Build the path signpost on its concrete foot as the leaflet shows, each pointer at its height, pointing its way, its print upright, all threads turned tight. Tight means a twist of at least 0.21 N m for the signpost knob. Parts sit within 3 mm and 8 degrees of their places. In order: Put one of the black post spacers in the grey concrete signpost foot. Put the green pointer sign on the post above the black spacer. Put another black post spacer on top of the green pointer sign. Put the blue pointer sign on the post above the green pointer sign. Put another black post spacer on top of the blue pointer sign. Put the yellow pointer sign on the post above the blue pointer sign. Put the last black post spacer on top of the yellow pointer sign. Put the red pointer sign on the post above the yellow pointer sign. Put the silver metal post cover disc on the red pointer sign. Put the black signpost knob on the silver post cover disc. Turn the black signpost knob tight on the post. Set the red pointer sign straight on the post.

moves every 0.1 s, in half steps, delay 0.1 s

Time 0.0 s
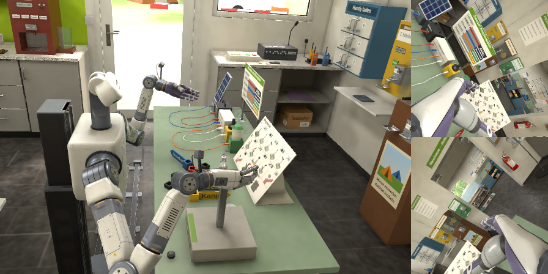C526 R538650498544498590589511456096t515488623i521606624m504606625r487607622l472604602e456708422 L490647665575503434439467428096t515512623i521394624m504394625r487393622l472396602e415717668

hold
R500498500 L500498500
R500492500e500492500 L500492500e500492500
R500484500e500484500 L500484500e500484500
R500476500e500474500 L500476500e500476500
R500468500e500468500 L500468500e500468500
R500460500e500460500 L500460500e500460500
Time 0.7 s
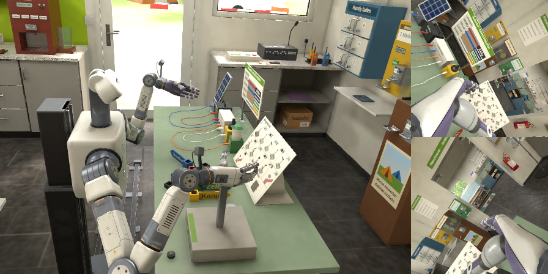C526 R538647498544498590589511456096t515488623i521606624m504606625r487607622l472604602e457706422 L490644665575503434439467428096t515512623i521394624m504394625r487393622l472396602e415714668

R500452500e501454501 L500452500e500452503
R500446500e506450500 L500446500e500448506
R500448500e504450499 L500448500e501448504
R500450500e501452499 L500450500e500452503
R500456500e500456500 L500456500e500456500
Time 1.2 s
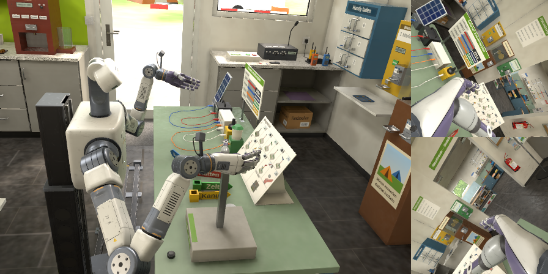C526 R538635498544498590589511456096t515488623i521606624m504606625r487607622l472604602e458694422 L490631665575503434439467428096t515512623i521394624m504394625r487393622l472396602e415702669

R500456500e500456500 L500456500e500456500
R500456500e500456500 L500456500e500456500
R500454500e500454500 L500454500e500454500
R500456500e499456501 L500456500e500456497
R500454500e499454501 L500454500e500454497
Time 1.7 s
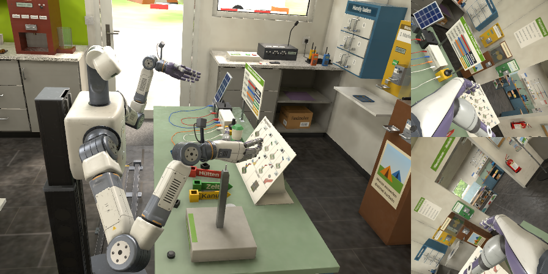C526 R538623498544498590589511456096t515488623i521606624m504606625r487607622l472604602e458683422 L490620665575503434439467428096t515512623i521394624m504394625r487393622l472396602e415691669

R500452500e500452500 L500454500e500454500
R500452500e500452500 L500452500e500454500
R500454500e500452500 L500452500e500452500
R500452500e500452500 L500450500e500450500
R500452500e500452500 L500452500e500452500
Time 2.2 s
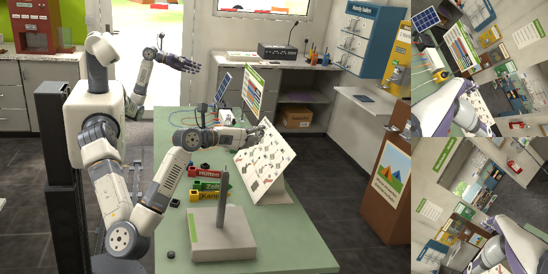C526 R538612498544498590589511456096t515488623i521606624m504606625r487607622l472604602e457672422 L490608665575503434439467428096t515512623i521394624m504394625r487393622l472396602e415680669

R500450500e500452500 L500452500e500452500
R500454500e499454499 L500456500e500456497
R500452500e500452500 L500452500e500454500
R500456500e499454499 L500454500e500454500
R500454500e500454500 L500452500e501452501
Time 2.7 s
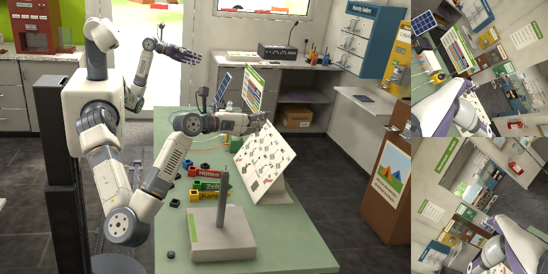C526 R538600498544498590589511456096t515488623i521606624m504606625r487607622l472604602e457660422 L490597665575503434439467428096t515512623i521394624m504394625r487393622l472396602e415668669

R500456500e500456500 L500456500e500456500
R500454500e501456501 L500454500e500456500
R500454500e500454500 L500454500e500454500
R500454500e500454500 L500454500e500454500
R500454500e500454500 L500456500e499456499
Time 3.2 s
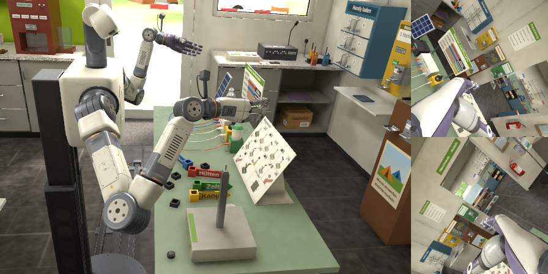C526 R538589498544498590589511456096t515488623i521606624m504606625r487607622l472604602e458649422 L490585665575503434439467428096t515512623i521394624m504394625r487393622l472396602e415657669

R500454500e500454500 L500454500e500454500
R500454500e500454500 L500454500e500454500
R500456500e500456500 L500456500e500456500
R500456500e500456500 L500456500e500456500
R500458500e499458501 L500458500e501458499
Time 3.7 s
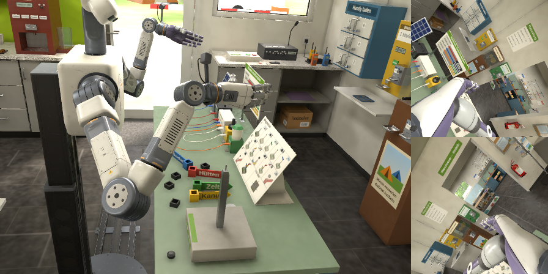C526 R538578498544498590589511456096t515488623i521606624m504606625r487607622l472604602e458637422 L490574665575503434439467428096t515512623i521394624m504394625r487393622l472396602e415646669

R500456500e497456500 L500456500e500456497
R500460500e496458501 L500460500e499460496
R500464500e493460501 L500464500e499464493
R499474501e494472500 L500474500e500474494
R500482500e497482500 L500482500e500482497
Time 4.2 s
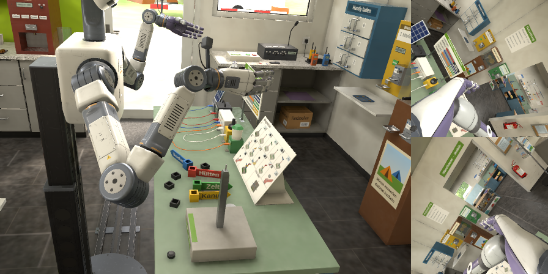C526 R538568498544498590589511456096t515488623i521606624m504606625r487607622l472604602e457627422 L490565665575503434439467428096t515512623i521394624m504394625r487393622l472396602e415635668

R500492500 L500492500
hold
R500498500
hold
hold
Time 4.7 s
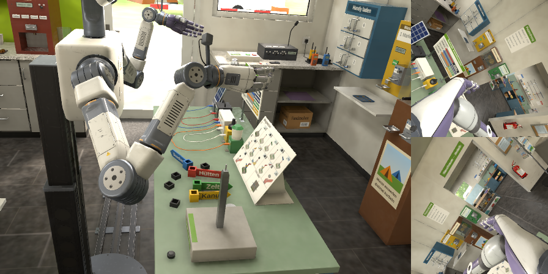C526 R538566498544498590589511456096t515488623i521606624m504606625r487607622l472604602e456625422 L490563665575503434439467428096t515512623i521394624m504394625r487393622l472396602e415633668

hold
B500500498
B500501488
B500503472
B500505454
B500506441
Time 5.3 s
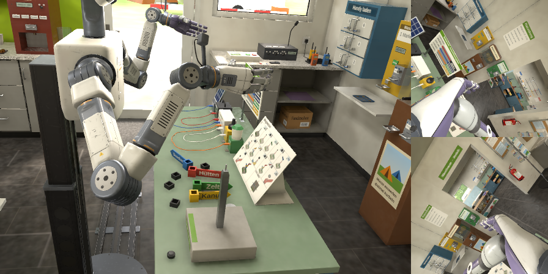C526 R535566492549498587587511452096t515488623i521606624m504606625r487607622l472604602e452624420 L496563661572503431435467431096t515512623i521394624m504394625r487393622l472396602e419633668

B500507432
B499507430
B498506432
B499505442
B500504454
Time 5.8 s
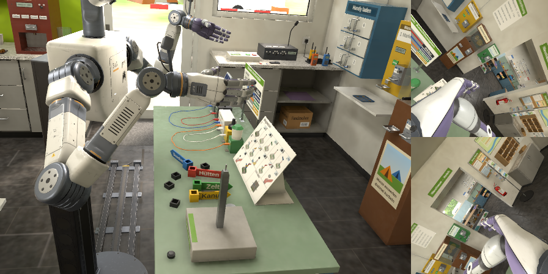C526 R519566463568498574573511433096t515488623i521606624m504606625r487607622l472604602e423624414 L521563638554503416421467448096t515512623i521394624m504394625r487393622l472396602e446633663

B499503471
hold
hold
hold
hold
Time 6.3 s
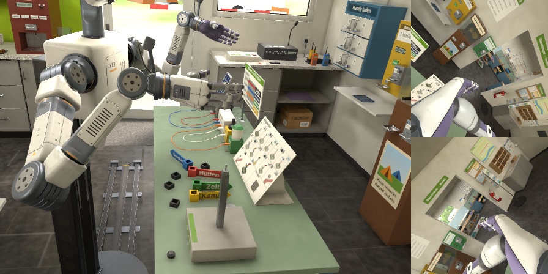C526 R513566456573498569568511428096t515488623i521606624m504606625r487607622l472604602e410624413 L527563630548503412417467454096t515512623i521394624m504394625r487393622l472396602e457633659

hold
hold
hold
hold
hold
hold
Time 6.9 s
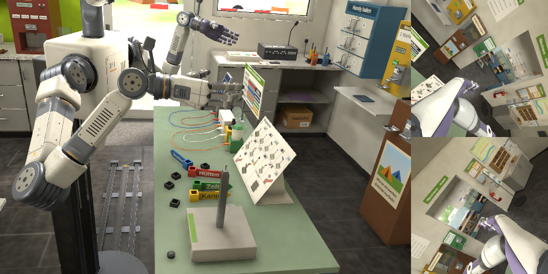C526 R513566456573498569568511428096t515488623i521606624m504606625r487607622l472604602e411624413 L527563630548503412418467454096t515512623i521394624m504394625r487393622l472396602e457633659

Li501500500r500513502l500503502
Li502500500m501500500r501546492l502524507
Li502500500m502500500r502561468l506556494
Lr502549450l507561465
Lr502521458l504537454
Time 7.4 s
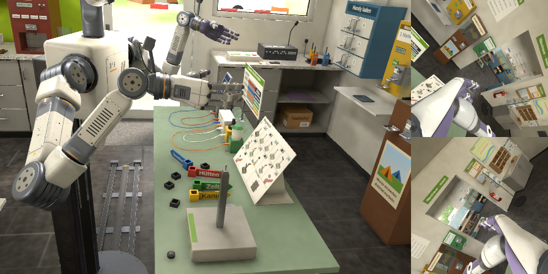C526 R513566456573498569568511428096t515488623i521606624m504606625r487607622l472604602e411624413 L527563630548503412418467454096t515512623i523395624m505394625r488439612l474425609e457633659

Ll501509465
Ll500500488
Lt500498501i501503501m500502500r500499495l501499495
L503508500501498501500t500488501i500515501m500512500
L506522503503496506500t500489501
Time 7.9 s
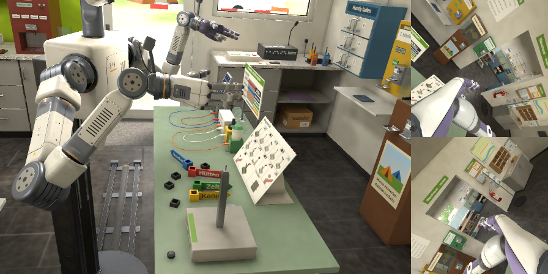C526 R513566456573498569568511428096t515488623i521606624m504606625r487607622l472604602e411624413 L527563630548503412418467454096t515512623i523395624m506394625r490460569l479462562e457633659

L510548504507492513500t500487501i500511500m500512500
L516572507513486521500t500488500i500510500m500512500
L518596507520480525500t500488500i500511500m500512500
L517608508526476528500t500499500i500500499m500501500r500500499
L514612508530476527500t500486499i500506499m500507499r500500498l500500499
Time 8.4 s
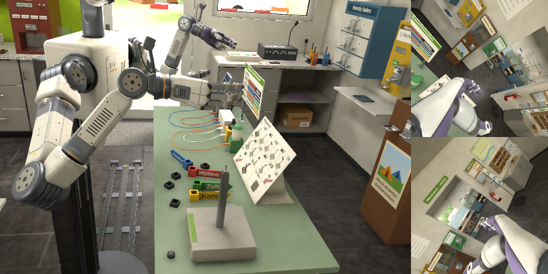C526 R513566456573498569568511428096t515488623i521606624m504606625r487607622l472604602e411624413 L530577632554516418427462444061t515492625i523417626m506414625r490459567l479461560e452636659

L511614508533476524500t500497500i500503500m500505500r500500499l500500499
L509616508536478521500t500497500m500505500l500500501
L504616507536482518500t500502500l500500501
L501616507536486518500
L499618507535488515500e442518493
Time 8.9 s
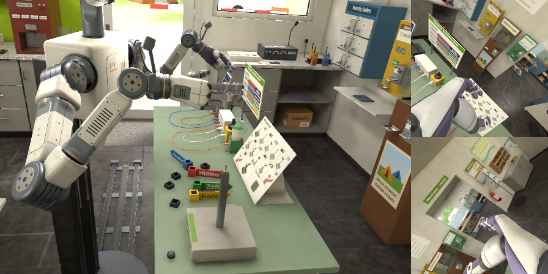C526 R513566456573498569568511428096t515488623i521606624m504606625r487607622l472604602e411624413 L533606634562548438446469422051t515487625i523421625m506420625r490460566l479461560e440642658

L497620506535492512500e438516492
L496620504534496511500e438516489
L493618504533500510500e438514486
L492618503531504508500e439512485
L487620502528508508500e438512484
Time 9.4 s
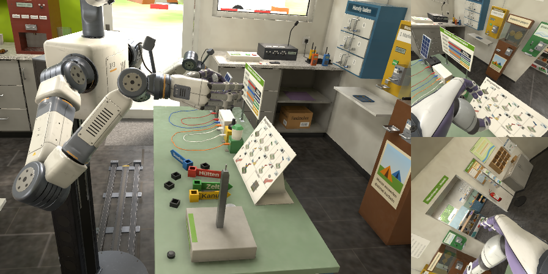C526 R513566456573498569568511428096t515488623i521606624m504606625r487607622l472604602e411624413 L532636636559569458453488413051t515486624i523421625m506420625r490460566l479461560e425646656

L486620500524512507500e439510482
L482620499521516507500e440506484
L479618499520518505500e445500485
L475620497516520504500e448496488
L475618497513520504500e453494490
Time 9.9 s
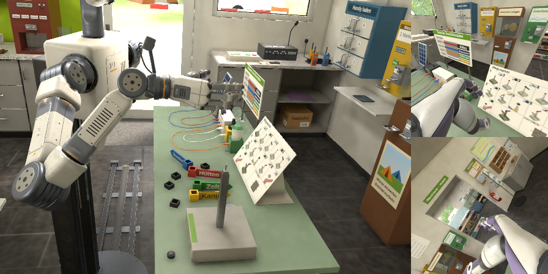C526 R513566456573498569568511428096t515488623i521606624m504606625r487607622l472604602e411624413 L528666637550580468444503417051t515486624i523421625m506420625r490460566l479461560e410648652

L469618497507522504500
L466616497504524504500
L462616499501524504500
L458614498499522504500
L456608499496520504500e489482517
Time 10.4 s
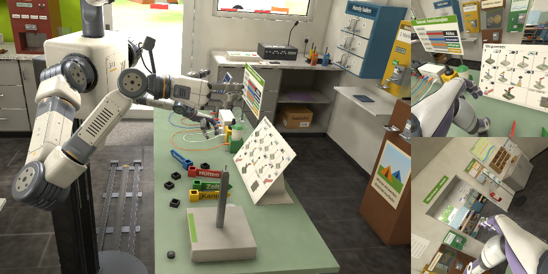C526 R513566456573498569568511428096t515488623i521606624m504606625r487607622l472604602e411624413 L520695636541584465429506430051t515486624i523421625m506420625r490460566l479461560e401646651

L455602500493520504500
L462580502493516501500
L472554503493510501500
L484528502
hold
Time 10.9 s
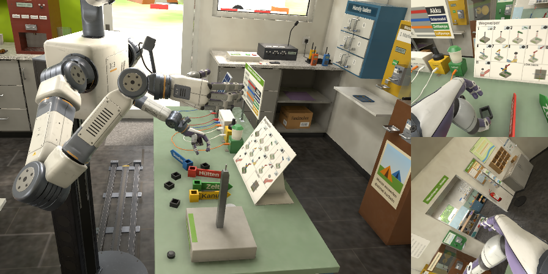C526 R513566456573498569568511428096t515488623i521606624m504606625r487607622l472604602e411624413 L510717636533583455419501441051t515486624i523421625m506420625r490460566l479461560e400642654

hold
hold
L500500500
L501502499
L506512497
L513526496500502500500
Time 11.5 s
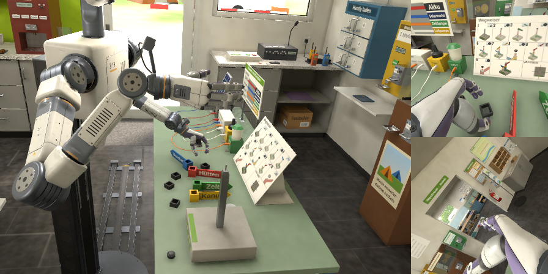C526 R513566456573498569568511428096t515488623i521606624m504606625r487607622l472604602e411624413 L509719636533583455419500442051t515486624i523421625m506420625r490460566l479461560e400642654

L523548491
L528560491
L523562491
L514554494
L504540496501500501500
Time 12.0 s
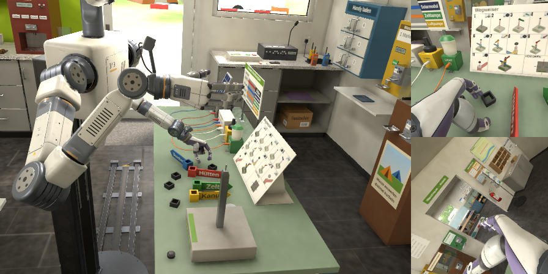C526 R513566456573498569568511428096t515488623i521606624m504606625r487607622l472604602e411624413 L514730634532583454418500442051t515486624i523421625m506420625r490460566l479461560e408648650

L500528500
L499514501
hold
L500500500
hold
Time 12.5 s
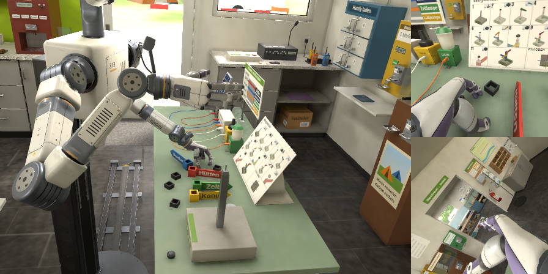C526 R513566456573498569568511428096t515488623i521606624m504606625r487607622l472604602e411624413 L514736634532583455418500442051t515486624i523421625m506420625r490460566l479461560e410651648

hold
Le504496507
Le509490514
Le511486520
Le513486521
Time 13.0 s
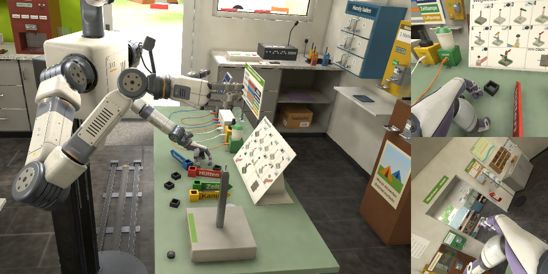C526 R513566456573498569568511428096t515488623i521606624m504606625r487607622l472604602e411624413 L514736634532583455418500442051t515486624i523421625m506420625r490460566l479461560e411650649

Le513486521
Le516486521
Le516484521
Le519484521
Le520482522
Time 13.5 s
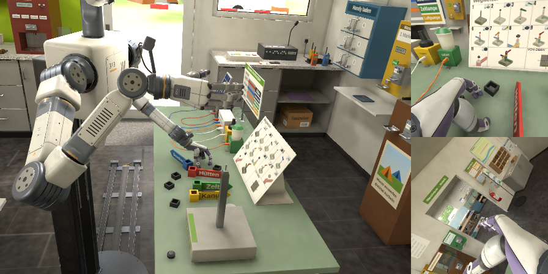C526 R513566456573498569568511428096t515488623i521606624m504606625r487607622l472604602e411624413 L514736634532583455418500442051t515486624i523421625m506420625r490460566l479461560e414647654

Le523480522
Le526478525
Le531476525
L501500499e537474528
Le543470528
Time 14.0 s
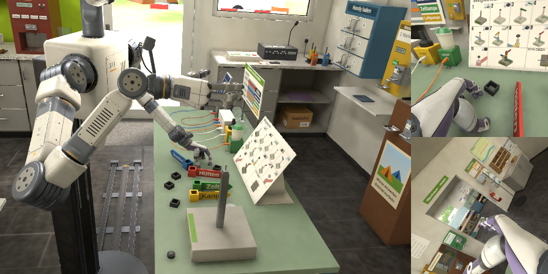C526 R513566456573498569568511428096t515488623i521606624m504606625r487607622l472604602e411624413 L514736634532583455418500442051t515486624i523421625m506420625r490460566l479461560e420642659

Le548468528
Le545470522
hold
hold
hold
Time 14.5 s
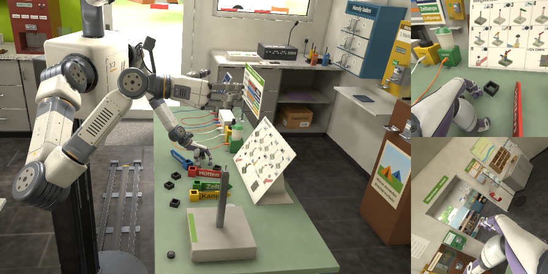C526 R513566456573498569568511428096t515488623i521606624m504606625r487607622l472604602e411624413 L514736634532583455418500442051t515486624i523421625m506420625r490460566l479461560e430635665

L500484500
L504468499499496499500e497480514
L523458494500478497500e499492507
L542464488500458497500e500520486
L558478481499442499500e504552459
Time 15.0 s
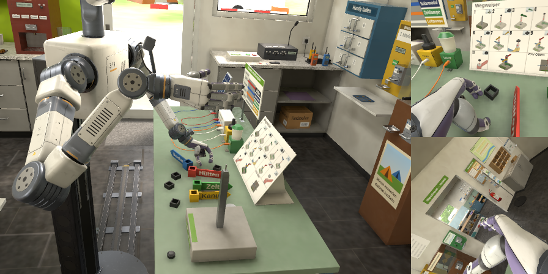C526 R513566456573498569568511428096t515488623i521606624m504606625r487607622l472604602e411624413 L516731634535583456421501438051t515486624i523421625m506420625r490460566l479461560e430633667

L562494480497438500500
L552518481499446501500
L538534487500462500500
L518540493501480499500
L508534497
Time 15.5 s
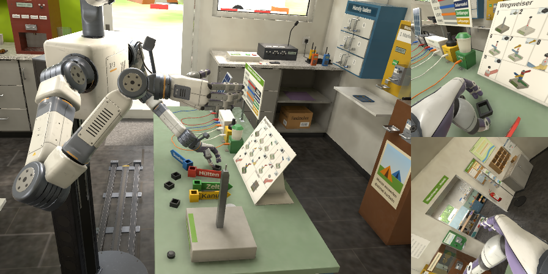C526 R513566456573498569568511428096t515488623i521606624m504606625r487607622l472604602e411624413 L529731630551582474455500411051t515486624i523421625m506420625r490460566l479461560e433647653

L500522500
L500508500500500500500
hold
hold
hold
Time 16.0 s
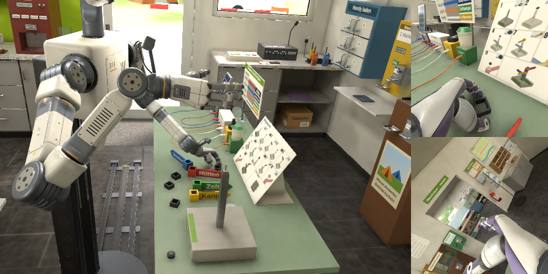C526 R513566456573498569568511428096t515488623i521606624m504606625r487607622l472604602e411624413 L530736630552582476458500409051t515486624i523421625m506420625r490460566l479461560e433651649

Lt500488500i500512500m500512500
hold
Lt500489500i500511500m500512500
Lt500501500i500501500
Lt500497499i500502499m500501499l500500499
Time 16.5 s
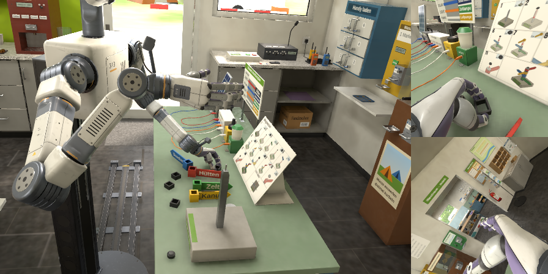C526 R513566456573498569568511428096t515488623i521606624m504606625r487607622l472604602e411624413 L530736630552582476458500409033t515478625i524431626m506431626r490460566l479461560e433651649

Lt500491498i500503499m500502498r500500498l500500498
Lt501486497i500505499m500503498r500500497l501500497
Lt501488498r500500497
Lt501488498i499507499m500506499r500500497l501499497
Lt501489498r500500497
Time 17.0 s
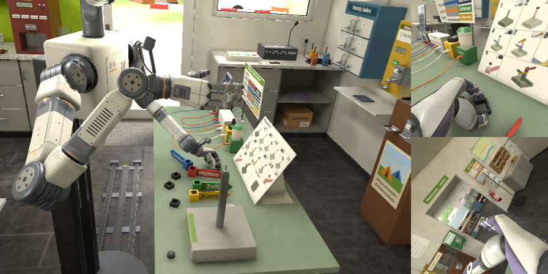C526 R513566456573498569568511428096t515488623i521606624m504606625r487607622l472604602e411624413 L530736630552582476458500409032t515477624i524431626m506430625r490460563l479461557e433651649

Ll500500498
Li499507498r500500497l500500498
hold
L500498500r500499497l500499498
L500484500
L500466500
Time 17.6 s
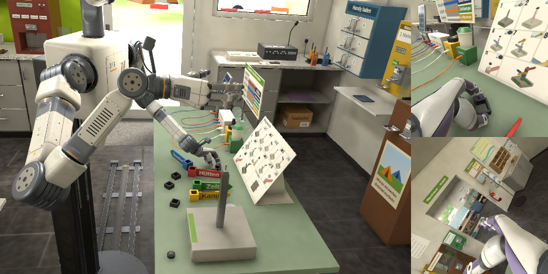C526 R513566456573498569568511428096t515488623i521606624m504606625r487607622l472604602e411624413 L530736630552582476458500409031t515478624i524431625m506431626r490459558l478460553e433651649

L500438497m500505498r500499499l500499498e499470538
L500416489500502500500e500458548
L500410463500510500500
L501414434500518500500r499499499
L498424411499524501500
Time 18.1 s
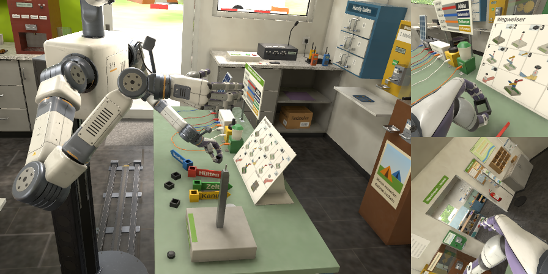C526 R513566456573498569568511428096t515488623i521606624m504606625r487607622l472604602e411624413 L530718625551582475455500411031t515478624i524431625m506431625r490458557l478458551e433644657

L499426401499526501500e520488508
L501428400500526500500e525492503
L502428398500528500500
L501428397500528500500
L501428397499528501500
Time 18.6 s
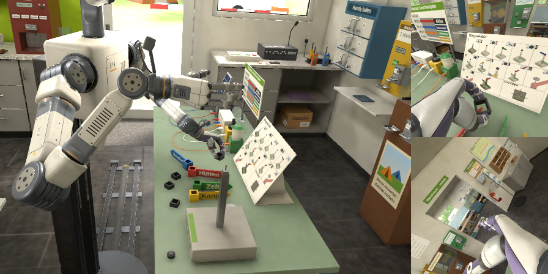C526 R513566456573498569568511428096t515488623i521606624m504606625r487607622l472604602e411624413 L529700601544583464437500423031t515478624i524431625m506431625r489458556l478458551e437642658

L501428397499526501500e538510481
L499428398500526500500e545510477
L501430400500526500500
L501430397500528500500
L502428398499528501500
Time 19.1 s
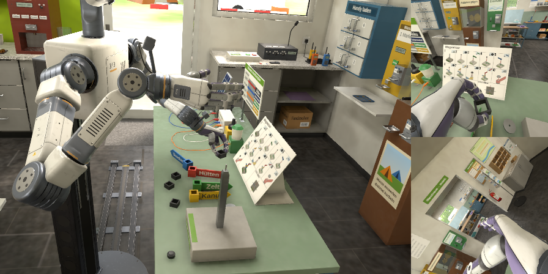C526 R513566456573498569568511428096t515488623i521606624m504606625r487607622l472604602e411624413 L529683576534583456421500439031t515478624i524431625m506431625r489458556l478458551e447645653

L499428398499528501500e559512451
L501428397500528500500e565510446
L502430398500526500500e566508439
L502428398500526500500e566506430
L501428400499526501500e566502427
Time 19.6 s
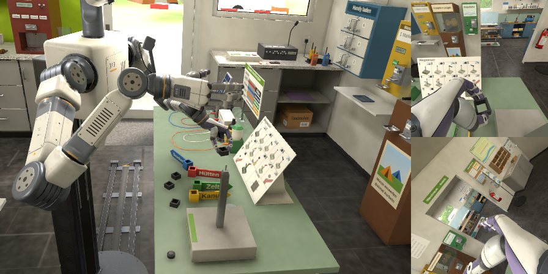C526 R513566456573498569568511428096t515488623i521606624m504606625r487607622l472604602e411624413 L529665550523583449409500458031t515478624i524431625m506431625r489458556l478458551e461648640

L501430397500526500500e566498422
L501434397500526500500e566492416
L501442394500524500500e562488412
L499456395499520501500e552488410
L499474393499514501500e539492406
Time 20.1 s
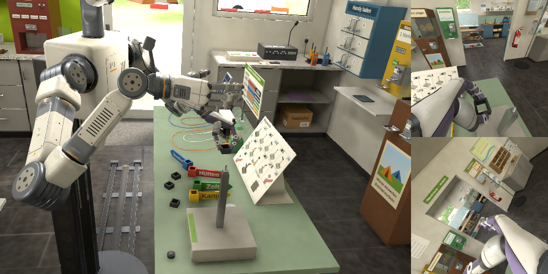C526 R513566456573498569568511428096t515488623i521606624m504606625r487607622l472604602e411624413 L528650525512583446402499478031t515478624i524431625m506431625r489457556l478458551e477647620

L498490400500508500500e525494409
L498502422e512498431
L498506448
L500506475
hold
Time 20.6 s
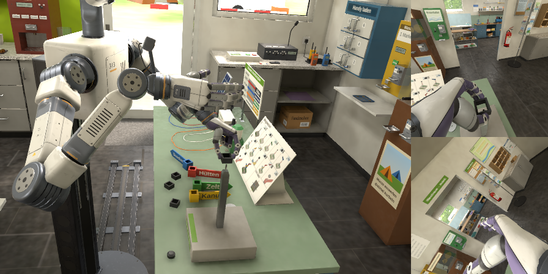C526 R513566456573498569568511428096t515488623i521606624m504606625r487607622l472604602e411624413 L527648505509583445401499483031t515478624i524431625m506431625r489457556l478458551e483646601

hold
hold
hold
L500512500
L500528500
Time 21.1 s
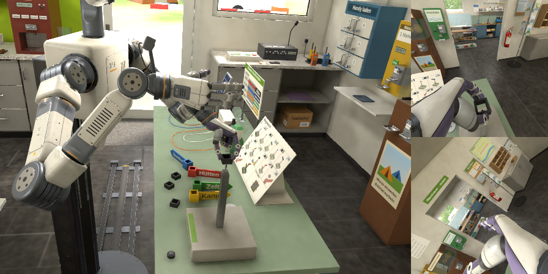C526 R513566456573498569568511428096t515488623i521606624m504606625r487607622l472604602e411624413 L528648505509583445401499483031t515478624i524431625m506431625r489458556l478458551e483646600

L500540500
L500542500501500501500
L500542500t502488498r500499500
L500542500
L500552500e486510514
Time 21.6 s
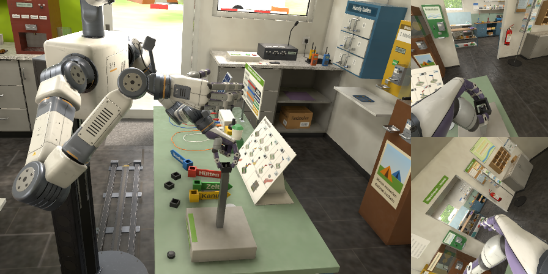C526 R513566456573498569568511428096t515488623i521606624m504606625r487607622l472604602e411624413 L528658505508583446401499483031t516478624i524432625m506431625r490457556l478458551e480649601

L500566500
L500588500
L500598500
L499606501e468522510
L500608500e470520507
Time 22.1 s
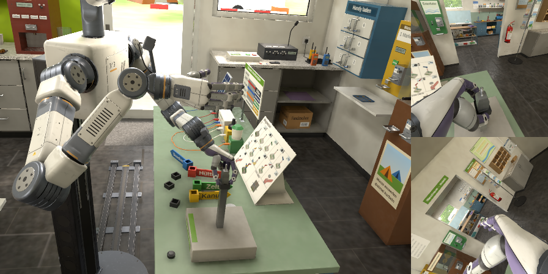C526 R513566456573498569568511428096t515488623i521606624m504606625r487607622l472604602e411624413 L528677505508584446401498483032t516478625i524431625m506431625r490457556l478458551e474653604

L500608500e473518502
L499608499e472518495
L499606499e473516490
L500604500
L500600500
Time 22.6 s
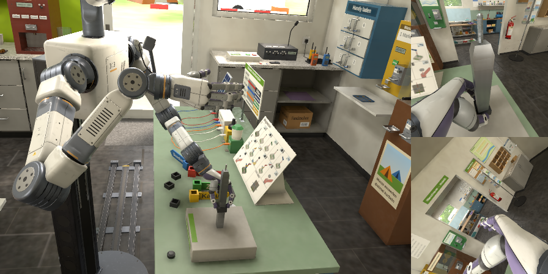C526 R513566456573498569568511428096t515488623i521606624m504606625r487607622l472604602e411624413 L528704505508583446401499483031t516478625i524431625m506431625r490457556l478458551e467657604

L500588500
L499564501
L500538500t501491498i500505499m500504499
L500518500t500497500i500502500m500501500
Lt500501500i500499500m500499500
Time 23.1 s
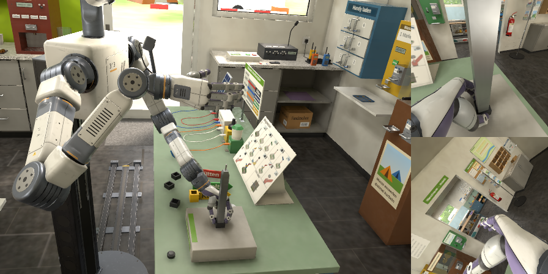C526 R513566456573498569568511428096t515488623i521606624m504606625r487607622l472604602e411624413 L528720505508583445401499483032t516478625i524431625m506431625r490457556l478458551e462660599

Lt500503500i500497500m500497500
Lt500505500i500495500m500495500
Lt500508500i500491500m500491500r500502503l500501504
Lt500505500m500493500r500501503l500501503
Li500496500m500496500r500502506l501502506
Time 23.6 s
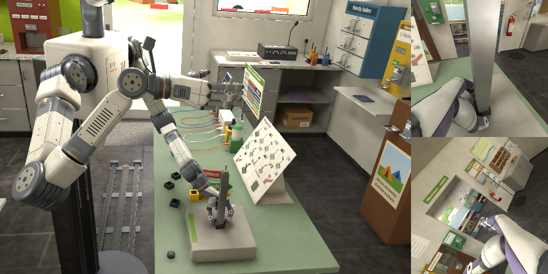C526 R513566456573498569568511428096t515488623i521606624m504606625r487607622l472604602e411624413 L528720505508583446401499483047t515485625i524423626m506423625r490458558l478459553e462660598

Lr500501503l500500503
Ll500499503
Lt500499500r500500502l500500502
Ll501500502
Lr500500502
Lr500500502l501500501
Lr500500502l500501501
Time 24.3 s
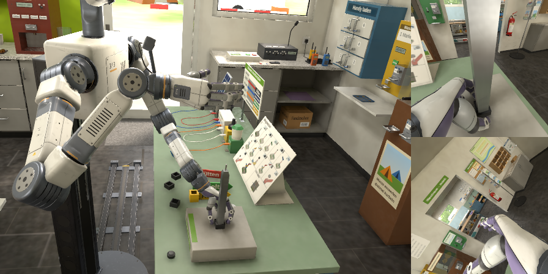C526 R513566456573498569568511428096t515488623i521606624m504606625r487607622l472604602e411624413 L528720505508583446401499483049t515485625i524421626m506421625r490459564l479460559e462660598

hold
L497496506r500501501l500501501
L496488516e504496524
L493478535
L489466557500498500500
L481468577499486501500t500503500i500497500m500497500
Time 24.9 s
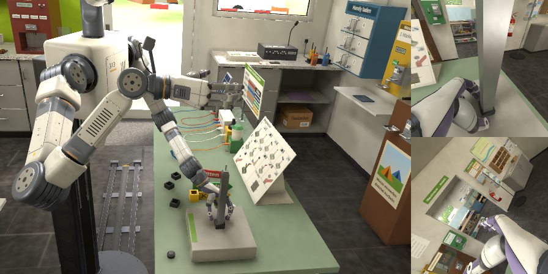C526 R513566456573498569568511428096t515488623i521606624m504606625r487607622l472604602e411624413 L527717509508583446402499483049t515485625i524421626m506421625r490460566l478461560e463660602

L471476589500470500500e452510565
L463492595500454500500e433518549
L458500594499444499500e422522530
L458508591499440499500
L458510591501438499500
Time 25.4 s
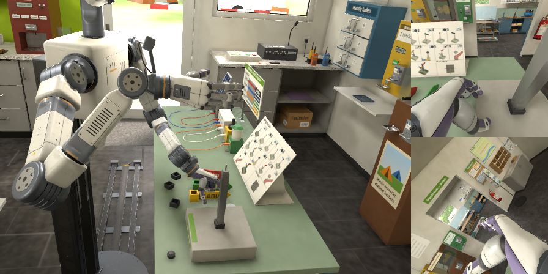C526 R513566456573498569568511428096t515488623i521606624m504606625r487607622l472604602e411624413 L520713531525583450412498452054t515488625i524419626m506418625r490460566l478461560e451663616

L457512592501436499500
L457510592500436500500e435512495
L455510591500436500500e441508492
L458510591501436499500e446506489
L458512591501436499500e448506485
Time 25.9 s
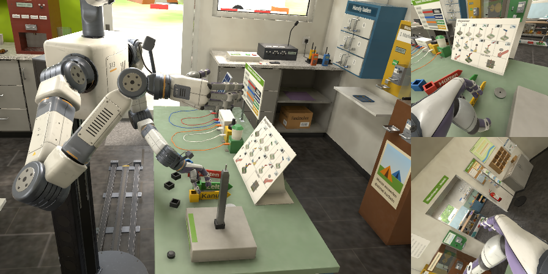C526 R513566456573498569568511428096t515488623i521606624m504606625r487607622l472604602e411624413 L510716554547583470448499415054t515488625i524418626m506418625r490460566l478461560e433666618

L460510589501436499500e453506482
L461510585500438500500e459506482
L467510577501444501500e467504482
L475508560501456501500e477502486
L482506541503470500500
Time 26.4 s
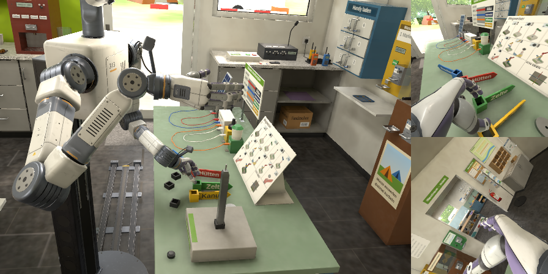C526 R513566456573498569568511428096t515488623i521606624m504606625r487607622l472604602e411624413 L501718576556583496494499400054t515488625i524418626m506418625r490460566l478461560e422667615

L490502521501482499500
hold
L500500503
hold
hold
L507510504
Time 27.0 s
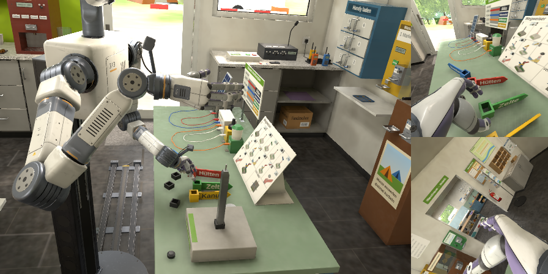C526 R513566456573498569568511428096t515488623i521606624m504606625r487607622l472604602e411624413 L500718580556583503505500400054t515488625i524418626m506418625r490460566l478461560e420667613

L513522510
L521540515500500503500
L526552517
L520552511
L509546506
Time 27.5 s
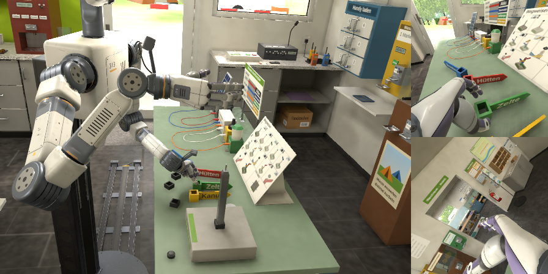C526 R513566456573498569568511428096t515488623i521606624m504606625r487607622l472604602e411624413 L504727583555583503505500400054t515488625i524418626m506418625r490460566l478461560e422667612

L501538501
L500530500e510500496
L499518499
hold
hold
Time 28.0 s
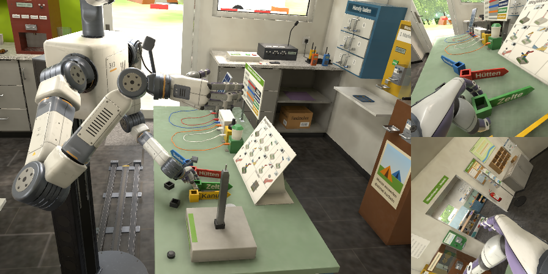C526 R513566456573498569568511428096t515488623i521606624m504606625r487607622l472604602e411624413 L504734583555583503505500400054t515488625i524418626m506418625r490460566l478461560e425668611

hold
hold
Lt500488500i500512500m500512500
hold
Lt500488500i500512500m500512500
Lt500498499i499500499m500500499l501500499
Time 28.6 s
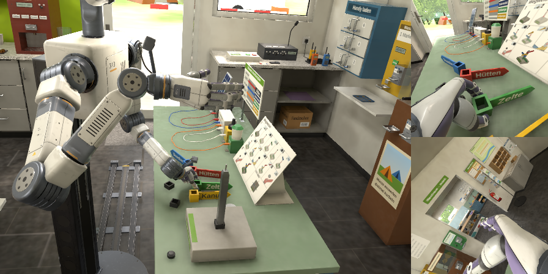C526 R513566456573498569568511428096t515488623i521606624m504606625r487607622l472604602e411624413 L504734583555583503505500400037t515480625i524428626m506428626r490460566l478461560e424668611

Lt500492498i499502499m500501499r500499498l501499498
Lt501485496i499505498m500504497r500500497l501500497
Lt501484496i499508498m499506497r500500497l501500497
Lt501484496i499510498m499509497r500500497l501500497
Lr500500497
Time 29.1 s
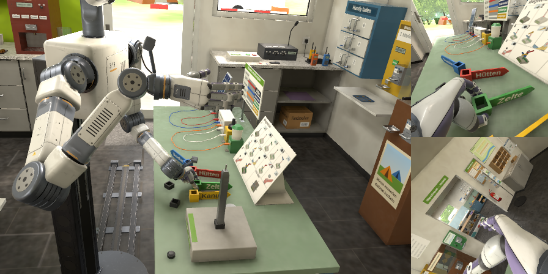C526 R513566456573498569568511428096t515488623i521606624m504606625r487607622l472604602e411624413 L504734583555583503505500400035t515478624i524427625m506427624r490460563l479461557e424668611

Lm500509498r500500497l500500498
Lr500500497l500500498
L500496500
L500484500m500508498r500499498l500499498
L500468500
L500444500
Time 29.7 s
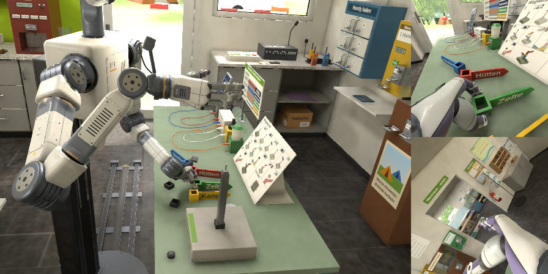C526 R513566456573498569568511428096t515488623i521606624m504606625r487607622l472604602e411624413 L504733583555583503505500400035t515478624i523428625m506428625r490460559l479460553e424668611

L501420496500502500500r500499498l500499499
L507404484500510500500
L510400470501522499500e490498510
L515400456501532499500r499498499l500499499e494498509
L517402446500538497500e507498510
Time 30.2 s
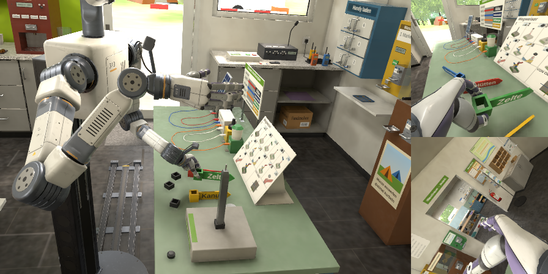C526 R513566456573498569568511428096t515488623i521606624m504606625r487607622l472604602e411624413 L505714580555584499498500400035t515478624i523428625m506428625r490459556l478459552e422667614

L521398442499540499500e526498514
L518402442500542500500e535498512
L519400443500542500500e542498508
L519400440500542497500e547498501
L521398442500542497500e552498495
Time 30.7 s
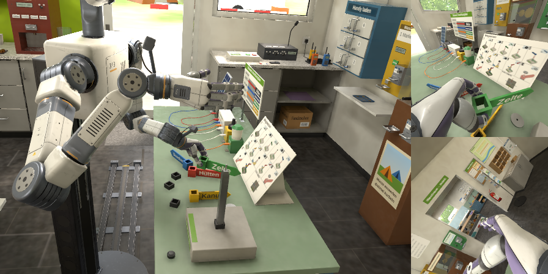C526 R513566456573498569568511428096t515488623i521606624m504606625r487607622l472604602e411624413 L509690566551584481465500406035t515478624i523428625m506428625r490457556l478458551e428667616

L521400442500542500500e559496488
L521400442500542500500e565494482
L521400439499540499500e571490477
L521402439499540499500e575488470
L522406438499542499500e576484463
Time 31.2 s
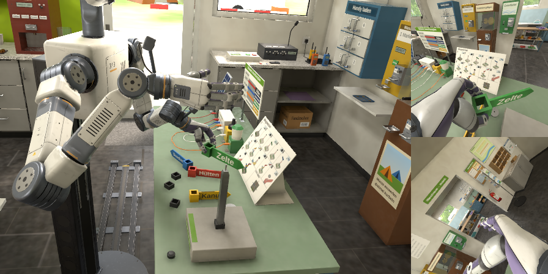C526 R513566456573498569568511428096t515488623i521606624m504606625r487607622l472604602e411624413 L514665551542583464435500424035t515478624i523428625m506428625r490457556l478458551e443665613

L523418431500544500500t502483496e580480461
L528432421500544500500e583472464
L529454411499542499500e573472463
L530472406499540499500e561474467
L530492406499538499500e565466482
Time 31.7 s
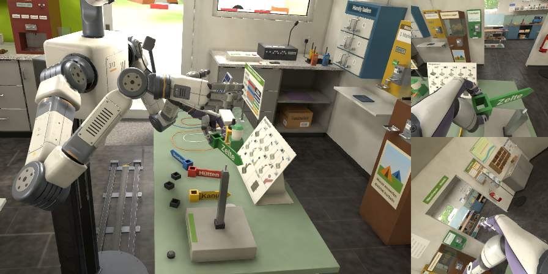C526 R513566456573498569568511428096t515488623i521606624m504606625r487607622l472604602e411624413 L519646532527583452412501452035t515478624i523428625m506428625r490457556l478458551e462660603

L529500408497536500500e571456494
L529508413499534501500e569452501
L528508418499530501500e555458490
L522508438499522499500e534472486
L514506457499514499500
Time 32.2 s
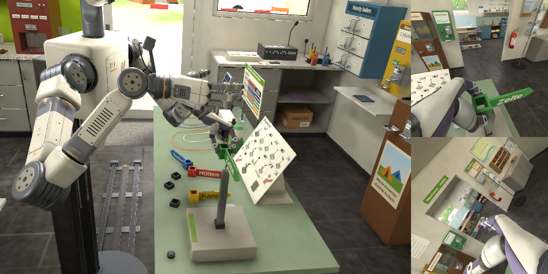C526 R513566456573498569568511428096t515488623i521606624m504606625r487607622l472604602e411624413 L526646510511583446402500480035t515478624i524428625m506428625r490457556l478458551e478650600

L505504480497508500500
L501500493
hold
hold
hold
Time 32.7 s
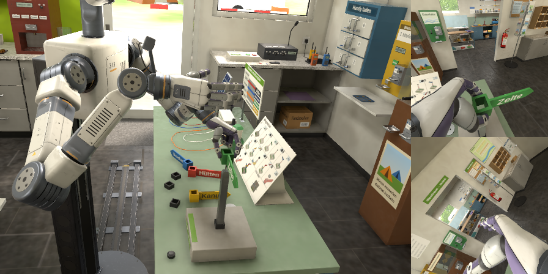C526 R513566456573498569568511428096t515488623i521606624m504606625r487607622l472604602e411624413 L527647504508583444401500487035t515478624i524428625m506428625r490457556l478458551e480648598

L500514500500498503500
L500528500500496506500
L500542500499496507500
L499544501
L500544503500498503500
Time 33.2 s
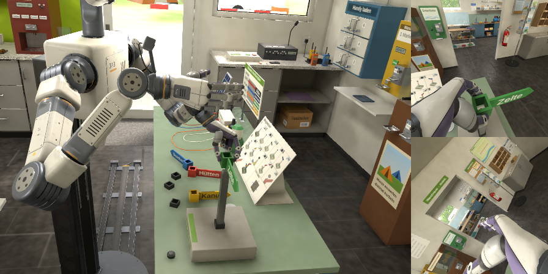C526 R513566456573498569568511428096t515488623i521606624m504606625r487607622l472604602e411624413 L527651504506583444401497485035t515478624i524428625m506428625r490457556l478458551e478650598

L500544503
L500558500e483514514
L500578500e476516519
L497600500e468520519
L499608501t503484497e463522514
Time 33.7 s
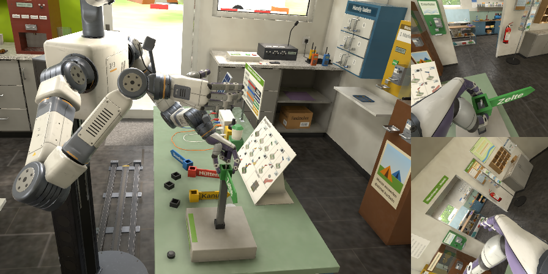C526 R513566456573498569568511428096t515488623i521606624m504606625r487607622l472604602e411624413 L528665504506583444401496484035t515478624i524428625m507428625r490457556l478458551e473654601

L499614501e465522510
L499614501e468520505
L499616501e469518500
L497612500e472516495
L497608500e474514489
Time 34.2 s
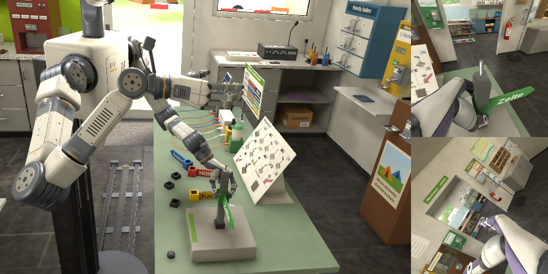C526 R513566456573498569568511428096t515488623i521606624m504606625r487607622l472604602e411624413 L528692504505583444401496485035t515478624i524428625m507428625r490457556l478458551e465658603

L499598501e479510485
L497572500e486508486
L497546500t502487498i500507499m499506499
L497522500t501496500i500502500m500502500
Lt500501500i500499500m500499500
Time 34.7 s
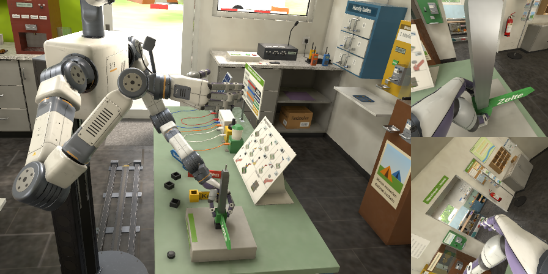C526 R513566456573498569568511428096t515488623i521606624m504606625r487607622l472604602e411624413 L528712504506583444401496485035t515478624i524428625m506428625r490457556l478458551e461661600

Lt500503500i499497500m500497500
L500500500t500505500i500495500m500496500
Lt500509500i500492500m500492500r500502504l501502503
Lt500507500i500495500m500495500r500501504l500501503
L500500500t500504500r500502507l501502505
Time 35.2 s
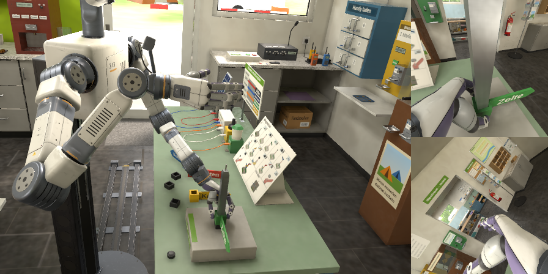C526 R513566456573498569568511428096t515488623i521606624m504606625r487607622l472604602e411624413 L527713504506583444401496484047t515484625i524422626m507422626r490458557l478458551e461661600

Ll500501503
Lr500500504
Lr500500502l500500502
Lr500500502
hold
Lr500500502l501500502
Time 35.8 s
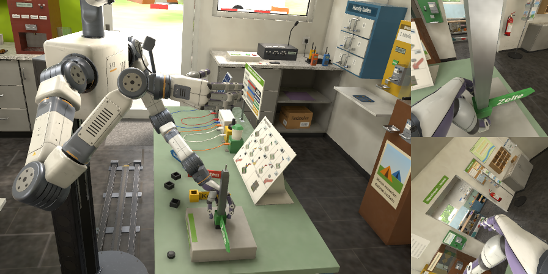C526 R513566456573498569568511428096t515488623i521606624m504606625r487607622l472604602e411624413 L527713504506583444401496484053t515488625i524419626m507419626r490459565l478460558e461661600

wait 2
L499492513
L496482527
L492468554
L486458571500498500500
L484462593500492500500e481492591
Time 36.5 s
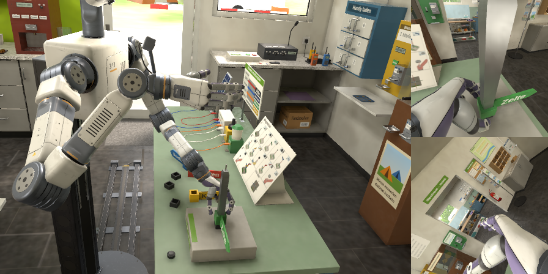C526 R513566456573498569568511428096t515488623i521606624m504606625r487607622l472604602e411624413 L526710509506583444401496484053t515488625i524419626m507419625r490459566l479460559e460661605

L480474606500488500500
L471488615500484500500
L460498612500482500500
L450508608501480499500e434488581
L444512605501480499500e433482577
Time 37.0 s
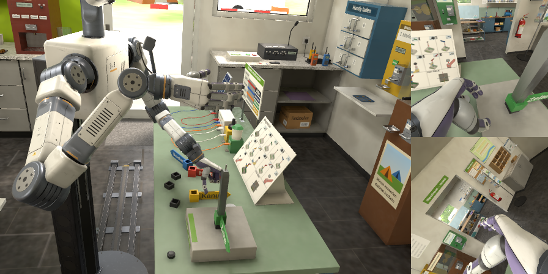C526 R513566456573498569568511428096t515488623i521606624m504606625r487607622l472604602e411624413 L521704535512583445404496474053t515488625i524419626m507419625r490459566l479460559e450659627

L439516602503480500500e427478574
L434520601503480500500e423476570
L432522598501482499500e424470566
L431522595501482499500e426464561
L430522597501482499500e427458557
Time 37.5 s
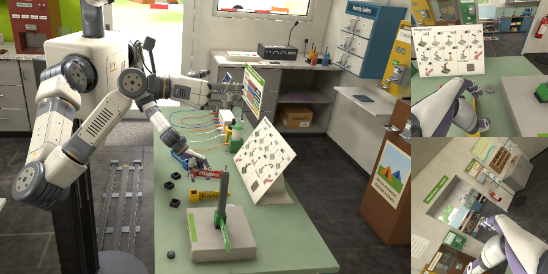C526 R513566456573498569568511428096t515488623i521606624m504606625r487607622l472604602e411624413 L506708560521584449409498458053t515488625i524419626m507419625r490459566l479460559e433654645

L430522597501480501500e430456554
L430522597501480501500e434452550
L430522597503480500500e440450544
L430522597501482499500e444444543
L430522597501482499500e448444539
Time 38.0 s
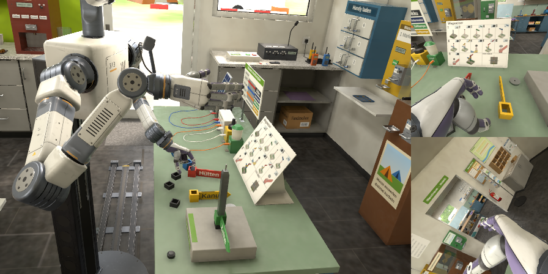C526 R513566456573498569568511428096t515488623i521606624m504606625r487607622l472604602e411624413 L489713584529584455417498444053t515488625i524419626m507419625r490459566l479460559e416642659

L434520592501482499500e455448531
L438520583503482500500e463454526
L454514564503486500500
L471510541501492501500
L486504520500496500500
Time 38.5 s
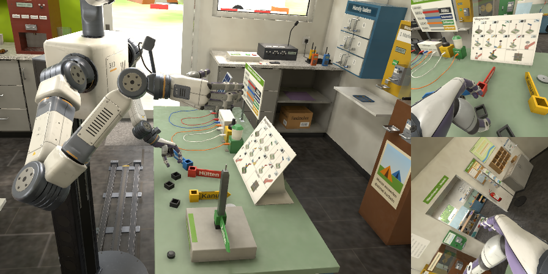C526 R513566456573498569568511428096t515488623i521606624m504606625r487607622l472604602e410624413 L474718605536585460426500433053t515488625i524419626m507419625r490459566l479460559e406630666

L496502507
hold
hold
hold
L504510499
L510524496
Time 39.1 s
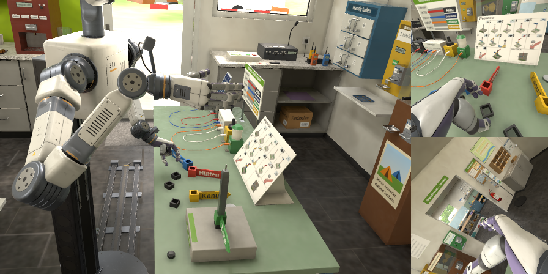C526 R513566456573498569568511428096t515488623i521606624m504606625r487607622l472604602e411624413 L473718608536585461427500432053t515488625i524419626m507419625r490459566l479460559e405629667

L520546494
L525560491503500500500
L521564493
L516556496e507538470
L506544500l500501500e508526480
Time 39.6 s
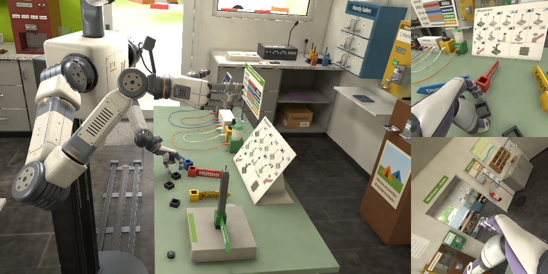C526 R513566456573498569568511428096t515488623i521606624m504606625r487607622l472604602e411624413 L477731607536585462427500432053t515488625i524419626m507419625r490459566l479460559e405637661

L503530500
L500516500
L500506500
hold
hold
hold
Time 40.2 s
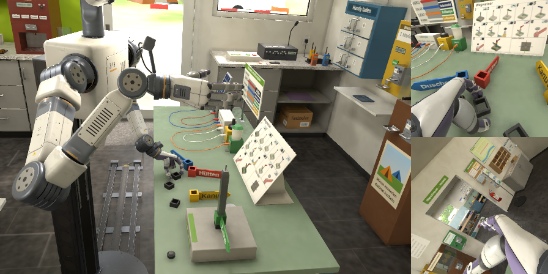C526 R513566456573498569568511428096t515488623i521606624m504606625r487607622l472604602e411624413 L478736606536585462427500432053t515488625i524419626m507419625r490459566l478461559e406641657

Lt500488500i500512500m500512500
hold
Lt500488500i500512500m500513500
Lt500496500m500506500
Lt501497499i500502499m500501499r500500499
Lt501492498i499503499m500502498r500500497l501499499
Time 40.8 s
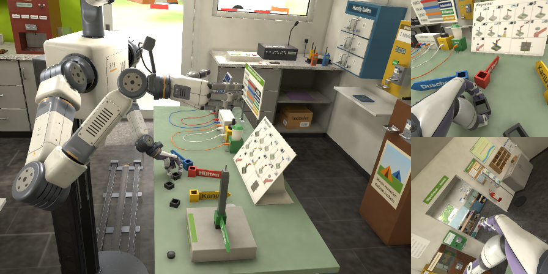C526 R513566456573498569568511428096t515488623i521606624m504606625r487607622l472604602e411624413 L478736606536585462427500432033t515479625i524431626m507431626r490459566l478461559e406641657

Lt501487497i499504499m499504498l501499497
Li499505499r500500497
Lt501488497i499507498m500507498r500500497l501500497
Li499508498m500507498r500500497
Lr500500497l500500498
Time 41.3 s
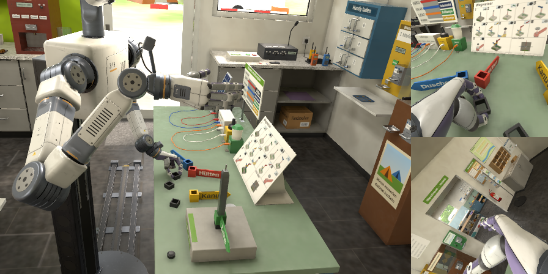C526 R513566456573498569568511428096t515488623i521606624m504606625r487607622l472604602e411624413 L478736606536585462427500432032t515477624i523431626m506430625r490459563l479460556e406641657

hold
Li500506499r500499497l500500498
L500498500
L500486500t500488498r500499497l500499498
L500468500
L500442500
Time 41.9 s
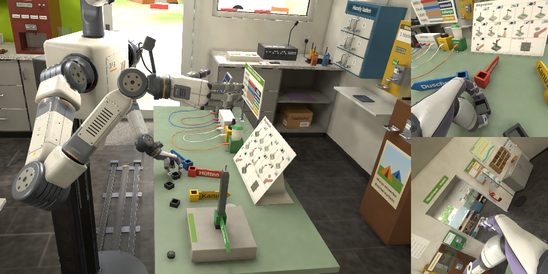C526 R513566456573498569568511428096t515488623i521606624m504606625r487607622l472604602e411624413 L478735606536585462427500432031t515478624i524431625m506431625r490459558l479460553e406641658

L503422494t501487498r500499499l500499499
L514412474500504500500e519466532
L526414450500510500500
L538420430500514500500
L540426422497516500500
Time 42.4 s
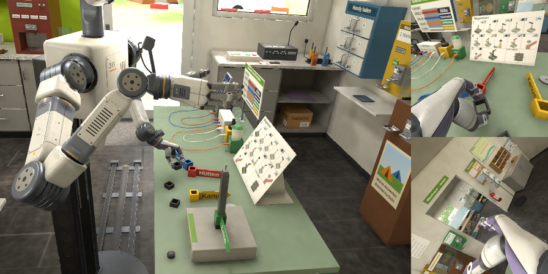C526 R513566456573498569568511428096t515488623i521606624m504606625r487607622l472604602e411624413 L480717602535585461425501434031t514478625i524431625m506431625r490458556l478459551e409634664

L543428416497518500500
L542426415499518499500e547528484
L543426416500518500500
L543426416500518500500
L545428415499518501500
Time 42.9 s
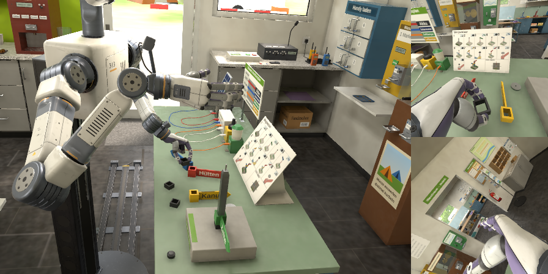C526 R513566456573498569568511428096t515488623i521606624m504606625r487607622l472604602e411624413 L490699582529585456417500445031t514478625i524431625m506431625r490458556l478459551e418640661

L543430416499518499500
L543428416499518499500e566542450
L543426416499518499500e574542444
L545426418499518501500e580540436
L543428416499518501500e580536427
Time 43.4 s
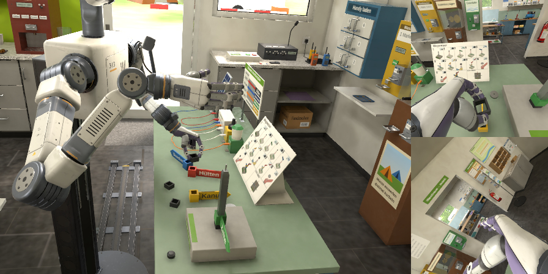C526 R513566456573498569568511428096t515488623i521606624m504606625r487607622l472604602e411624413 L500681561523584452409500458031t514478625i524431625m506431625r490458556l478459551e433650650

L543428416500518500500e584528420
L543428416500518500500e587520417
L543428416499518499500e587510414
L543426416497516500500e587502412
L543430416499516501500e586492410
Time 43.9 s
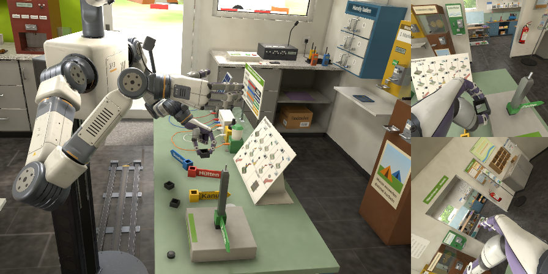C526 R513566456573498569568511428096t515488623i521606624m504606625r487607622l472604602e411624413 L510664540515584448404500472031t514478625i524431625m506431625r490458556l478459551e453657630

L545432415500516500500e581484409
L545444412499514499500e574480410
L545458409499512499500e563478413
L543478411500508500500
L542490415500506500500e545472432
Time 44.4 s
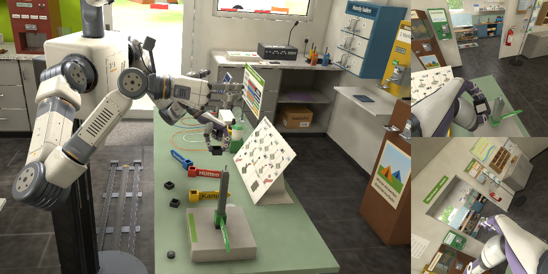C526 R513566456573498569568511428096t515488623i521606624m504606625r487607622l472604602e411625413 L521649519508584447401499484031t514478625i524431625m506431625r490458556l478459551e472654608

L532502436e539470460
L522506457e530476479
L511506480
hold
hold
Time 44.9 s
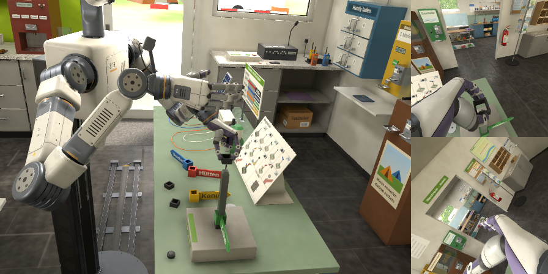C526 R513566456573498569568511428096t515488623i521606624m504606625r487607622l472604602e411624413 L528649504506584447401499487031t514478625i524431625m506431625r490458556l478459551e480648598

hold
hold
L500514500500498500500
L500526500
L500538500499496501500t502487497i499507498m500505498r500499499
L501540501
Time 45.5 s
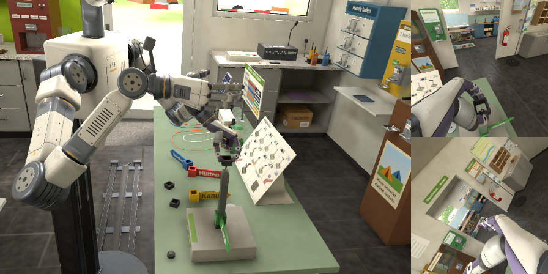C526 R513566456573498569568511428096t515488623i521606624m504606625r487607622l472604602e411624413 L528651504507584446401499486031t514478625i524431625m506431625r490458556l478459551e479649598

L499542501
L500540500
L500544500
L500554500e485510513
L500570500e480514514
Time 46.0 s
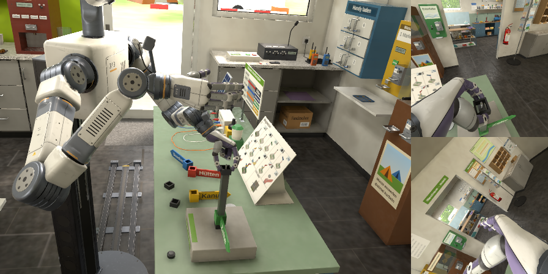C526 R513566456573498569568511428096t515488623i521606624m504606625r487607622l472604602e411624413 L528661504507584446401499485031t515478624i524432625m507431625r490457556l478459551e475652600

L500588500e475516514
L500598500e469520512
L500602500e469518509
L500602500e472518503
L500600500e473516499
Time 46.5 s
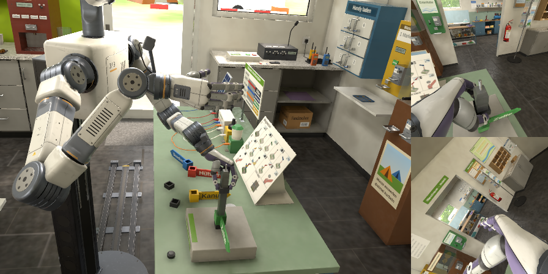C526 R513566456573498569568511428096t515488623i521606624m504606625r487607622l472604602e411624413 L528682504507584446401499485031t515478624i524431625m507431625r490457556l478459551e469656603

L499594501e476514496
L499580501e480510492
L499556501e487508493
L500536500t501491498i499505499m500504499e491504494
Lt500497500i500502500m500501500
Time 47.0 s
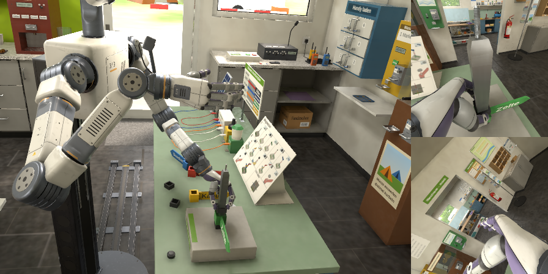C526 R513566456573498569568511428096t515488623i521606624m504606625r487607622l472604602e411624413 L528703504507584446401499485031t515478624i524431625m507431625r490457556l478459551e464659602

Lt500501500i500499500m500499500
L500500500t500503500i500497500m500497500
Lt500505500i500495500m500495500
Lt500508500i500491500m500492500r500502504l500500503
Lt500505500i500493500l500501503
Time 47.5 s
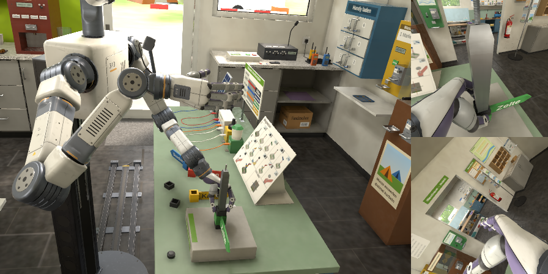C526 R513566456573498569568511428096t515488623i521606624m504606625r487607622l472604602e411624413 L528705504507584446401499485038t515481625i524428625m507428625r490457556l478459551e463659601

Lr500502507l501502506
Ll501501503
Lt501499500l500500503
Lr500500502l500500502
Lr500500502
Lr500500502
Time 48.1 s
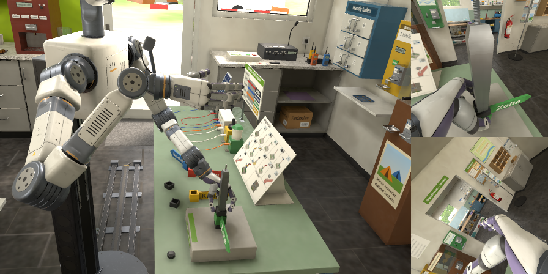C526 R513566456573498569568511428096t515488623i521606624m504606625r487607622l472604602e411624413 L528705504507584446401499485049t515485625i524421625m507421625r490460564l478460558e463659601

Lr500500502l500500501
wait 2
L497492511l501501501
L495482528
L492470554500498500500
L488462575t500494500i500506500m500506500
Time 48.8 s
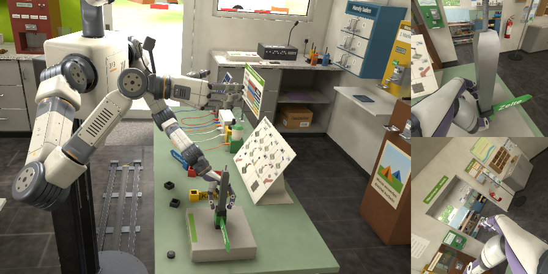C526 R513566456573498569568511428096t515488623i521606624m504606625r487607622l472604602e411624413 L527703507507584446401499485049t515485625i524421625m507421625r490460566l479461560e463659604

L485464595501494501500t500498500i500501500m500501500e488490589
L482474606503492500500t500494499i499503499m499503499r500500499l500499499e481484596
L481484613503490500500t500495500i500505500m500505500r499500500l500499500e473482596
L478492616504488501500i500505500m500505500e463478595
L475500616504488501500t500497500i500504500m500504500e460476592
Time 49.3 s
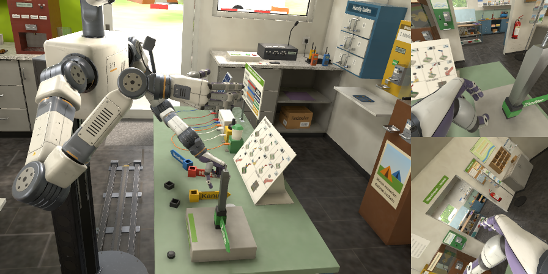C526 R513566456573498569568511428096t515488623i521606624m504606625r487607622l472604602e411624413 L523696532511585448402499479036t516478624i524427625m506427625r490460566l479460559e458657625

L473504616504488501500t499496500i500505500m500505500l500501500e455470591
L468510618504488501500t500499500i500501500m500501500e453464591
L464512613504488501500t500494499i500502500m500502500r501500498l500500499e451458584
L461518613504486501500t500499500r501500500l501500500e448452581
L458522611504486501500t500495499i500503499m500503499r500500499l501500499e448448575
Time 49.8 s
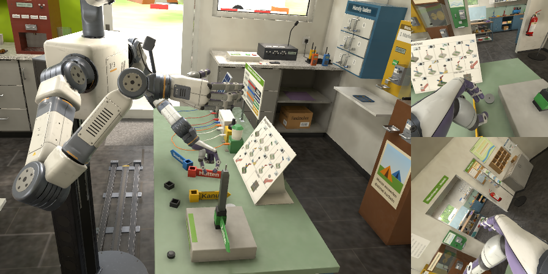C526 R513566456573498569568511428096t515488623i521606624m504606625r487607622l472604602e411624413 L516698561515587453405499468027t515473624i524431625m506431625r490460565l478461559e448649647

L456524608504488501500t499500500i500501500m500501500r500500501l501500500e451446570
L453528608504488501500t500495499i500502500m500502500r500500499l500500499e452442565
L451530606504488501500t500500501i500499500m500500501r500500501l500500501
L451530606504486501500t501496500i500502500m500502500r500500499l500500499
L451532606506486503500t500503501i500500501m500499501r500500501l500500501
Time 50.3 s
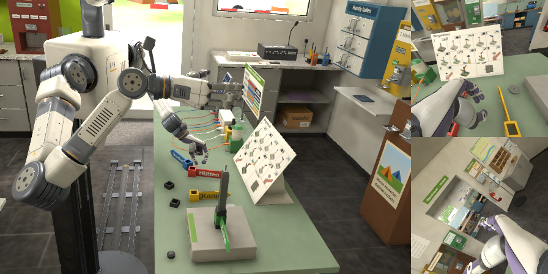C526 R513566456573498569568511428096t515488623i521606624m504606625r487607622l472604602e411624413 L505704588519588457409499458022t515470624i524433625m506434625r490460566l479461559e435635664

L451532606506488503500m500499500
L451530606504488501500i500499500m500499500e479434538
L451530606504488501500
L451530606504486501500t500501500
L453532605504486501500
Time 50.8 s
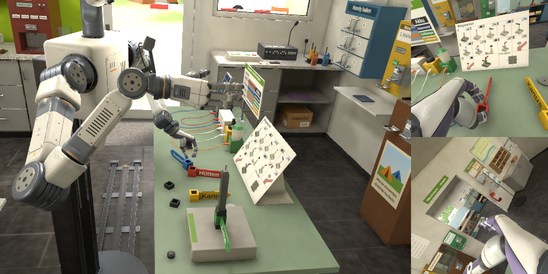C526 R513566456573498569568511428096t515488623i521606624m504606625r487607622l472604602e411624413 L493712614522590463414500449024t515473625i524433625m506433625r490460566l479461560e428619675

L454530601504488501500
L458526594504490501500e497460514
L465520572503492503500
L479514547503494503500
L490508521501496501500
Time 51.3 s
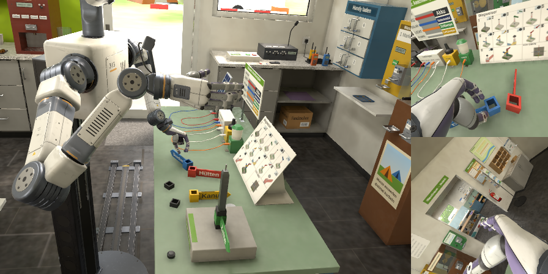C526 R513566456573498569568511428096t515488623i521606624m504606625r487607622l472604602e411624413 L483718636524591467419500441025t515473625i524433625m506433625r490460566l479461560e426609679

L497502509
hold
hold
hold
L504510501
L507520504
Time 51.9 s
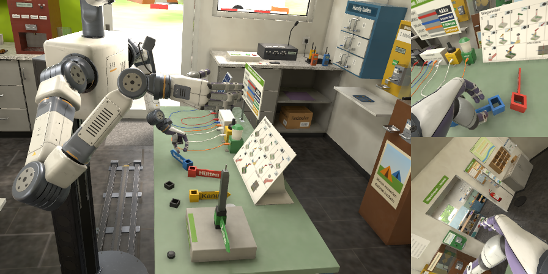C526 R513566456573498569568511428096t515488623i521606624m504606625r487607622l472604602e411624413 L483718638524592468420500440025t515473625i524433625m506433625r490460566l479461560e426608679

L511536508
L511548511500502500500
L510550507e463552478
L504544504e457552475
L500534500e462542476
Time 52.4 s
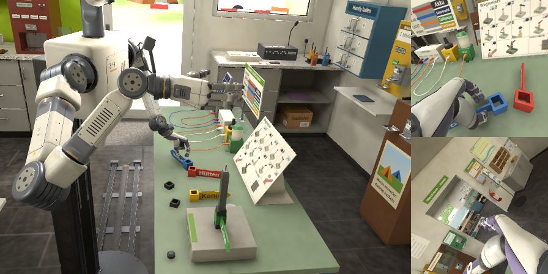C526 R513566456573498569568511428096t515488623i521606624m504606625r487607622l472604602e411624413 L485728640524592467419500441025t515473625i524433625m506433625r490460566l479461560e421617676

L499526501e476530482
L500514500e486518489
hold
hold
hold
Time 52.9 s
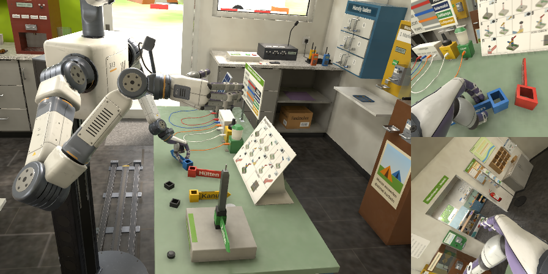C526 R513566456573498569568511428096t515488623i521606624m504606625r487607622l472604602e411624413 L485733640524592468419500441025t515473625i524433625m506433625r490460566l479461560e415624672

hold
Lt500494500i500505500m500505500
hold
Li500505500m500505500
Lt500495500i500505500m500505500
Lt500495500i500505500m500505500
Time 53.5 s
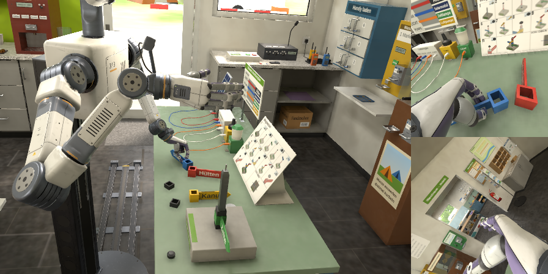C526 R513566456573498569568511428096t515488623i521606624m504606625r487607622l472604602e411624413 L485733640524592468419500441014t515467625i524438625m506438625r490460566l479461560e415624672

Lt500495500i500505500m500505500
Lt500495500i500505500m500505500
Lt500495500i500505500m500505500
Lt500499500i500503500m500501500
Lt501492497i499503498m500503498r500500499l500500499
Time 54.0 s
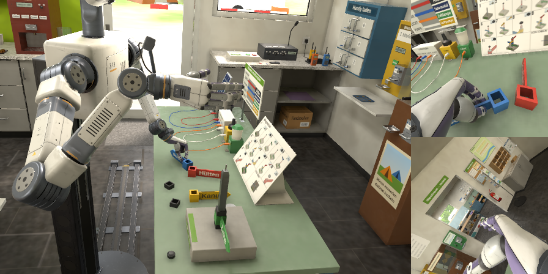C526 R513566456573498569568511428096t515488623i521606624m504606625r487607622l472604602e411624413 L485732640524592468419500441003t515463625i524444626m507445626r490460566l479461560e415624672

Lt501486494i498506497m499506496r500500497l500500497
Lt502481492i498508496m499508495l501500497
Lt502483493m499508496r500500497
Lr500500497l501499497
Lr500500497
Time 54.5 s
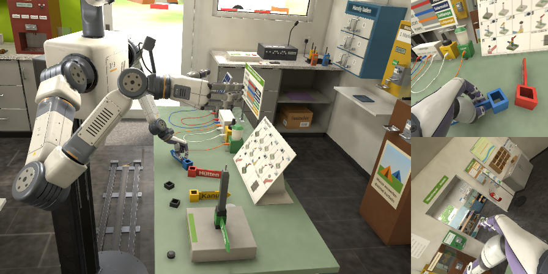C526 R513566456573498569568511428096t515488623i521606624m504606625r487607622l472604602e411624413 L485733640524592468419500441001t515461624i524445625m506445625r490460563l479461557e415624672

Lr500500497
Lr500500497l500500498
L500498500
L500484500r500499497l500500498e493490504
L500466500e490478510
L501438496
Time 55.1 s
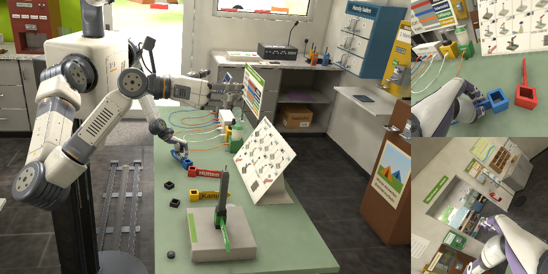C526 R513566456573498569568511428096t515488623i521606624m504606625r487607622l472604602e411624413 L485732640524592468419500441001t515461624i524445625m506445625r491460558l479460553e415623672

L504420487r499499499l500499499
L515428459
L523452431
L529474411r500498499l500499499
L532482405e514554477
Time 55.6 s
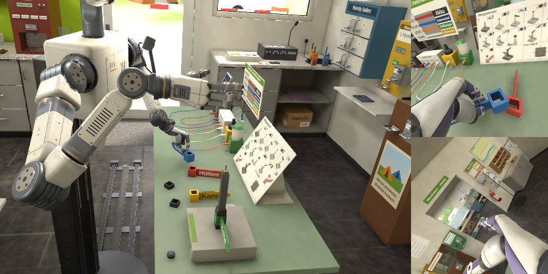C526 R513566456573498569568511428096t515488623i521606624m504606625r487607622l472604602e411624413 L487717633524592468419500441001t515461624i524445625m506445625r490458556l478459551e418614677

L532486402e512564470
L532486405e512568465
L530488404e511572457
L533486404
L532486402
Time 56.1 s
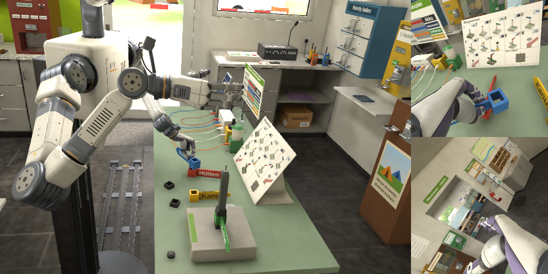C526 R513566456573498569568511428096t515488623i521606624m504606625r487607622l472604602e411624413 L495713610524592468419500441001t515461624i524445625m506445625r490457556l478458551e421630669

L532484402
L532476405500502500500
L533462406500506500500e535554445
L529444411500512500500e545538457
L529424413500516500500e551530463
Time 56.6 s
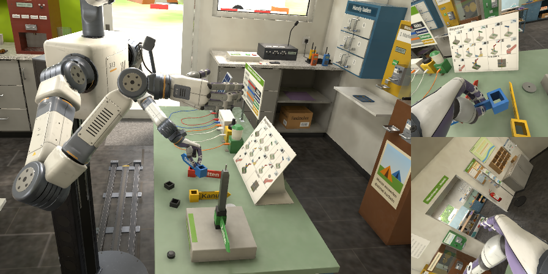C526 R513566456573498569568511428096t515488623i521606624m504606625r487607622l472604602e411624413 L503708586523592468418500442001t515461624i524445625m506445625r490457556l478458551e425647654

L528412421499518499500e552524464
L526406425499518499500e556520463
L526404425499520499500e563518458
L526402425501520499500e570518451
L526404425501520499500e574516444
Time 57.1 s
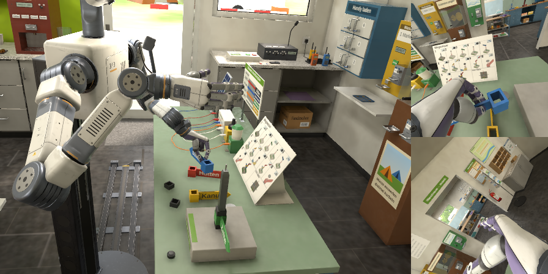C526 R513566456573498569568511428096t515488623i521606624m504606625r487607622l472604602e411624413 L509687566519592464411501455001t515461624i524445625m506445625r490457556l478458551e439653645

L528402423500520500500e580512436
L526404422500522500500e583506430
L526404425500520500500e584500426
L526404425499520499500e590490423
L528408423499520499500e594476424
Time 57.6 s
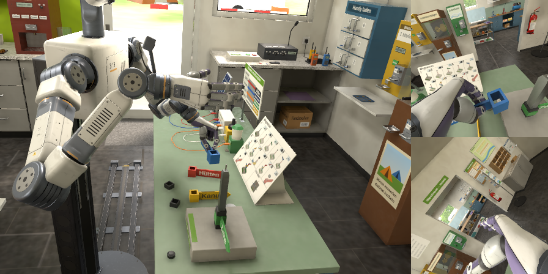C526 R513566456573498569568511428096t515488623i521606624m504606625r487607622l472604602e411624413 L515663547513592462404502471001t515461624i524445625m506445625r490457556l478458551e458655629

L529416416499518499500e590470417
L529430411501516499500e577470410
L530458406500512500500e556476409
L529482408500508500500e539482418
L525498426e524486439
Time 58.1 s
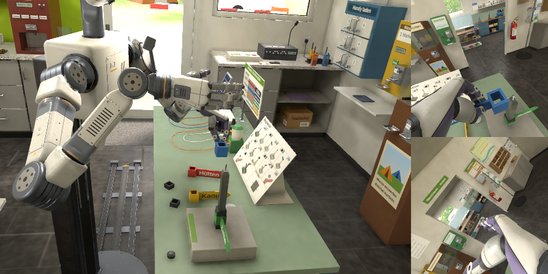C526 R513566456573498569568511428096t515488623i521606624m504606625r487607622l472604602e411624413 L522645526508592461401502484001t515461624i524445625m506445625r490457556l478458551e478649608

L517502449e520486466
L508504477e511488489
Lt501484494e507494499
hold
hold
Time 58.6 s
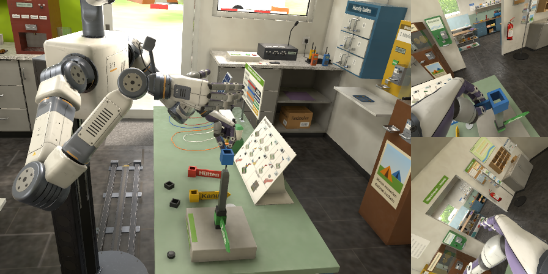C526 R513566456573498569568511428096t515488623i521606624m504606625r487607622l472604602e411624413 L526646515508592461401502486001t515461624i524445625m506445625r490457556l478458551e482646599

hold
L500514500500498497500
L500528500
L497540500500498497500
L499540501500498497500
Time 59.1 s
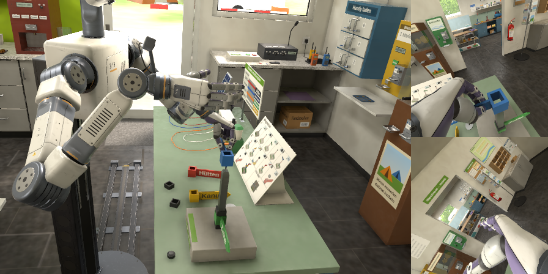C526 R513566456573498569568511428096t515488623i521606624m504606625r487607622l472604602e411624413 L526648515509592461401503485001t515461624i524445625m506445625r490457556l478458551e481647600

L497542500
L500540500
L500550500
L501564501e480514517
L500586500e475516520
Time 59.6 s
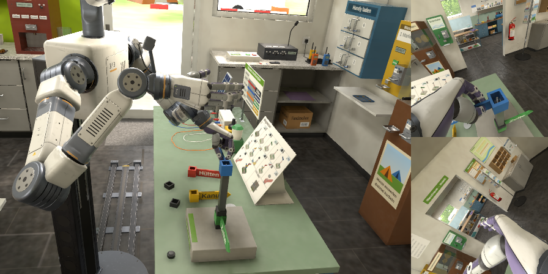C526 R513566456573498569568511428096t515488623i521606624m504606625r487607622l472604602e411624413 L526658515511591461401505484001t515461624i524445625m506445625r490457556l478458551e477651603

L500598500e469518520
L499606499e465520516
L500604500e468520510
L500596500e472516506
L499586501e476514504
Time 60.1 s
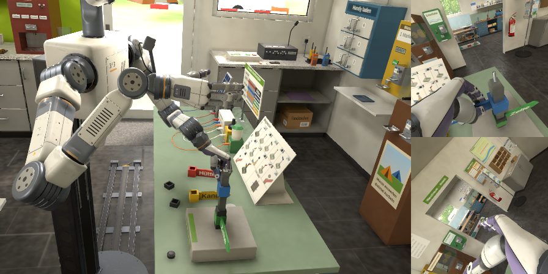C526 R513566456573498569568511428096t515488623i521606624m504606625r487607622l472604602e411624413 L526682515510592461401504484001t515461624i524445625m506445625r490457556l478458551e469656607

L499564501500500500500
L500538500t501488496i498506498m500506497
L500516500t500496499i499502499m500502499
Lt500501500i500499500m500499500
Lt500503500i501497500m500497500
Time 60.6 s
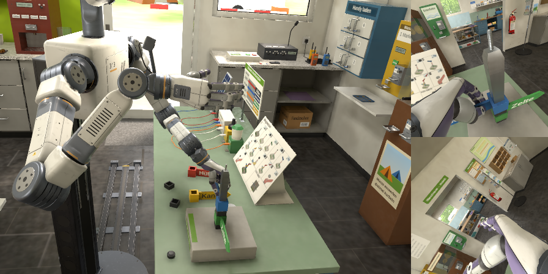C526 R513566456573498569568511428096t515488623i521606624m504606625r487607622l472604602e411624413 L526696515510592461401504484002t515461624i523444625m507445625r490457556l478458551e465658607

Lt500505500i501495500m500495500
L500500500t500508500i500492500m500493500r500502504l500502504
Lt500506500i500495500l500501503
Lr500502507l501502506
Lr500500504l501501503
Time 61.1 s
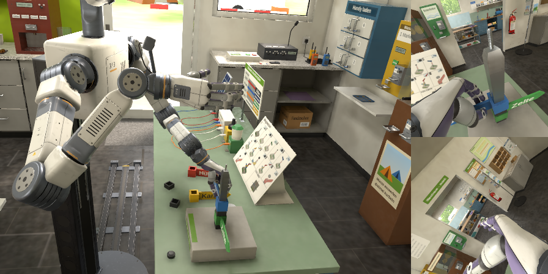C526 R513566456573498569568511428096t515488623i521606624m504606625r487607622l472604602e411624413 L526696515510592461401504484017t515469624i524437625m506437625r490459559l478460553e465658608

Lr500500504l500500502
Ll500500502
Lr500500502
Lr500500502
Ll500500502
L500492503r500501501
L500478506
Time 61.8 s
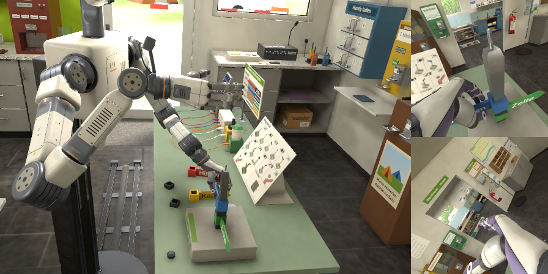C526 R513566456573498569568511428096t515488623i521606624m504606625r487607622l472604602e411624413 L526696515510592461401504484019t515470624i524437625m506436625r490459565l478461559e465658608

L497456514l501500500
L492434526500504500500
L475436545499510501500t500512500i500488500m500488500e505484561
L457460572497520500500t500516500i500484500m500484500e491478600
L440494590496528501500e471472632
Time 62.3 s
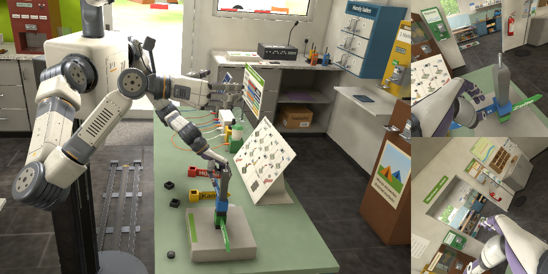C526 R513566456573498569568511428096t515488623i521606624m504606625r487607622l472604602e411624413 L524685520509591460401504487023t515472624i524434625m506433625r490460566l479461559e467656614

L434518598494534503500e459462642
L433534594494534503500e454450635
L436544591494532503500e454438626
L437548587494532503500
L438552588494532503500
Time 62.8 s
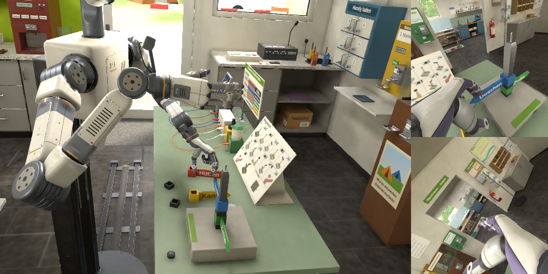C526 R513566456573498569568511428096t515488623i521606624m504606625r487607622l472604602e411624413 L508689542498590456401503512051t515486624i524421625m506420625r490460566l479461559e458646645

L440554590494532503500
L441554588496530504500
L441554588496530504500
L440554587496530504500
L438556585496532504500
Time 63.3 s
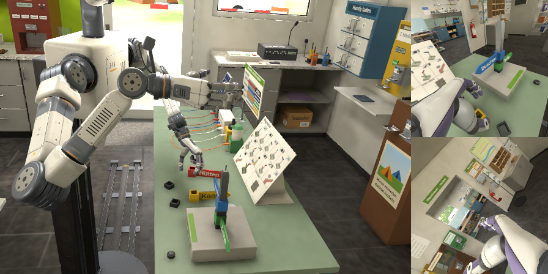C526 R513566456573498569568511428096t515488623i521606624m504606625r487607622l472604602e411624413 L493701563484588455407502538051t515486624i524421625m506420625r490460566l479461559e450628665

L440554584496532504500
L443552584496530504500
L447548580496528504500
L454542567499524504500
L466528546499516504500
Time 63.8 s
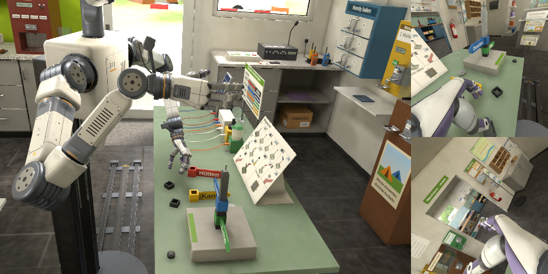C526 R513566456573498569568511428096t515488623i521606624m504606625r487607622l472604602e411624413 L478714584470586458420501560051t515486624i524421625m506420625r490460566l479461559e452615672

L479516524500510503500
hold
L499502501
hold
hold
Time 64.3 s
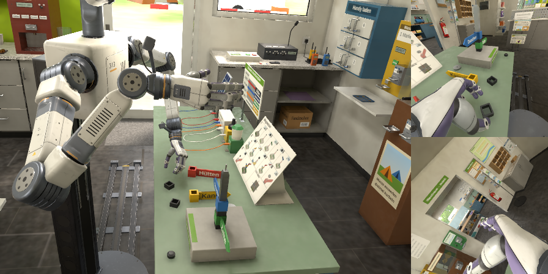C526 R513566456573498569568511428096t515488623i521606624m504606625r487607622l472604602e411624413 L473718591465585461425500566051t515486624i524421625m506420625r490460566l479461559e455613672

L500510494
L498524487
L497546477
L497560472
L496564476
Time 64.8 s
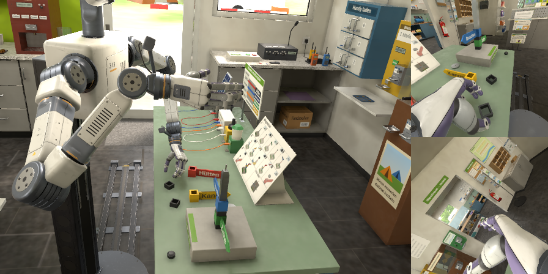C526 R513566456573498569568511428096t515488623i521606624m504606625r487607622l472604602e411624413 L473724588465585461425500566051t515486624i524421625m506420625r490460566l479461559e455617670

L498558484
L500544494499500499500
L499534499
L500518500
hold
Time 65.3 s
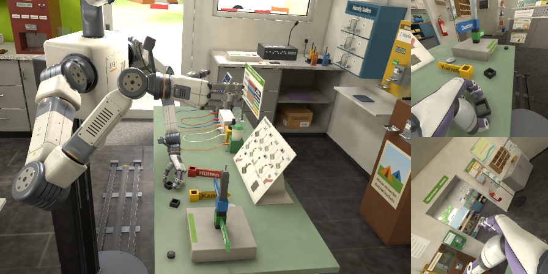C526 R513566456573498569568511428096t515488623i521606624m504606625r487607622l472604602e411624413 L472736585465585460425500566051t515486624i524421625m506420625r490460566l479461559e455628663

hold
hold
Lt500487500i500512500m500512500
hold
Lt500489500i500511500m500512500
Lt501497499i499500499m500501499
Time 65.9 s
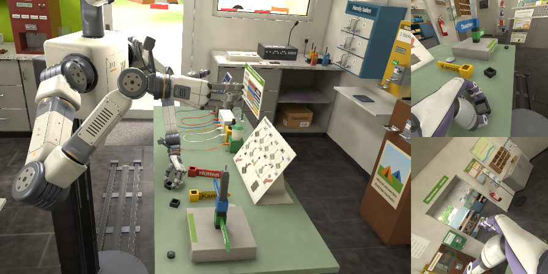C526 R513566456573498569568511428096t515488623i521606624m504606625r487607622l472604602e411624413 L472736585465585460425501566033t515478625i524430625m507429626r490460566l479461559e455629663

Lt501492498i499501499m500501498r500500498l500500498
Lt501488497i499503499m500502498r500500497
Lt501490498m500504498r500500497l501500497
Li499507499m499506499r500500497
Lr500500497l501500498
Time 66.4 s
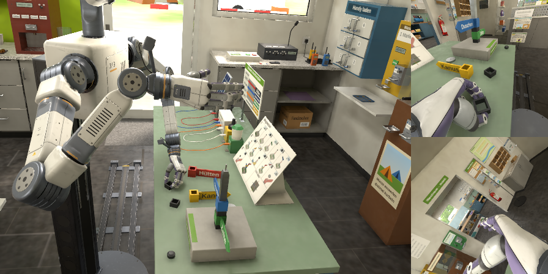C526 R513566456573498569568511428096t515488623i521606624m504606625r487607622l472604602e411624413 L472736585465585460425501566032t515476624i524429625m507429625r490460563l479461557e455629663

Lr500500497l500500498
Lt500490498r500500497l500500498
L500498500
L500486500i500505499r500499497l500499498
L500468500
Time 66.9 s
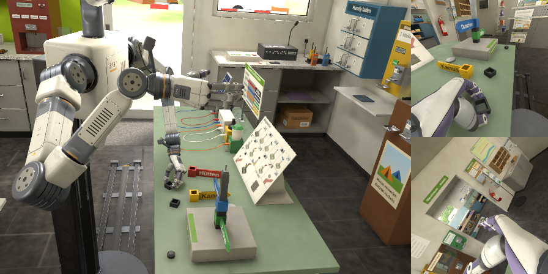C526 R513566456573498569568511428096t515488623i521606624m504606625r487607622l472604602e411624413 L472736585465585460425501566032t514476624i523430625m506430625r491460559l479460554e455629663

L501442499500498500500
L504420496r499499499l500499498
L515408479500492500500
L528410460499488501500
L538414442499482501500r500498499
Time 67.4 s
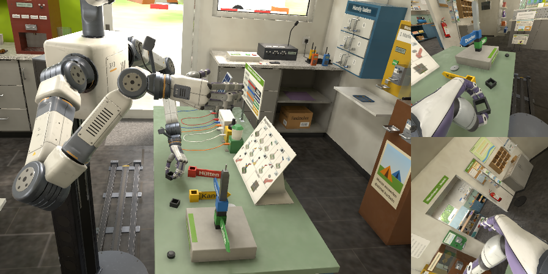C526 R513566456573498569568511428096t515488623i521606624m504606625r487607622l472604602e411624413 L474719583467585459423500564032t514476624i524430625m506430625r490459557l478459551e454619669

L545418435500480500500
L546420427500478500500e491514497
L548420429497476500500e500518492
L548420429497476500500e507526484
L548420429500476500500e513532479
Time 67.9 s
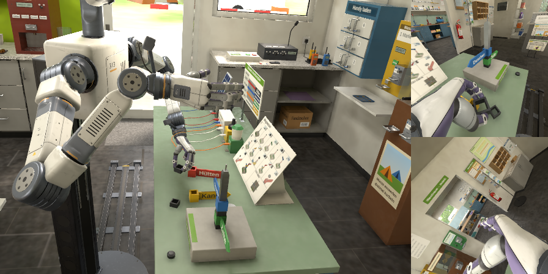C526 R513566456573498569568511428096t515488623i521606624m504606625r487607622l472604602e411624413 L485699566474584453413501549032t514476624i524430625m506430625r490457556l478459551e453619670

L547420426500478500500e521538470
L549420427499478499500e528542460
L548422429499478499500e535544453
L548420429500476500500e542548443
L547418426500476500500e550548432
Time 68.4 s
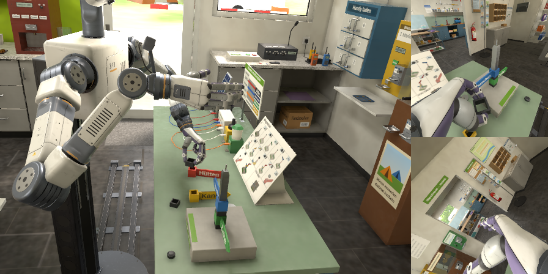C526 R513566456573498569568511428096t515488623i521606624m504606625r487607622l472604602e411624413 L497680548484584449405501531032t514476624i524430625m506430625r490457556l478459551e458628662

L548420429500476500500
L548422429500478500500
L548422429500478500500
L547422426500478497500
L549428425500476497500
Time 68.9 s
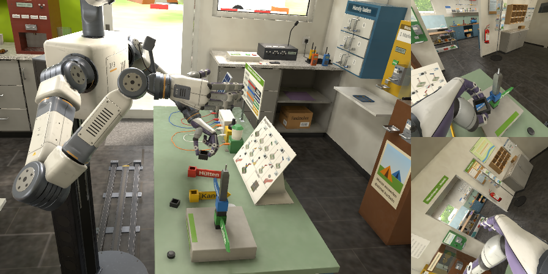C526 R513566456573498569568511428096t515488623i521606624m504606625r487607622l472604602e411624413 L510660530494584446401500512032t514476624i524430625m506430625r490457556l478459551e472639642

L550440423500476500500e561508384
L552454419500476500500e556500384
L553472418500478500500
L550490423500482500500
L539502443500486500500
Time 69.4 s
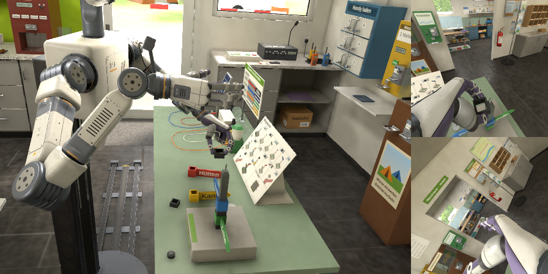C526 R513566456573498569568511428096t515488623i521606624m504606625r487607622l472604602e411624413 L523648511505584446400501493032t514476624i524430625m506430625r490457556l478459551e485641614

L525506463500490497500
L513504482
hold
L500500500
hold
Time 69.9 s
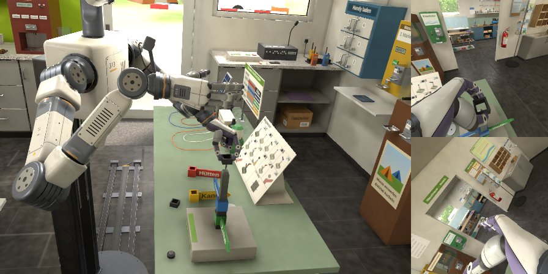C526 R513566456573498569568511428096t515488623i521606624m504606625r487607622l472604602e411624413 L527649504508584447401502487032t514476624i524430625m506430625r490457556l478459551e487641603

hold
L500514500
L501528501500498500500
L501542501500498503500
L501544501e489510509
L500542500e492508509
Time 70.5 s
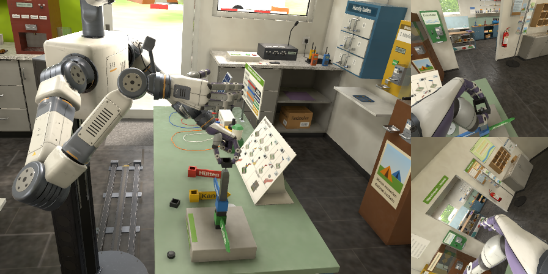C526 R513566456573498569568511428096t515488623i521606624m504606625r487607622l472604602e411624413 L527654504509584447401501486032t514476624i524430625m506430625r490457556l478459551e486643604

L500540500
L500550500t499490498m501505498
L500566500
L500584500
L500598500e470524507
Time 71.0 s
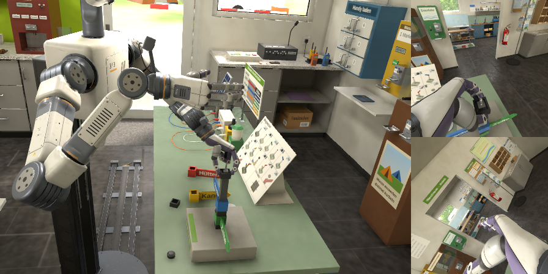C526 R513566456573498569568511428096t515488623i521606624m504606625r487607622l472604602e411624413 L528666504508584447401501486032t513476624i524430625m507429625r490457556l478459551e482646606

L499600501e473522504
L499588501e476518502
L499564501e482514499
L500540500t501493498i499504499m499504499e489508497
L500518500t500497500i500501500m500501500e496504499
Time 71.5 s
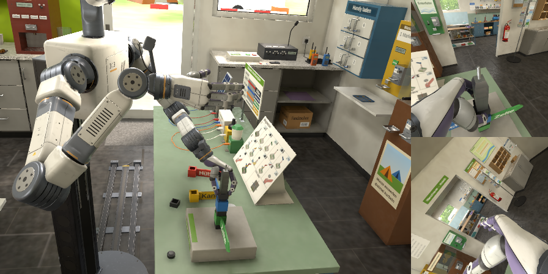C526 R513566456573498569568511428096t515488623i521606624m504606625r487607622l472604602e411624413 L528687504508584447401500486032t513476624i524430625m507429625r490457556l478459551e476651607

Lt500501500i500499500m500499500
Lt499503500i500497500m500497500
Lt499505500i500495500m500495500
Lt500508500i500492500m500493500r500502504l500500503
Lt501506500i500495500m500495500r500501503l500501503
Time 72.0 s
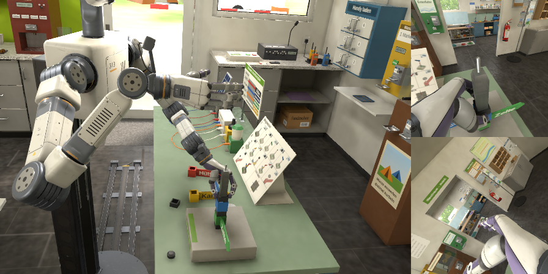C526 R513566456573498569568511428096t515488623i521606624m504606625r487607622l472604602e411624413 L528690504508584447401501486038t513479624i524427625m507426625r490457556l478459551e475652607

Lt502503500r500502507l501502506
Ll500501504
Lr500500504l500500503
Lr500500502l500500502
Lr500500502
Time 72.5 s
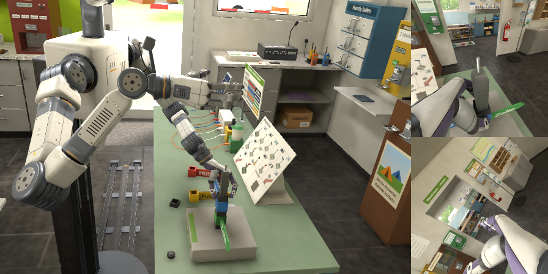C526 R513566456573498569568511428096t515488623i521606624m504606625r487607622l472604602e411624413 L528690504508584447401501486049t515485624i524422625m507421625r490459564l478460557e475652607

hold
Ll500500501
Lr500500501
hold
L499496507
L497488520
L493476541500498500500
L488462564500494500500
L474460584503482500500t500503500i500497500m500497500e484496562
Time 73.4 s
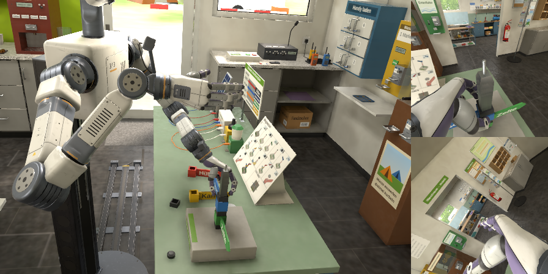C526 R513566456573498569568511428096t515488623i521606624m504606625r487607622l472604602e411624413 L527687508508584447401501486048t515485624i524422625m507421625r490459566l478460559e475651610

L457468595504464501500e466508551
L443480598506448503500e452522532
L436488597507438504500e444532515
L436498591507434504500e443534498
L440510584507432504500e443534486
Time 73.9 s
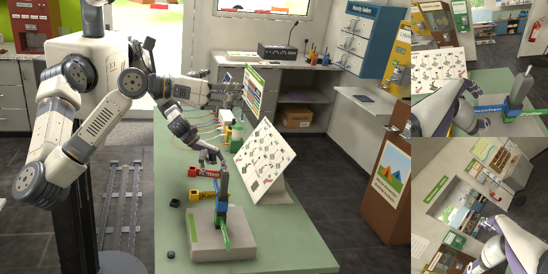C526 R513566456573498569568511428096t515488623i521606624m504606625r487607622l472604602e411624413 L517680530523586454410500456054t515488624i524419625m507418625r490459566l478460559e466654621

L447528577506432506500e443532478
L452542568507432507500e440534469
L459558558507432507500e418542453
L465572547506432508500e399544434
L469588540503430508500e407536429
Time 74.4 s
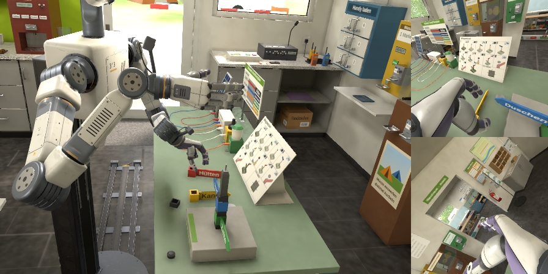C526 R513566456573498569568511428096t515488623i521606624m504606625r487607622l472604602e411624413 L505687550539589476447500415054t515488624i524419625m507418625r490459566l478460559e451663616

L475602531503430508500e433524428
L482606524501436507500e458514431
L487600518501442507500e474508435
L489580514500454506500e485502446
L492556509501468504500
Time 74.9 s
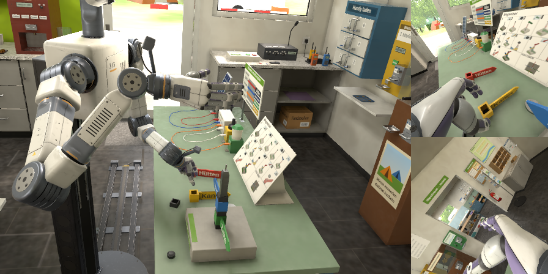C526 R513566456573498569568511428096t515488623i521606624m504606625r487607622l472604602e411624413 L500710558539592500500500400054t515488624i524419625m507418625r490459566l478460559e435668600

L494530506500482503500
L497512503
hold
hold
hold
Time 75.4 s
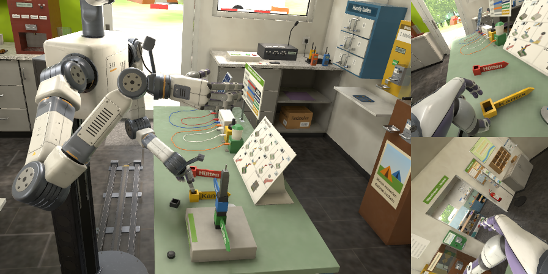C526 R513566456573498569568511428096t515488623i521606624m504606625r487607622l472604602e411624413 L499718560537593506516500401054t515488624i524419625m507418625r490459566l478460559e434668595

L504510504
L510522510
L514538517
L516548518
L510550513
L506544506
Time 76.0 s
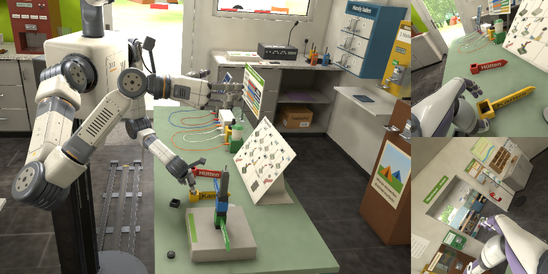C526 R513566456573498569568511428096t515488623i521606624m504606625r487607622l472604602e411624413 L501725562537593506515500401054t515488624i524419625m507418625r490459566l478460559e435668595

L500536500
L500528500
L500516500
L500506500
hold
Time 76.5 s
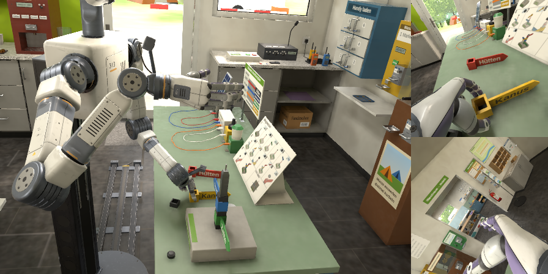C526 R513566456573498569568511428096t515488623i521606624m504606625r487607622l472604602e411624413 L502733563537593506515500401054t515488624i524419625m507418625r490459566l478460559e435668594

hold
Lt500487500i500512500m500512500
hold
Lt500488500i500512500m500512500
Lt501498500i499500500m499500500
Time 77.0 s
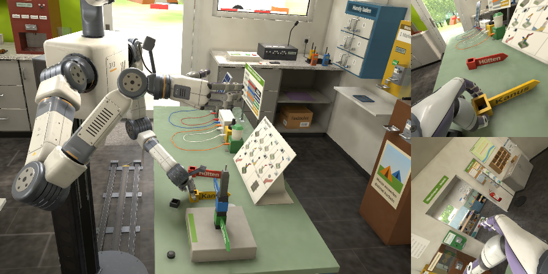C526 R513566456573498569568511428096t515488623i521606624m504606625r487607622l472604602e411624413 L501733563537593506515500401037t515479624i524428626m507427626r490459566l478460559e435668594

Lt501491498i499502499m499502498r500500498l501500498
Lt502484496i499505498m499505497r500500497
Li499507498l501499497
Lt501484496i499510498m500509498r500500497
Lr500500497l500500498
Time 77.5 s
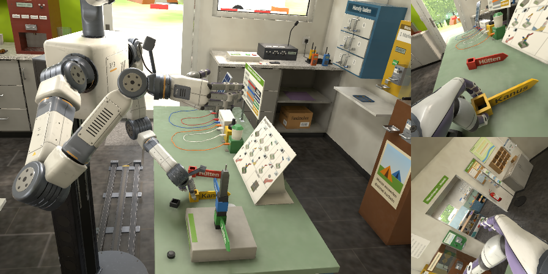C526 R513566456573498569568511428096t515488623i521606624m504606625r487607622l472604602e411624413 L501733563537593506515500401035t515477624i523427625m506427625r490459563l479460556e435668594

Lr500500497l500500498
Lr500500497l500500498
L501498499
L501484499r500499497l500499498
L500468500e503502514
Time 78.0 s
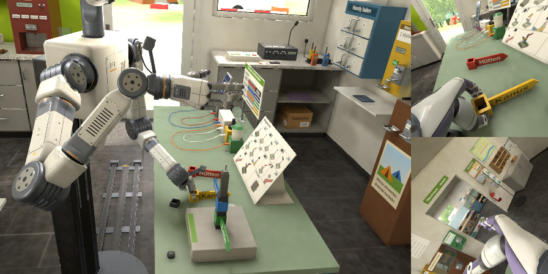C526 R513566456573498569568511428096t515488623i521606624m504606625r487607622l472604602e411624413 L501733563537593506515500401035t515478624i523428625m506428625r490459559l479460553e435668594

L499442501
L500420500500502500500t500484497r499499498l500499498
L500402500500506500500
L500400500500512500500e492500517
L500398500500522500500e476502510
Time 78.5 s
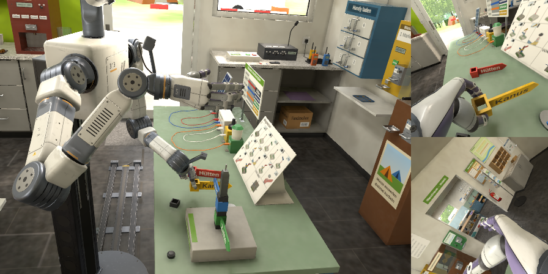C526 R513566456573498569568511428096t515488623i521606624m504606625r487607622l472604602e411624413 L501716563537593505513500401035t514478624i523428625m506428625r490458556l478458551e435668598

L501400501501534499500e469502512
L501404501501548499500e480500534
L503410500501558499500e503496559
L504424499501562499500e513492572
L504438499500564500500e493492561
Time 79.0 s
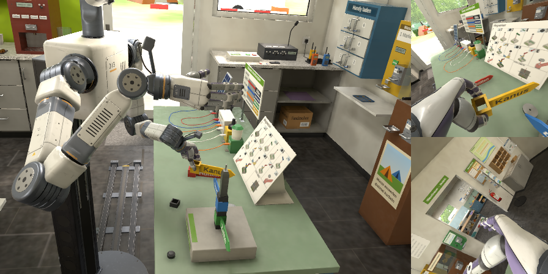C526 R513566456573498569568511428096t515488623i521606624m504606625r487607622l472604602e411624413 L502692562536593491476500403035t514478624i523428625m506428625r490458556l478458551e431668605

L504446499500564500500e471492550
L504452499500564500500e476490555
L504456499500566497500t502483496r500499500e501482574
L504460499500566497500e521474588
L506462500499564499500e528468589
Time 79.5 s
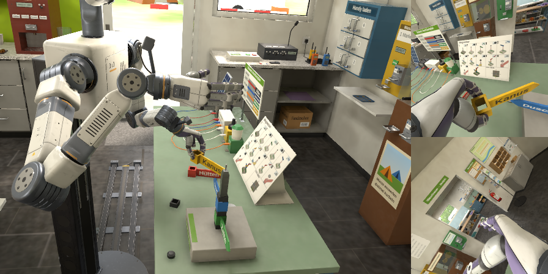C526 R513566456573498569568511428096t515488623i521606624m504606625r487607622l472604602e410624413 L502680561526593474429500430035t514478624i523428625m506428625r490458556l478458551e430666620

L507462499500564500500e535460587
L506462497500566500500e539454586
L504462496500566500500e542446586
L506462497499566499500e546438584
L508462497499566499500e549430582
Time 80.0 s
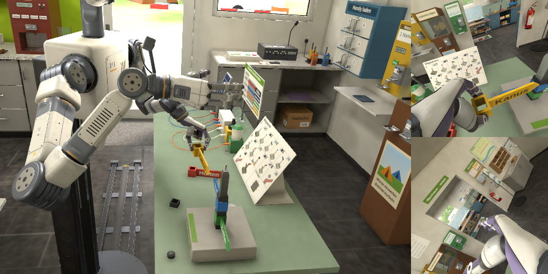C526 R513566456573498569568511428096t515488623i521606624m504606625r487607622l472604602e411624413 L503670560509593464402501478035t514478624i523428625m506428625r490457556l478458550e438656641

L508464497499566501500
L507462496499566501500
L508462494497564500500
L508462494499564499500
L508462494500564500500
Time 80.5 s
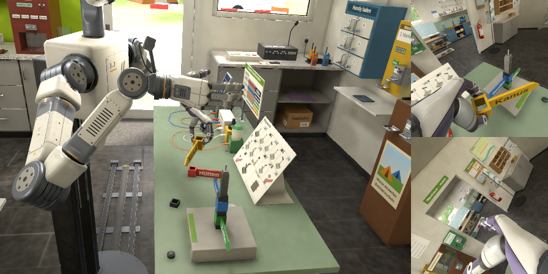C526 R513566456573498569568511428096t515488623i521606624m504606625r487607622l472604602e411624413 L504661559489593465406501533035t514478624i523428625m506428625r490457556l478458550e451639657

L508462494499566501500
L507462493499566501500
L507462493499566501500
L508462489499566501500
L510464482499566501500
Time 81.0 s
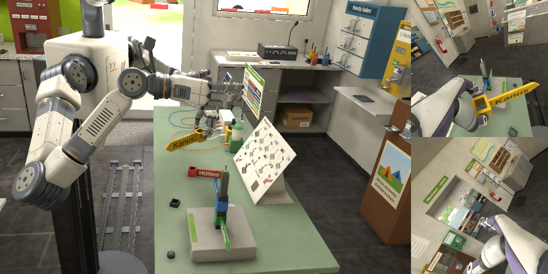C526 R513566456573498569568511428096t515488623i521606624m504606625r487607622l472604602e411624413 L504652558472593476437501578035t514478624i523428625m506428625r490457556l478458550e464627660

L515464467500566500500
L521466453500564500500
L529472433500552500500
L538482416500538500500
L540494408500520500500
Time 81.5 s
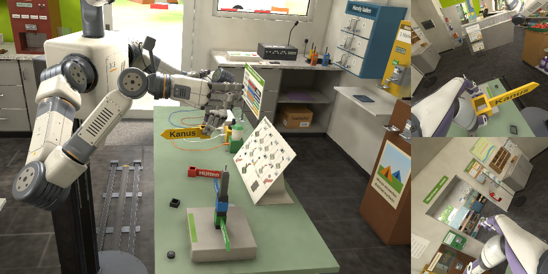C526 R513566456573498569568511428096t515488623i521606624m504606625r487607622l472604602e411624413 L509644548464593492483501598035t514478624i523428625m506428625r490457556l478458550e482628643

L540500408500508500500t503483496
L537504411
L539504409
L540506411
L540506408
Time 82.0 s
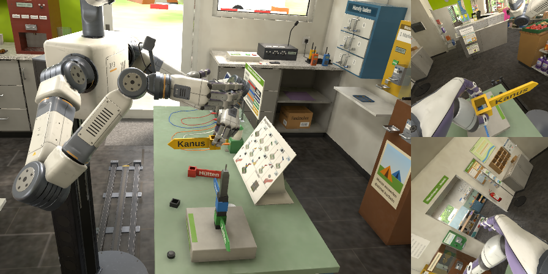C526 R513566456573498569568511428096t515488623i521606624m504606625r487607622l472604602e411624413 L519645525463593495489501599035t515478624i523428625m506428625r490457556l478458550e494628619

L539506412
L536504415
L529504433
L521502453e512478456
L511502477e508484483
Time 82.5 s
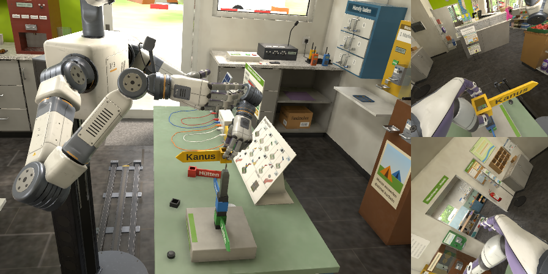C526 R513566456573498569568511428096t515488623i521606624m504606625r487607622l472604602e411624413 L527646505463593495489501599035t515478624i523428625m506428625r490457556l478458550e500624597

hold
hold
hold
hold
L500510500500500503500
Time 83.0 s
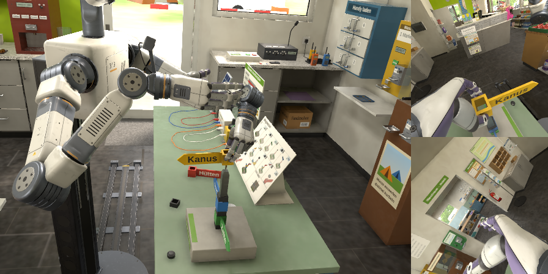C526 R513566456573498569568511428096t515488623i521606624m504606625r487607622l472604602e411624413 L528646504463593495489501599035t515478624i523428625m506428625r490457556l478458550e501622595

L500522500501498507500
L501536501503498508500
L501540501501498507500
L501540501
L500538500
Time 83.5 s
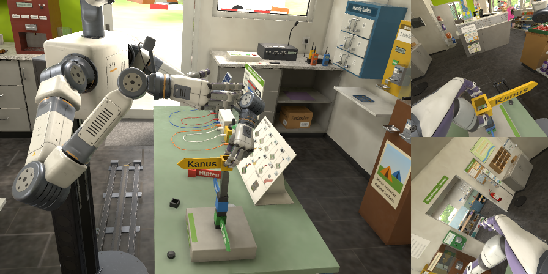C526 R513566456573498569568511428096t515488623i521606624m504606625r487607622l472604602e411624413 L528653504459591495488499599035t515478624i523428625m506428625r490457556l478458550e500624594

L500540500
L500550500
L500566500t501483496i500508499m500507498
L500584500
L500586500
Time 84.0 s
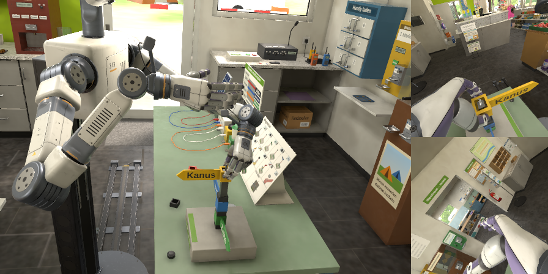C526 R513566456573498569568511428096t515488623i521606624m504606625r487607622l472604602e411624413 L528666504459591495488500599035t515478624i524428625m506428625r490457556l478458550e497629593

L500576500
L500554500
L499534501t501487498i499506499m500506499
L500516500t500496500i500502500m500502500
Lt500501500i500499500m500499500
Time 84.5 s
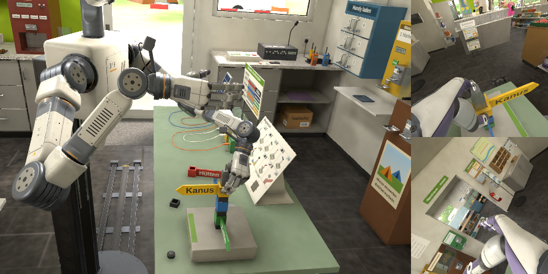C526 R513566456573498569568511428096t515488623i521606624m504606625r487607622l472604602e411624413 L528680504459591495488500599035t514478624i524428626m507428625r490457556l478458550e493634591

L500500500t500503500i500497500m500497500
Lt500505500i500495500m500495500
Lt501509500i500492500m500491500r500500503l500502504
Lt501506500m500494500r500501504l500501503
Li500497500r500502507l501502506
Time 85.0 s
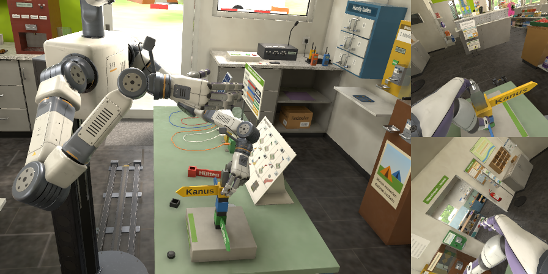C526 R513566456573498569568511428096t515488623i521606624m504606625r487607622l472604602e411624413 L528681504459591495488500599050t515486625i524421626m507420625r490457558l478459552e493634590

Lr500501504l501501502
Lr500499503l500500502
Lr500500502l500500502
Lr500500502
Li499500500
Lr500500501l500500501
Lr500501501
Ll501500501
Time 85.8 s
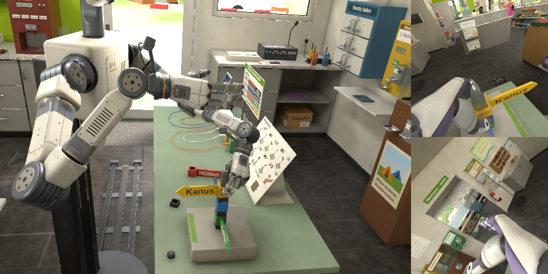C526 R513566456573498569568511428096t515488623i521606624m504606625r487607622l472604602e411624413 L528681504459591495488500599054t515487625i523419626m507419625r490459565l478460558e493634590

L506496500r500501501
L517488503
L537472508l500501501
L557458514
L565444531501504501500
L558434552500506503500
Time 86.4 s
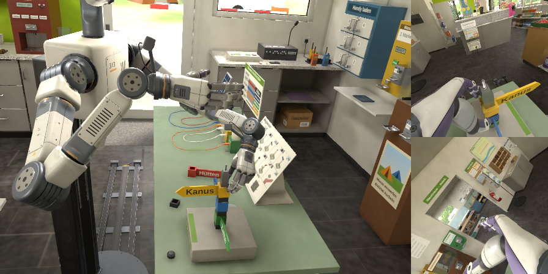C526 R513566456573498569568511428096t515488623i521606624m504606625r487607622l472604602e411624413 L535676505459591495487500599054t515487625i523419626m507419625r490460566l479461560e496630588

L546432576500510503500
L530434592500512503500e524462549
L508448600500516506500
L482470603500518506500
L453504591501520507500
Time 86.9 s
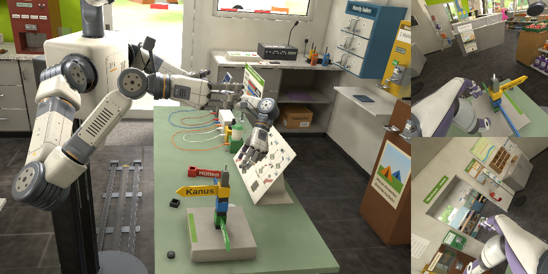C526 R513566456573498569568511428096t515488623i521606624m504606625r487607622l472604602e410624413 L544660523456590499496500600054t515487625i523419626m507419625r490460566l478461560e502620595

L430534571500520506500
L414556550500518506500
L410568538500516506500
L408572530501514507500
L408574525500514506500
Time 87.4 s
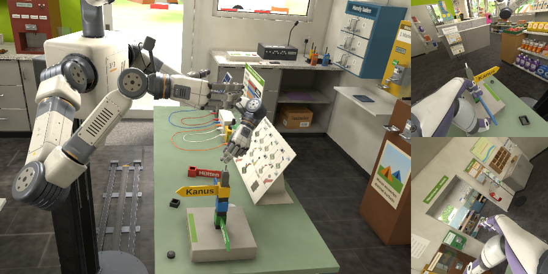C526 R513566456573498569568511428096t515488623i521606624m504606625r487607622l472604602e410624413 L528668540453588506512500599054t515487625i523419626m507419625r490460566l478461560e494630613

L408574525500514506500e454540544
L408574525501512504500
L408576528501512504500
L411576525501512504500
L418582523500512506500
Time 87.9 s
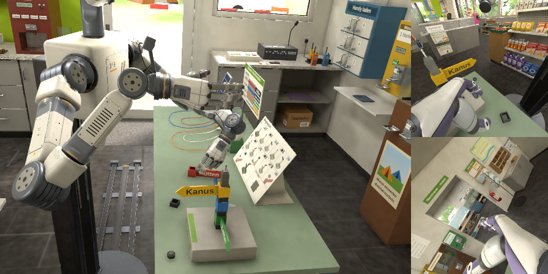C526 R513566456573498569568511428096t515488623i521606624m504606625r487607622l472604602e411624413 L505687547451586512522499597054t515487625i523419626m507419625r490460566l478461560e483640624

L425590522501512504500
L439598516500510503500
L459602510
L477590506500502500500
L492566503
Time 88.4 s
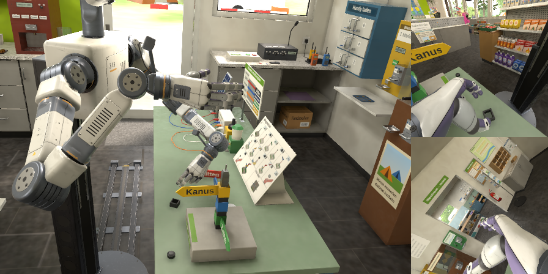C526 R513566456573498569568511428096t515488623i521606624m504606625r487607622l472604602e411624413 L488709552449585517531500595054t515487625i523419626m507419625r490460566l478461560e473648625

L499538501
L500516500
hold
hold
hold
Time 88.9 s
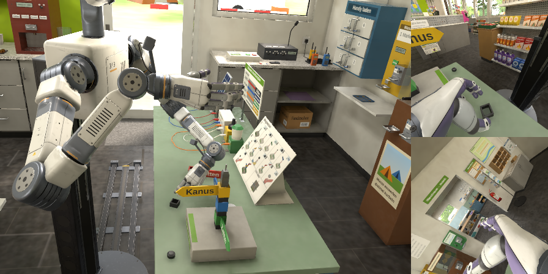C526 R513566456573498569568511428096t515488623i521606624m504606625r487607622l472604602e411624413 L487718553450585517531499595054t515487625i523419626m507419625r490460566l478461560e471651622

L496510499
L490524496
L480546495
L476560493
L476564493
L484558496
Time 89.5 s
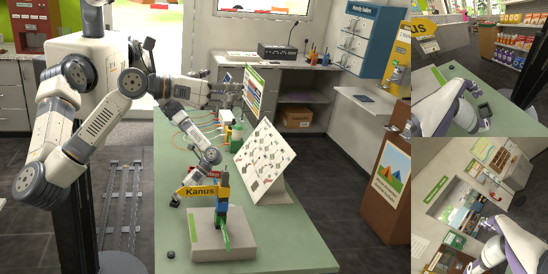C526 R513566456573498569568511428096t515488623i521606624m504606625r487607622l472604602e411624413 L484726552449585517531500595054t515487625i523419626m507419625r490460566l478461560e469653619

L494544497
L499532499
L500516500499500499500
hold
L500500500
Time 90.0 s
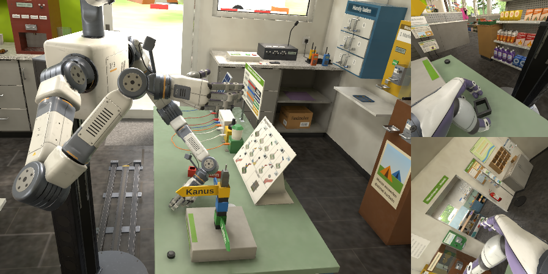C526 R513566456573498569568511428096t515488623i521606624m504606625r487607622l472604602e411624413 L482736551450585517531500595054t515487625i523419626m507419625r490460566l478461560e468655614

hold
hold
Lt500488500i500512500m499512500
hold
Lt500488500i500512500m500513500
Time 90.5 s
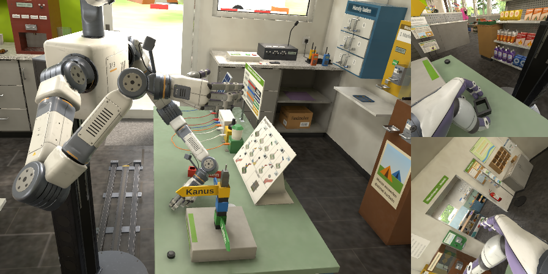C526 R513566456573498569568511428096t515488623i521606624m504606625r487607622l472604602e411624413 L482736551450585517531500595042t515482625i523425626m506425626r490460566l478461560e468655614

Lt500496500m500506500
Lt500498499i500503499m500501499
Lt500493498i500503498m500502498r500500499l500499499
Lt501488497i500505498m500504498r500500497l501500497
Ll501499497
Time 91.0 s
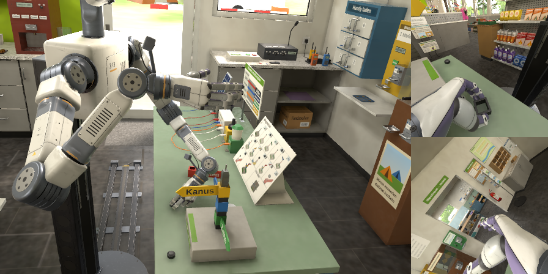C526 R513566456573498569568511428096t515488623i521606624m504606625r487607622l472604602e411624413 L482736551450585517531500595033t515478624i524431625m506430625r490460565l478461559e468655614

Lt501488498i499506499m500505499r500500497
Li499507499r500500497l501499498
Ll500500498
Lm499506498r500500497l500500498
hold
L500498500r500499497l500499498
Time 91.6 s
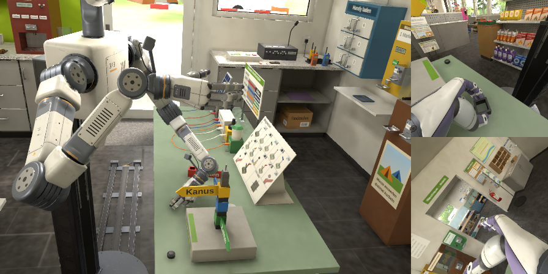C526 R513566456573498569568511428096t515488623i521606624m504606625r487607622l472604602e411624413 L482736551450585517531500595032t515477624i524431626m506430625r490460561l479460555e468655614

L500484500e507494513
L500466500
L503438500500498500500t502488498r500499498l500499498
L506416497499492501500
L518400487499476501500
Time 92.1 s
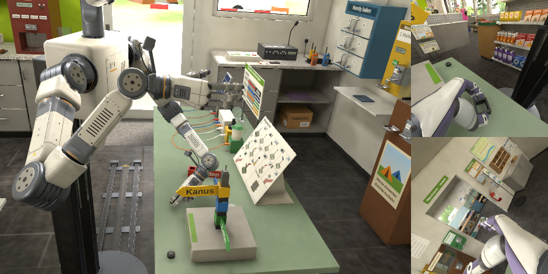C526 R513566456573498569568511428096t515488623i521606624m504606625r487607622l472604602e411624413 L482730551450585516531500595032t515478624i524431626m506431625r490459557l478459552e468654618

L530398476501460501500m500505499r499499499
L539398466501444501500
L545398460500436503500
L546400459499432501500
L546398459499432501500e493482538
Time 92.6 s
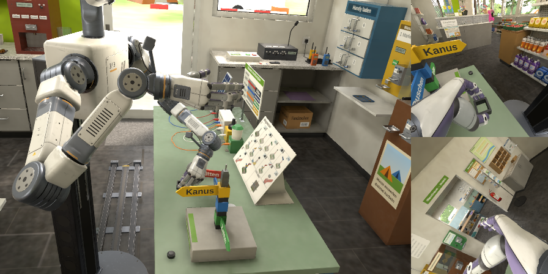C526 R513566456573498569568511428096t515488623i521606624m504606625r487607622l472604602e411624413 L489705544447585498496500600032t516478625i524431626m506431625r490458556l478458551e467650631

L545400457499432501500
L545400457499434501500
L543398456500432500500
L543398456500432500500
L542398454499432501500
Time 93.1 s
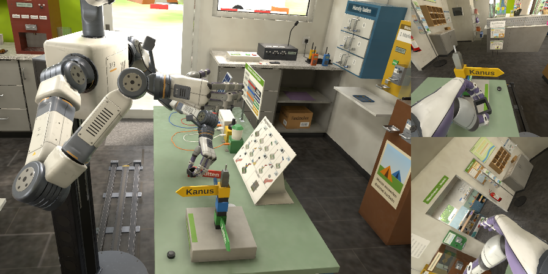C526 R513566456573498569568511428096t515488623i521606624m504606625r487607622l472604602e411624413 L501680532456585470443500582032t516478625i524431626m506431625r490458556l478458551e466647637

L542402454499432501500
L543404453500432500500
L545408452500432500500
L550422446499432501500
L555442442499432501500
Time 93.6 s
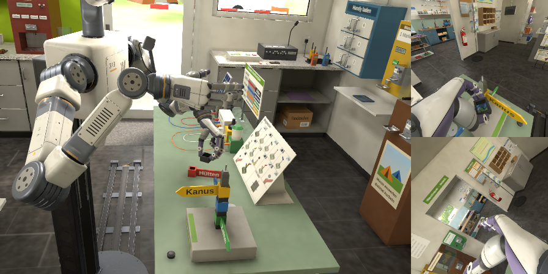C526 R513566456573498569568511428096t515488623i521606624m504606625r487607622l472604602e411624413 L512656520480584450408501538032t516478625i524431626m506431625r490458556l478458551e470651624

L556470437501438501500e527504378
L553492437501446501500e535488399
L542506452503460500500e528484432
L528508469501474499500
L514504486
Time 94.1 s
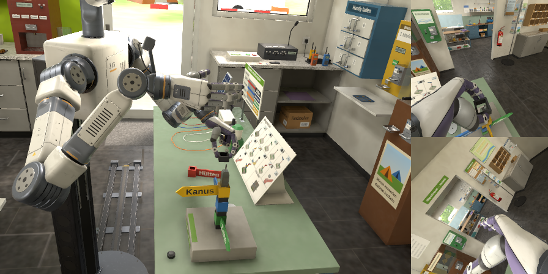C526 R513566456573498569568511428096t515488623i521606624m504606625r487607622l472604602e411624413 L526648506505584446400500491032t516478625i524431626m506431625r490458556l478458551e477651599

L504504496500496500500
L500500500
hold
hold
L500512500
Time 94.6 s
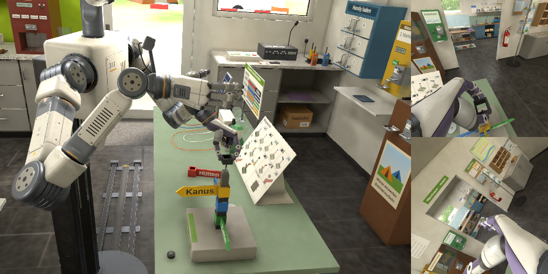C526 R513566456573498569568511428096t515488623i521606624m504606625r487607622l472604602e411624413 L528649504508584447401500485032t516478625i524431626m506431625r490458556l478458551e477651595

L500524500501502501500
L500536500503502503500
L500540500503502503500
L500540500501502501500
L500538500
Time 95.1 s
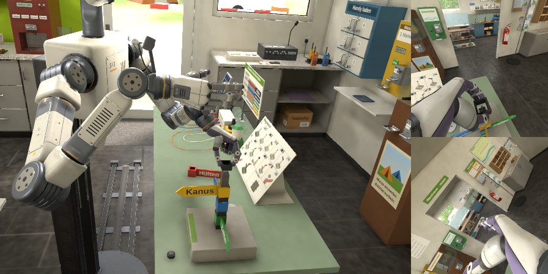C526 R513566456573498569568511428096t515488623i521606624m504606625r487607622l472604602e411624413 L528656504506585448401499486032t516478625i524431626m506431625r490458556l478458551e475652596

L500540500
L500546500e487508513
L500554500t500488497m500505498r500499500e486510514
L499562501e482512513
L499552501
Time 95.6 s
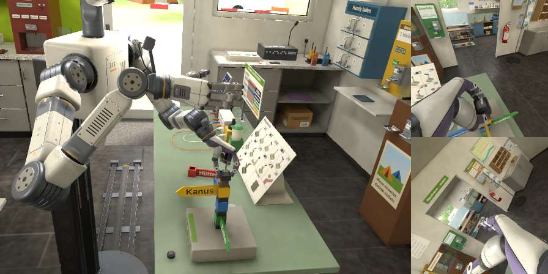C526 R513566456573498569568511428096t515488623i521606624m504606625r487607622l472604602e411624413 L528667504506585448401499487031t515478624i524431626m506431625r490458556l478458551e472655599

L500532500t500491498i499505499m500504499
L500514500t500497500i500502500m500501500
Lt500501500i500499500m500499500
Lt500503500i500497500m500497500
Lt500505500i500495500m500495500
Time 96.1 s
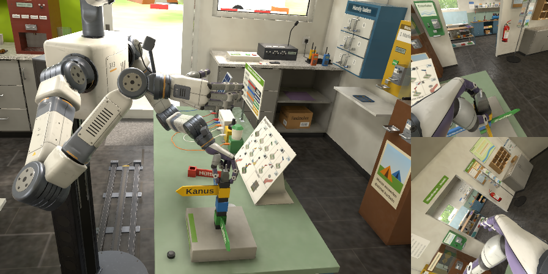C526 R513566456573498569568511428096t515488623i521606624m504606625r487607622l472604602e411624413 L528673504506585448401499487034t515479624i524430626m506429626r490457556l478458551e469656601

Lt500508500i500490500m500491500r500502503l501502502
Lt500505500i500493500m500493500r500503504l501503503
Lm500496500r500500505l500502505
Lr500500503l500501504
Lr500500502
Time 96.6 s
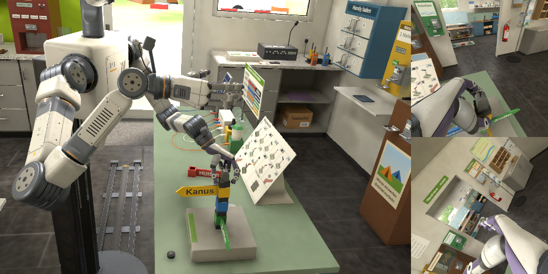C526 R513566456573498569568511428096t515488623i521606624m504606625r487607622l472604602e411624413 L528673505506585448401499487050t515486624i524421626m506421626r490459561l478461555e469656601

Lr500500502l501500502
Lr500500502
Lr500500502l501500502
Lr500500502
Lr500500502
Ll500500501
L500496506r500501501
L497488517
L495478537
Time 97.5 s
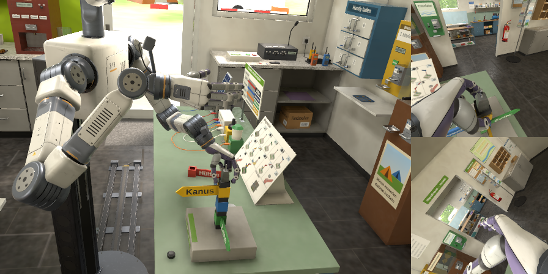C526 R513566456573498569568511428096t515488623i521606624m504606625r487607622l472604602e411624413 L528673505506585448401499487050t515486624i524421626m506421626r490460566l479461559e469656601

L491468561500504500500
L489478582501512501500t500488500i500512500m500512500e499486586
L488500598503528500500e495474619
L487528602503540500500t500498500i500502500m500501500e490462639
L488544603503550500500t501494499i499503499m500503499r500500499l500499499
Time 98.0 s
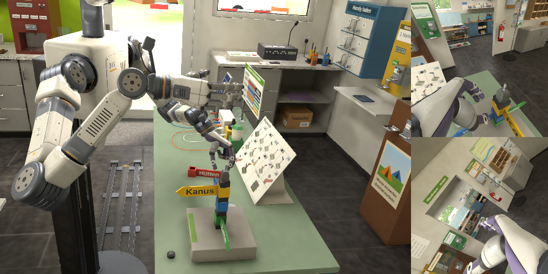C526 R513566456573498569568511428096t515488623i521606624m504606625r487607622l472604602e410624413 L525669522500586449400499499030t515476625i524431626m506431626r490460566l479461560e468654617

L487552602504554501500t500500499i500503499r500500501l500499500
L488554601504554499500t500494499i500507499m500506499r500500499l500500499
L485556601504554499500t500493499i500506499m500505499r500500497l501500498
L487556602504554499500t501491498i499505499m500505498r500500497
L487554602503554500500t500502501i500499501m500500501r500500501l500500501
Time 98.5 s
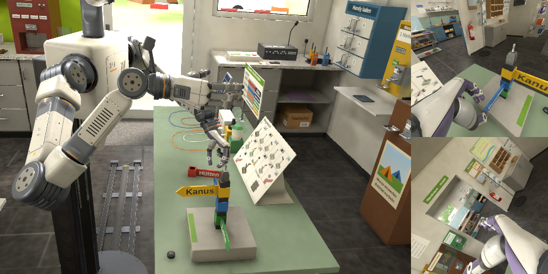C526 R513566456573498569568511428096t515488623i521606624m504606625r487607622l472604602e411624413 L521682547479588457409499542020t515471623i524436624m506435624r490460564l479461558e466639648

L490554602501554499500t500504501i500496501m500498501
L490556602503554497500t499505502
L488556601501554496500r500500501
L484554596500554497500m500499500
L484554599500554497500
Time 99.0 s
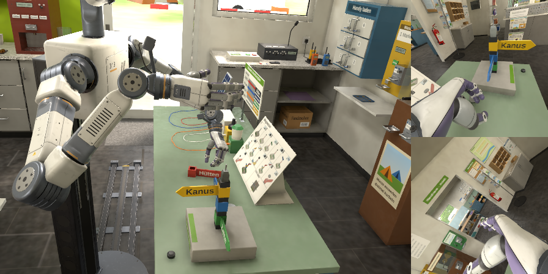C526 R513566456573498569568511428096t515488623i521606624m504606625r487607622l472604602e411624413 L517695573465589472436499577025t515473625i523433625m506434625r490460566l478461559e465626659

L485552598501554496500
L485554598501554496500
L484554596501554496500
L484554596501554496500
L484552593501552496500
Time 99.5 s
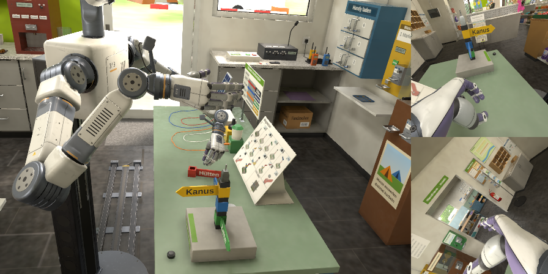C526 R513566456573498569568511428096t515488623i521606624m504606625r487607622l472604602e411624413 L513709598459590489476500597025t515474625i523433625m506433625r490460566l478461559e465629657

L484548585501548496500
L488538567501538496500
L493524547501526499500
L497514525501516499500
hold
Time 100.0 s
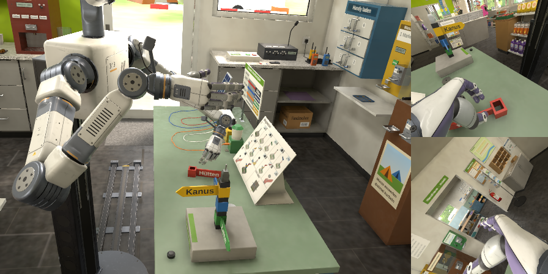C526 R513566456573498569568511428096t515488623i521606624m504606625r487607622l472604602e411624413 L510718615460591503508501600025t515474625i523433625m506433625r490460566l478461559e468632652

L499502501
hold
hold
L500508497
L500520492501500501500
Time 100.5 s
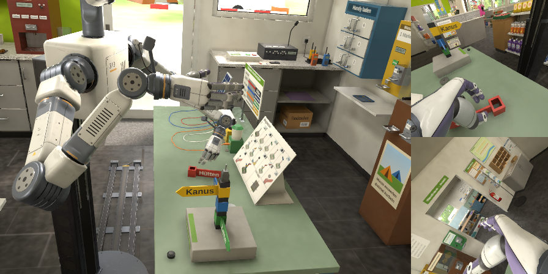C526 R513566456573498569568511428096t515488623i521606624m504606625r487607622l472604602e411624413 L510718616460592504510500599025t515474625i523433625m506433625r490460566l478461559e469632652

L500538486
L498548484
L498550487
L499544493500498500500
L500534497
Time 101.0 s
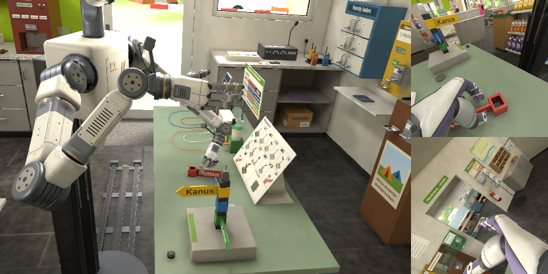C526 R513566456573498569568511428096t515488623i521606624m504606625r487607622l472604602e411624413 L510728613460591504510500599025t515474625i523433625m506433625r490460566l478461559e471637645

L500526500
L500516500
hold
hold
hold
Lt500494500i500505500m500505500
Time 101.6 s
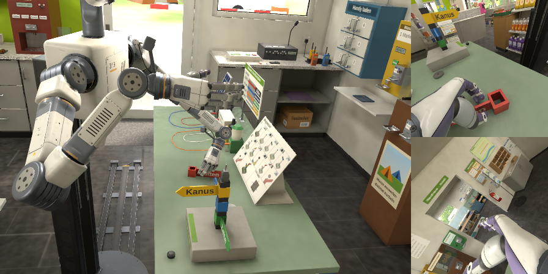C526 R513566456573498569568511428096t515488623i521606624m504606625r487607622l472604602e411624413 L510733613460591504509500600025t515474625i523433625m506433625r490460566l478461559e472640640

hold
Lt500494500i500505500m500505500
Lt500494500i500505500m500505500
Lt500495500i500505500m500505500
Lt500494500i500505500m500505500
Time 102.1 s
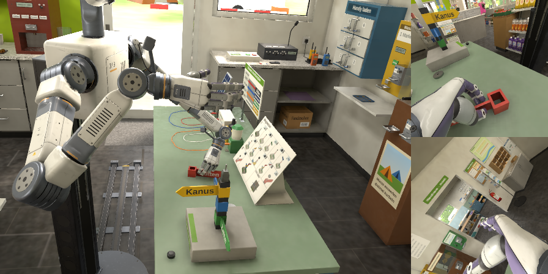C526 R513566456573498569568511428096t515488623i521606624m504606625r487607622l472604602e411624413 L510733613460591504509500600010t515465625i524440626m506440625r490460566l478461559e472640640

Lt500494500i500505500m500505500
Lt500494500i500505500m500505500
Lt500496499i500501500m500501500
Lt501490496i499504498m499503498r500499499l501500499
Lt502483493i498507497m499506496r500500497l501500497
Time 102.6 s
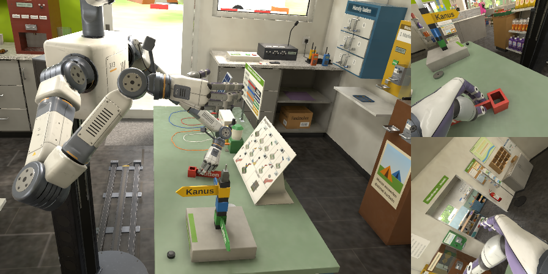C526 R513566456573498569568511428096t515488623i521606624m504606625r487607622l472604602e411624413 L510732613460591504509500600003t515462626i524444626m507444626r490460566l478461559e472640640

Lt502481492i498509496m499508495
Lt502482493r500500497
Lr500500497l501500498
Ll501499498
Lr500500497l500499498
Ll500500498
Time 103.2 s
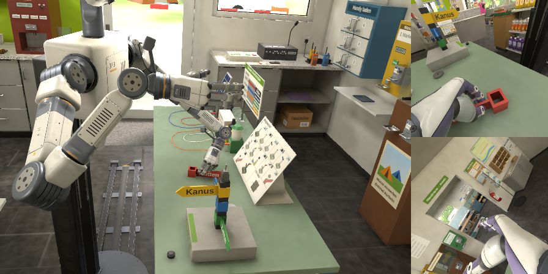C526 R513566456573498569568511428096t515488623i521606624m504606625r487607622l472604602e411624413 L510733613460591504509500600001t515460624i524444625m506444625r490460560l479460555e472640640

L500496500r500499497l500500498
L500484500
L501466501e496478533
L501436499r499499498l500499499
L504414490
L508406466500498500500
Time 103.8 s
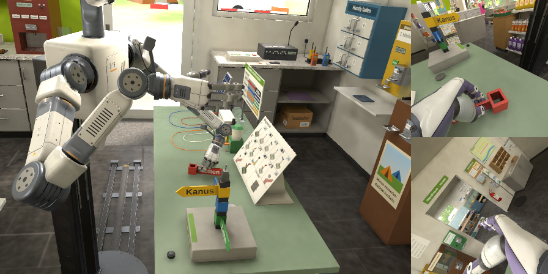C526 R513566456573498569568511428096t515488623i521606624m504606625r487607622l472604602e411624413 L510726613460591504510500600001t515460624i524444625m506444625r490459557l479460552e471636646

L515410439499496501500r500498499l500499499
L523414416499494501500
L526420408499492501500
L527420404500492500500
L526422405499492501500e530486484
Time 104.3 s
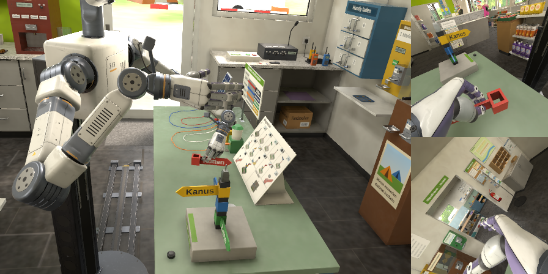C526 R513566456573498569568511428096t515488623i521606624m504606625r487607622l472604602e411624413 L514705598460591503506500600001t515460624i524444625m506444625r490457556l478458551e471630652

L527420404499492501500
L526424408499492501500
L525424406500492500500
L526422405500492500500
L526420405497492500500
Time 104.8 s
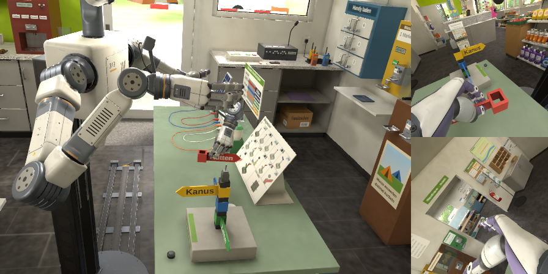C526 R513566456573498569568511428096t515488623i521606624m504606625r487607622l472604602e411624413 L520686575459591500499500600001t515460624i524444625m506444625r490457556l478458551e479627646

L526422405497492500500
L526422405500492500500
L526420402500494500500e550478443
L526422405500494500500
L526422405497492500500
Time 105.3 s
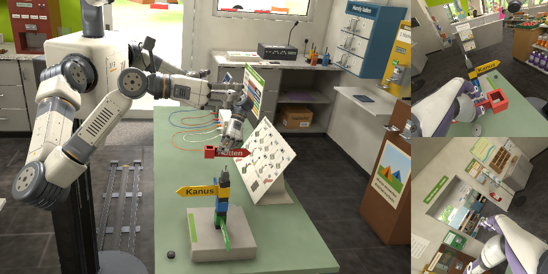C526 R513566456573498569568511428096t515488623i521606624m504606625r487607622l472604602e411624413 L526667551459591497493500600001t515460624i524444625m506444625r490457556l478458551e490624634

L526424405499492499500
L526426405499492499500
L526436402500494500500
L526450399500494500500
L527470398500496500500
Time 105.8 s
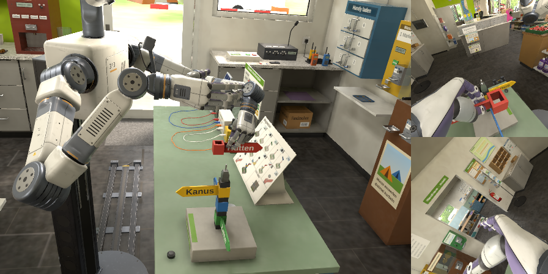C526 R513566456573498569568511428096t515488623i521606624m504606625r487607622l472604602e411624413 L533648528459591494487501599001t515460624i524444625m506444625r490457556l478458551e500618616

L527488404
L521500422
L515506448e507482448
L507506476e503490477
hold
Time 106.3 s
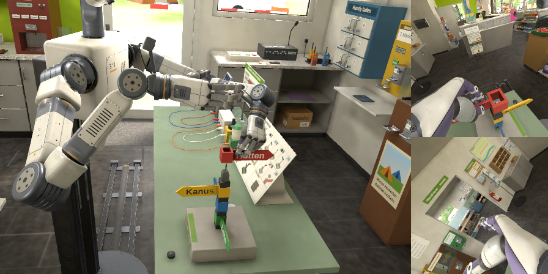C526 R513566456573498569568511428096t515488623i521606624m504606625r487607622l472604602e411624413 L538645506459591493486501599001t515460624i524444625m506444625r490457556l478458551e505613595

hold
hold
hold
L500512500500498500500
L500526500
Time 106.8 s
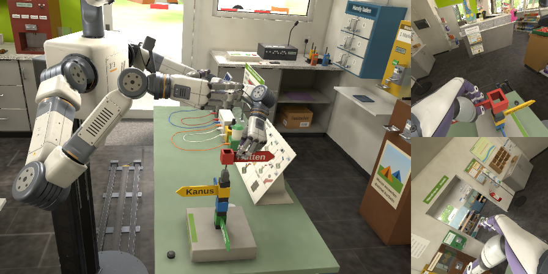C526 R513566456573498569568511428096t515488623i521606624m504606625r487607622l472604602e411624413 L539645506459591493485501599001t515460624i524444625m506444625r490457556l478458551e505612594

L501538501
L500542500
L500542500500498500500
L500540500
L500542500
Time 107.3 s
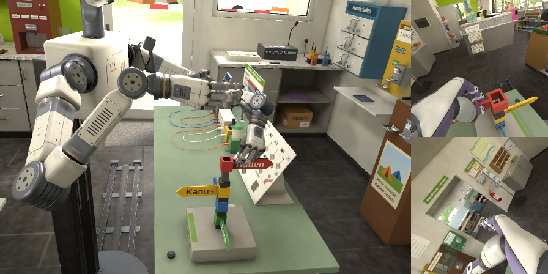C526 R513566456573498569568511428096t515488623i521606624m504606625r487607622l472604602e411624413 L539654506459591493484501599001t515460624i524444625m506444625r490457556l478458551e503616594

L500546500
L500540500
L500530500t501487495i498507497m500506497
L500516500t500496499i499502499m500502499
L500506500t500501500i500499500m500499500
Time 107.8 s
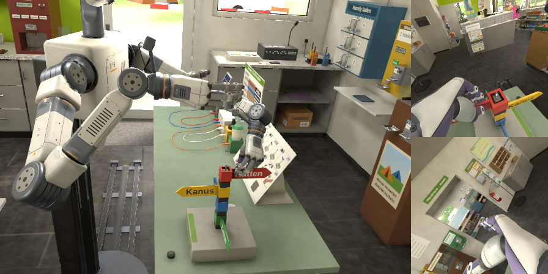C526 R513566456573498569568511428096t515488623i521606624m504606625r487607622l472604602e411624413 L539664506459591492484501599001t515460624i523444625m506444625r490457556l478458551e501620593

Lt500503500i501497500m500497500
Lt500505500i500495500m500495500
Lt501510500i500492500m500492500r500502504l500502504
Lt501507500i500495500m500495500r500501504l500501503
Lm500498500r500502507l501502506
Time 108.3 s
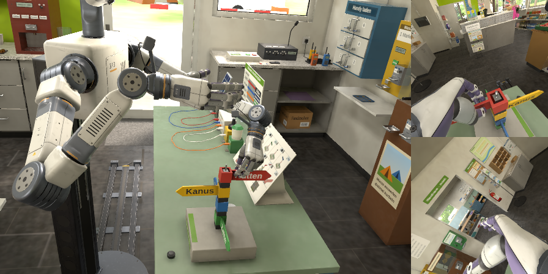C526 R513566456573498569568511428096t515488623i521606624m504606625r487607622l472604602e411624413 L539664506459591492484501599013t515466625i523439625m506438625r490458557l478459552e501621592

Lr500500504l501500503
Lr500500503l500500503
Lr500500502l500500502
Lr500500502
hold
Lr500500501l501500501
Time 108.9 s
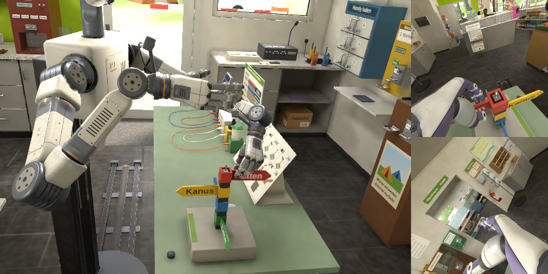C526 R513566456573498569568511428096t515488623i521606624m504606625r487607622l472604602e411624413 L539664506459591492484501599019t515470625i524436625m506436625r490459565l478460559e501621592

L500494500r500501501
L504480501
L510456504
L517430508
L516442530501492496500t500512500i500488500m500488500e512472542
L508488561504480487500t500521500i500479500m500479500e498500591
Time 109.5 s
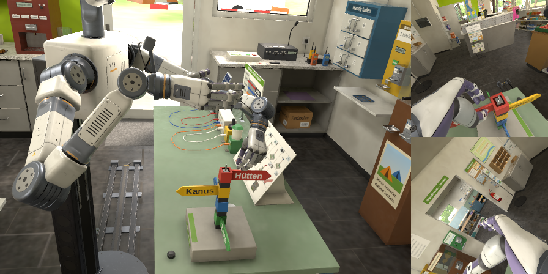C526 R513566456573498569568511428096t515488623i521606624m504606625r487607622l472604602e411624413 L541655507460591492484501599020t515471625i524436625m506436625r490460566l479460559e503617593

L498544582506472483500i500481500m500481500
L492578582506470483500
L495594571504472484500
L496600561507474484500
L496604555507474484500
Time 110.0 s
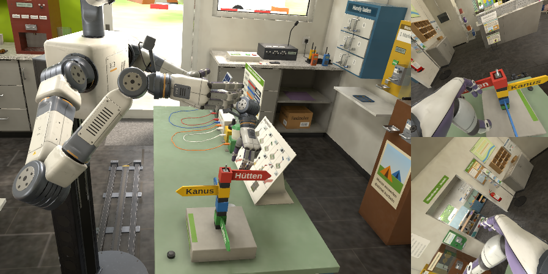C526 R513566457573498569568511428096t515488623i521606624m504606625r487607622l472604602e411624413 L542668524475596489462501592061t515491625i524415625m506415625r490460566l479460559e498623616

L496604555508474486500
L495602557508474486500
L496602558508474486500
L496604558510472487500
L498602557510472487500e463530523
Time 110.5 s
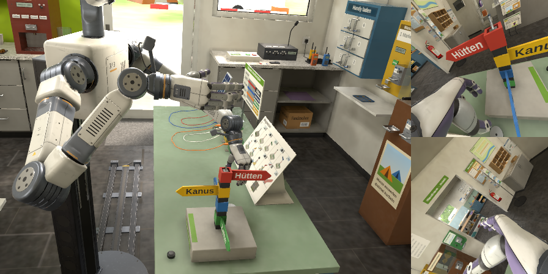C526 R513566456573498569568511428096t515488623i521606624m504606625r487607622l472604602e411624413 L541693538489599492442500582062t515491624i524415625m506415625r490460566l479460559e488632628

L496600552513474487500
L496592550511478489500
L498578542510480490500
L499556530507486493500
L500530514504492496500
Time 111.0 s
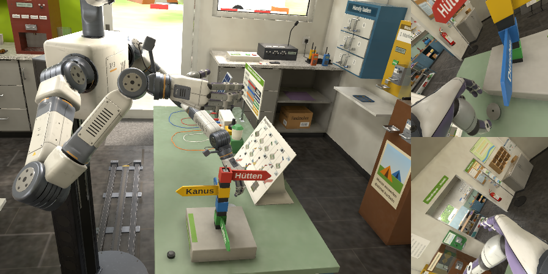C526 R513566456573498569568511428096t515488623i521606624m504606625r487607622l472604602e411624413 L541716551499600499427500569062t515491624i524415625m506415625r490460566l479460559e479640631

L500512506
hold
hold
hold
L501510499
L504522496
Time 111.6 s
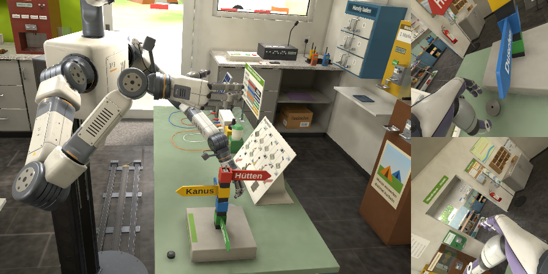C526 R513566456573498569568511428096t515488623i521606624m504606625r487607622l472604602e411624413 L541718552500600500426500567062t515491624i524415625m506415625r490460566l479460559e477642631

L507544493
L510560493
L508572491499498499500
L508566491
L504552496
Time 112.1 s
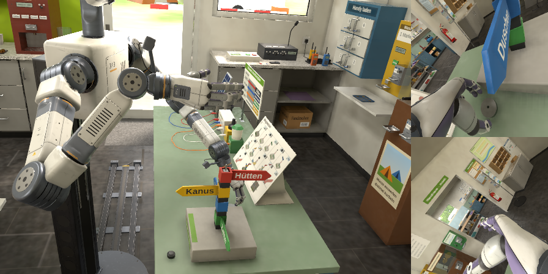C526 R513566456573498569568511428096t515488623i521606624m504606625r487607622l472604602e411624413 L543729550500600500426500567062t515491624i524415625m506415625r490460566l479460559e477645624

L503534500
L501518501
hold
hold
hold
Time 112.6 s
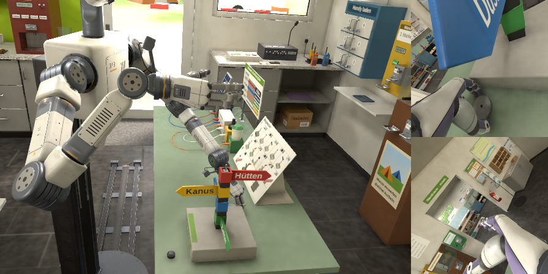C526 R513566456573498569568511428096t515488623i521606624m504606625r487607622l472604602e411624413 L543737550500600500425501567062t515491624i524415625m506415625r490460566l479460559e477647618

Lt500488500i500512500m500512500
hold
Lt500489500i500511500m500511500
Lt500498500i500499500m500499500
Lt500493499i499500500m500500499r500500498l500500498
Lt501489498i499502499m500502499r500500497
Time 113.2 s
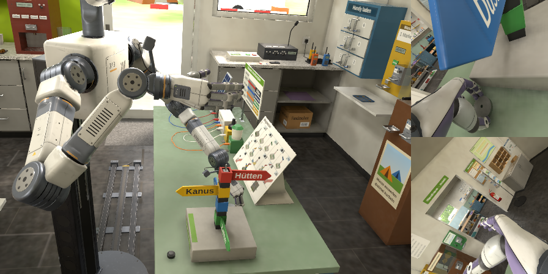C526 R513566456573498569568511428096t515488623i521606624m504606625r487607622l472604602e411624413 L543737550500600500425500567046t515484625i524423626m506423626r490460566l479460559e477647618

Lt501491498i499504499m500504499r500500497l500500497
Lt500489498i500508499m500508499r500500497
Lr500500497l501499498
Lr500500497l501499498
Li499506499r500500497l500499498
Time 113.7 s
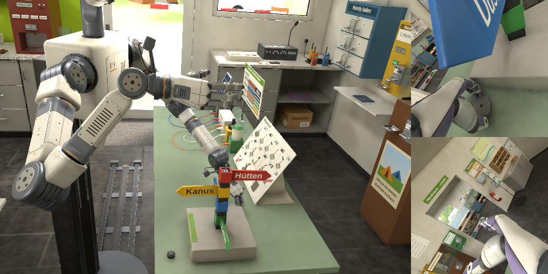C526 R513566456573498569568511428096t515488623i521606624m504606625r487607622l472604602e411624413 L543737550500600500425500567043t515482624i524424625m506424625r490460561l479460555e477647618

L500498500
L500484500t501488498m500506498r500499497l500500498
L500466500
L499438499l500499498
L499416496
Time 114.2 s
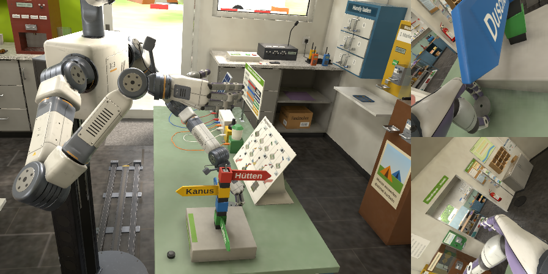C526 R513566456573498569568511428096t515488623i521606624m504606625r487607622l472604602e411624413 L543733550500600500425500567043t515482624i524424625m506424625r490459557l479459552e477647620

L494400486500504500500r499499499l500499499e513470541
L493392473500506500500e520468531
L487390462501506501500e523468520
L485388455501506501500r500498499
L484388453501508501500
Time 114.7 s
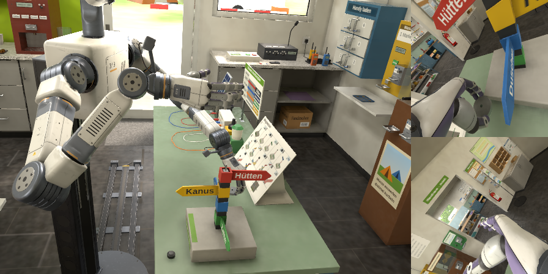C526 R513566456573498569568511428096t515488623i521606624m504606625r487607622l472604602e411624413 L541708544501600500428500569043t515482624i524424625m506424625r490458556l478458551e480641628

L485388455499508501500
L485386455499508501500
L484386453500508500500
L484388453501508501500
L483388452501508501500e539462474
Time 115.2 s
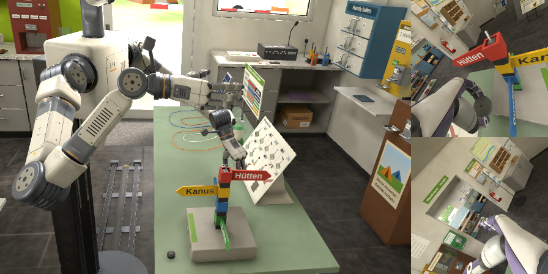C526 R513566456573498569568511428096t515488623i521606624m504606625r487607622l472604602e411624413 L538681533501600500432500573043t515482624i524424625m506424625r490457555l478458551e486634627

L484388451500510500500e542458469
L484392451500508500500
L481402442499508501500
L477416432500506503500
L472444420501506501500
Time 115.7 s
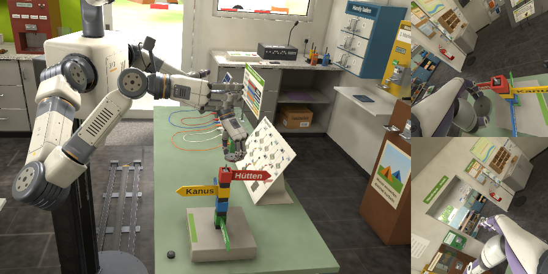C526 R513566456573498569568511428096t515488623i521606624m504606625r487607622l472604602e411624413 L533655520500600500437500578043t515482624i524424625m506424625r490457555l478458551e496625619

L471472415
L475496428
L484502451
L491504477
hold
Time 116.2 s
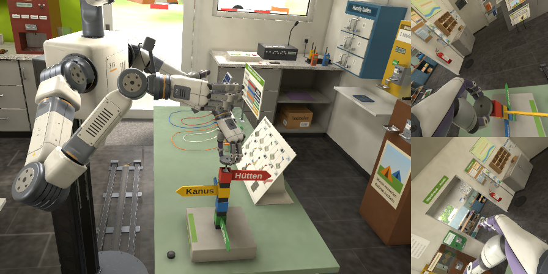C526 R513566456573498569568511428096t515488623i521606624m504606625r487607622l472604602e411624413 L527650504499600501439499579043t515482624i524424625m506424625r490457555l478458551e500623603

L501500501499500499500
hold
hold
L501502499
L501504499
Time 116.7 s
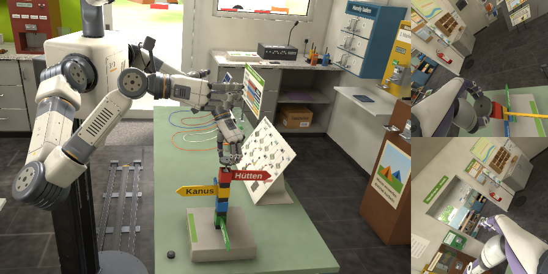C526 R513566456573498569568511428096t515488623i521606624m504606625r487607622l472604602e411624413 L527650504500600500439500579043t515482624i524424625m506424625r490457555l478458551e500624602

L500506500t502488498
L500506500
L500506500
L500508500
L499508499
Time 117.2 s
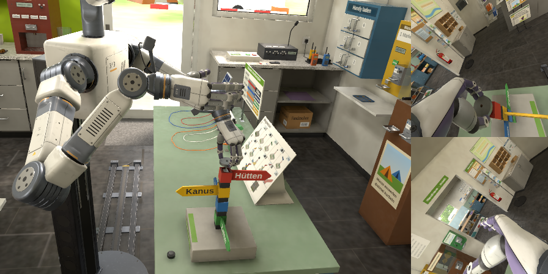C526 R513566456573498569568511428096t515488623i521606624m504606625r487607622l472604602e410624413 L528651504500600500439500579043t516482624i524424625m506424625r490457555l478458551e499624602

L500508500
L500508500
L500508500
L500506500
hold
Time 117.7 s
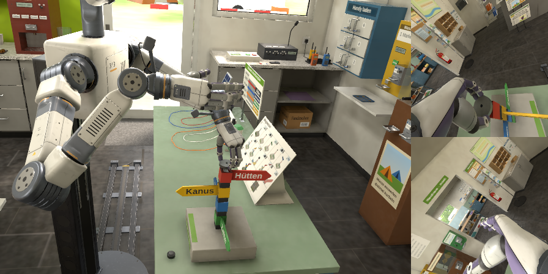C526 R513566456573498569568511428096t515488623i521606624m504606625r487607622l472604602e410624413 L528653503500600500439500579043t516482624i524424625m506424625r490457555l478458551e499625602

hold
hold
L500510500t500488498
L500520500
L499526501
L500524500t500491499i499504499m500504499
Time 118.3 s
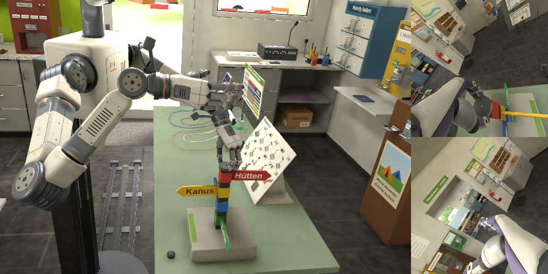C526 R513566456573498569568511428096t515488623i521606624m504606625r487607622l472604602e411624413 L528656503500600500439500579043t516482624i524424625m506424625r490457555l478458551e498626602

L500514500t500497500i500501500m500502500
L500506500t500501500i500499500m500499500
Lt500503500i500497500m500497500
Lt500505500i500495500m500495500
Lt500510500i500490500m500489500r500502504l501502503
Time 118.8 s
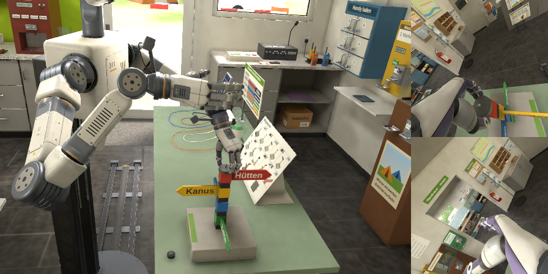C526 R513566456573498569568511428096t515488623i521606624m504606625r487607622l472604602e410624413 L527659504500600500439500579048t516485624i524422625m506422625r490457555l478458551e497628603

Lt500508500i500492500m500492500r500501503l500501503
Lr500502507l501502505
Lt499501500r500501503l500501503
hold
Lr500500502l500500502
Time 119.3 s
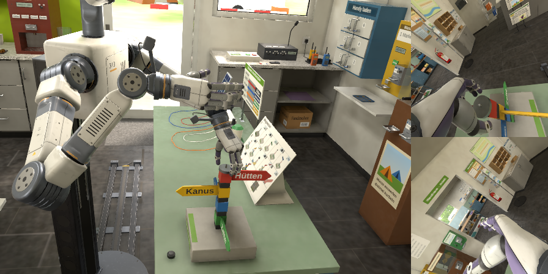C526 R513566456573498569568511428096t515488623i521606624m504606625r487607622l472604602e411624413 L528659504500600500439500579065t515493624i524413625m506413625r490459562l478460556e497628603

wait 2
Lr500500502l500500502
Ri501500500r500492501l500499501 Lr500500502
Ri502500500m501500500r500462496l502480507 Ll501500501
Rm502500500r502437471l505448498 Lr500501501
Ri502500500m502500500r502447450l507438471
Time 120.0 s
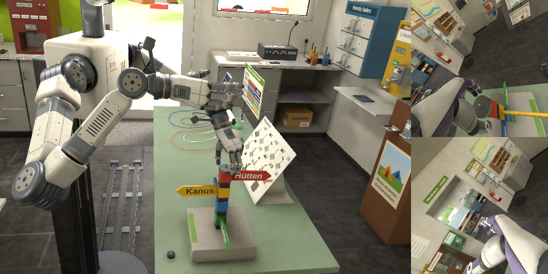C526 R513566456573498569568511428096t515488623i522605624m504606625r487580621l473592608e411624413 L528659504500600500439500579065t515493624i524413625m506413625r490459565l479460559e497628603

Rr502474452l505459452
Rr501496473l502486462
Rl500500483
Rl500501496
Rr500500499l500501498 L500492500
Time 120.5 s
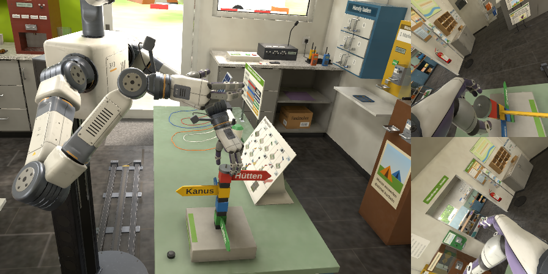C526 R513566456573498569568511428096t515488623i524605624m506606625r490540567l478538561e410624413 L528659504500600500439500579065t515493624i524413625m506413625r490460566l479460559e497628603

Rr500500499 L500478500
R500504503501496501500t500511501i500485501m500488500 L507456507499498501500e514476506
R499508510503490503500t500512501 L516434521497494503500
R497518523507476504500t500514501i500488500m500488500 L534434548496484504500
R493530538513462507500t500512500i500489500m500488500 L550460575494476506500
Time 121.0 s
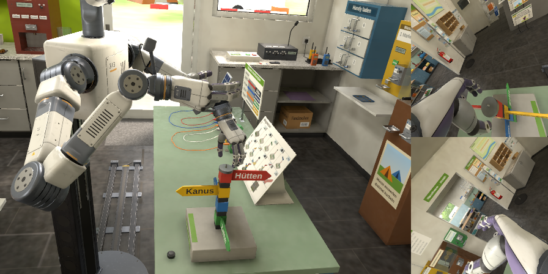C526 R513567457570498572571513431080t515498624i524591626m506596625r490540566l478539560e410624413 L530649506499600499437500577065t515493624i524413625m506413625r490460566l479460559e500624604

R489538545520450511500t500512500i500488500m500488500 L556490600492468509500
R485540550527446513500t500512500i500489500m500488500e486516509 L548510614489464511500
R481538548533446512500t500509500i500495500m500495500e500536523 L525524617487462510500
R478538545537446514500t500503500i500497500m500495500e513556535 L500536615487462510500
R476538541541450515500t500503500i500499500m500496500 L475546611487462507500
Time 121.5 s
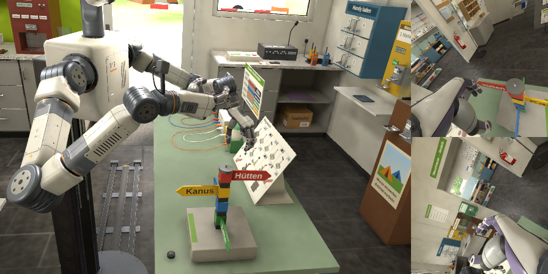C526 R508576469535485592590531470049t515515624i524578626m506581625r490540566l478539560e406628415 L539649531493599489417501556065t515493624i524413625m506413625r490460566l479460559e495624622

R476534536544454515500t500506499i499495499m500496499r500500499l501500499 L457554601487464507500
R478534531547460518500t500502500i500499500m500498500r500500499 L444558594489466506500
R479532527550464521500i500501500r500500501 L439560591489468506500e415506595
R483534523554470525500r500500501 L437560590490468504500
R486534517554476528500t500499500 L436562588489470503500
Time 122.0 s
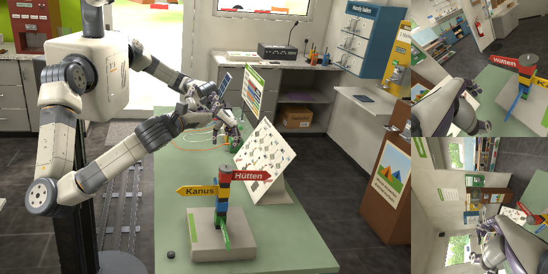C526 R502583477508451587587546518044t515518624i524576625m506577625r490540566l479539559e409643427 L528662555493597476404501529065t515493624i524413625m506413625r490460566l479460559e477630647

R490536513554482531500 L434562587489470503500
R494538509555486535500 L434562590487468504500
R499542507553492538500 L436560588487468502500
R503546506550498541500 L436562588487468502500
R506552503548502545500 L433564588489468500500
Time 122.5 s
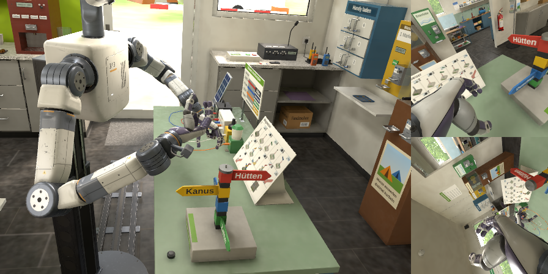C526 R501591479518420558568552551045t515517624i524577625m506577625r490540566l479539559e402654439 L512677576499594465400500503065t515493624i524413625m506413625r490460566l479460559e454624667

R508558500544506549500 L433562588487468499500
R510564499539508552500 L433562588487468499500e445440536
R511568500534510553500 L434562587487468499500e456446527
R511576500530512558500 L436562585487468499500
R511580500526512559500 L440556578489470497500
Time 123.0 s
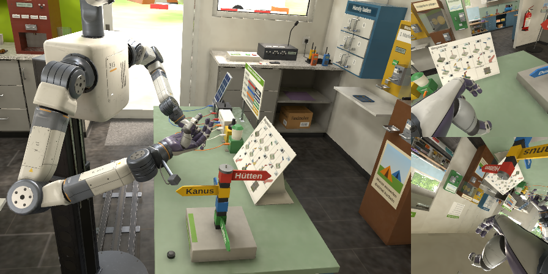C526 R505606478555421526549556567045t515517624i524577625m506577625r490540566l479539559e388654441 L496692597511590457403500476065t515493624i524413625m506413625r490460566l479460559e438609677

R509582503520512559500 L450546565491476497500
R506580506516512558500 L465532544494484497500
R504580504512510556500e551342371 L480520526496490499500
R501582499508510555500e566354402 L493510513
R500584497505510555500e563392439
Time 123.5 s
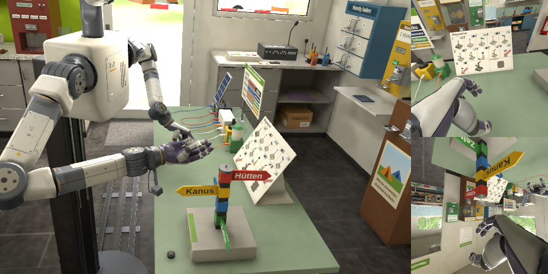C526 R507627478588454509526564572045t515517624i524577625m506577625r490540566l479539559e388628416 L487700609519586454408500462065t515493624i524413625m506413625r490460566l479460559e431606679

R494588500502510558500e558420461
R490592501500508559500e556442477
R484596504499504564500e558452484
R483602503498504568500e562464491
R479604504496502569500e564476498
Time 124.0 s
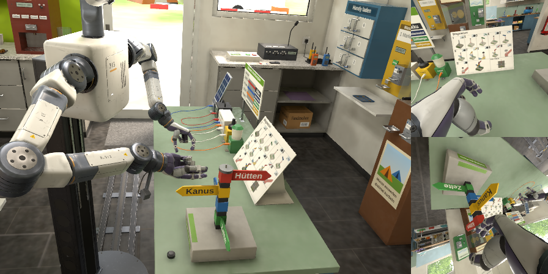C526 R506651478600501502498570572045t515517624i524577625m506577625r490540566l479539559e402609406 L487701610519586454408500462065t515493624i524413625m506413625r490460566l479460559e431606679

R477604506495500568500
R473600504495500568500
R470598504493498569500
R469596503493498569500
R469596500493496569500
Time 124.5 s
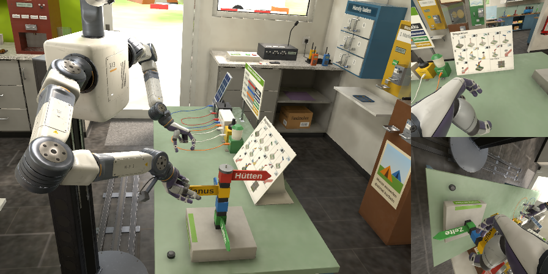C526 R499678478584554501460561568045t515517624i524577625m506577625r490540566l479539559e418605407 L487700610519586454408500461065t515493624i524413625m506413625r490460566l479460559e431606679

R469594497495498568500
R470592496495498568500
R472590495495498568500
R474588492498498568500
R477584489499500564500
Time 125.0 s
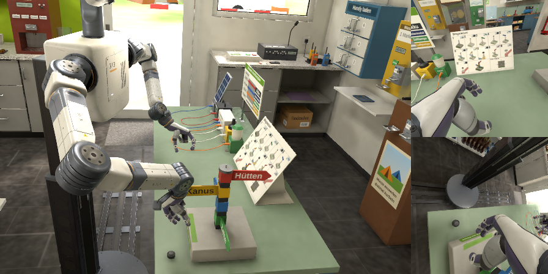C526 R490702477541591499431532564045t515517624i524577625m506577625r490540566l479539559e435611415 L487700610519587454408500461065t515493624i524413625m506413625r490460566l479460559e431605679

R483580486500504559500
R490562487500506548500
R496544490503506534500
R497522494502504518500
R497510497
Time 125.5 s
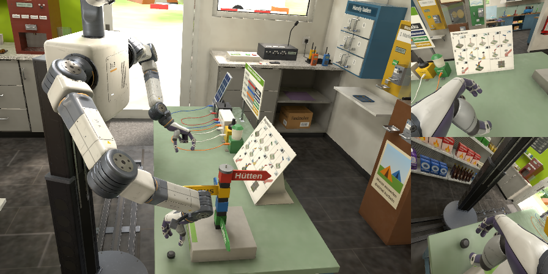C526 R486718474501600501426501567045t515517624i524577625m506577625r490540566l479539559e448623428 L487701610519587454408500461065t515493624i524413625m506413625r490460566l479460559e431605679

hold
hold
R500502500
R500512500
R496524501
R492546506
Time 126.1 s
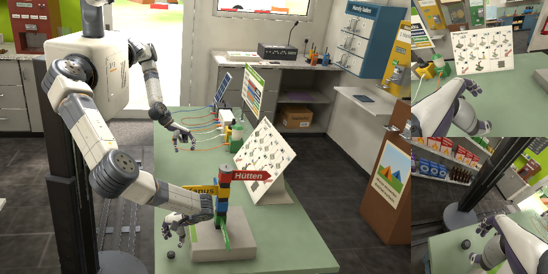C526 R485719474500600500426500567045t515517624i524577625m506577625r490540566l479539559e449624430 L487700610519586454408500462065t515493624i524413625m506413625r490460566l479460559e431605679

R487562507
R487568507499500499500e505532532
R492560506e506528531
R497546503
R500532500
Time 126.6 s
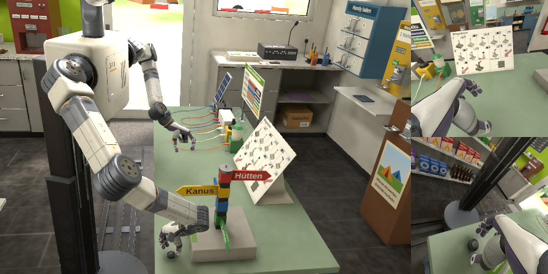C526 R483732476500600500426500567045t515517624i524577625m506577625r490540566l479539559e449631437 L487700610519586454408500461065t515493624i524413625m506413625r490460566l479460559e431605679

R500516500
hold
hold
Rt500506500i500494500m500494500
Rt500512500i500488500m500488500
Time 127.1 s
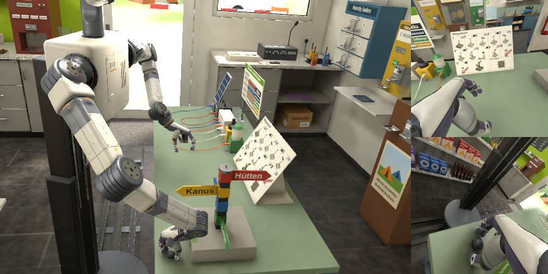C526 R483737476500600500426500567045t515517624i524577625m506576625r490540566l479539559e450634439 L487700610519586454408500462065t515493624i524413625m506413625r490460566l479460559e431605679

Rt500512500i500488500m500488500
Rt500510500m500494500
Rt500499500i500495500m500499500
Rt500502499i500499500m500497499r500500499
Rt500507498i499497499m500494498r500500497l500500498
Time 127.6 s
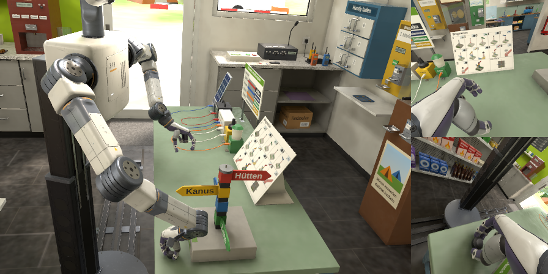C526 R483737476500600500426501567024t515526625i524564626m506566626r490540566l479539559e450634439 L487700610519586454408500462065t515493624i524413625m506413625r490460566l479460559e431605679

Ri499499499m500495498
Rt501509498i500497499m500494498r500500497l501500497
Ri500497499r500500497
Rt500508498r500500497l501501498
Rr500500497l500500498
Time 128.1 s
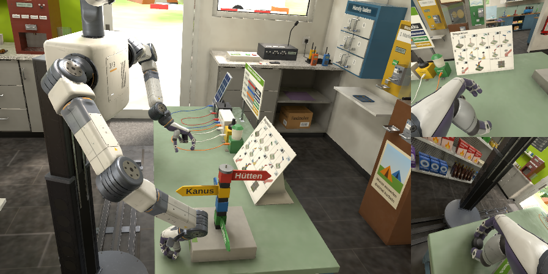C526 R483737476500600500426501567022t516528624i524564625m506565626r490540562l479539556e450634439 L487700610519586454408500462065t515493624i524413625m506413625r490460566l479460559e431605679

hold
Rr500501497l500500498
R500492500
R500478500
R501454499r500501499l500501499
R501428499
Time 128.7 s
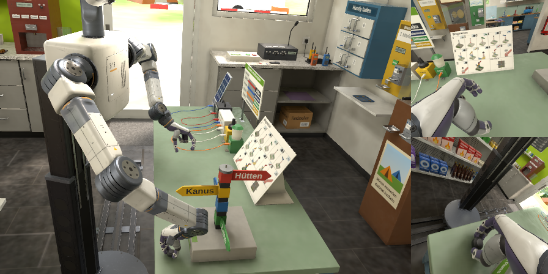C526 R483734476500600500426501567022t515528624i524563625m506565626r490541558l479540553e449633438 L487701610519586454408500462065t515493624i524413625m506413625r490460566l479460559e431605679

R501410501e495446451
R501402501500498500500t500509498r499501499l500501499
R503400503501496501500t500510498i499496499m500494498
R507398504501496501500t500511497m500493497l500501499
R510396507501494501500r500501499e503448475
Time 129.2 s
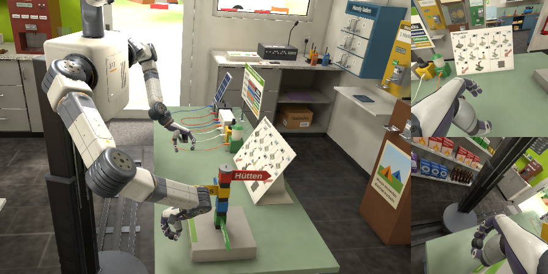C526 R483712476501600500425501566021t516528624i524563625m506565626r490542557l478541552e448621427 L487700610519586454408500462065t515493624i524413625m506413625r490460566l479460559e431605680

R513396507500492500500t500511497
R516394510499488501500
R518392513499488501500
R524390515500484503500e525450500
R527390515501482501500
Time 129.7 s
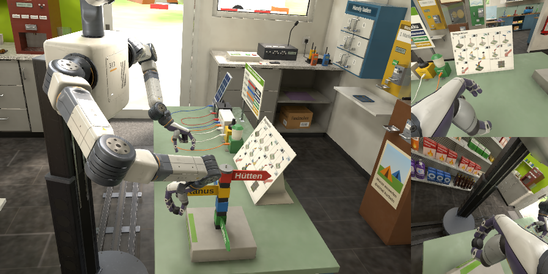C526 R487685478501600499419501559021t516528624i523563625m506565625r490543556l478542551e449609422 L487701610519586454408500461065t515493624i524413625m506413625r490460566l479460559e431606679

R531386520501480501500
R533386521500480500500
R538392527499480501500
R548400531499480501500e550456538
R561422538500484503500e560462553
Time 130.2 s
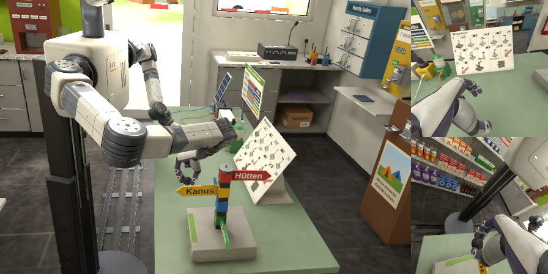C526 R495658484500600500411500545021t516528624i523563625m506565625r490543556l478542551e457598425 L487700610519586454408500462065t515493624i524413625m506413625r490460566l479460559e431605679

R575444546500488500500t499509498m500494498e566468567
R581470552500492500500t499508498i500497499
R585488553
R582502553
R582508553t500510498
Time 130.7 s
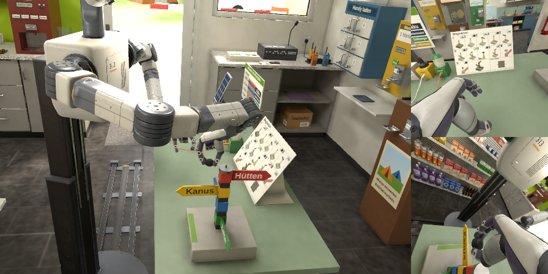C526 R514648495500600500407500538021t515528624i524563625m507565625r490543556l478542551e472592441 L487701610519587454408500461065t515493624i524413625m506413625r490460566l479460559e431605680

R571508545t500511497m499493497
R554506534i499496499
R531504520
hold
Rt500509498i500497500m500494498
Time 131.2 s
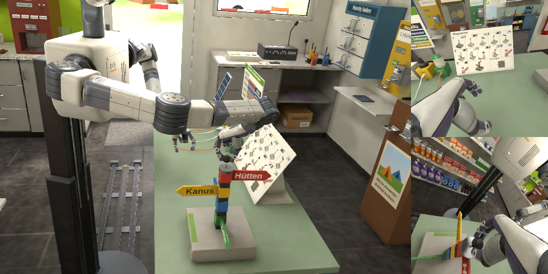C526 R527649504500600500407500538021t515528624i524563625m506565625r490543556l478542551e481593461 L487701610519586454408500461065t515493624i524413625m506413625r490460566l479460559e431605680

Rt500508499i500498500
hold
Rt500508498
R501502499
R500504497
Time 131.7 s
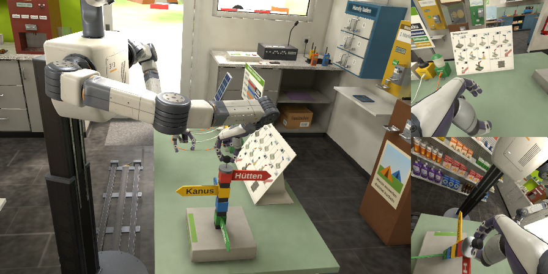C526 R527649503500600500407500538021t515528624i524563625m506565625r490543556l478542551e481593462 L487701610519586454408500462065t515493624i524413625m506413625r490460566l479460559e431605680

R499506496
R499508499
R500508500
R500508500
R500508500
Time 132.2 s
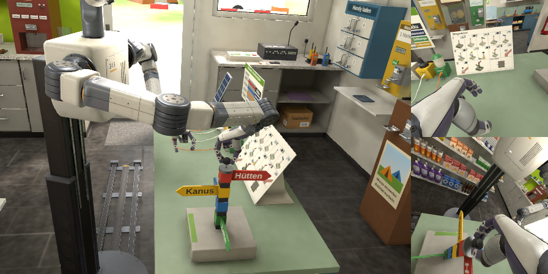C526 R527651503500600500407500538021t515528624i524563625m506565625r490543556l478542551e481594462 L487700610519586454408500462065t515493624i524413625m506413625r490460566l479460559e431605680

R500508500
R500508500
R500508500
hold
hold
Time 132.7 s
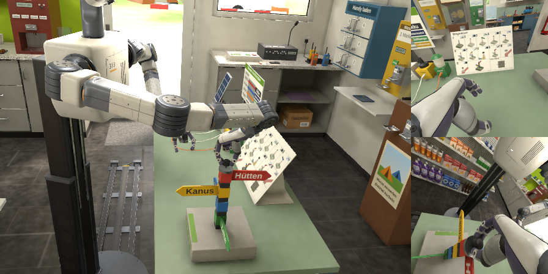C526 R527653503500600500407500538021t515528624i524563625m506565625r490543556l478542551e481595462 L487700610519586454408500462065t515493624i524413625m506413625r490460566l479460559e431605680

hold
R500508500t501510498i499497499
R500514500500504500500t501513496i499495498m500492497
R500514500500526500500t501514496e491506480
R500504500500554500500m500491497e484502453
R500502500500586500500t501515496i499494499
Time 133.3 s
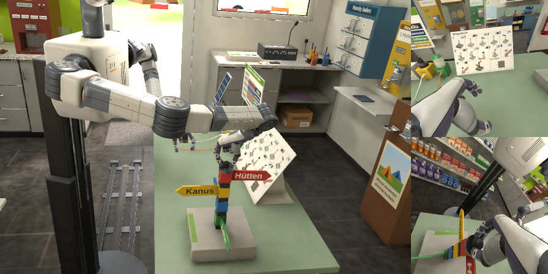C526 R527655503500600500410500543021t515528624i524563625m506565625r490543556l478542551e481596461 L487700610519586454408500461065t515493624i524413625m506413625r490460566l479460559e431605680

R500502500500606500500t501514497i499495499e450510400
R500502500501616499500t501516496i499494499m500490497
R500502500501618499500t501518495i499493498m500489496e433502394
R501502501501618499500t502519494i499491497m499488496
R501502501501614499500e440476421
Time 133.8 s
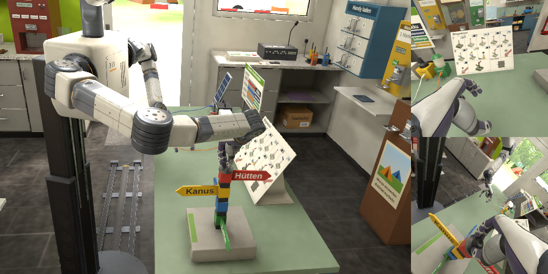C526 R527655503500600499473501596020t515529624i524563625m507565626r490543556l478542551e469597439 L487700610519586454408500462065t515493624i524413625m506413625r490460566l479460559e431606679

R501502501501600499500e456458442
R503502500501588499500t501520494i498493498
R503502500500580500500e483450478
R503502500500574500500t501518495i498494498m500490496e494446492 Le503500500
R503502500500570500500t501517495
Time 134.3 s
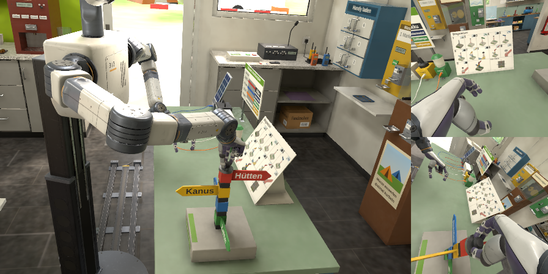C526 R527655504500600500552500585020t516528624i524562625m506565626r490543556l478542551e460589426 L487700610519586454408500461065t515493624i524413625m506413625r490460566l479460559e431605679

R503502500500568500500t500514496i499495498m500492497
R503502500500572500500t500516495i499494498m500491496e509500506
R503504500500582500500t500514496i500495499m500492497
R504502499500592500500t500516496i499494499m500491497e526520528
R504502499500602500500t501518494i499493498m500490496
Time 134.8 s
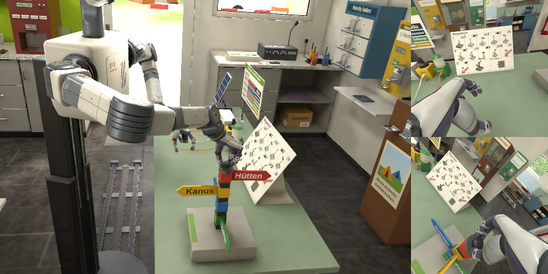C526 R527655504500600500592500540020t515528624i524563625m506565625r490543556l478542551e461584427 L487700610519586454408500462065t515493624i524413625m506413625r490460566l479460559e431605679

R504502499500612500500t501520494i499492498m500488496e550522560
R506502497500618500500
R506502497499620501500e559520586
R504502496499622501500m499489496
R503502497499620501500e549516593
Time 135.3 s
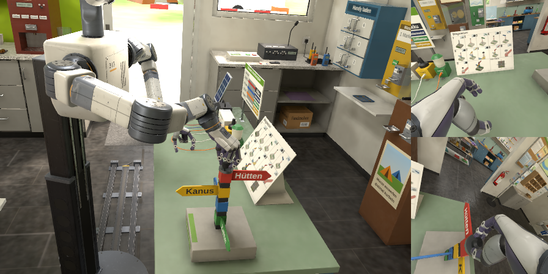C526 R528655504500600501587500451020t515528624i524561625m507564625r490543556l478542551e472590441 L487700610519586454408500462065t515493624i524413625m506413625r490460566l479460559e431606679

R503502497499606501500e540500585
R500502497499586501500t502518495i499495498m500491497e532484570
R500502497499554501500t501507498i499498499m500496498e519482544
R500502497500524503500t501499500i500501500m500501500
Rt500497500i500503500m500502500
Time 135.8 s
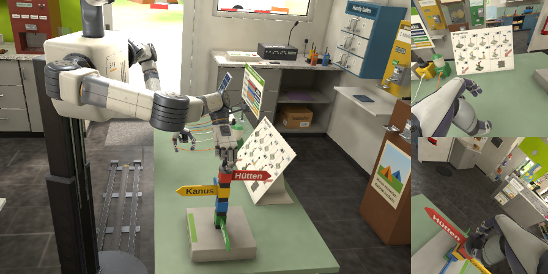C526 R528655504501600500526499403020t514527624i524561625m506564626r490543556l478542551e481590459 L487701610519586454408500461065t515493624i524413625m506413625r490460566l479460559e431605679

Rt501496500i500505500m500505500
Rt501493500i500511500m500509500r500499502l501498502
R500502500500500500500t501493500m500507500r500498506l501498503
Rt500498500i500505500m500503500r500499505l500498506
Rt500501500i500501500r500499503l500499505
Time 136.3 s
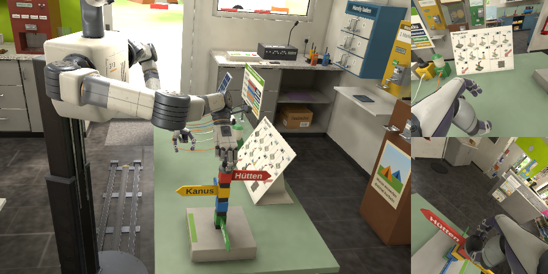C526 R528655503500600500523500403038t515519625i524571625m506573626r490541559l479540553e481590459 L487700610519586454408500462065t515493624i524413625m506413625r490460566l479460559e431605680

Rr500500502
Rr500500502
R500500500500478500500t500501500r500500502l501500502
R501498501500452500500r500500502
R500498500500420500500r500500502e480468446
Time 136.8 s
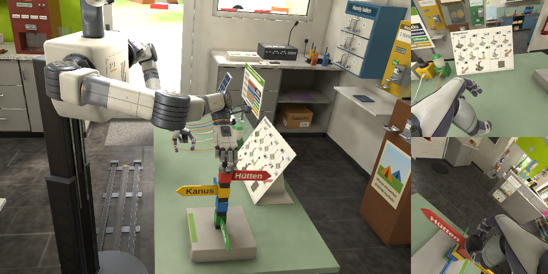C526 R528655503500600500527500404037t515520625i524573625m506573626r490541563l478539558e481589458 L487701610519586454408500462065t515493624i524413625m506413625r490460566l479460559e431605680

R499498499500398500500
R497500497500384500500r500499501
R499500499501382499500r500499501e447476409
R499500499501382499500
R500498500501382501500e444474426
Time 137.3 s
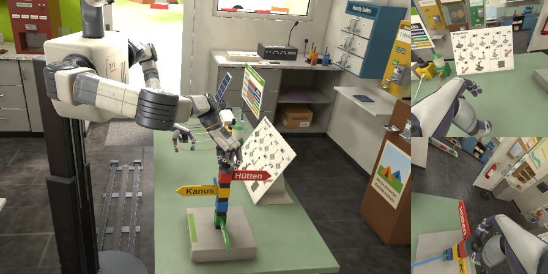C526 R528655503500600500589500455037t515521625i524573625m506573626r490540566l479539559e473583442 L487700610519586454408500462065t515493624i524413625m506413625r490460566l479460559e431605680

R500498500500388500500
R500498500503400500500e464464462
R499500499503408500500
R501498499503424500500e490458496
R503500500501436499500
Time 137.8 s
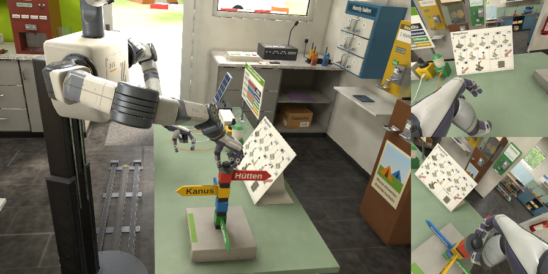C526 R528655503499600499590501543037t515521625i524573625m506573626r490540566l479539559e462575429 L487700610519586454408500461065t515493624i524413625m506413625r490460566l479460559e431605679

R504498501501444499500e499502499
R503498500500442500500e494550486
R501500499500436500500e491588480
R500502497501430501500e494604492
R500502497501424501500e506600511
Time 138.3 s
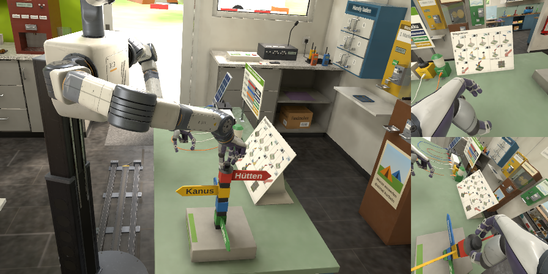C526 R528655504500600499557500582037t515521625i524573625m506573626r490540566l479539559e461580428 L487700610519586454408500461065t515493624i524413625m506413625r490460566l479460559e431605679

R500500500500410500500e520586534
R500500503500394500500
R500502503500382500500
R500500503500380500500e567504597
R500500500499380499500
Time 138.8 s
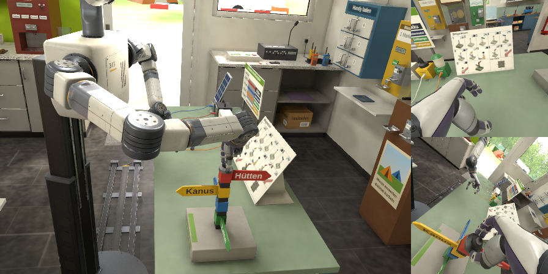C526 R528655503500600500481500598037t515521625i524572625m506573626r490540566l479539559e468599437 L487700610519586454408500461065t515493624i524413625m506413625r490460566l479460559e431606679

R500498500497384500500t500505500i500496501m500495500e562476611
R500498500497398500500i500490501m500494500
R501498501497416500500t500505500i500495500m500494500
R501500499497448500500t500505500i500494500m500494500
Rt500504500
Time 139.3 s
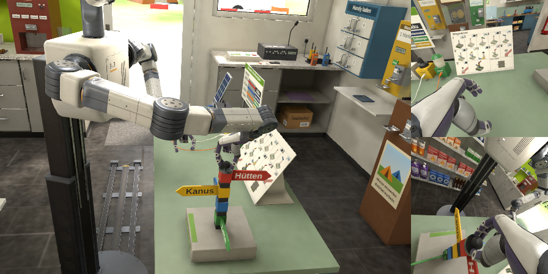C526 R528655504499600502411499546026t515525625i524566626m506567626r490540566l479539559e481596461 L487701610519586454408500461065t515493624i524413625m506413625r490460566l479460559e431606679

Rt500505499i499495499m500498499
Rt500511496i498493497m500495497r500500497l500500498
Rt500515496i498491497m500493497
R501500499499512499500t501515496m500493497r500500497l501500497
R501498499499536499500t501516495i499490497m500492496r500500497l501501497e487498465
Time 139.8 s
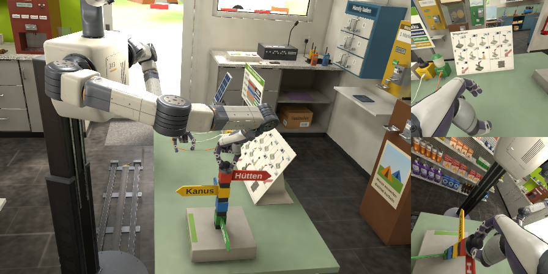C526 R528655503499600500407499538021t516528624i524564625m506565625r490540564l479539558e482596463 L487700610519586454408500461065t515493624i524413625m506413625r490460566l479460559e431606679

R501500499499568499500t501517495r500500497
R501500499500596500500i498489497m499491497r500500497l500500498e464502411
R501500499501612499500m499490497r500500497l500500498
R501500499501620499500l500500498
R501500499501620499500e436496397
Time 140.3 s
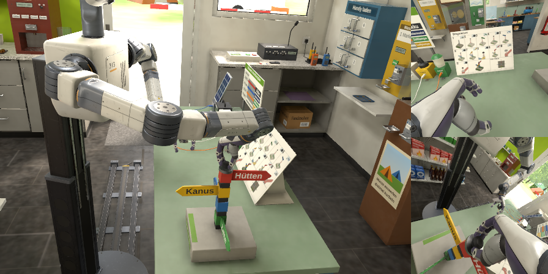C526 R528655503500600499443500582021t515529624i524564626m506566625r490540560l479540554e475596448 L487700610519586454408500462065t515493624i524413625m506413625r490460566l479460559e431605679

R504500499501616499500r500501498l500501498
R504498499501610499500e449460430
R504498499501594499500e466436452
R504500499501580499500r499501499l500501499e484410476
R504500499500572497500e496402496 Le499500499
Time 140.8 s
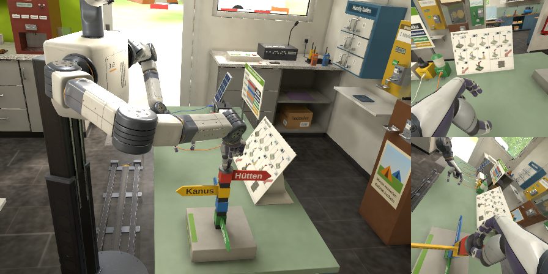C526 R527655504499600499532501595021t516529624i524564626m506565625r490541557l479541552e462590429 L487700610519586454408500462065t515493624i524413625m506413625r490460566l479460559e431605680

R503498497500566497500t501516495i499490497m500492497r500502499e504402513
R503500497501560499500e509414523
R503500497500554500500
R501500499500554500500t500515496i498492497m500493497
R500500497500562500500
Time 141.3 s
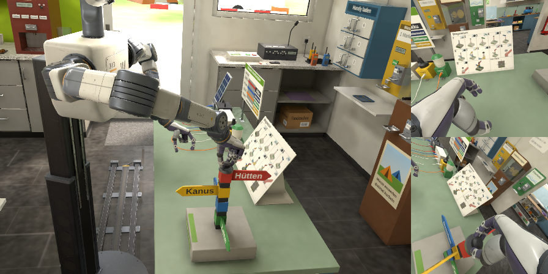C526 R528655504500600500576500565021t516528624i525563626m506564625r490543556l478542551e463569431 L487700610519586454408500462065t515493624i524413625m506413625r490460566l479460559e431605680

R500500497500576500500
R503500497500588500500t501516495i498491497m499492497r499501500
R503500497499600499500e534524536
R503498497499612499500t501517495i498490497
R503498497499618499500e556516577
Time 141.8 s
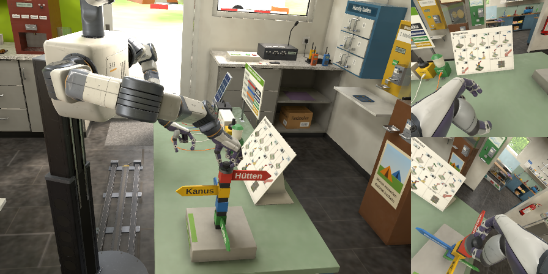C526 R527655504500600501600500506021t516528624i524563625m506565625r490543556l478542551e466575434 L487700610519586454408500462065t515493624i524413625m506413625r490460566l479460559e431605679

R503500497500620500500
R503500497500620500500e552522590
R501500496499618501500t502519494
R500498497499604501500
R500500497499582501500t502515496i499494498m500494498e520524554
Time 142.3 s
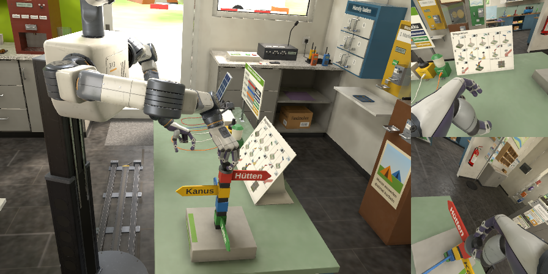C526 R528655504501600501559500419021t515527624i524562625m506564625r490543556l478542551e478580453 L487700610519586454408500461065t515493624i524413625m506413625r490460566l479460559e431605679

R500500497499550501500t501506499i500498499m500498499
R500498497500522500500t500499500i500501500m500501500
Rt501497500i500503500m500503500
Rt501496500i500505500m500505500
Rt501494500i500509500m500507500r500500503l500499501
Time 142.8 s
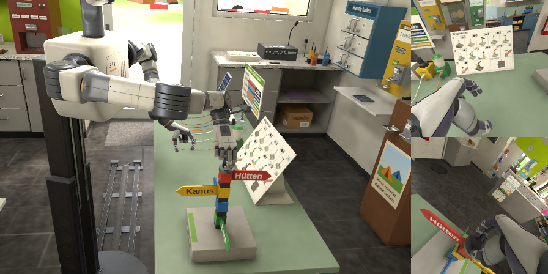C526 R528655503501600500523500403025t514525625i524564625m506566625r490543556l478542551e481584460 L487700610519586454408500462065t515493624i524413625m506413625r490460566l479460559e431605679

Rr500498506l501498505
Rt500498500r500499504l500499504
Rt500501500r500498505l500499503
Rr500498503l500500502
R499500501500496500500r500498503
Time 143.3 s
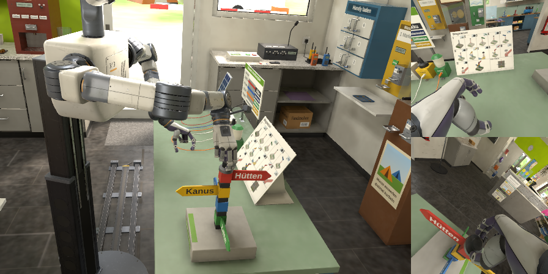C526 R528655503501600500523500403038t515520624i524572625m506572625r490542561l478540555e481584460 L487701610519586454408500461065t515493624i524413625m506413625r490460566l479460559e431605679

R500500500500476500500r500500502l501500502
R500500500500448500500r500500502
R500500500500418500500l500500502e478472448
R499500499500396500500r500500501l500500502
R499500499500384500500e458468420
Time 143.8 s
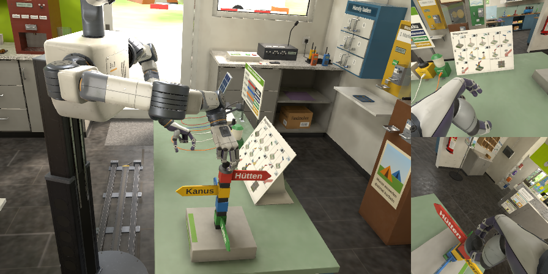C526 R528655503500600500551500414037t515521624i524573625m506573625r490540565l478539558e479581455 L487701610519586454408500462065t515493624i524413625m506413625r490460566l479460559e431605679

R499500499500382500500
R500500500500380500500e444476414
R499500499500382500500
R500498500500388500500e451476441
R497502500501392501500e466464466
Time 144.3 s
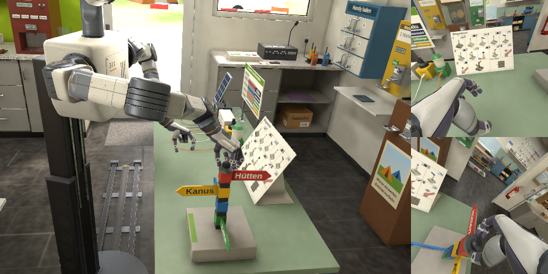C526 R528655503500600499600500496037t515521624i524573625m506573625r490540566l478540559e468575436 L487700610519586454408500462065t515493624i524413625m506413625r490460566l479460559e431605679

R500500500503408500500e482450490
R503498500503428500500
R504496501503446500500
R506498500500450500500e497512494
R503500500500450500500e490560473
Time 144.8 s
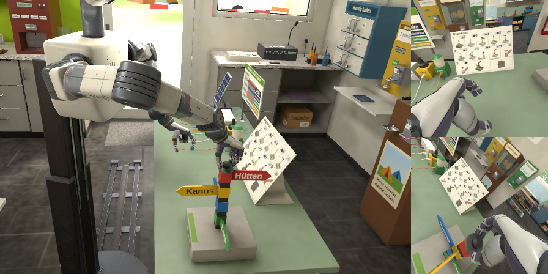C526 R528655503499600500578501562037t515521624i524573625m506573625r490540566l478540559e464565433 L487700610519586454408500462065t515493624i524413625m506413625r490460566l479460559e431605679

R499502499500444500500e487602465
R500500497500436500500e490610476
R500502497500428500500e499608496
R500502500500418500500
R501498501500404500500
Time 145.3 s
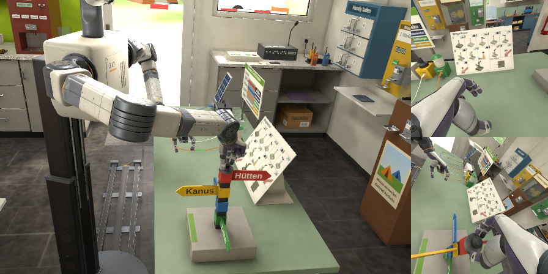C526 R528655503500600499539501592037t515521624i524573625m506573625r490540566l478540559e462586428 L487701609519587454408500461065t515493624i524413625m506413625r490460566l479460559e431606679

R501500501500392500500
R499502501500384500500
R499502501500382500500
R501500501499380501500e562490614
R501500501499388501500t500505500i500490500m500490500
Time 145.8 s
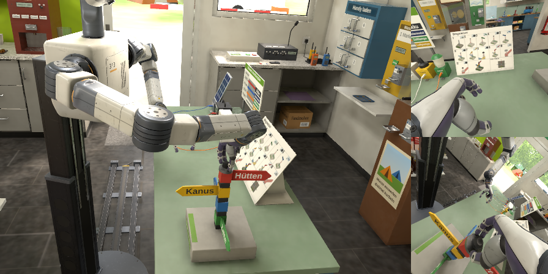C526 R528655503500600501453500588037t515521624i524573625m506573625r490540566l478540559e473596444 L487700610519587454408500461065t515493624i524413625m506413625r490460566l479460559e431605680

R501498501497404500500e540478596
R500500500497432500500t500505500i500495500m500495500
R503500497496466499500t500505500
R501500496t500502499i499498499m500498499
Rt500509498i499493499m500494498r500500498l501500499
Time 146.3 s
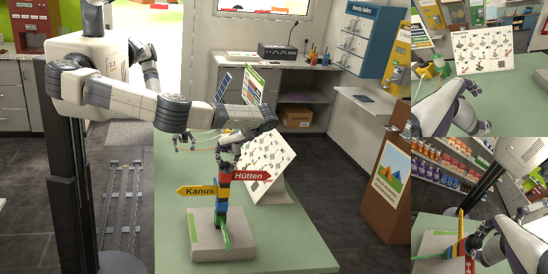C526 R528655504499600501407499538025t516526625i524566625m506565625r490540566l478540559e482593463 L487701610519586454408500461065t515493624i524413625m506413625r490460566l479460559e431606679

Rt501515495i498490497m500490496r500500497l501500497
R501500499499504499500t501514496i499491498m500491497
R501500499499524499500t501516495i499491497m500490496r500500497l501500497
R501500499500552500500t501516495i499491497r500500497
R503500497500582500500t501517495i498490497l501501498e471502424
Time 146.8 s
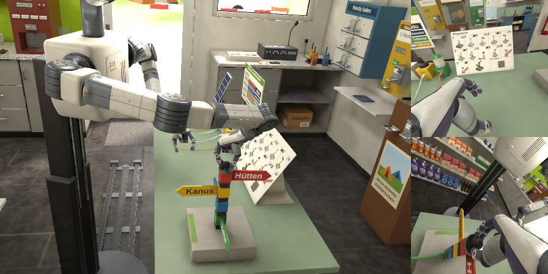C526 R528655504500600500409500542021t516528624i524564625m506565625r490540563l479540556e481593462 L487701610519586454408500461065t515493624i524413625m506413625r490460566l479460559e431605679

R503500497501604499500i498491497m499489496r500500497l500500498
R503500497501616499500l500500498
R503500497501622499500r500501497l500500498e433496389
R503500497501620499500
R503500497501614499500e441464420
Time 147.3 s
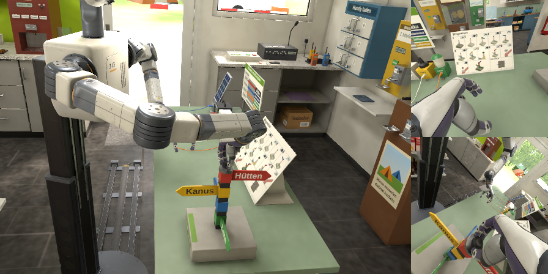C526 R528655503500600499471500596021t515528624i524564625m506565625r490540559l479540553e471594440 L487700610519586454408500462065t515493624i524413625m506413625r490460566l479460559e431605680

R503500497501602499500r500501499l500501499e456448442
R503500497501586499500 Le503500500
R503500497501576499500e486436483
R503500497501568499500r499501499l500501499
R503500497499564499500e506420514
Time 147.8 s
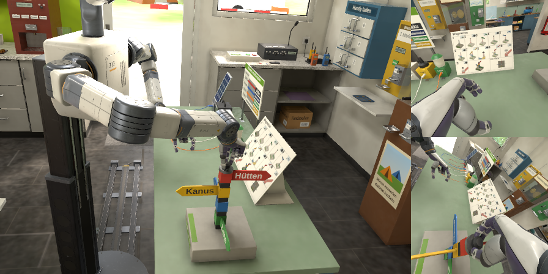C526 R527655504500600500549500587021t516528624i524563625m506564625r490541557l478541552e461583428 L487701610519586454408500461065t515493624i524413625m506413625r490460566l479460559e431606679

R503500497500560500500
R503500497500558500500
R501500499500562500500
R500502497499576499500
R503500497500586500500e519524515
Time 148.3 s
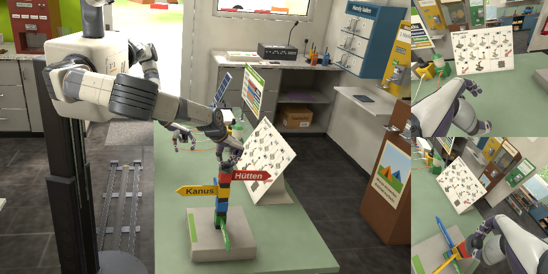C526 R528655504500600500586500552021t516528624i524563625m506564625r490542556l478542551e462572430 L487700610519586454408500462065t515493624i524413625m506413625r490460566l479460559e432605680

R503500497500598500500
R503500497500610500500e546518553
R501500499499618499500
R503500497499620499500e556516583
R501500499500620500500
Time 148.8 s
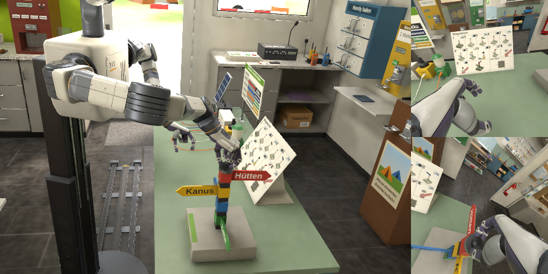C526 R528655504500600501596500471021t516527624i524563625m506563625r490542556l478542551e470578439 L487700610519586454408500461065t515493624i524413625m506413625r490460566l479460559e431605679

R501500499499618501500
R500500497499606501500e536530577
R499500499499588501500t501517495i499494498m500493497r500501499
R499500499500558500500t501508498i500497499m500497498
Rt501500500i500501500m500501500r500499500
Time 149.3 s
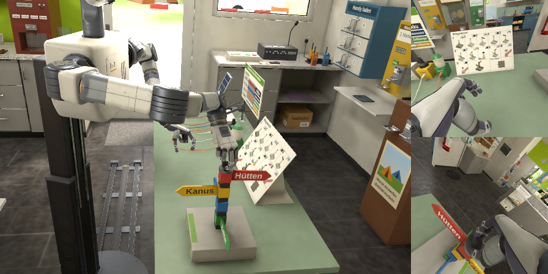C526 R528655503501600500534500406021t515527624i524562625m506563625r490542556l478542551e480585457 L487700610519586454408500461065t515493624i524413625m506413625r490460566l479460559e431605679

Rt501497500i500503500m500502500r500499501
Rt501496500i500505500m500504500
Rt501494500i500508500m500508500r500500503l500499501
Rr500499503l501498505
Rt500499500r500499507l500499504
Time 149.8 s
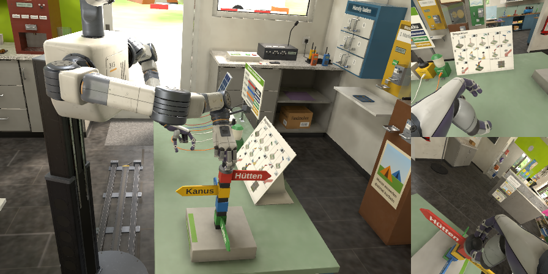C526 R528655503501600500523500403031t515522624i524568625m506568625r490542557l478542551e481587459 L487700610519586454408500462065t515493624i524413625m506413625r490460566l479460559e431605679

Ri500502500l501498504
R500500500l501498503
Rr500500502l501499503
R500500500500482500500r500500502l500500503
R500500500500456500500r500500502
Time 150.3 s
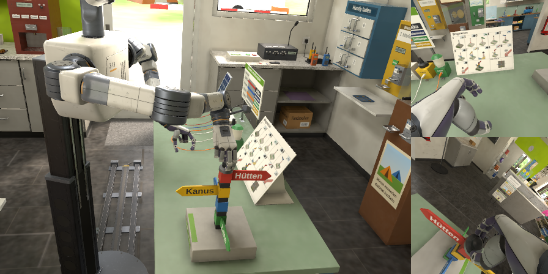C526 R528655503501600500524500403037t515521624i524572625m506573625r490540564l479539557e481587459 L487700610519586454408500462065t515493624i524413625m506413625r490460566l479460559e431605679

R501500499500422500500e480470449
R500500497500400500500
R499498499500386500500e460462421
R497500500500382500500
R500498500500380500500
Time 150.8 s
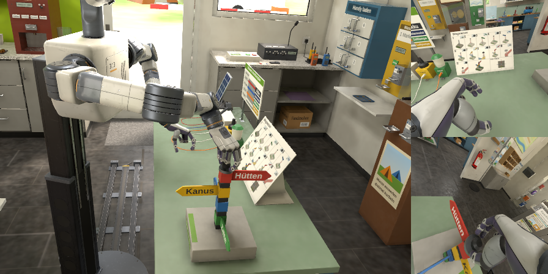C526 R528656503500600500577500436037t515521624i524572625m506573625r490540566l478539559e476581447 L487700610519586454408500462065t515493624i524413625m506413625r490460566l479460559e432605680

R500500500500380500500e443480421
R500500500500390500500
R497500500501398501500e464466462
R500500500501408501500e477458480
R503498500503424500500
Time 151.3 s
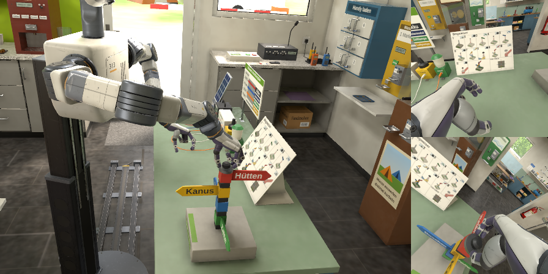C526 R527656503499600499596501527037t515521624i524572625m506573625r490540566l478539559e464575431 L487700610519586454408500462065t515493624i524413625m506413625r490460566l479460559e431605680

R503498500503438500500e497466506
R503498500503446500500
R504498499501450499500e494532486
R503500500500444500500e491582475
R500502497500436500500e491606477
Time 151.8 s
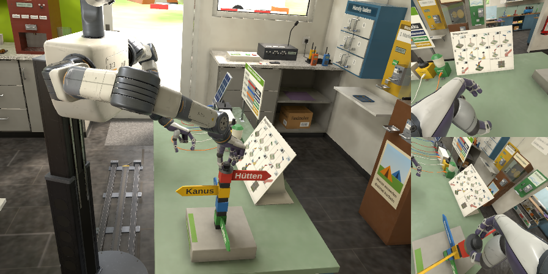C526 R528655504500600500568500573037t515521624i524572625m506573625r490540566l478539559e463570431 L487701610519586454408500461065t515493624i524413625m506413625r490460566l479460559e431605680

R499502499500430500500e497608494
R500500500500420500500e510598515
R500500500500404500500
R500502500500390500500
R501500501500384500500
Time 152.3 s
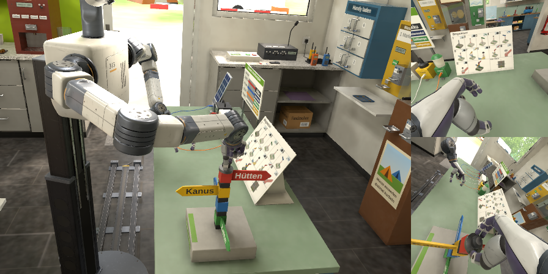C526 R528655503500600500512501599037t515521624i524572625m506573625r490540566l478539559e464594431 L487700610519587454408500462065t515493624i524413625m506413625r490460566l479460559e431605680

R500500503500380500500
R500500503499378501500e566488615
R501500501497386500500t500509500i500492500m500491500
R503498500497404500500t500503500i499500501m500499500
R500500500497430500500i500500501m500498500e527486569
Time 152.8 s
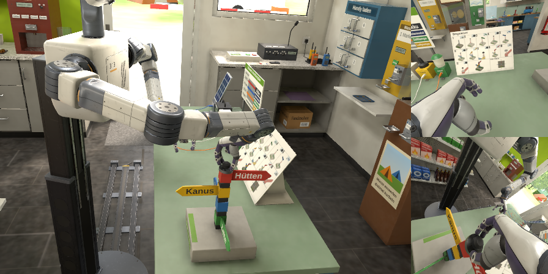C526 R528655503500600501424499565033t515522624i524571625m506571625r490540566l478539559e478596455 L487700610519587454408500461065t515493624i524413625m506413625r490460566l479460559e431605679

R501498499497462500500t500503500i500496500m500495500
Rt500499500i500494500m500495500
Ri500494500m500495500
Rt500504499i499499499m500499499
R501502499499500499500t501513497i499495498m500495497r500500497l501501498
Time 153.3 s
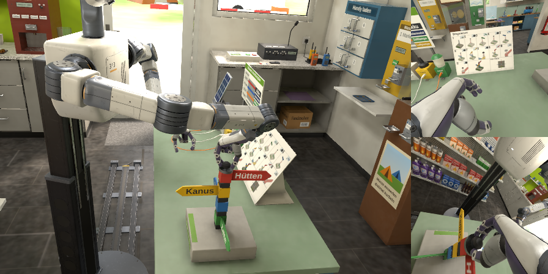C526 R528655503499600501407499537026t515524624i524566626m506566626r490540566l478539559e482594464 L487700610519586454408500461065t515493624i524413625m506413625r490460566l479460559e431605680

Rt502520495i499492497m500492496
R501500499499502499500m500491497r500500497l501501497
R500500497500522500500t501517495i499491497r500500497
R499500499500548500500l500500498
R500502497500580500500m499490496r500500497l500500498
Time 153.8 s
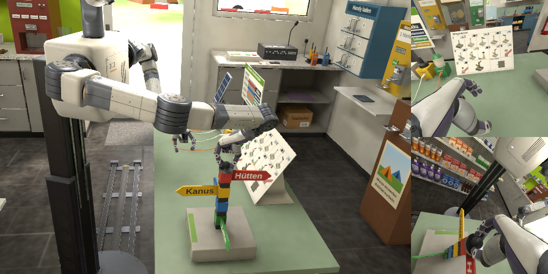C526 R528655503500600500409500541022t515529624i524565625m506565625r490540562l479540556e481594462 L487701610519586454408500462065t515493624i524413625m506413625r490460566l479460559e431605680

R501502499500602500500t502515496i498493499m499491497l500500498e457506404
R501500499501616499500t502512497i499494499m500493497r500501497l500501498
R501500499501618499500t502514496i499493498m500492497l500501498e434496390
R501502499501616499500t502516495i499491497m500491496r500501497l500501498
R501502499501614499500t502517495m500490496l500501498e439474417
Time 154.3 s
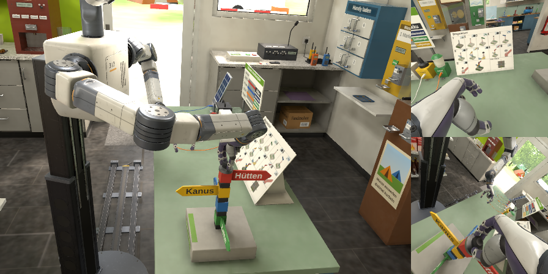C526 R528655503500600499469501595022t515529624i524565625m506566625r490541559l478541553e471595440 L487700610519586454408500462065t515493624i524413625m506413625r490460566l479460559e431605679

R503500500501602499500r500501498e459446442
R503500500501586499500e477420466
R503500500501574499500t501516495i498492498m499491497r500501499e494400492
R503500500500566500500t501514496i498493498m499492497r500501499e504392513
R503500500500560500500t501512497i498494499m499493498e507410521
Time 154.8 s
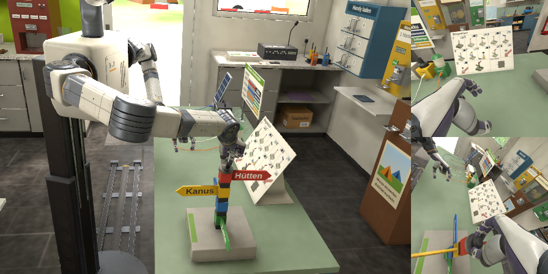C526 R527655503500600500548500588021t516528624i524564625m507565625r490542556l478542551e462581428 L487700610519586454408500461065t515493624i524413625m506413625r490460566l479460559e431605679

R504500499500556500500t501514496i499493498e506440520
R503500497500554500500t501516495i499492498m500492497
R501502499500554500500t501518495m500491497
R501502499500564500500t501517495m500492497
R501502499500578500500t500512497i499495499m500494498
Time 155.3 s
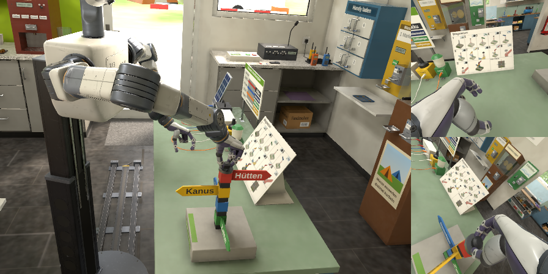C526 R527655503500600500583500556021t516528624i524564625m506565625r490543556l478542551e463568432 L487700610519586454408500462065t515493624i524413625m506413625r490460566l479460559e431605680

R504500499500592500500t501514496i499494498m500493497
R504500499499604499500t501516496i498493498m499492497e537526539
R504502499499614499500t501518495i498492498m499491497
R504502499499618499500e554514576
R503502497500618500500m500492497
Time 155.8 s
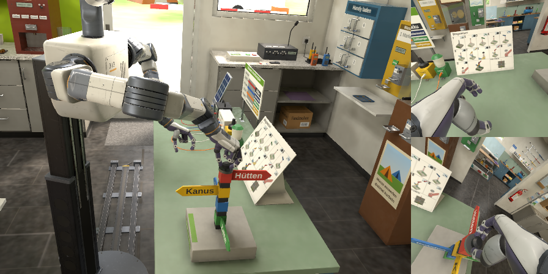C526 R527655504500600500598500482022t515527624i524564625m506564625r490543556l478542551e470575438 L487700610519586454408500461065t515493624i524413625m506413625r490460566l479460559e431605679

R503500497500620500500t502519494e549524587
R501502496499616501500
R500502497499600501500
R500502497499578501500t502514496i499496498m500495498e522526555
R500500497500544503500t500504499i500499499m500498499
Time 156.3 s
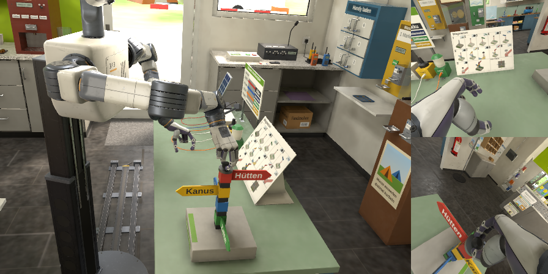C526 R528655504501600500542500409021t515527624i523563625m506564625r490543556l478542551e480582457 L487701610519586454408500461065t515493624i524413625m506413625r490460566l479460559e431605679

R500500497500518503500t500499500i500501500m500501500
Rt500497500i500503500m500503500
R500502500500500500500t501496500i500507501m500506500r500500501
Rt501495500i500508500m500507500r500499502l500500503
Rt501495500r500498506l501498505
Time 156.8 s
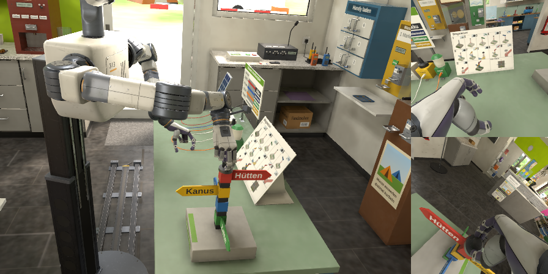C526 R528655503500600500523500403029t514523624i523567625m506567625r490543556l478542551e481584460 L487700610519586454408500462065t515493624i524413625m506413625r490460566l479460559e431605679

R500500500t500499500i500503500r500499504l500499503
Rr500499506l501498504
Rr500499505l500499504
R500500500500494500500l501499503
R501500501500470500500l500500502
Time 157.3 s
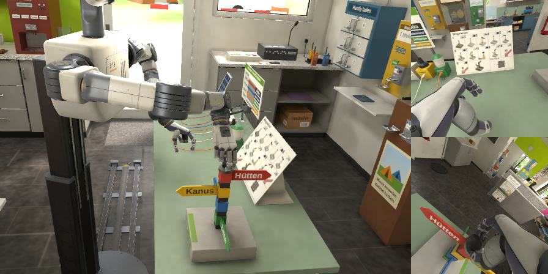C526 R528656503500600500523500403037t515520624i524573625m506572625r490540564l479539557e481584460 L487700610519586454408500461065t515493624i524413625m506413625r490460566l479460559e431605679

R500500500500442500500r500500501
R499500499500412500500e477470444
R499500499500394500500
R499498499500384500500e457466418
R499500499501382501500
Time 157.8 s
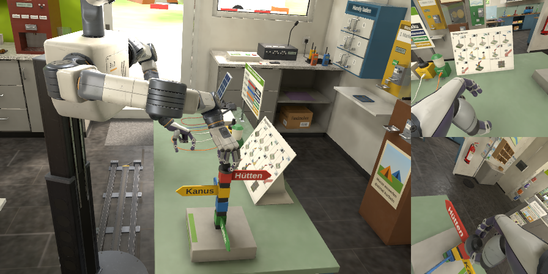C526 R528656503500600500570500428037t515520624i524573625m506572625r490540566l478539559e477579451 L487700610519586454408500462065t515493624i524413625m506413625r490460566l479460559e431605679

R500500500501380501500e444478417
R500500500500382500500
R500500500501388499500e454472447
R497500500503394500500e469456472
R500498500503412500500
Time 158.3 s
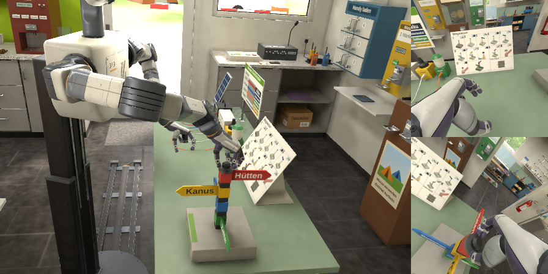C526 R528656503499600499598501519037t515520624i524573625m506572625r490540566l478539559e465573433 L487700610519586454408500462065t515493624i524413625m506413625r490460566l479460559e431605679

R503498500503434500500e497452511
R506498500501448499500
R506498500500454500500e497516492
R503500500500452500500e490562470
R500502497501446501500e486598463
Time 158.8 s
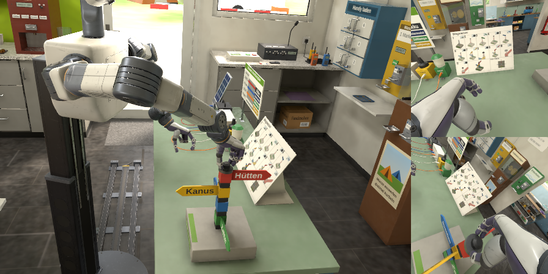C526 R528655504500600499572500569037t515520624i524573625m506572625r490540566l478539559e464565433 L487701610519586454408500462065t515493624i524413625m506413625r490460566l479460559e431605679

R499502496500436500500e491612475
R500500497500430500500e499610493
R500500500500418500500
R501502501500404500500
R500500503500390500500
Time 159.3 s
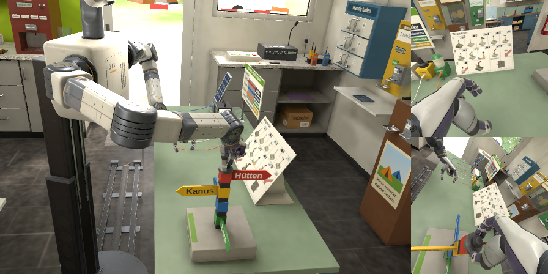C526 R528656503500600500527501596037t515520624i524573625m506572625r490540566l478539559e463589429 L487701609519587454408500462065t515493624i524413625m506413625r490460566l479460559e432606680

R500500503500384500500
R500500503500382500500e566508604
R501500501500380500500
R501500501497388500500t500510500i500490500m500490500e555482613
R500502500497406500500t500504500i500498500m500499500
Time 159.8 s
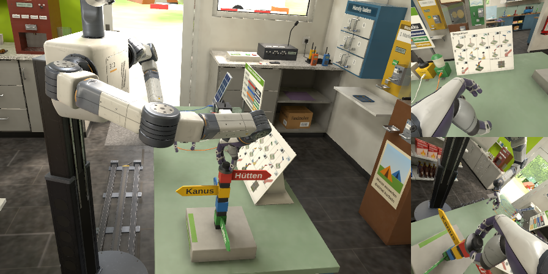C526 R528655503500600501436499577037t515521624i524573625m506572625r490540566l478539559e476595450 L487700610519587454408500461065t515493624i524413625m506413625r490460566l479460559e431605679

R503498500496432499500i500498500m500498500
R501500499497464500500t500501500i500499500m500499500
Rt501509498i500494499m500494499r500500499l501500499
Rt501516496i499491498m500491498r500500497l501500497
Rt502519495i499491498m499491497
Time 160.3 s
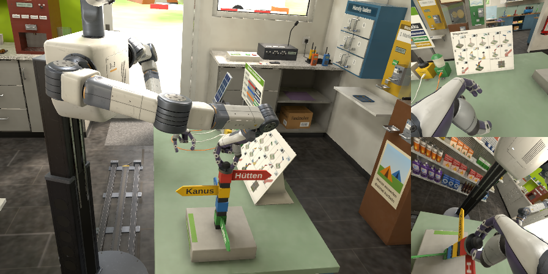C526 R528656504499600501407499537025t515527624i524566625m506566625r490540566l479539559e482594464 L487701610519586454408500461065t515493624i524413625m506413625r490460566l479460559e431605679

R500500500499504499500t502518495r500500497
R499500499499524499500t503518495i499490498m500491497r500500497l500500498
R499500499499552499500l500500498e484500451
R500500497500584500500r500500497l500501498
R500500497500604500500t503519494r500500497l500501498e455500400
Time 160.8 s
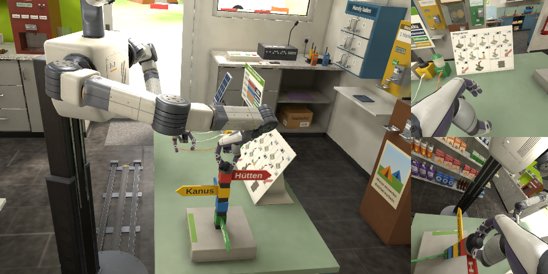C526 R528656504500600500414500551021t514528624i524565625m507565625r491540561l479540555e480594460 L487701610519586454408500462065t515493624i524413625m506413625r490460566l479460559e431605679

R500502497501616499500
R500502497501620499500i498491497r500501498l500501498e438488392
R500500497501618499500
R501500499500616500500
R501500499501602499500t503518495i498490497r499501499l500501499e457452444
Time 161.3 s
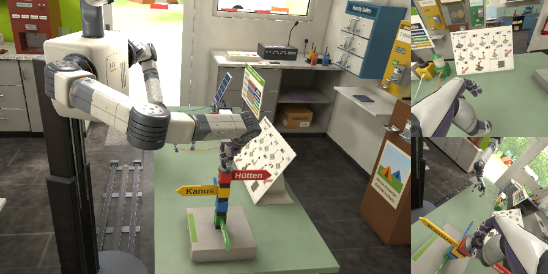C526 R528656503500600499489501599021t515529624i524565625m507565625r491541558l478541552e468592436 L487700610519586454408500462065t515493624i524413625m506413625r490460566l479460559e431605679

R501500499501586499500
R501500499501576499500
R503500500501568499500r500501499l500500499e494432497
R503500500501562499500e506420514
R500500500500558500500
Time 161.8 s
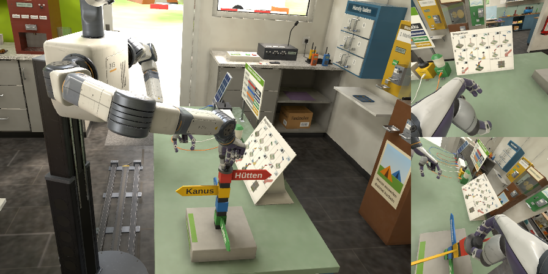C526 R528656503500600500559500581021t516528624i523565625m507564625r490542556l478542551e461579428 L487700610519586454408500462065t515493624i524413625m506413625r490460566l479460559e431605680

R500500500500556500500
R500502500500558500500t500518494i499490497m499492497r500501500
R500502500500570500500
R503500500500584500500e517528514
R503500500500598500500
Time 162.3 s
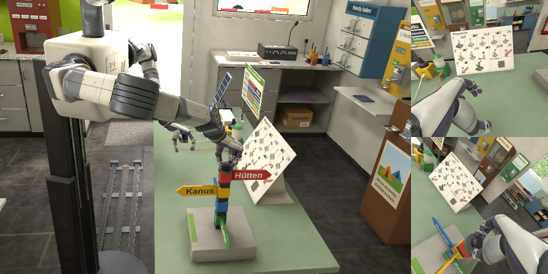C526 R527656503500600500590500543021t515529624i524565625m506564625r490543556l478542551e463573430 L487700610519586454408500461065t515493624i524413625m506413625r490460566l479460559e431606679

R503500500500608500500e543518551
R504500499500616500500
R504500499500620500500e556522580
R504500499500622500500
R503500500499620501500e547524589
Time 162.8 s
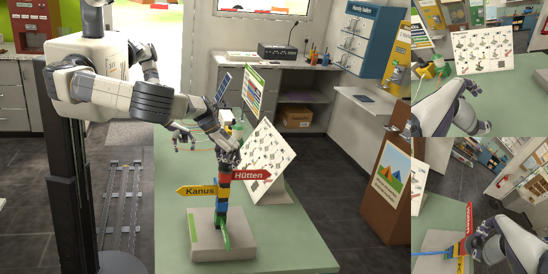C526 R528656503500600501590500456021t514527624i524564625m506563625r490543556l478542551e473579442 L487700610519586454408500461065t515493624i524413625m506413625r490460566l479460559e431605680

R501500499499610501500t503520494i499492498
R501500499499594501500
R501500499499564501500t502510498i499496499m500497499
R501500499500532500500t501500500i499500500m500499500
R501500499501510501500t500498500i500502500m500502500
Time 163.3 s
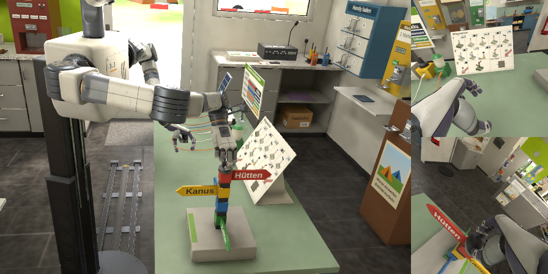C526 R528656503500600500528500404021t513527624i524564625m506564625r490543556l478542551e481586459 L487701610519586454408500462065t515493624i524413625m506413625r490460566l479460559e431605680

Rt501496500i500504500m500504500
Rt501495500i500508500m500508500r500499502l500499501
Rt502495500r500500504l501497503
Rt501498500r500499503l500499504
Rr500498506l500499503
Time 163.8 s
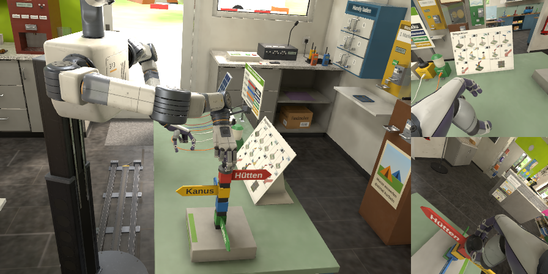C526 R528656503500600500523500403035t514521624i524571625m506571625r490542558l478541552e481586460 L487700610519586454408500462065t515493624i524413625m506413625r490460566l479460559e431605680

Rr500498505l501499506
Rt500501500r500499505
R500500500500486500500r500500502
R500500500500460500500r500500502e493482479
R501500499500430500500
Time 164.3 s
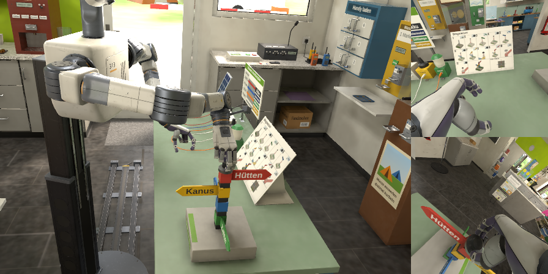C526 R528656503500600500526500403037t515521624i523572625m506572625r490540565l479539559e481586459 L487701610519586454408500461065t515493624i524413625m506413625r490460566l479460559e431605680

R500500500500404500500e473464437
R499500499500388500500
R499500499500380500500e453470414
R499500499501382499500
R499500499501382499500e441476417
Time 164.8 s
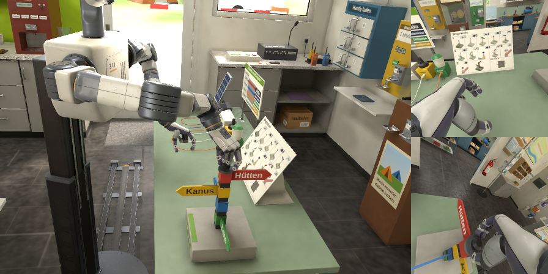C526 R528656503499600500587500450036t515521624i523572625m506572625r490540566l479539559e474579444 L487700610519586454408500462065t515493624i524413625m506413625r490460566l479460559e431605680

R499500499501386499500
R500500500500394500500e460472455
R500500500501406501500e476458479
R501498501503424500500
R503498500503438500500
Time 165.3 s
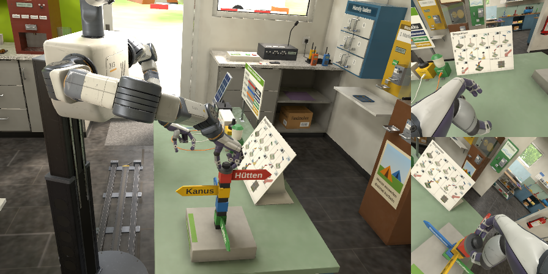C526 R527656503499600499592501539036t515521624i523572625m506572625r490540566l479539559e464572431 L487700610519586454408500462065t515493624i524413625m506413625r490460566l479460559e431605679

R503498500501448499500
R504498499500450500500e496522490
R501500499500448500500e491566477
R499502499500440500500e488604472
R500500497500432500500e496608487
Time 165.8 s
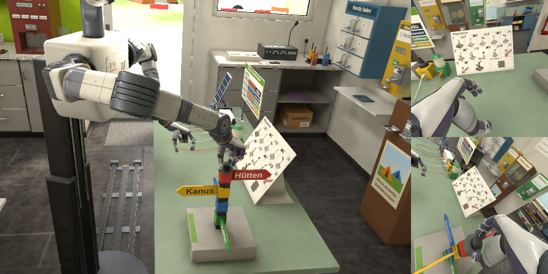C526 R528656503500600500564500577036t515521624i523572625m506572625r490540566l479539559e463573430 L487701610519586454408500462065t515493624i524413625m506413625r490460566l479460559e431606680

R501500499500426500500e501606504
R500502500500412500500
R500502503500398500500
R500502503500388500500
R501500501500384500500e563512593
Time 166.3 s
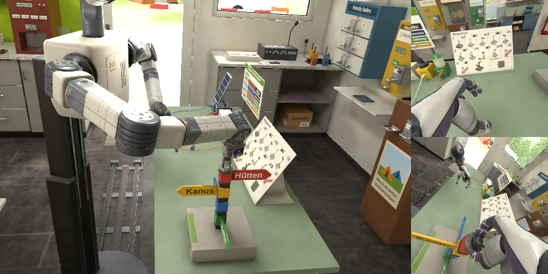C526 R528656503500600500501500600036t515521624i523572625m506572625r490540566l479539559e465595433 L487700610519586454408500461065t515493624i524413625m506413625r490460566l479460559e431606679

R501500501500382500500
R501498501497382500500t500503500i500497500m500497500e562484614
R501498501497394500500t500505500i500490500m500495500e550476606
R501496501497412500500i500495500
R501500499497446500500t500504500i500495500m500495500
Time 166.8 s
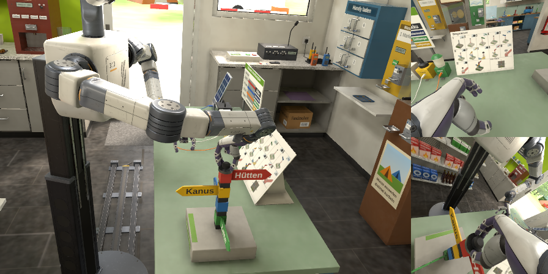C526 R528656503500600502419499559031t515523624i524569625m506570625r490540566l479539559e479595457 L487701610519587454408500462065t515493624i524413625m506413625r490460566l479460559e431606679

R501500499496476499500t500504500i500499500m500495500
R501500496496494499500t500501500m501500500
Rt501507498i499495499m500498499r500500499l500501499
Rt502515495i499491497m500495497r500500497l500500497
R501500499500510500500t502513496i499492497
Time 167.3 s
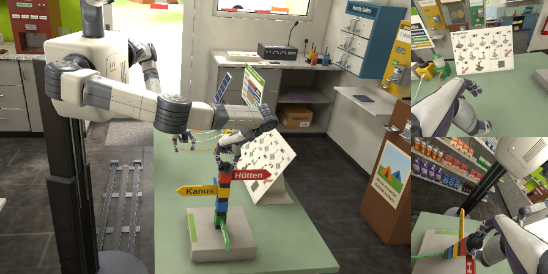C526 R528656503500600500407500537024t515527624i524566626m506566625r490540566l479539559e482594464 L487700610519586454408500462065t515493624i524413625m506413625r490460566l479460559e431605679

R501500499500536500500t502513497m500494498r500500497l501500497
R500500497500564500500i499492498r500500497e480500441
R500500497499592499500t502514497i499491498m500493498l501501498
R500500497500610500500t503516495i498490497m499492497r500500497l500500498
R500500497501618499500l500500498e440500387
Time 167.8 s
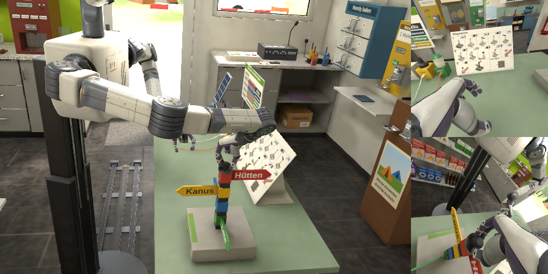C526 R528656503500600499427500569022t514529624i524565625m506566625r490540561l479539555e478594454 L487701610519586454408500462065t515493624i524413625m506413625r490460566l479460559e431605680

R501500499501620499500r500500497l500500498
R501500499501618499500l500501498
R501500499501612499500e447460428
R501500499501594499500i499489497r499501499l500501499
R503500500500580497500e479438470
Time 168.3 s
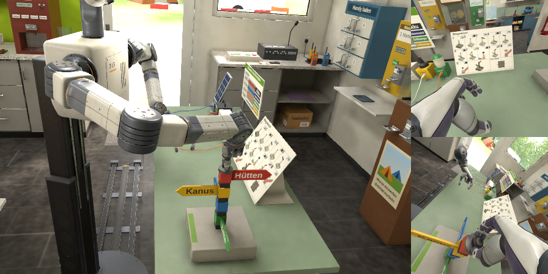C526 R528656503499600499516501599021t515529624i523566625m506565624r491540558l479540552e464591431 L487700610519586454408500462065t515493624i524413625m506413625r490460566l479460559e431605680

R503500500500572497500
R503498500501566499500r500501499l500501499e499428501
R501500499501562499500
R501500499500560500500e509446517
R500500500500560500500m500494498r500502499
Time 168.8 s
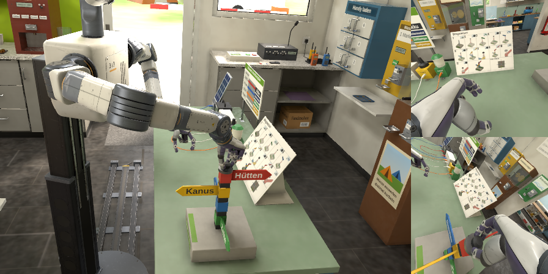C526 R528656503500600500569500572021t515529624i524565625m506564624r490542557l478542551e462576428 L487700610519586454408500461065t515493624i524413625m506413625r490460566l479460559e431606679

R501500501500568500500
R503500500500580500500
R503500500501590499500
R503500500501604499500e539526544
R503500500500614500500
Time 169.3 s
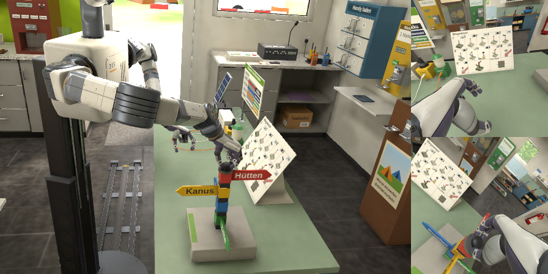C526 R527656503500600500598500520021t515529624i524565625m506564624r490543556l478542551e464577431 L487700610519586454408500462065t515493624i524413625m506413625r490460566l479460559e431605680

R504500499500618500500e557516579
R504500499499620501500
R504500499499620501500e552526590
R501500499499616501500t505519495i498492498m500496498
R501500499499600501500
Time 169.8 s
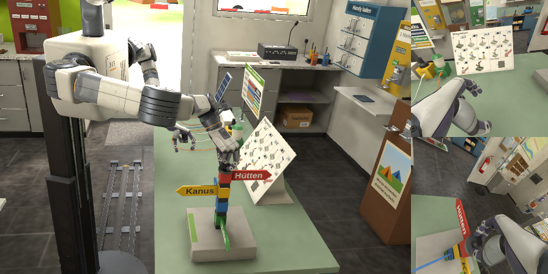C526 R528656503500600501571500430021t513527624i524563625m506563624r490543556l478542551e476583448 L487700610519586454408500461065t515493624i524413625m506413625r490460566l479460559e431606679

R501500499499578501500t504513497i499495499m500497499e520524554
R503500497499544501500t501503499i500498499m500498499
R501500499500520500500t500498500i500501500m500501500
R501500499t501497500i500503500m500503500
Rt501495500i500507500m500506500
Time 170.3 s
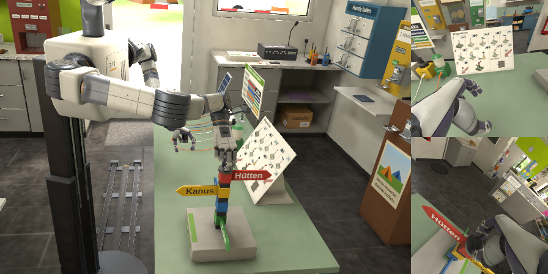C526 R528656503501600500523499403023t512526624i524564625m506564624r490543556l478542551e481588459 L487700610519586454408500461065t515493624i524413625m506413625r490460566l479460559e431606679

Rt503495500i500507500m500507500r500499502l500499501
Rt503496500i500506500r500498506l500498505
Rt502499500m501503501r500498504l500499504
Rr500498506l501499506
R499500499r500499505
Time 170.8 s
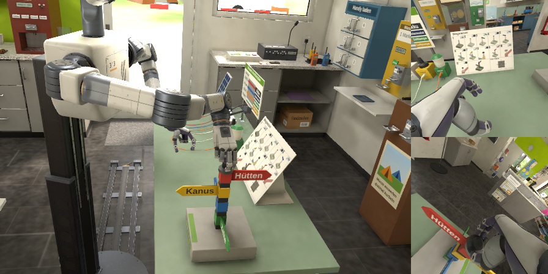C526 R528656503500600500523500403037t515520624i524572625m506572625r490541560l478540554e481588459 L487701610519586454408500461065t515493624i524413625m506413625r490460566l479460559e431606679

R499500499500494500500l501499504
R500500500500470500500
R500500500500442500500r500500501
R500500500500412500500e478468442
R499500499500392500500
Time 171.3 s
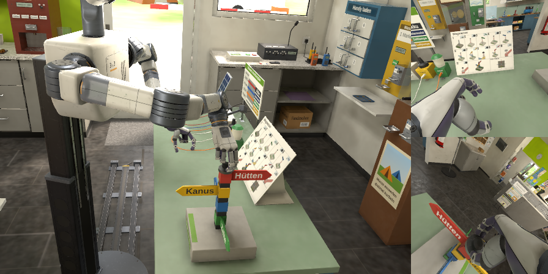C526 R528656503500600500540500409037t515520624i524573625m507573625r490540565l479539559e480587456 L487701610519586454408500462065t515493624i524413625m506413625r490460566l479460559e431606679

R499500499500382500500e457466418
R499498499500382500500
R500500500500382500500e443476416
R500500500500384500500
R500500500501392501500e454476447
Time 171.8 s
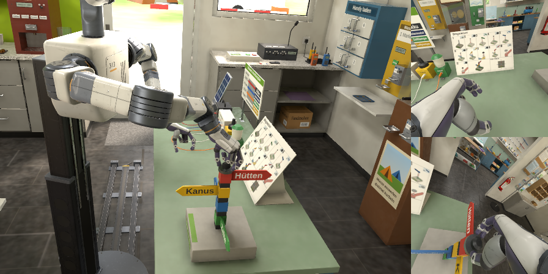C526 R528656503500600499598500480037t515520624i524573625m507573625r490540566l479539559e469580437 L487700610519586454408500462065t515493624i524413625m506413625r490460566l479460559e431606679

R500498500501400501500e470458471
R501498499503414500500
R503498500503430500500e493460499
R503500500503442500500
R503500500501448499500
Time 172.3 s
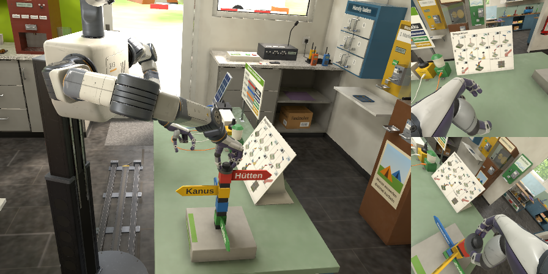C526 R527656503499600499583501556037t515520624i524573625m507573625r490540566l479539559e463571430 L487700610519586454408500461065t515493624i524413625m506413625r490460566l479460559e431606679

R503500500501446499500e494548486
R501500499500438500500e488596475
R500500497500432500500e494610486
R500500497500426500500e501606504
R500502500500412500500e519590530
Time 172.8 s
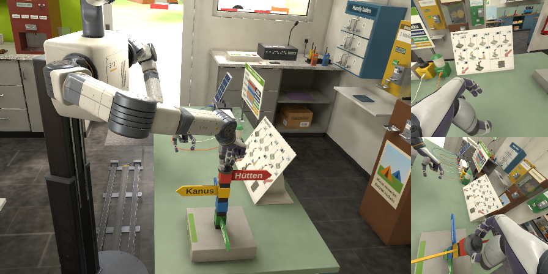C526 R528656503500600500547500588037t515520624i524573625m507573625r490540566l479539559e462584428 L487700610519586454408500462065t515493624i524413625m506413625r490460566l479460559e431605679

R500500503500396500500
R500502503500386500500
R500500503500380500500
R501500501499382501500e567494608
R501500501499382501500t500503500i500497500m500496500e565478617
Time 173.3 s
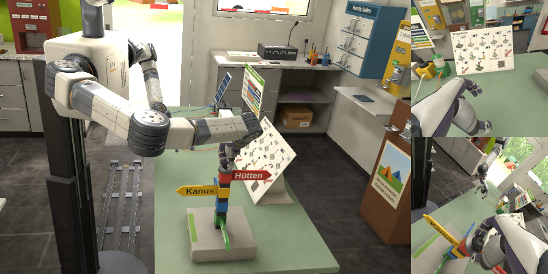C526 R528656503500600501463500593037t515520624i524573625m507573625r490540566l479539559e471598441 L487701610519586454408500461065t515493624i524413625m506413625r490460566l479460559e431606679

R501500501497394500500t500504500i500496500m500495500
R500498500497414500500i500496500m500495500
R501498499496446499500t500503500i500496500m500495500
R503498497496474499500t500503500i500496500m500495500
Ri500496500m500495500
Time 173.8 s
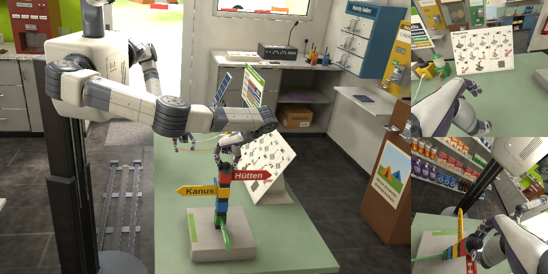C526 R528656504499600501408499540028t515524624i524568625m507567625r490540566l479539559e481596463 L487701610519586454408500461065t515493624i524413625m506413625r490460566l479460559e431606679

Rt500503500i500496500m500500499
Rt500503500i500501500m500500499
R501502499499516499500t500502500i499498500m500496499
R500502497499556499500t501516496i498491498m499489497r500500498l500500499e483500446
R500502497500592500500t503530488i497482494m499482492r500500497l500500497
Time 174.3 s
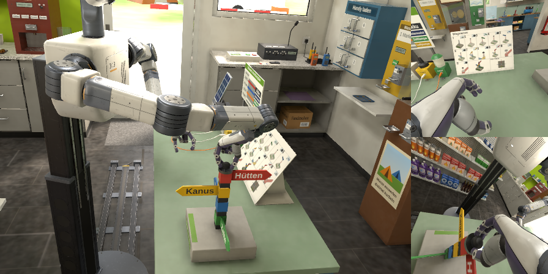C526 R528656504500600500410500543024t515527624i524566626m507565626r490540566l479539559e482595463 L487701610519586454408500461065t515493624i524413625m506413625r490460566l479460559e431606679

R501500496501610499500t506540480i497478491m499478489l501500497e451506393
R501500496501614499500t508539481r500500497
R500500497501616499500t509539481i497478491m497477489r500500497l501501497e435494392
R501500496501614499500t511539481m493476489
R501500496501610499500i495480492m494475488r500500497l500500498
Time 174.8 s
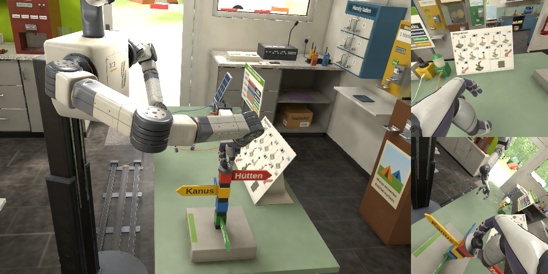C526 R528656504500600499479501598019t510530623i526563625m509564625r490540561l479540555e471596440 L487701610519586454408500462065t515493624i524413625m506413625r490460566l479460559e431606679

R500498497501606499500t513539480r500501497l500500498e454456438
R500498497501592499500
R501500499501578499500e483436478
R501500499501572499500i496478491m499478489r499501498l500501499
R499500499500570500500e493472490
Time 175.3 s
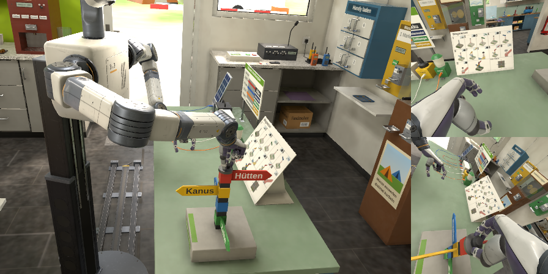C526 R528656503500600499554501584019t515529624i524564625m506562625r491541558l479540553e461586427 L487700610519586454408500462065t515493624i524413625m506413625r490460566l479460559e432605680

R497500500500568500500e490516490 Le494502500
R496500501501568501500r500502499l500501499e490554493
R496500501500576500500 Le506500500
R499500501500590500500
R500498500499594499500t513540479m494476487
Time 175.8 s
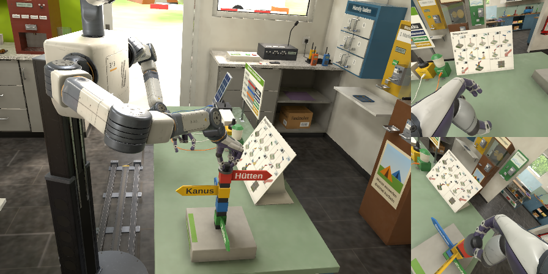C526 R528656503499600500592500539019t511529623i526563625m511564625r490543556l478542551e459589426 L487700609519586454408500461065t515493624i524413625m506413625r490460566l479460559e430606679

R500498500499592499500
R501498499500584500500t519541479m494475487
R501498499500574500500
R500498497500566500500t523541479i495482492
R501498499500558500500e531508545
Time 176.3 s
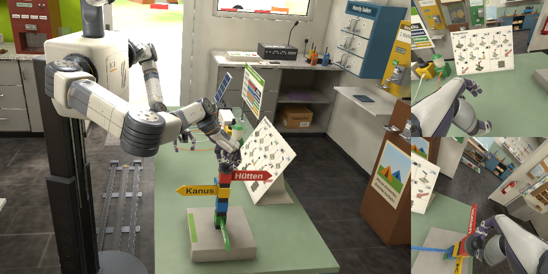C526 R528656503500600500596500472017t506530623i526561625m506562625r490543556l478542551e466596434 L487700610519586454408500462065t515493624i524413625m506413625r490460566l479460559e431605679

R501498501499550501500t522541478i495480491m499480489
R501498501499542501500
R501498501500530500500
Ri494478491m500482491
hold
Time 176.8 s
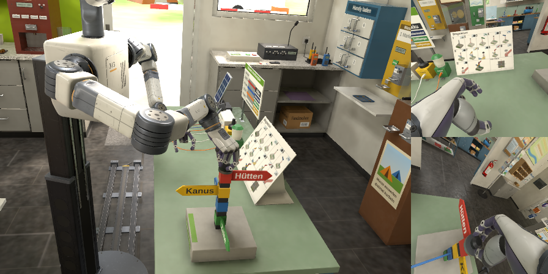C526 R527656503501600500581499442016t508530623i527562625m505560624r490543556l478542551e471598442 L487700610519586454408500462065t515493624i524413625m506413625r490460566l479460559e431605679

Ri492478490m499481490
Ri491477489m497480489
Rt515530488i494482493m496485493
R507498510t503510498i506492498m500499500
Rt498499500i510500500m503508503
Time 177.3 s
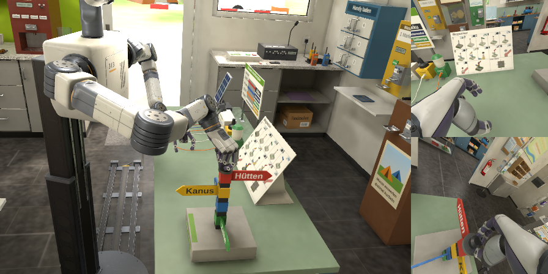C526 R527656502501600500580499440013t511530623i521563625m504553622r490543556l478542551e471598442 L487700609519587454408500462065t515493624i524413625m506413625r490460566l479460559e431605679

Rt498497500i505502500m503511503
Rt499496499i503505499m502511501
Rt505491500i500511500m501514500r500499502l501498503
Rt507493500i498508500m500513500r500498506l501498506
Rt506496501i497504501m499507501r500499504l500499504
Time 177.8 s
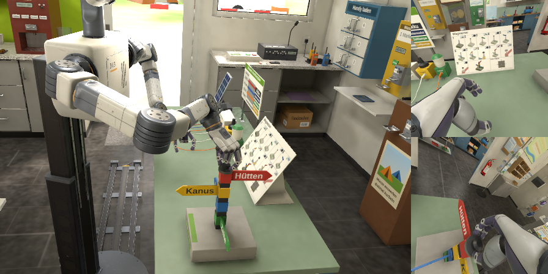C526 R528656504501600500580499440035t511521623i529571625m508571625r490542557l479540553e472598443 L487701610519586454408500461065t515493624i524413625m506413625r490460566l479460559e431605680

Rt503500501i496500500m498500500r500497504l500499502
Rt501502501r500498504l500500502
Ri498500500m499498500
hold
Rr500501502l500500502
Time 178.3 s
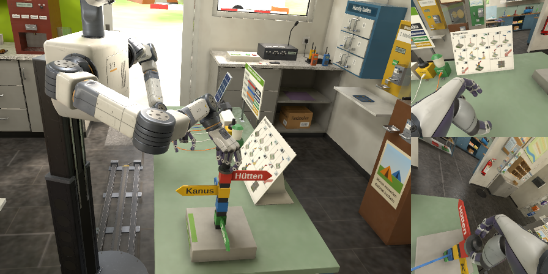C526 R528656503501600500580500440038t515520624i524573625m506573625r490539564l478539557e472598443 L487701610519586454408500461065t515493624i524413625m506413625r490460566l479460559e431605679

hold
R500500500500494500500
R500500500499470501500l501500501
R500500500499442501500e473482454
R500500497500412500500
R500500497503392500500e446474427
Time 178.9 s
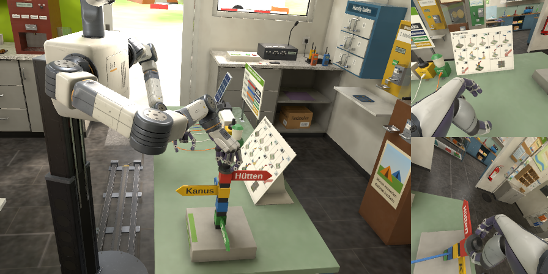C526 R528656503500600499590500457037t515521624i524573625m506573625r490540566l479539560e470597439 L487701610519586454408500462065t515493624i524413625m506413625r490460566l479460559e431605679

R499500499501382501500
R499498501501386499500t500505500i500495500m500495500e461460454
R500498500501400499500
R503498500501420499500t500505500i500495500m501500500
R503498500503452500500t500505500i500501500m500502500e494484494
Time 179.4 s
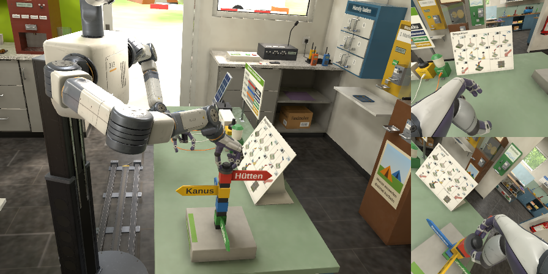C526 R528656503500600499590501544031t515524625i524569625m506570625r490540566l479539560e460589426 L487700609519586454408500462065t515493624i524413625m506413625r490460566l479460559e431605679

R500500500503480500500i500503500m500503500 Le503500500
Rt500505498i500497499m500496499e501496501
R500502500t501518495i499489498m500489497r500500498l500500498
Rt504531487i498482495m499483494r500500497
Rt504531487i498483495m499486495l500500497
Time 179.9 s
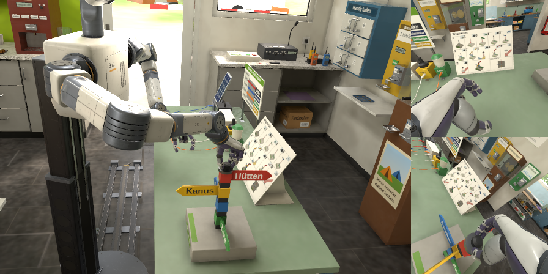C526 R528656503500600500578500562023t515529624i524567625m506567624r490540566l479539559e459587425 L487700609519586454408500462065t515493624i524413625m506413625r490460566l479460559e431605679

Rt505534485i498483494m499488495r500500497
Rt506536482i497481493m500487494r500500497l501501498
Rt506538481i497480493m500486494r500500497l501501498
Rr500500497l501501498
Ri497479492l500500498
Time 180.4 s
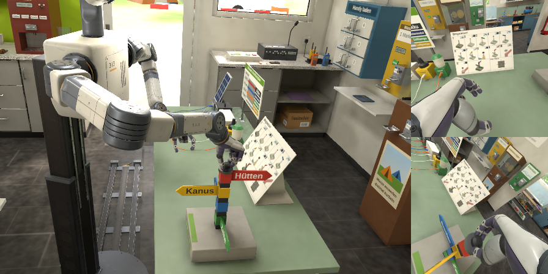C526 R528656503500600500578500562019t514531623i525566625m506564623r490540560l479540555e459587425 L487700610519586454408500462065t515493624i524413625m506413625r490460566l479460559e431605679

Rr500501497l500500498
R501498504500512500500
R501498504500534500500t507537481l500501498
R501498504500552500500
R503498503500556500500m499485493r499501499
R503498503500552500500
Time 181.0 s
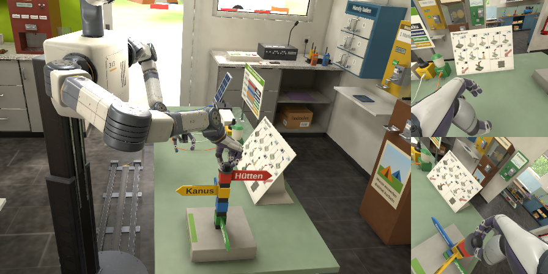C526 R527656503500600500591500542018t510531623i526564625m507565624r491541557l479541552e459588426 L487700610519586454408500461065t515493624i524413625m506413625r490460566l479460559e431605679

R504498501499544499500t514537481i495482493m498483492r499501499
R504498501499538499500e514506514
R504496501500534500500t518537481i494482493m499484493r500501499
R506496500500526500500
Rt521536481i494481492
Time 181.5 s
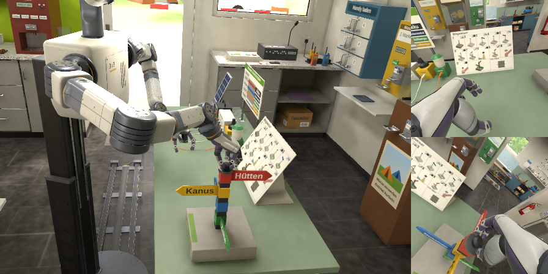C526 R527656504500600500599500512016t504533622i526563624m505564623r490542556l478541551e462591429 L487700610519586454408500462065t515493624i524413625m506413625r490460566l479460559e431605679

Rt523537481i495481492
hold
Rt525537480
Rt518530488i497485494m500489495
Rt508511498i499495499m500496499
Rt500499500i500501500m500501500
Rt500497500i499504500m500503500
Rt500496499i500506500m500505500
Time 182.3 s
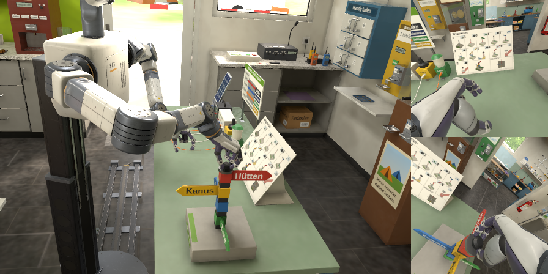C526 R527656504500600500600500509018t503531622i526564625m506565624r490543556l478541551e462591429 L487700610519586454408500462065t515493624i524413625m506413625r490460566l479460559e431605679

Rt506487501i500513500m500511501r500500503l500499502
Rt511486502i499508501m500507502r500499504l500498505
Rt510491502m501504501r500498507l500499504
Rt506499501m501501501r500499504
Ri499500500r500501503l500500502
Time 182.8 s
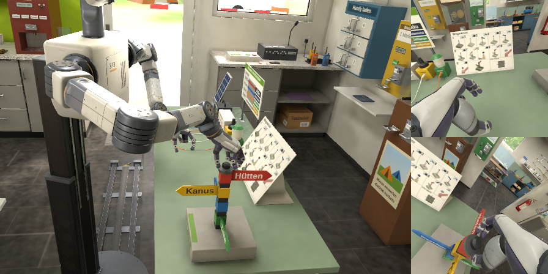C526 R528656503500600500600500508044t513516624i525575625m506574625r490541561l478540555e463591430 L487700610519586454408500462065t515493624i524413625m506413625r490460566l479460559e431605679

Rr500500502
Rr500500502
Rl501500502
Rr500500502
R500494500
R500480500r500499501l500499501
R506466500501508499500
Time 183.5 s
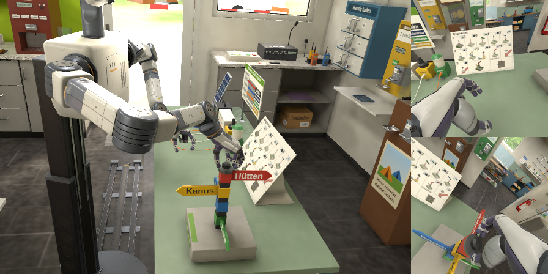C526 R528656503500600500600500508042t514518624i524575625m507575626r490541566l479540559e463591430 L487701610519586454408500461065t515493624i524413625m506413625r490460566l479460559e431605679

R516458501503520500500e513480513
R527466504506538500500e524486527
R541482507510552499500e531496537
R545502508513560498500
R548508508511562497500
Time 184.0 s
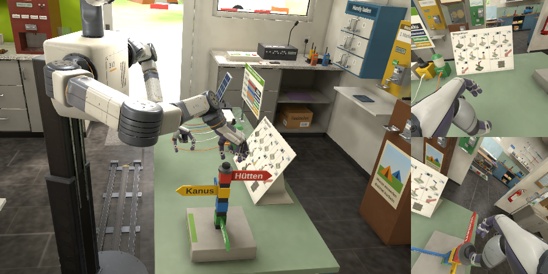C526 R533648504501600504599500485042t514518624i524575625m507575626r490540566l478539559e466588433 L487700610519586454408500461065t515493624i524413625m506413625r490460566l479460559e431605679

R547510507510564496500
R545508508508564494500
R542508508508562494500e533516561
R545506508508562491500e533512566
R547508510507564490500e532516573
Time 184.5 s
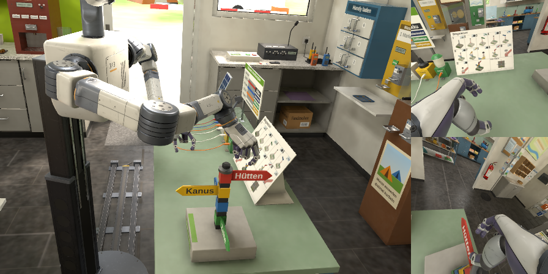C526 R544650506508599511578500437042t514518624i524575625m507575626r490540566l478539559e475594447 L487700610519587454408500462065t515493624i524413625m506413625r490460566l479460559e431605679

R545510511507564490500e530516578
R545510511504564490500e528518586
R545512511504562490500e523518590
R538524512504554490500e518524588
R528548511503544491500e511532581
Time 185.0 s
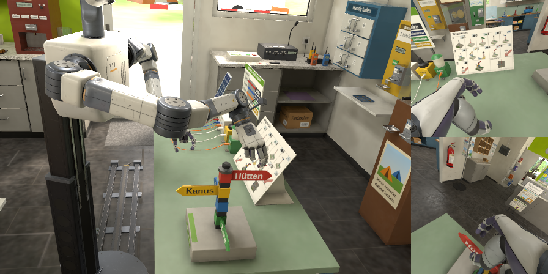C526 R556652508522597508534500406042t515518624i524575625m507575626r490540566l478539559e482597466 L487700610519587454408500461065t515493624i524413625m506413625r490460566l479460559e431605679

R517556511500526494500e505532564
R507548513e500524540
R500530514499502499500
R497514514
R497502514
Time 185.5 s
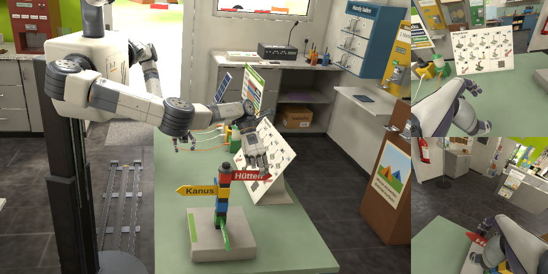C526 R560663511527596504514500401042t515518624i524575625m507575626r490540566l478539559e483604480 L487701610519586454408500462065t515493624i524413625m506413625r490460566l479460559e431605679

R499500516
R499500513
Ri500497500
Ri500496500m499497499
R499500507i500495500m499496499
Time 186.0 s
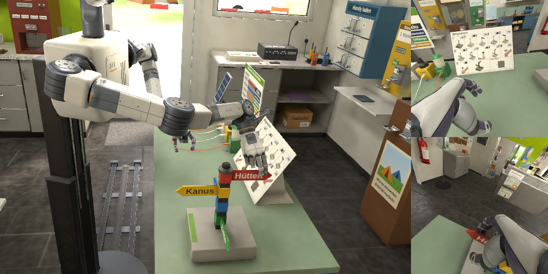C526 R560663513527596503513499401045t515518624i524578626m507578626r490540566l478539559e483604482 L487700609519587454408500462065t515493624i524413625m506413625r490460566l479460559e431605679

hold
Ri500494499m500495498
R499500510
Ri499494499m500495499
Rm500495499
hold
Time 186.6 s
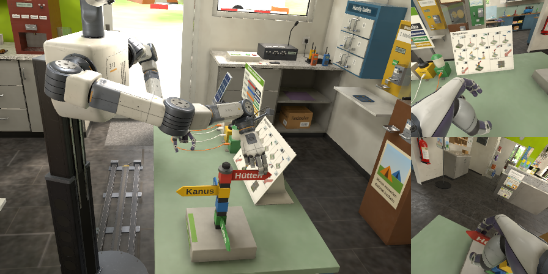C526 R560663513527596503513499401043t515518624i524576625m506577625r490540566l478539559e483604482 L487700609519587454408500462065t515493624i524413625m506413625r490460566l479460559e431605679

Ri500494499
Rm500495499
hold
R499500501m500495499
R501500487
R503484480i499495500
R503458477i499497500
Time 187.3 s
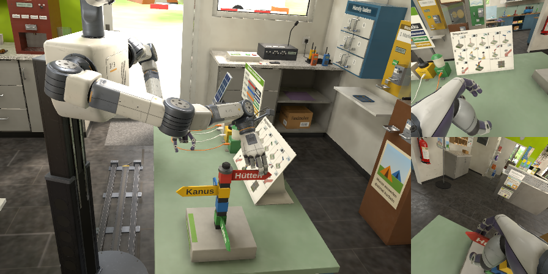C526 R560663512527596503514500401039t515518624i524572625m506573625r490540566l478539559e483604481 L487700610519586454408500461065t515493624i524413625m506413625r490460566l479460559e431605680

R501430482i500502501m500502501
R497414489i500504500m500504501e505454474
R475418500500494500500e503458463
R441436509501488499500i500502500e495470442
R407462515501480499500e485490424
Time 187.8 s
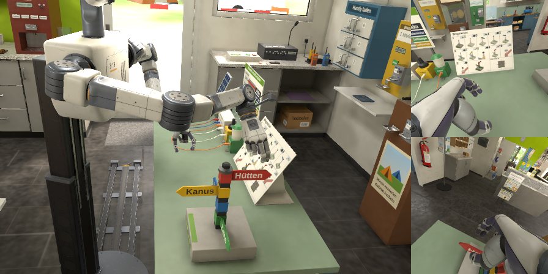C526 R558646510527596504516500401041t515518624i523574625m506575625r490540566l478539559e484596474 L487701610519586454408500461065t515493624i524413625m506413625r490460566l479460559e431605679

R390480518501476499500e481498425
R381494518501476499500e480508435
R381498521501476499500e481498445
R381500521501474499500e485478455
R381498521501474499500e490460465
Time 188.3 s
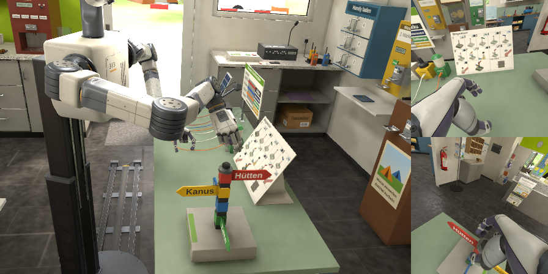C526 R531642514529595511535500406042t515518624i523575625m506575625r490540566l478539559e480595457 L487700610519586454408500462065t515493624i524413625m506413625r490460566l479460559e431605680

R379500521501474499500e491470472
R379498521501474499500e494480483
R381498521503474500500e499472493
R381498521503474500500e503474503
R384498521503476500500e509470514
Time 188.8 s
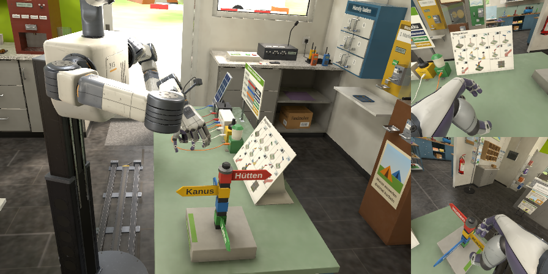C526 R501641519528594518555500416042t515518624i523575625m506575625r490540566l478539559e478588451 L487700610519586454408500462065t515493624i524413625m506413625r490460566l479460559e431605679

R388500519500476500500e514478528
R408500516500480500500e513484530
R435500512501486501500e510498524
R463500506501492501500
hold
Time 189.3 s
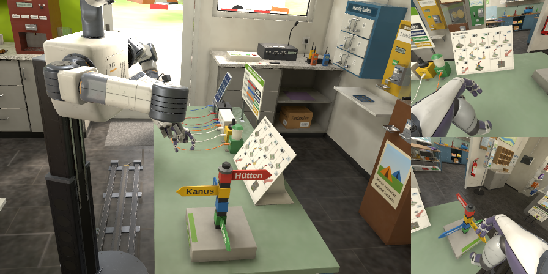C526 R479641523526594524567500426042t515518624i523575625m506575625r490540566l478539559e480584457 L487700610519586454408500462065t515493624i524413625m506413625r490460566l479460559e431605680

hold
hold
hold
hold
hold
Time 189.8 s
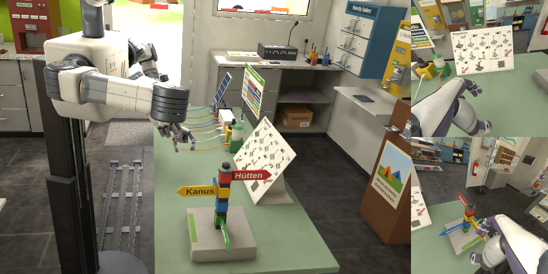C526 R478641524525594524568501427042t515518624i523575625m506575625r490540566l478539559e480584457 L487700610519586454408500462065t515493624i524413625m506413625r490460566l479460559e431605680

hold
hold
hold
hold
hold
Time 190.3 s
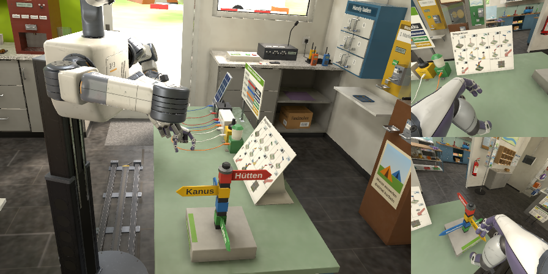C526 R478641524525594524568501427042t515518624i523575625m506575625r490540566l478539559e480584457 L487700610519586454408500462065t515493624i524413625m506413625r490460566l479460559e431605680

done
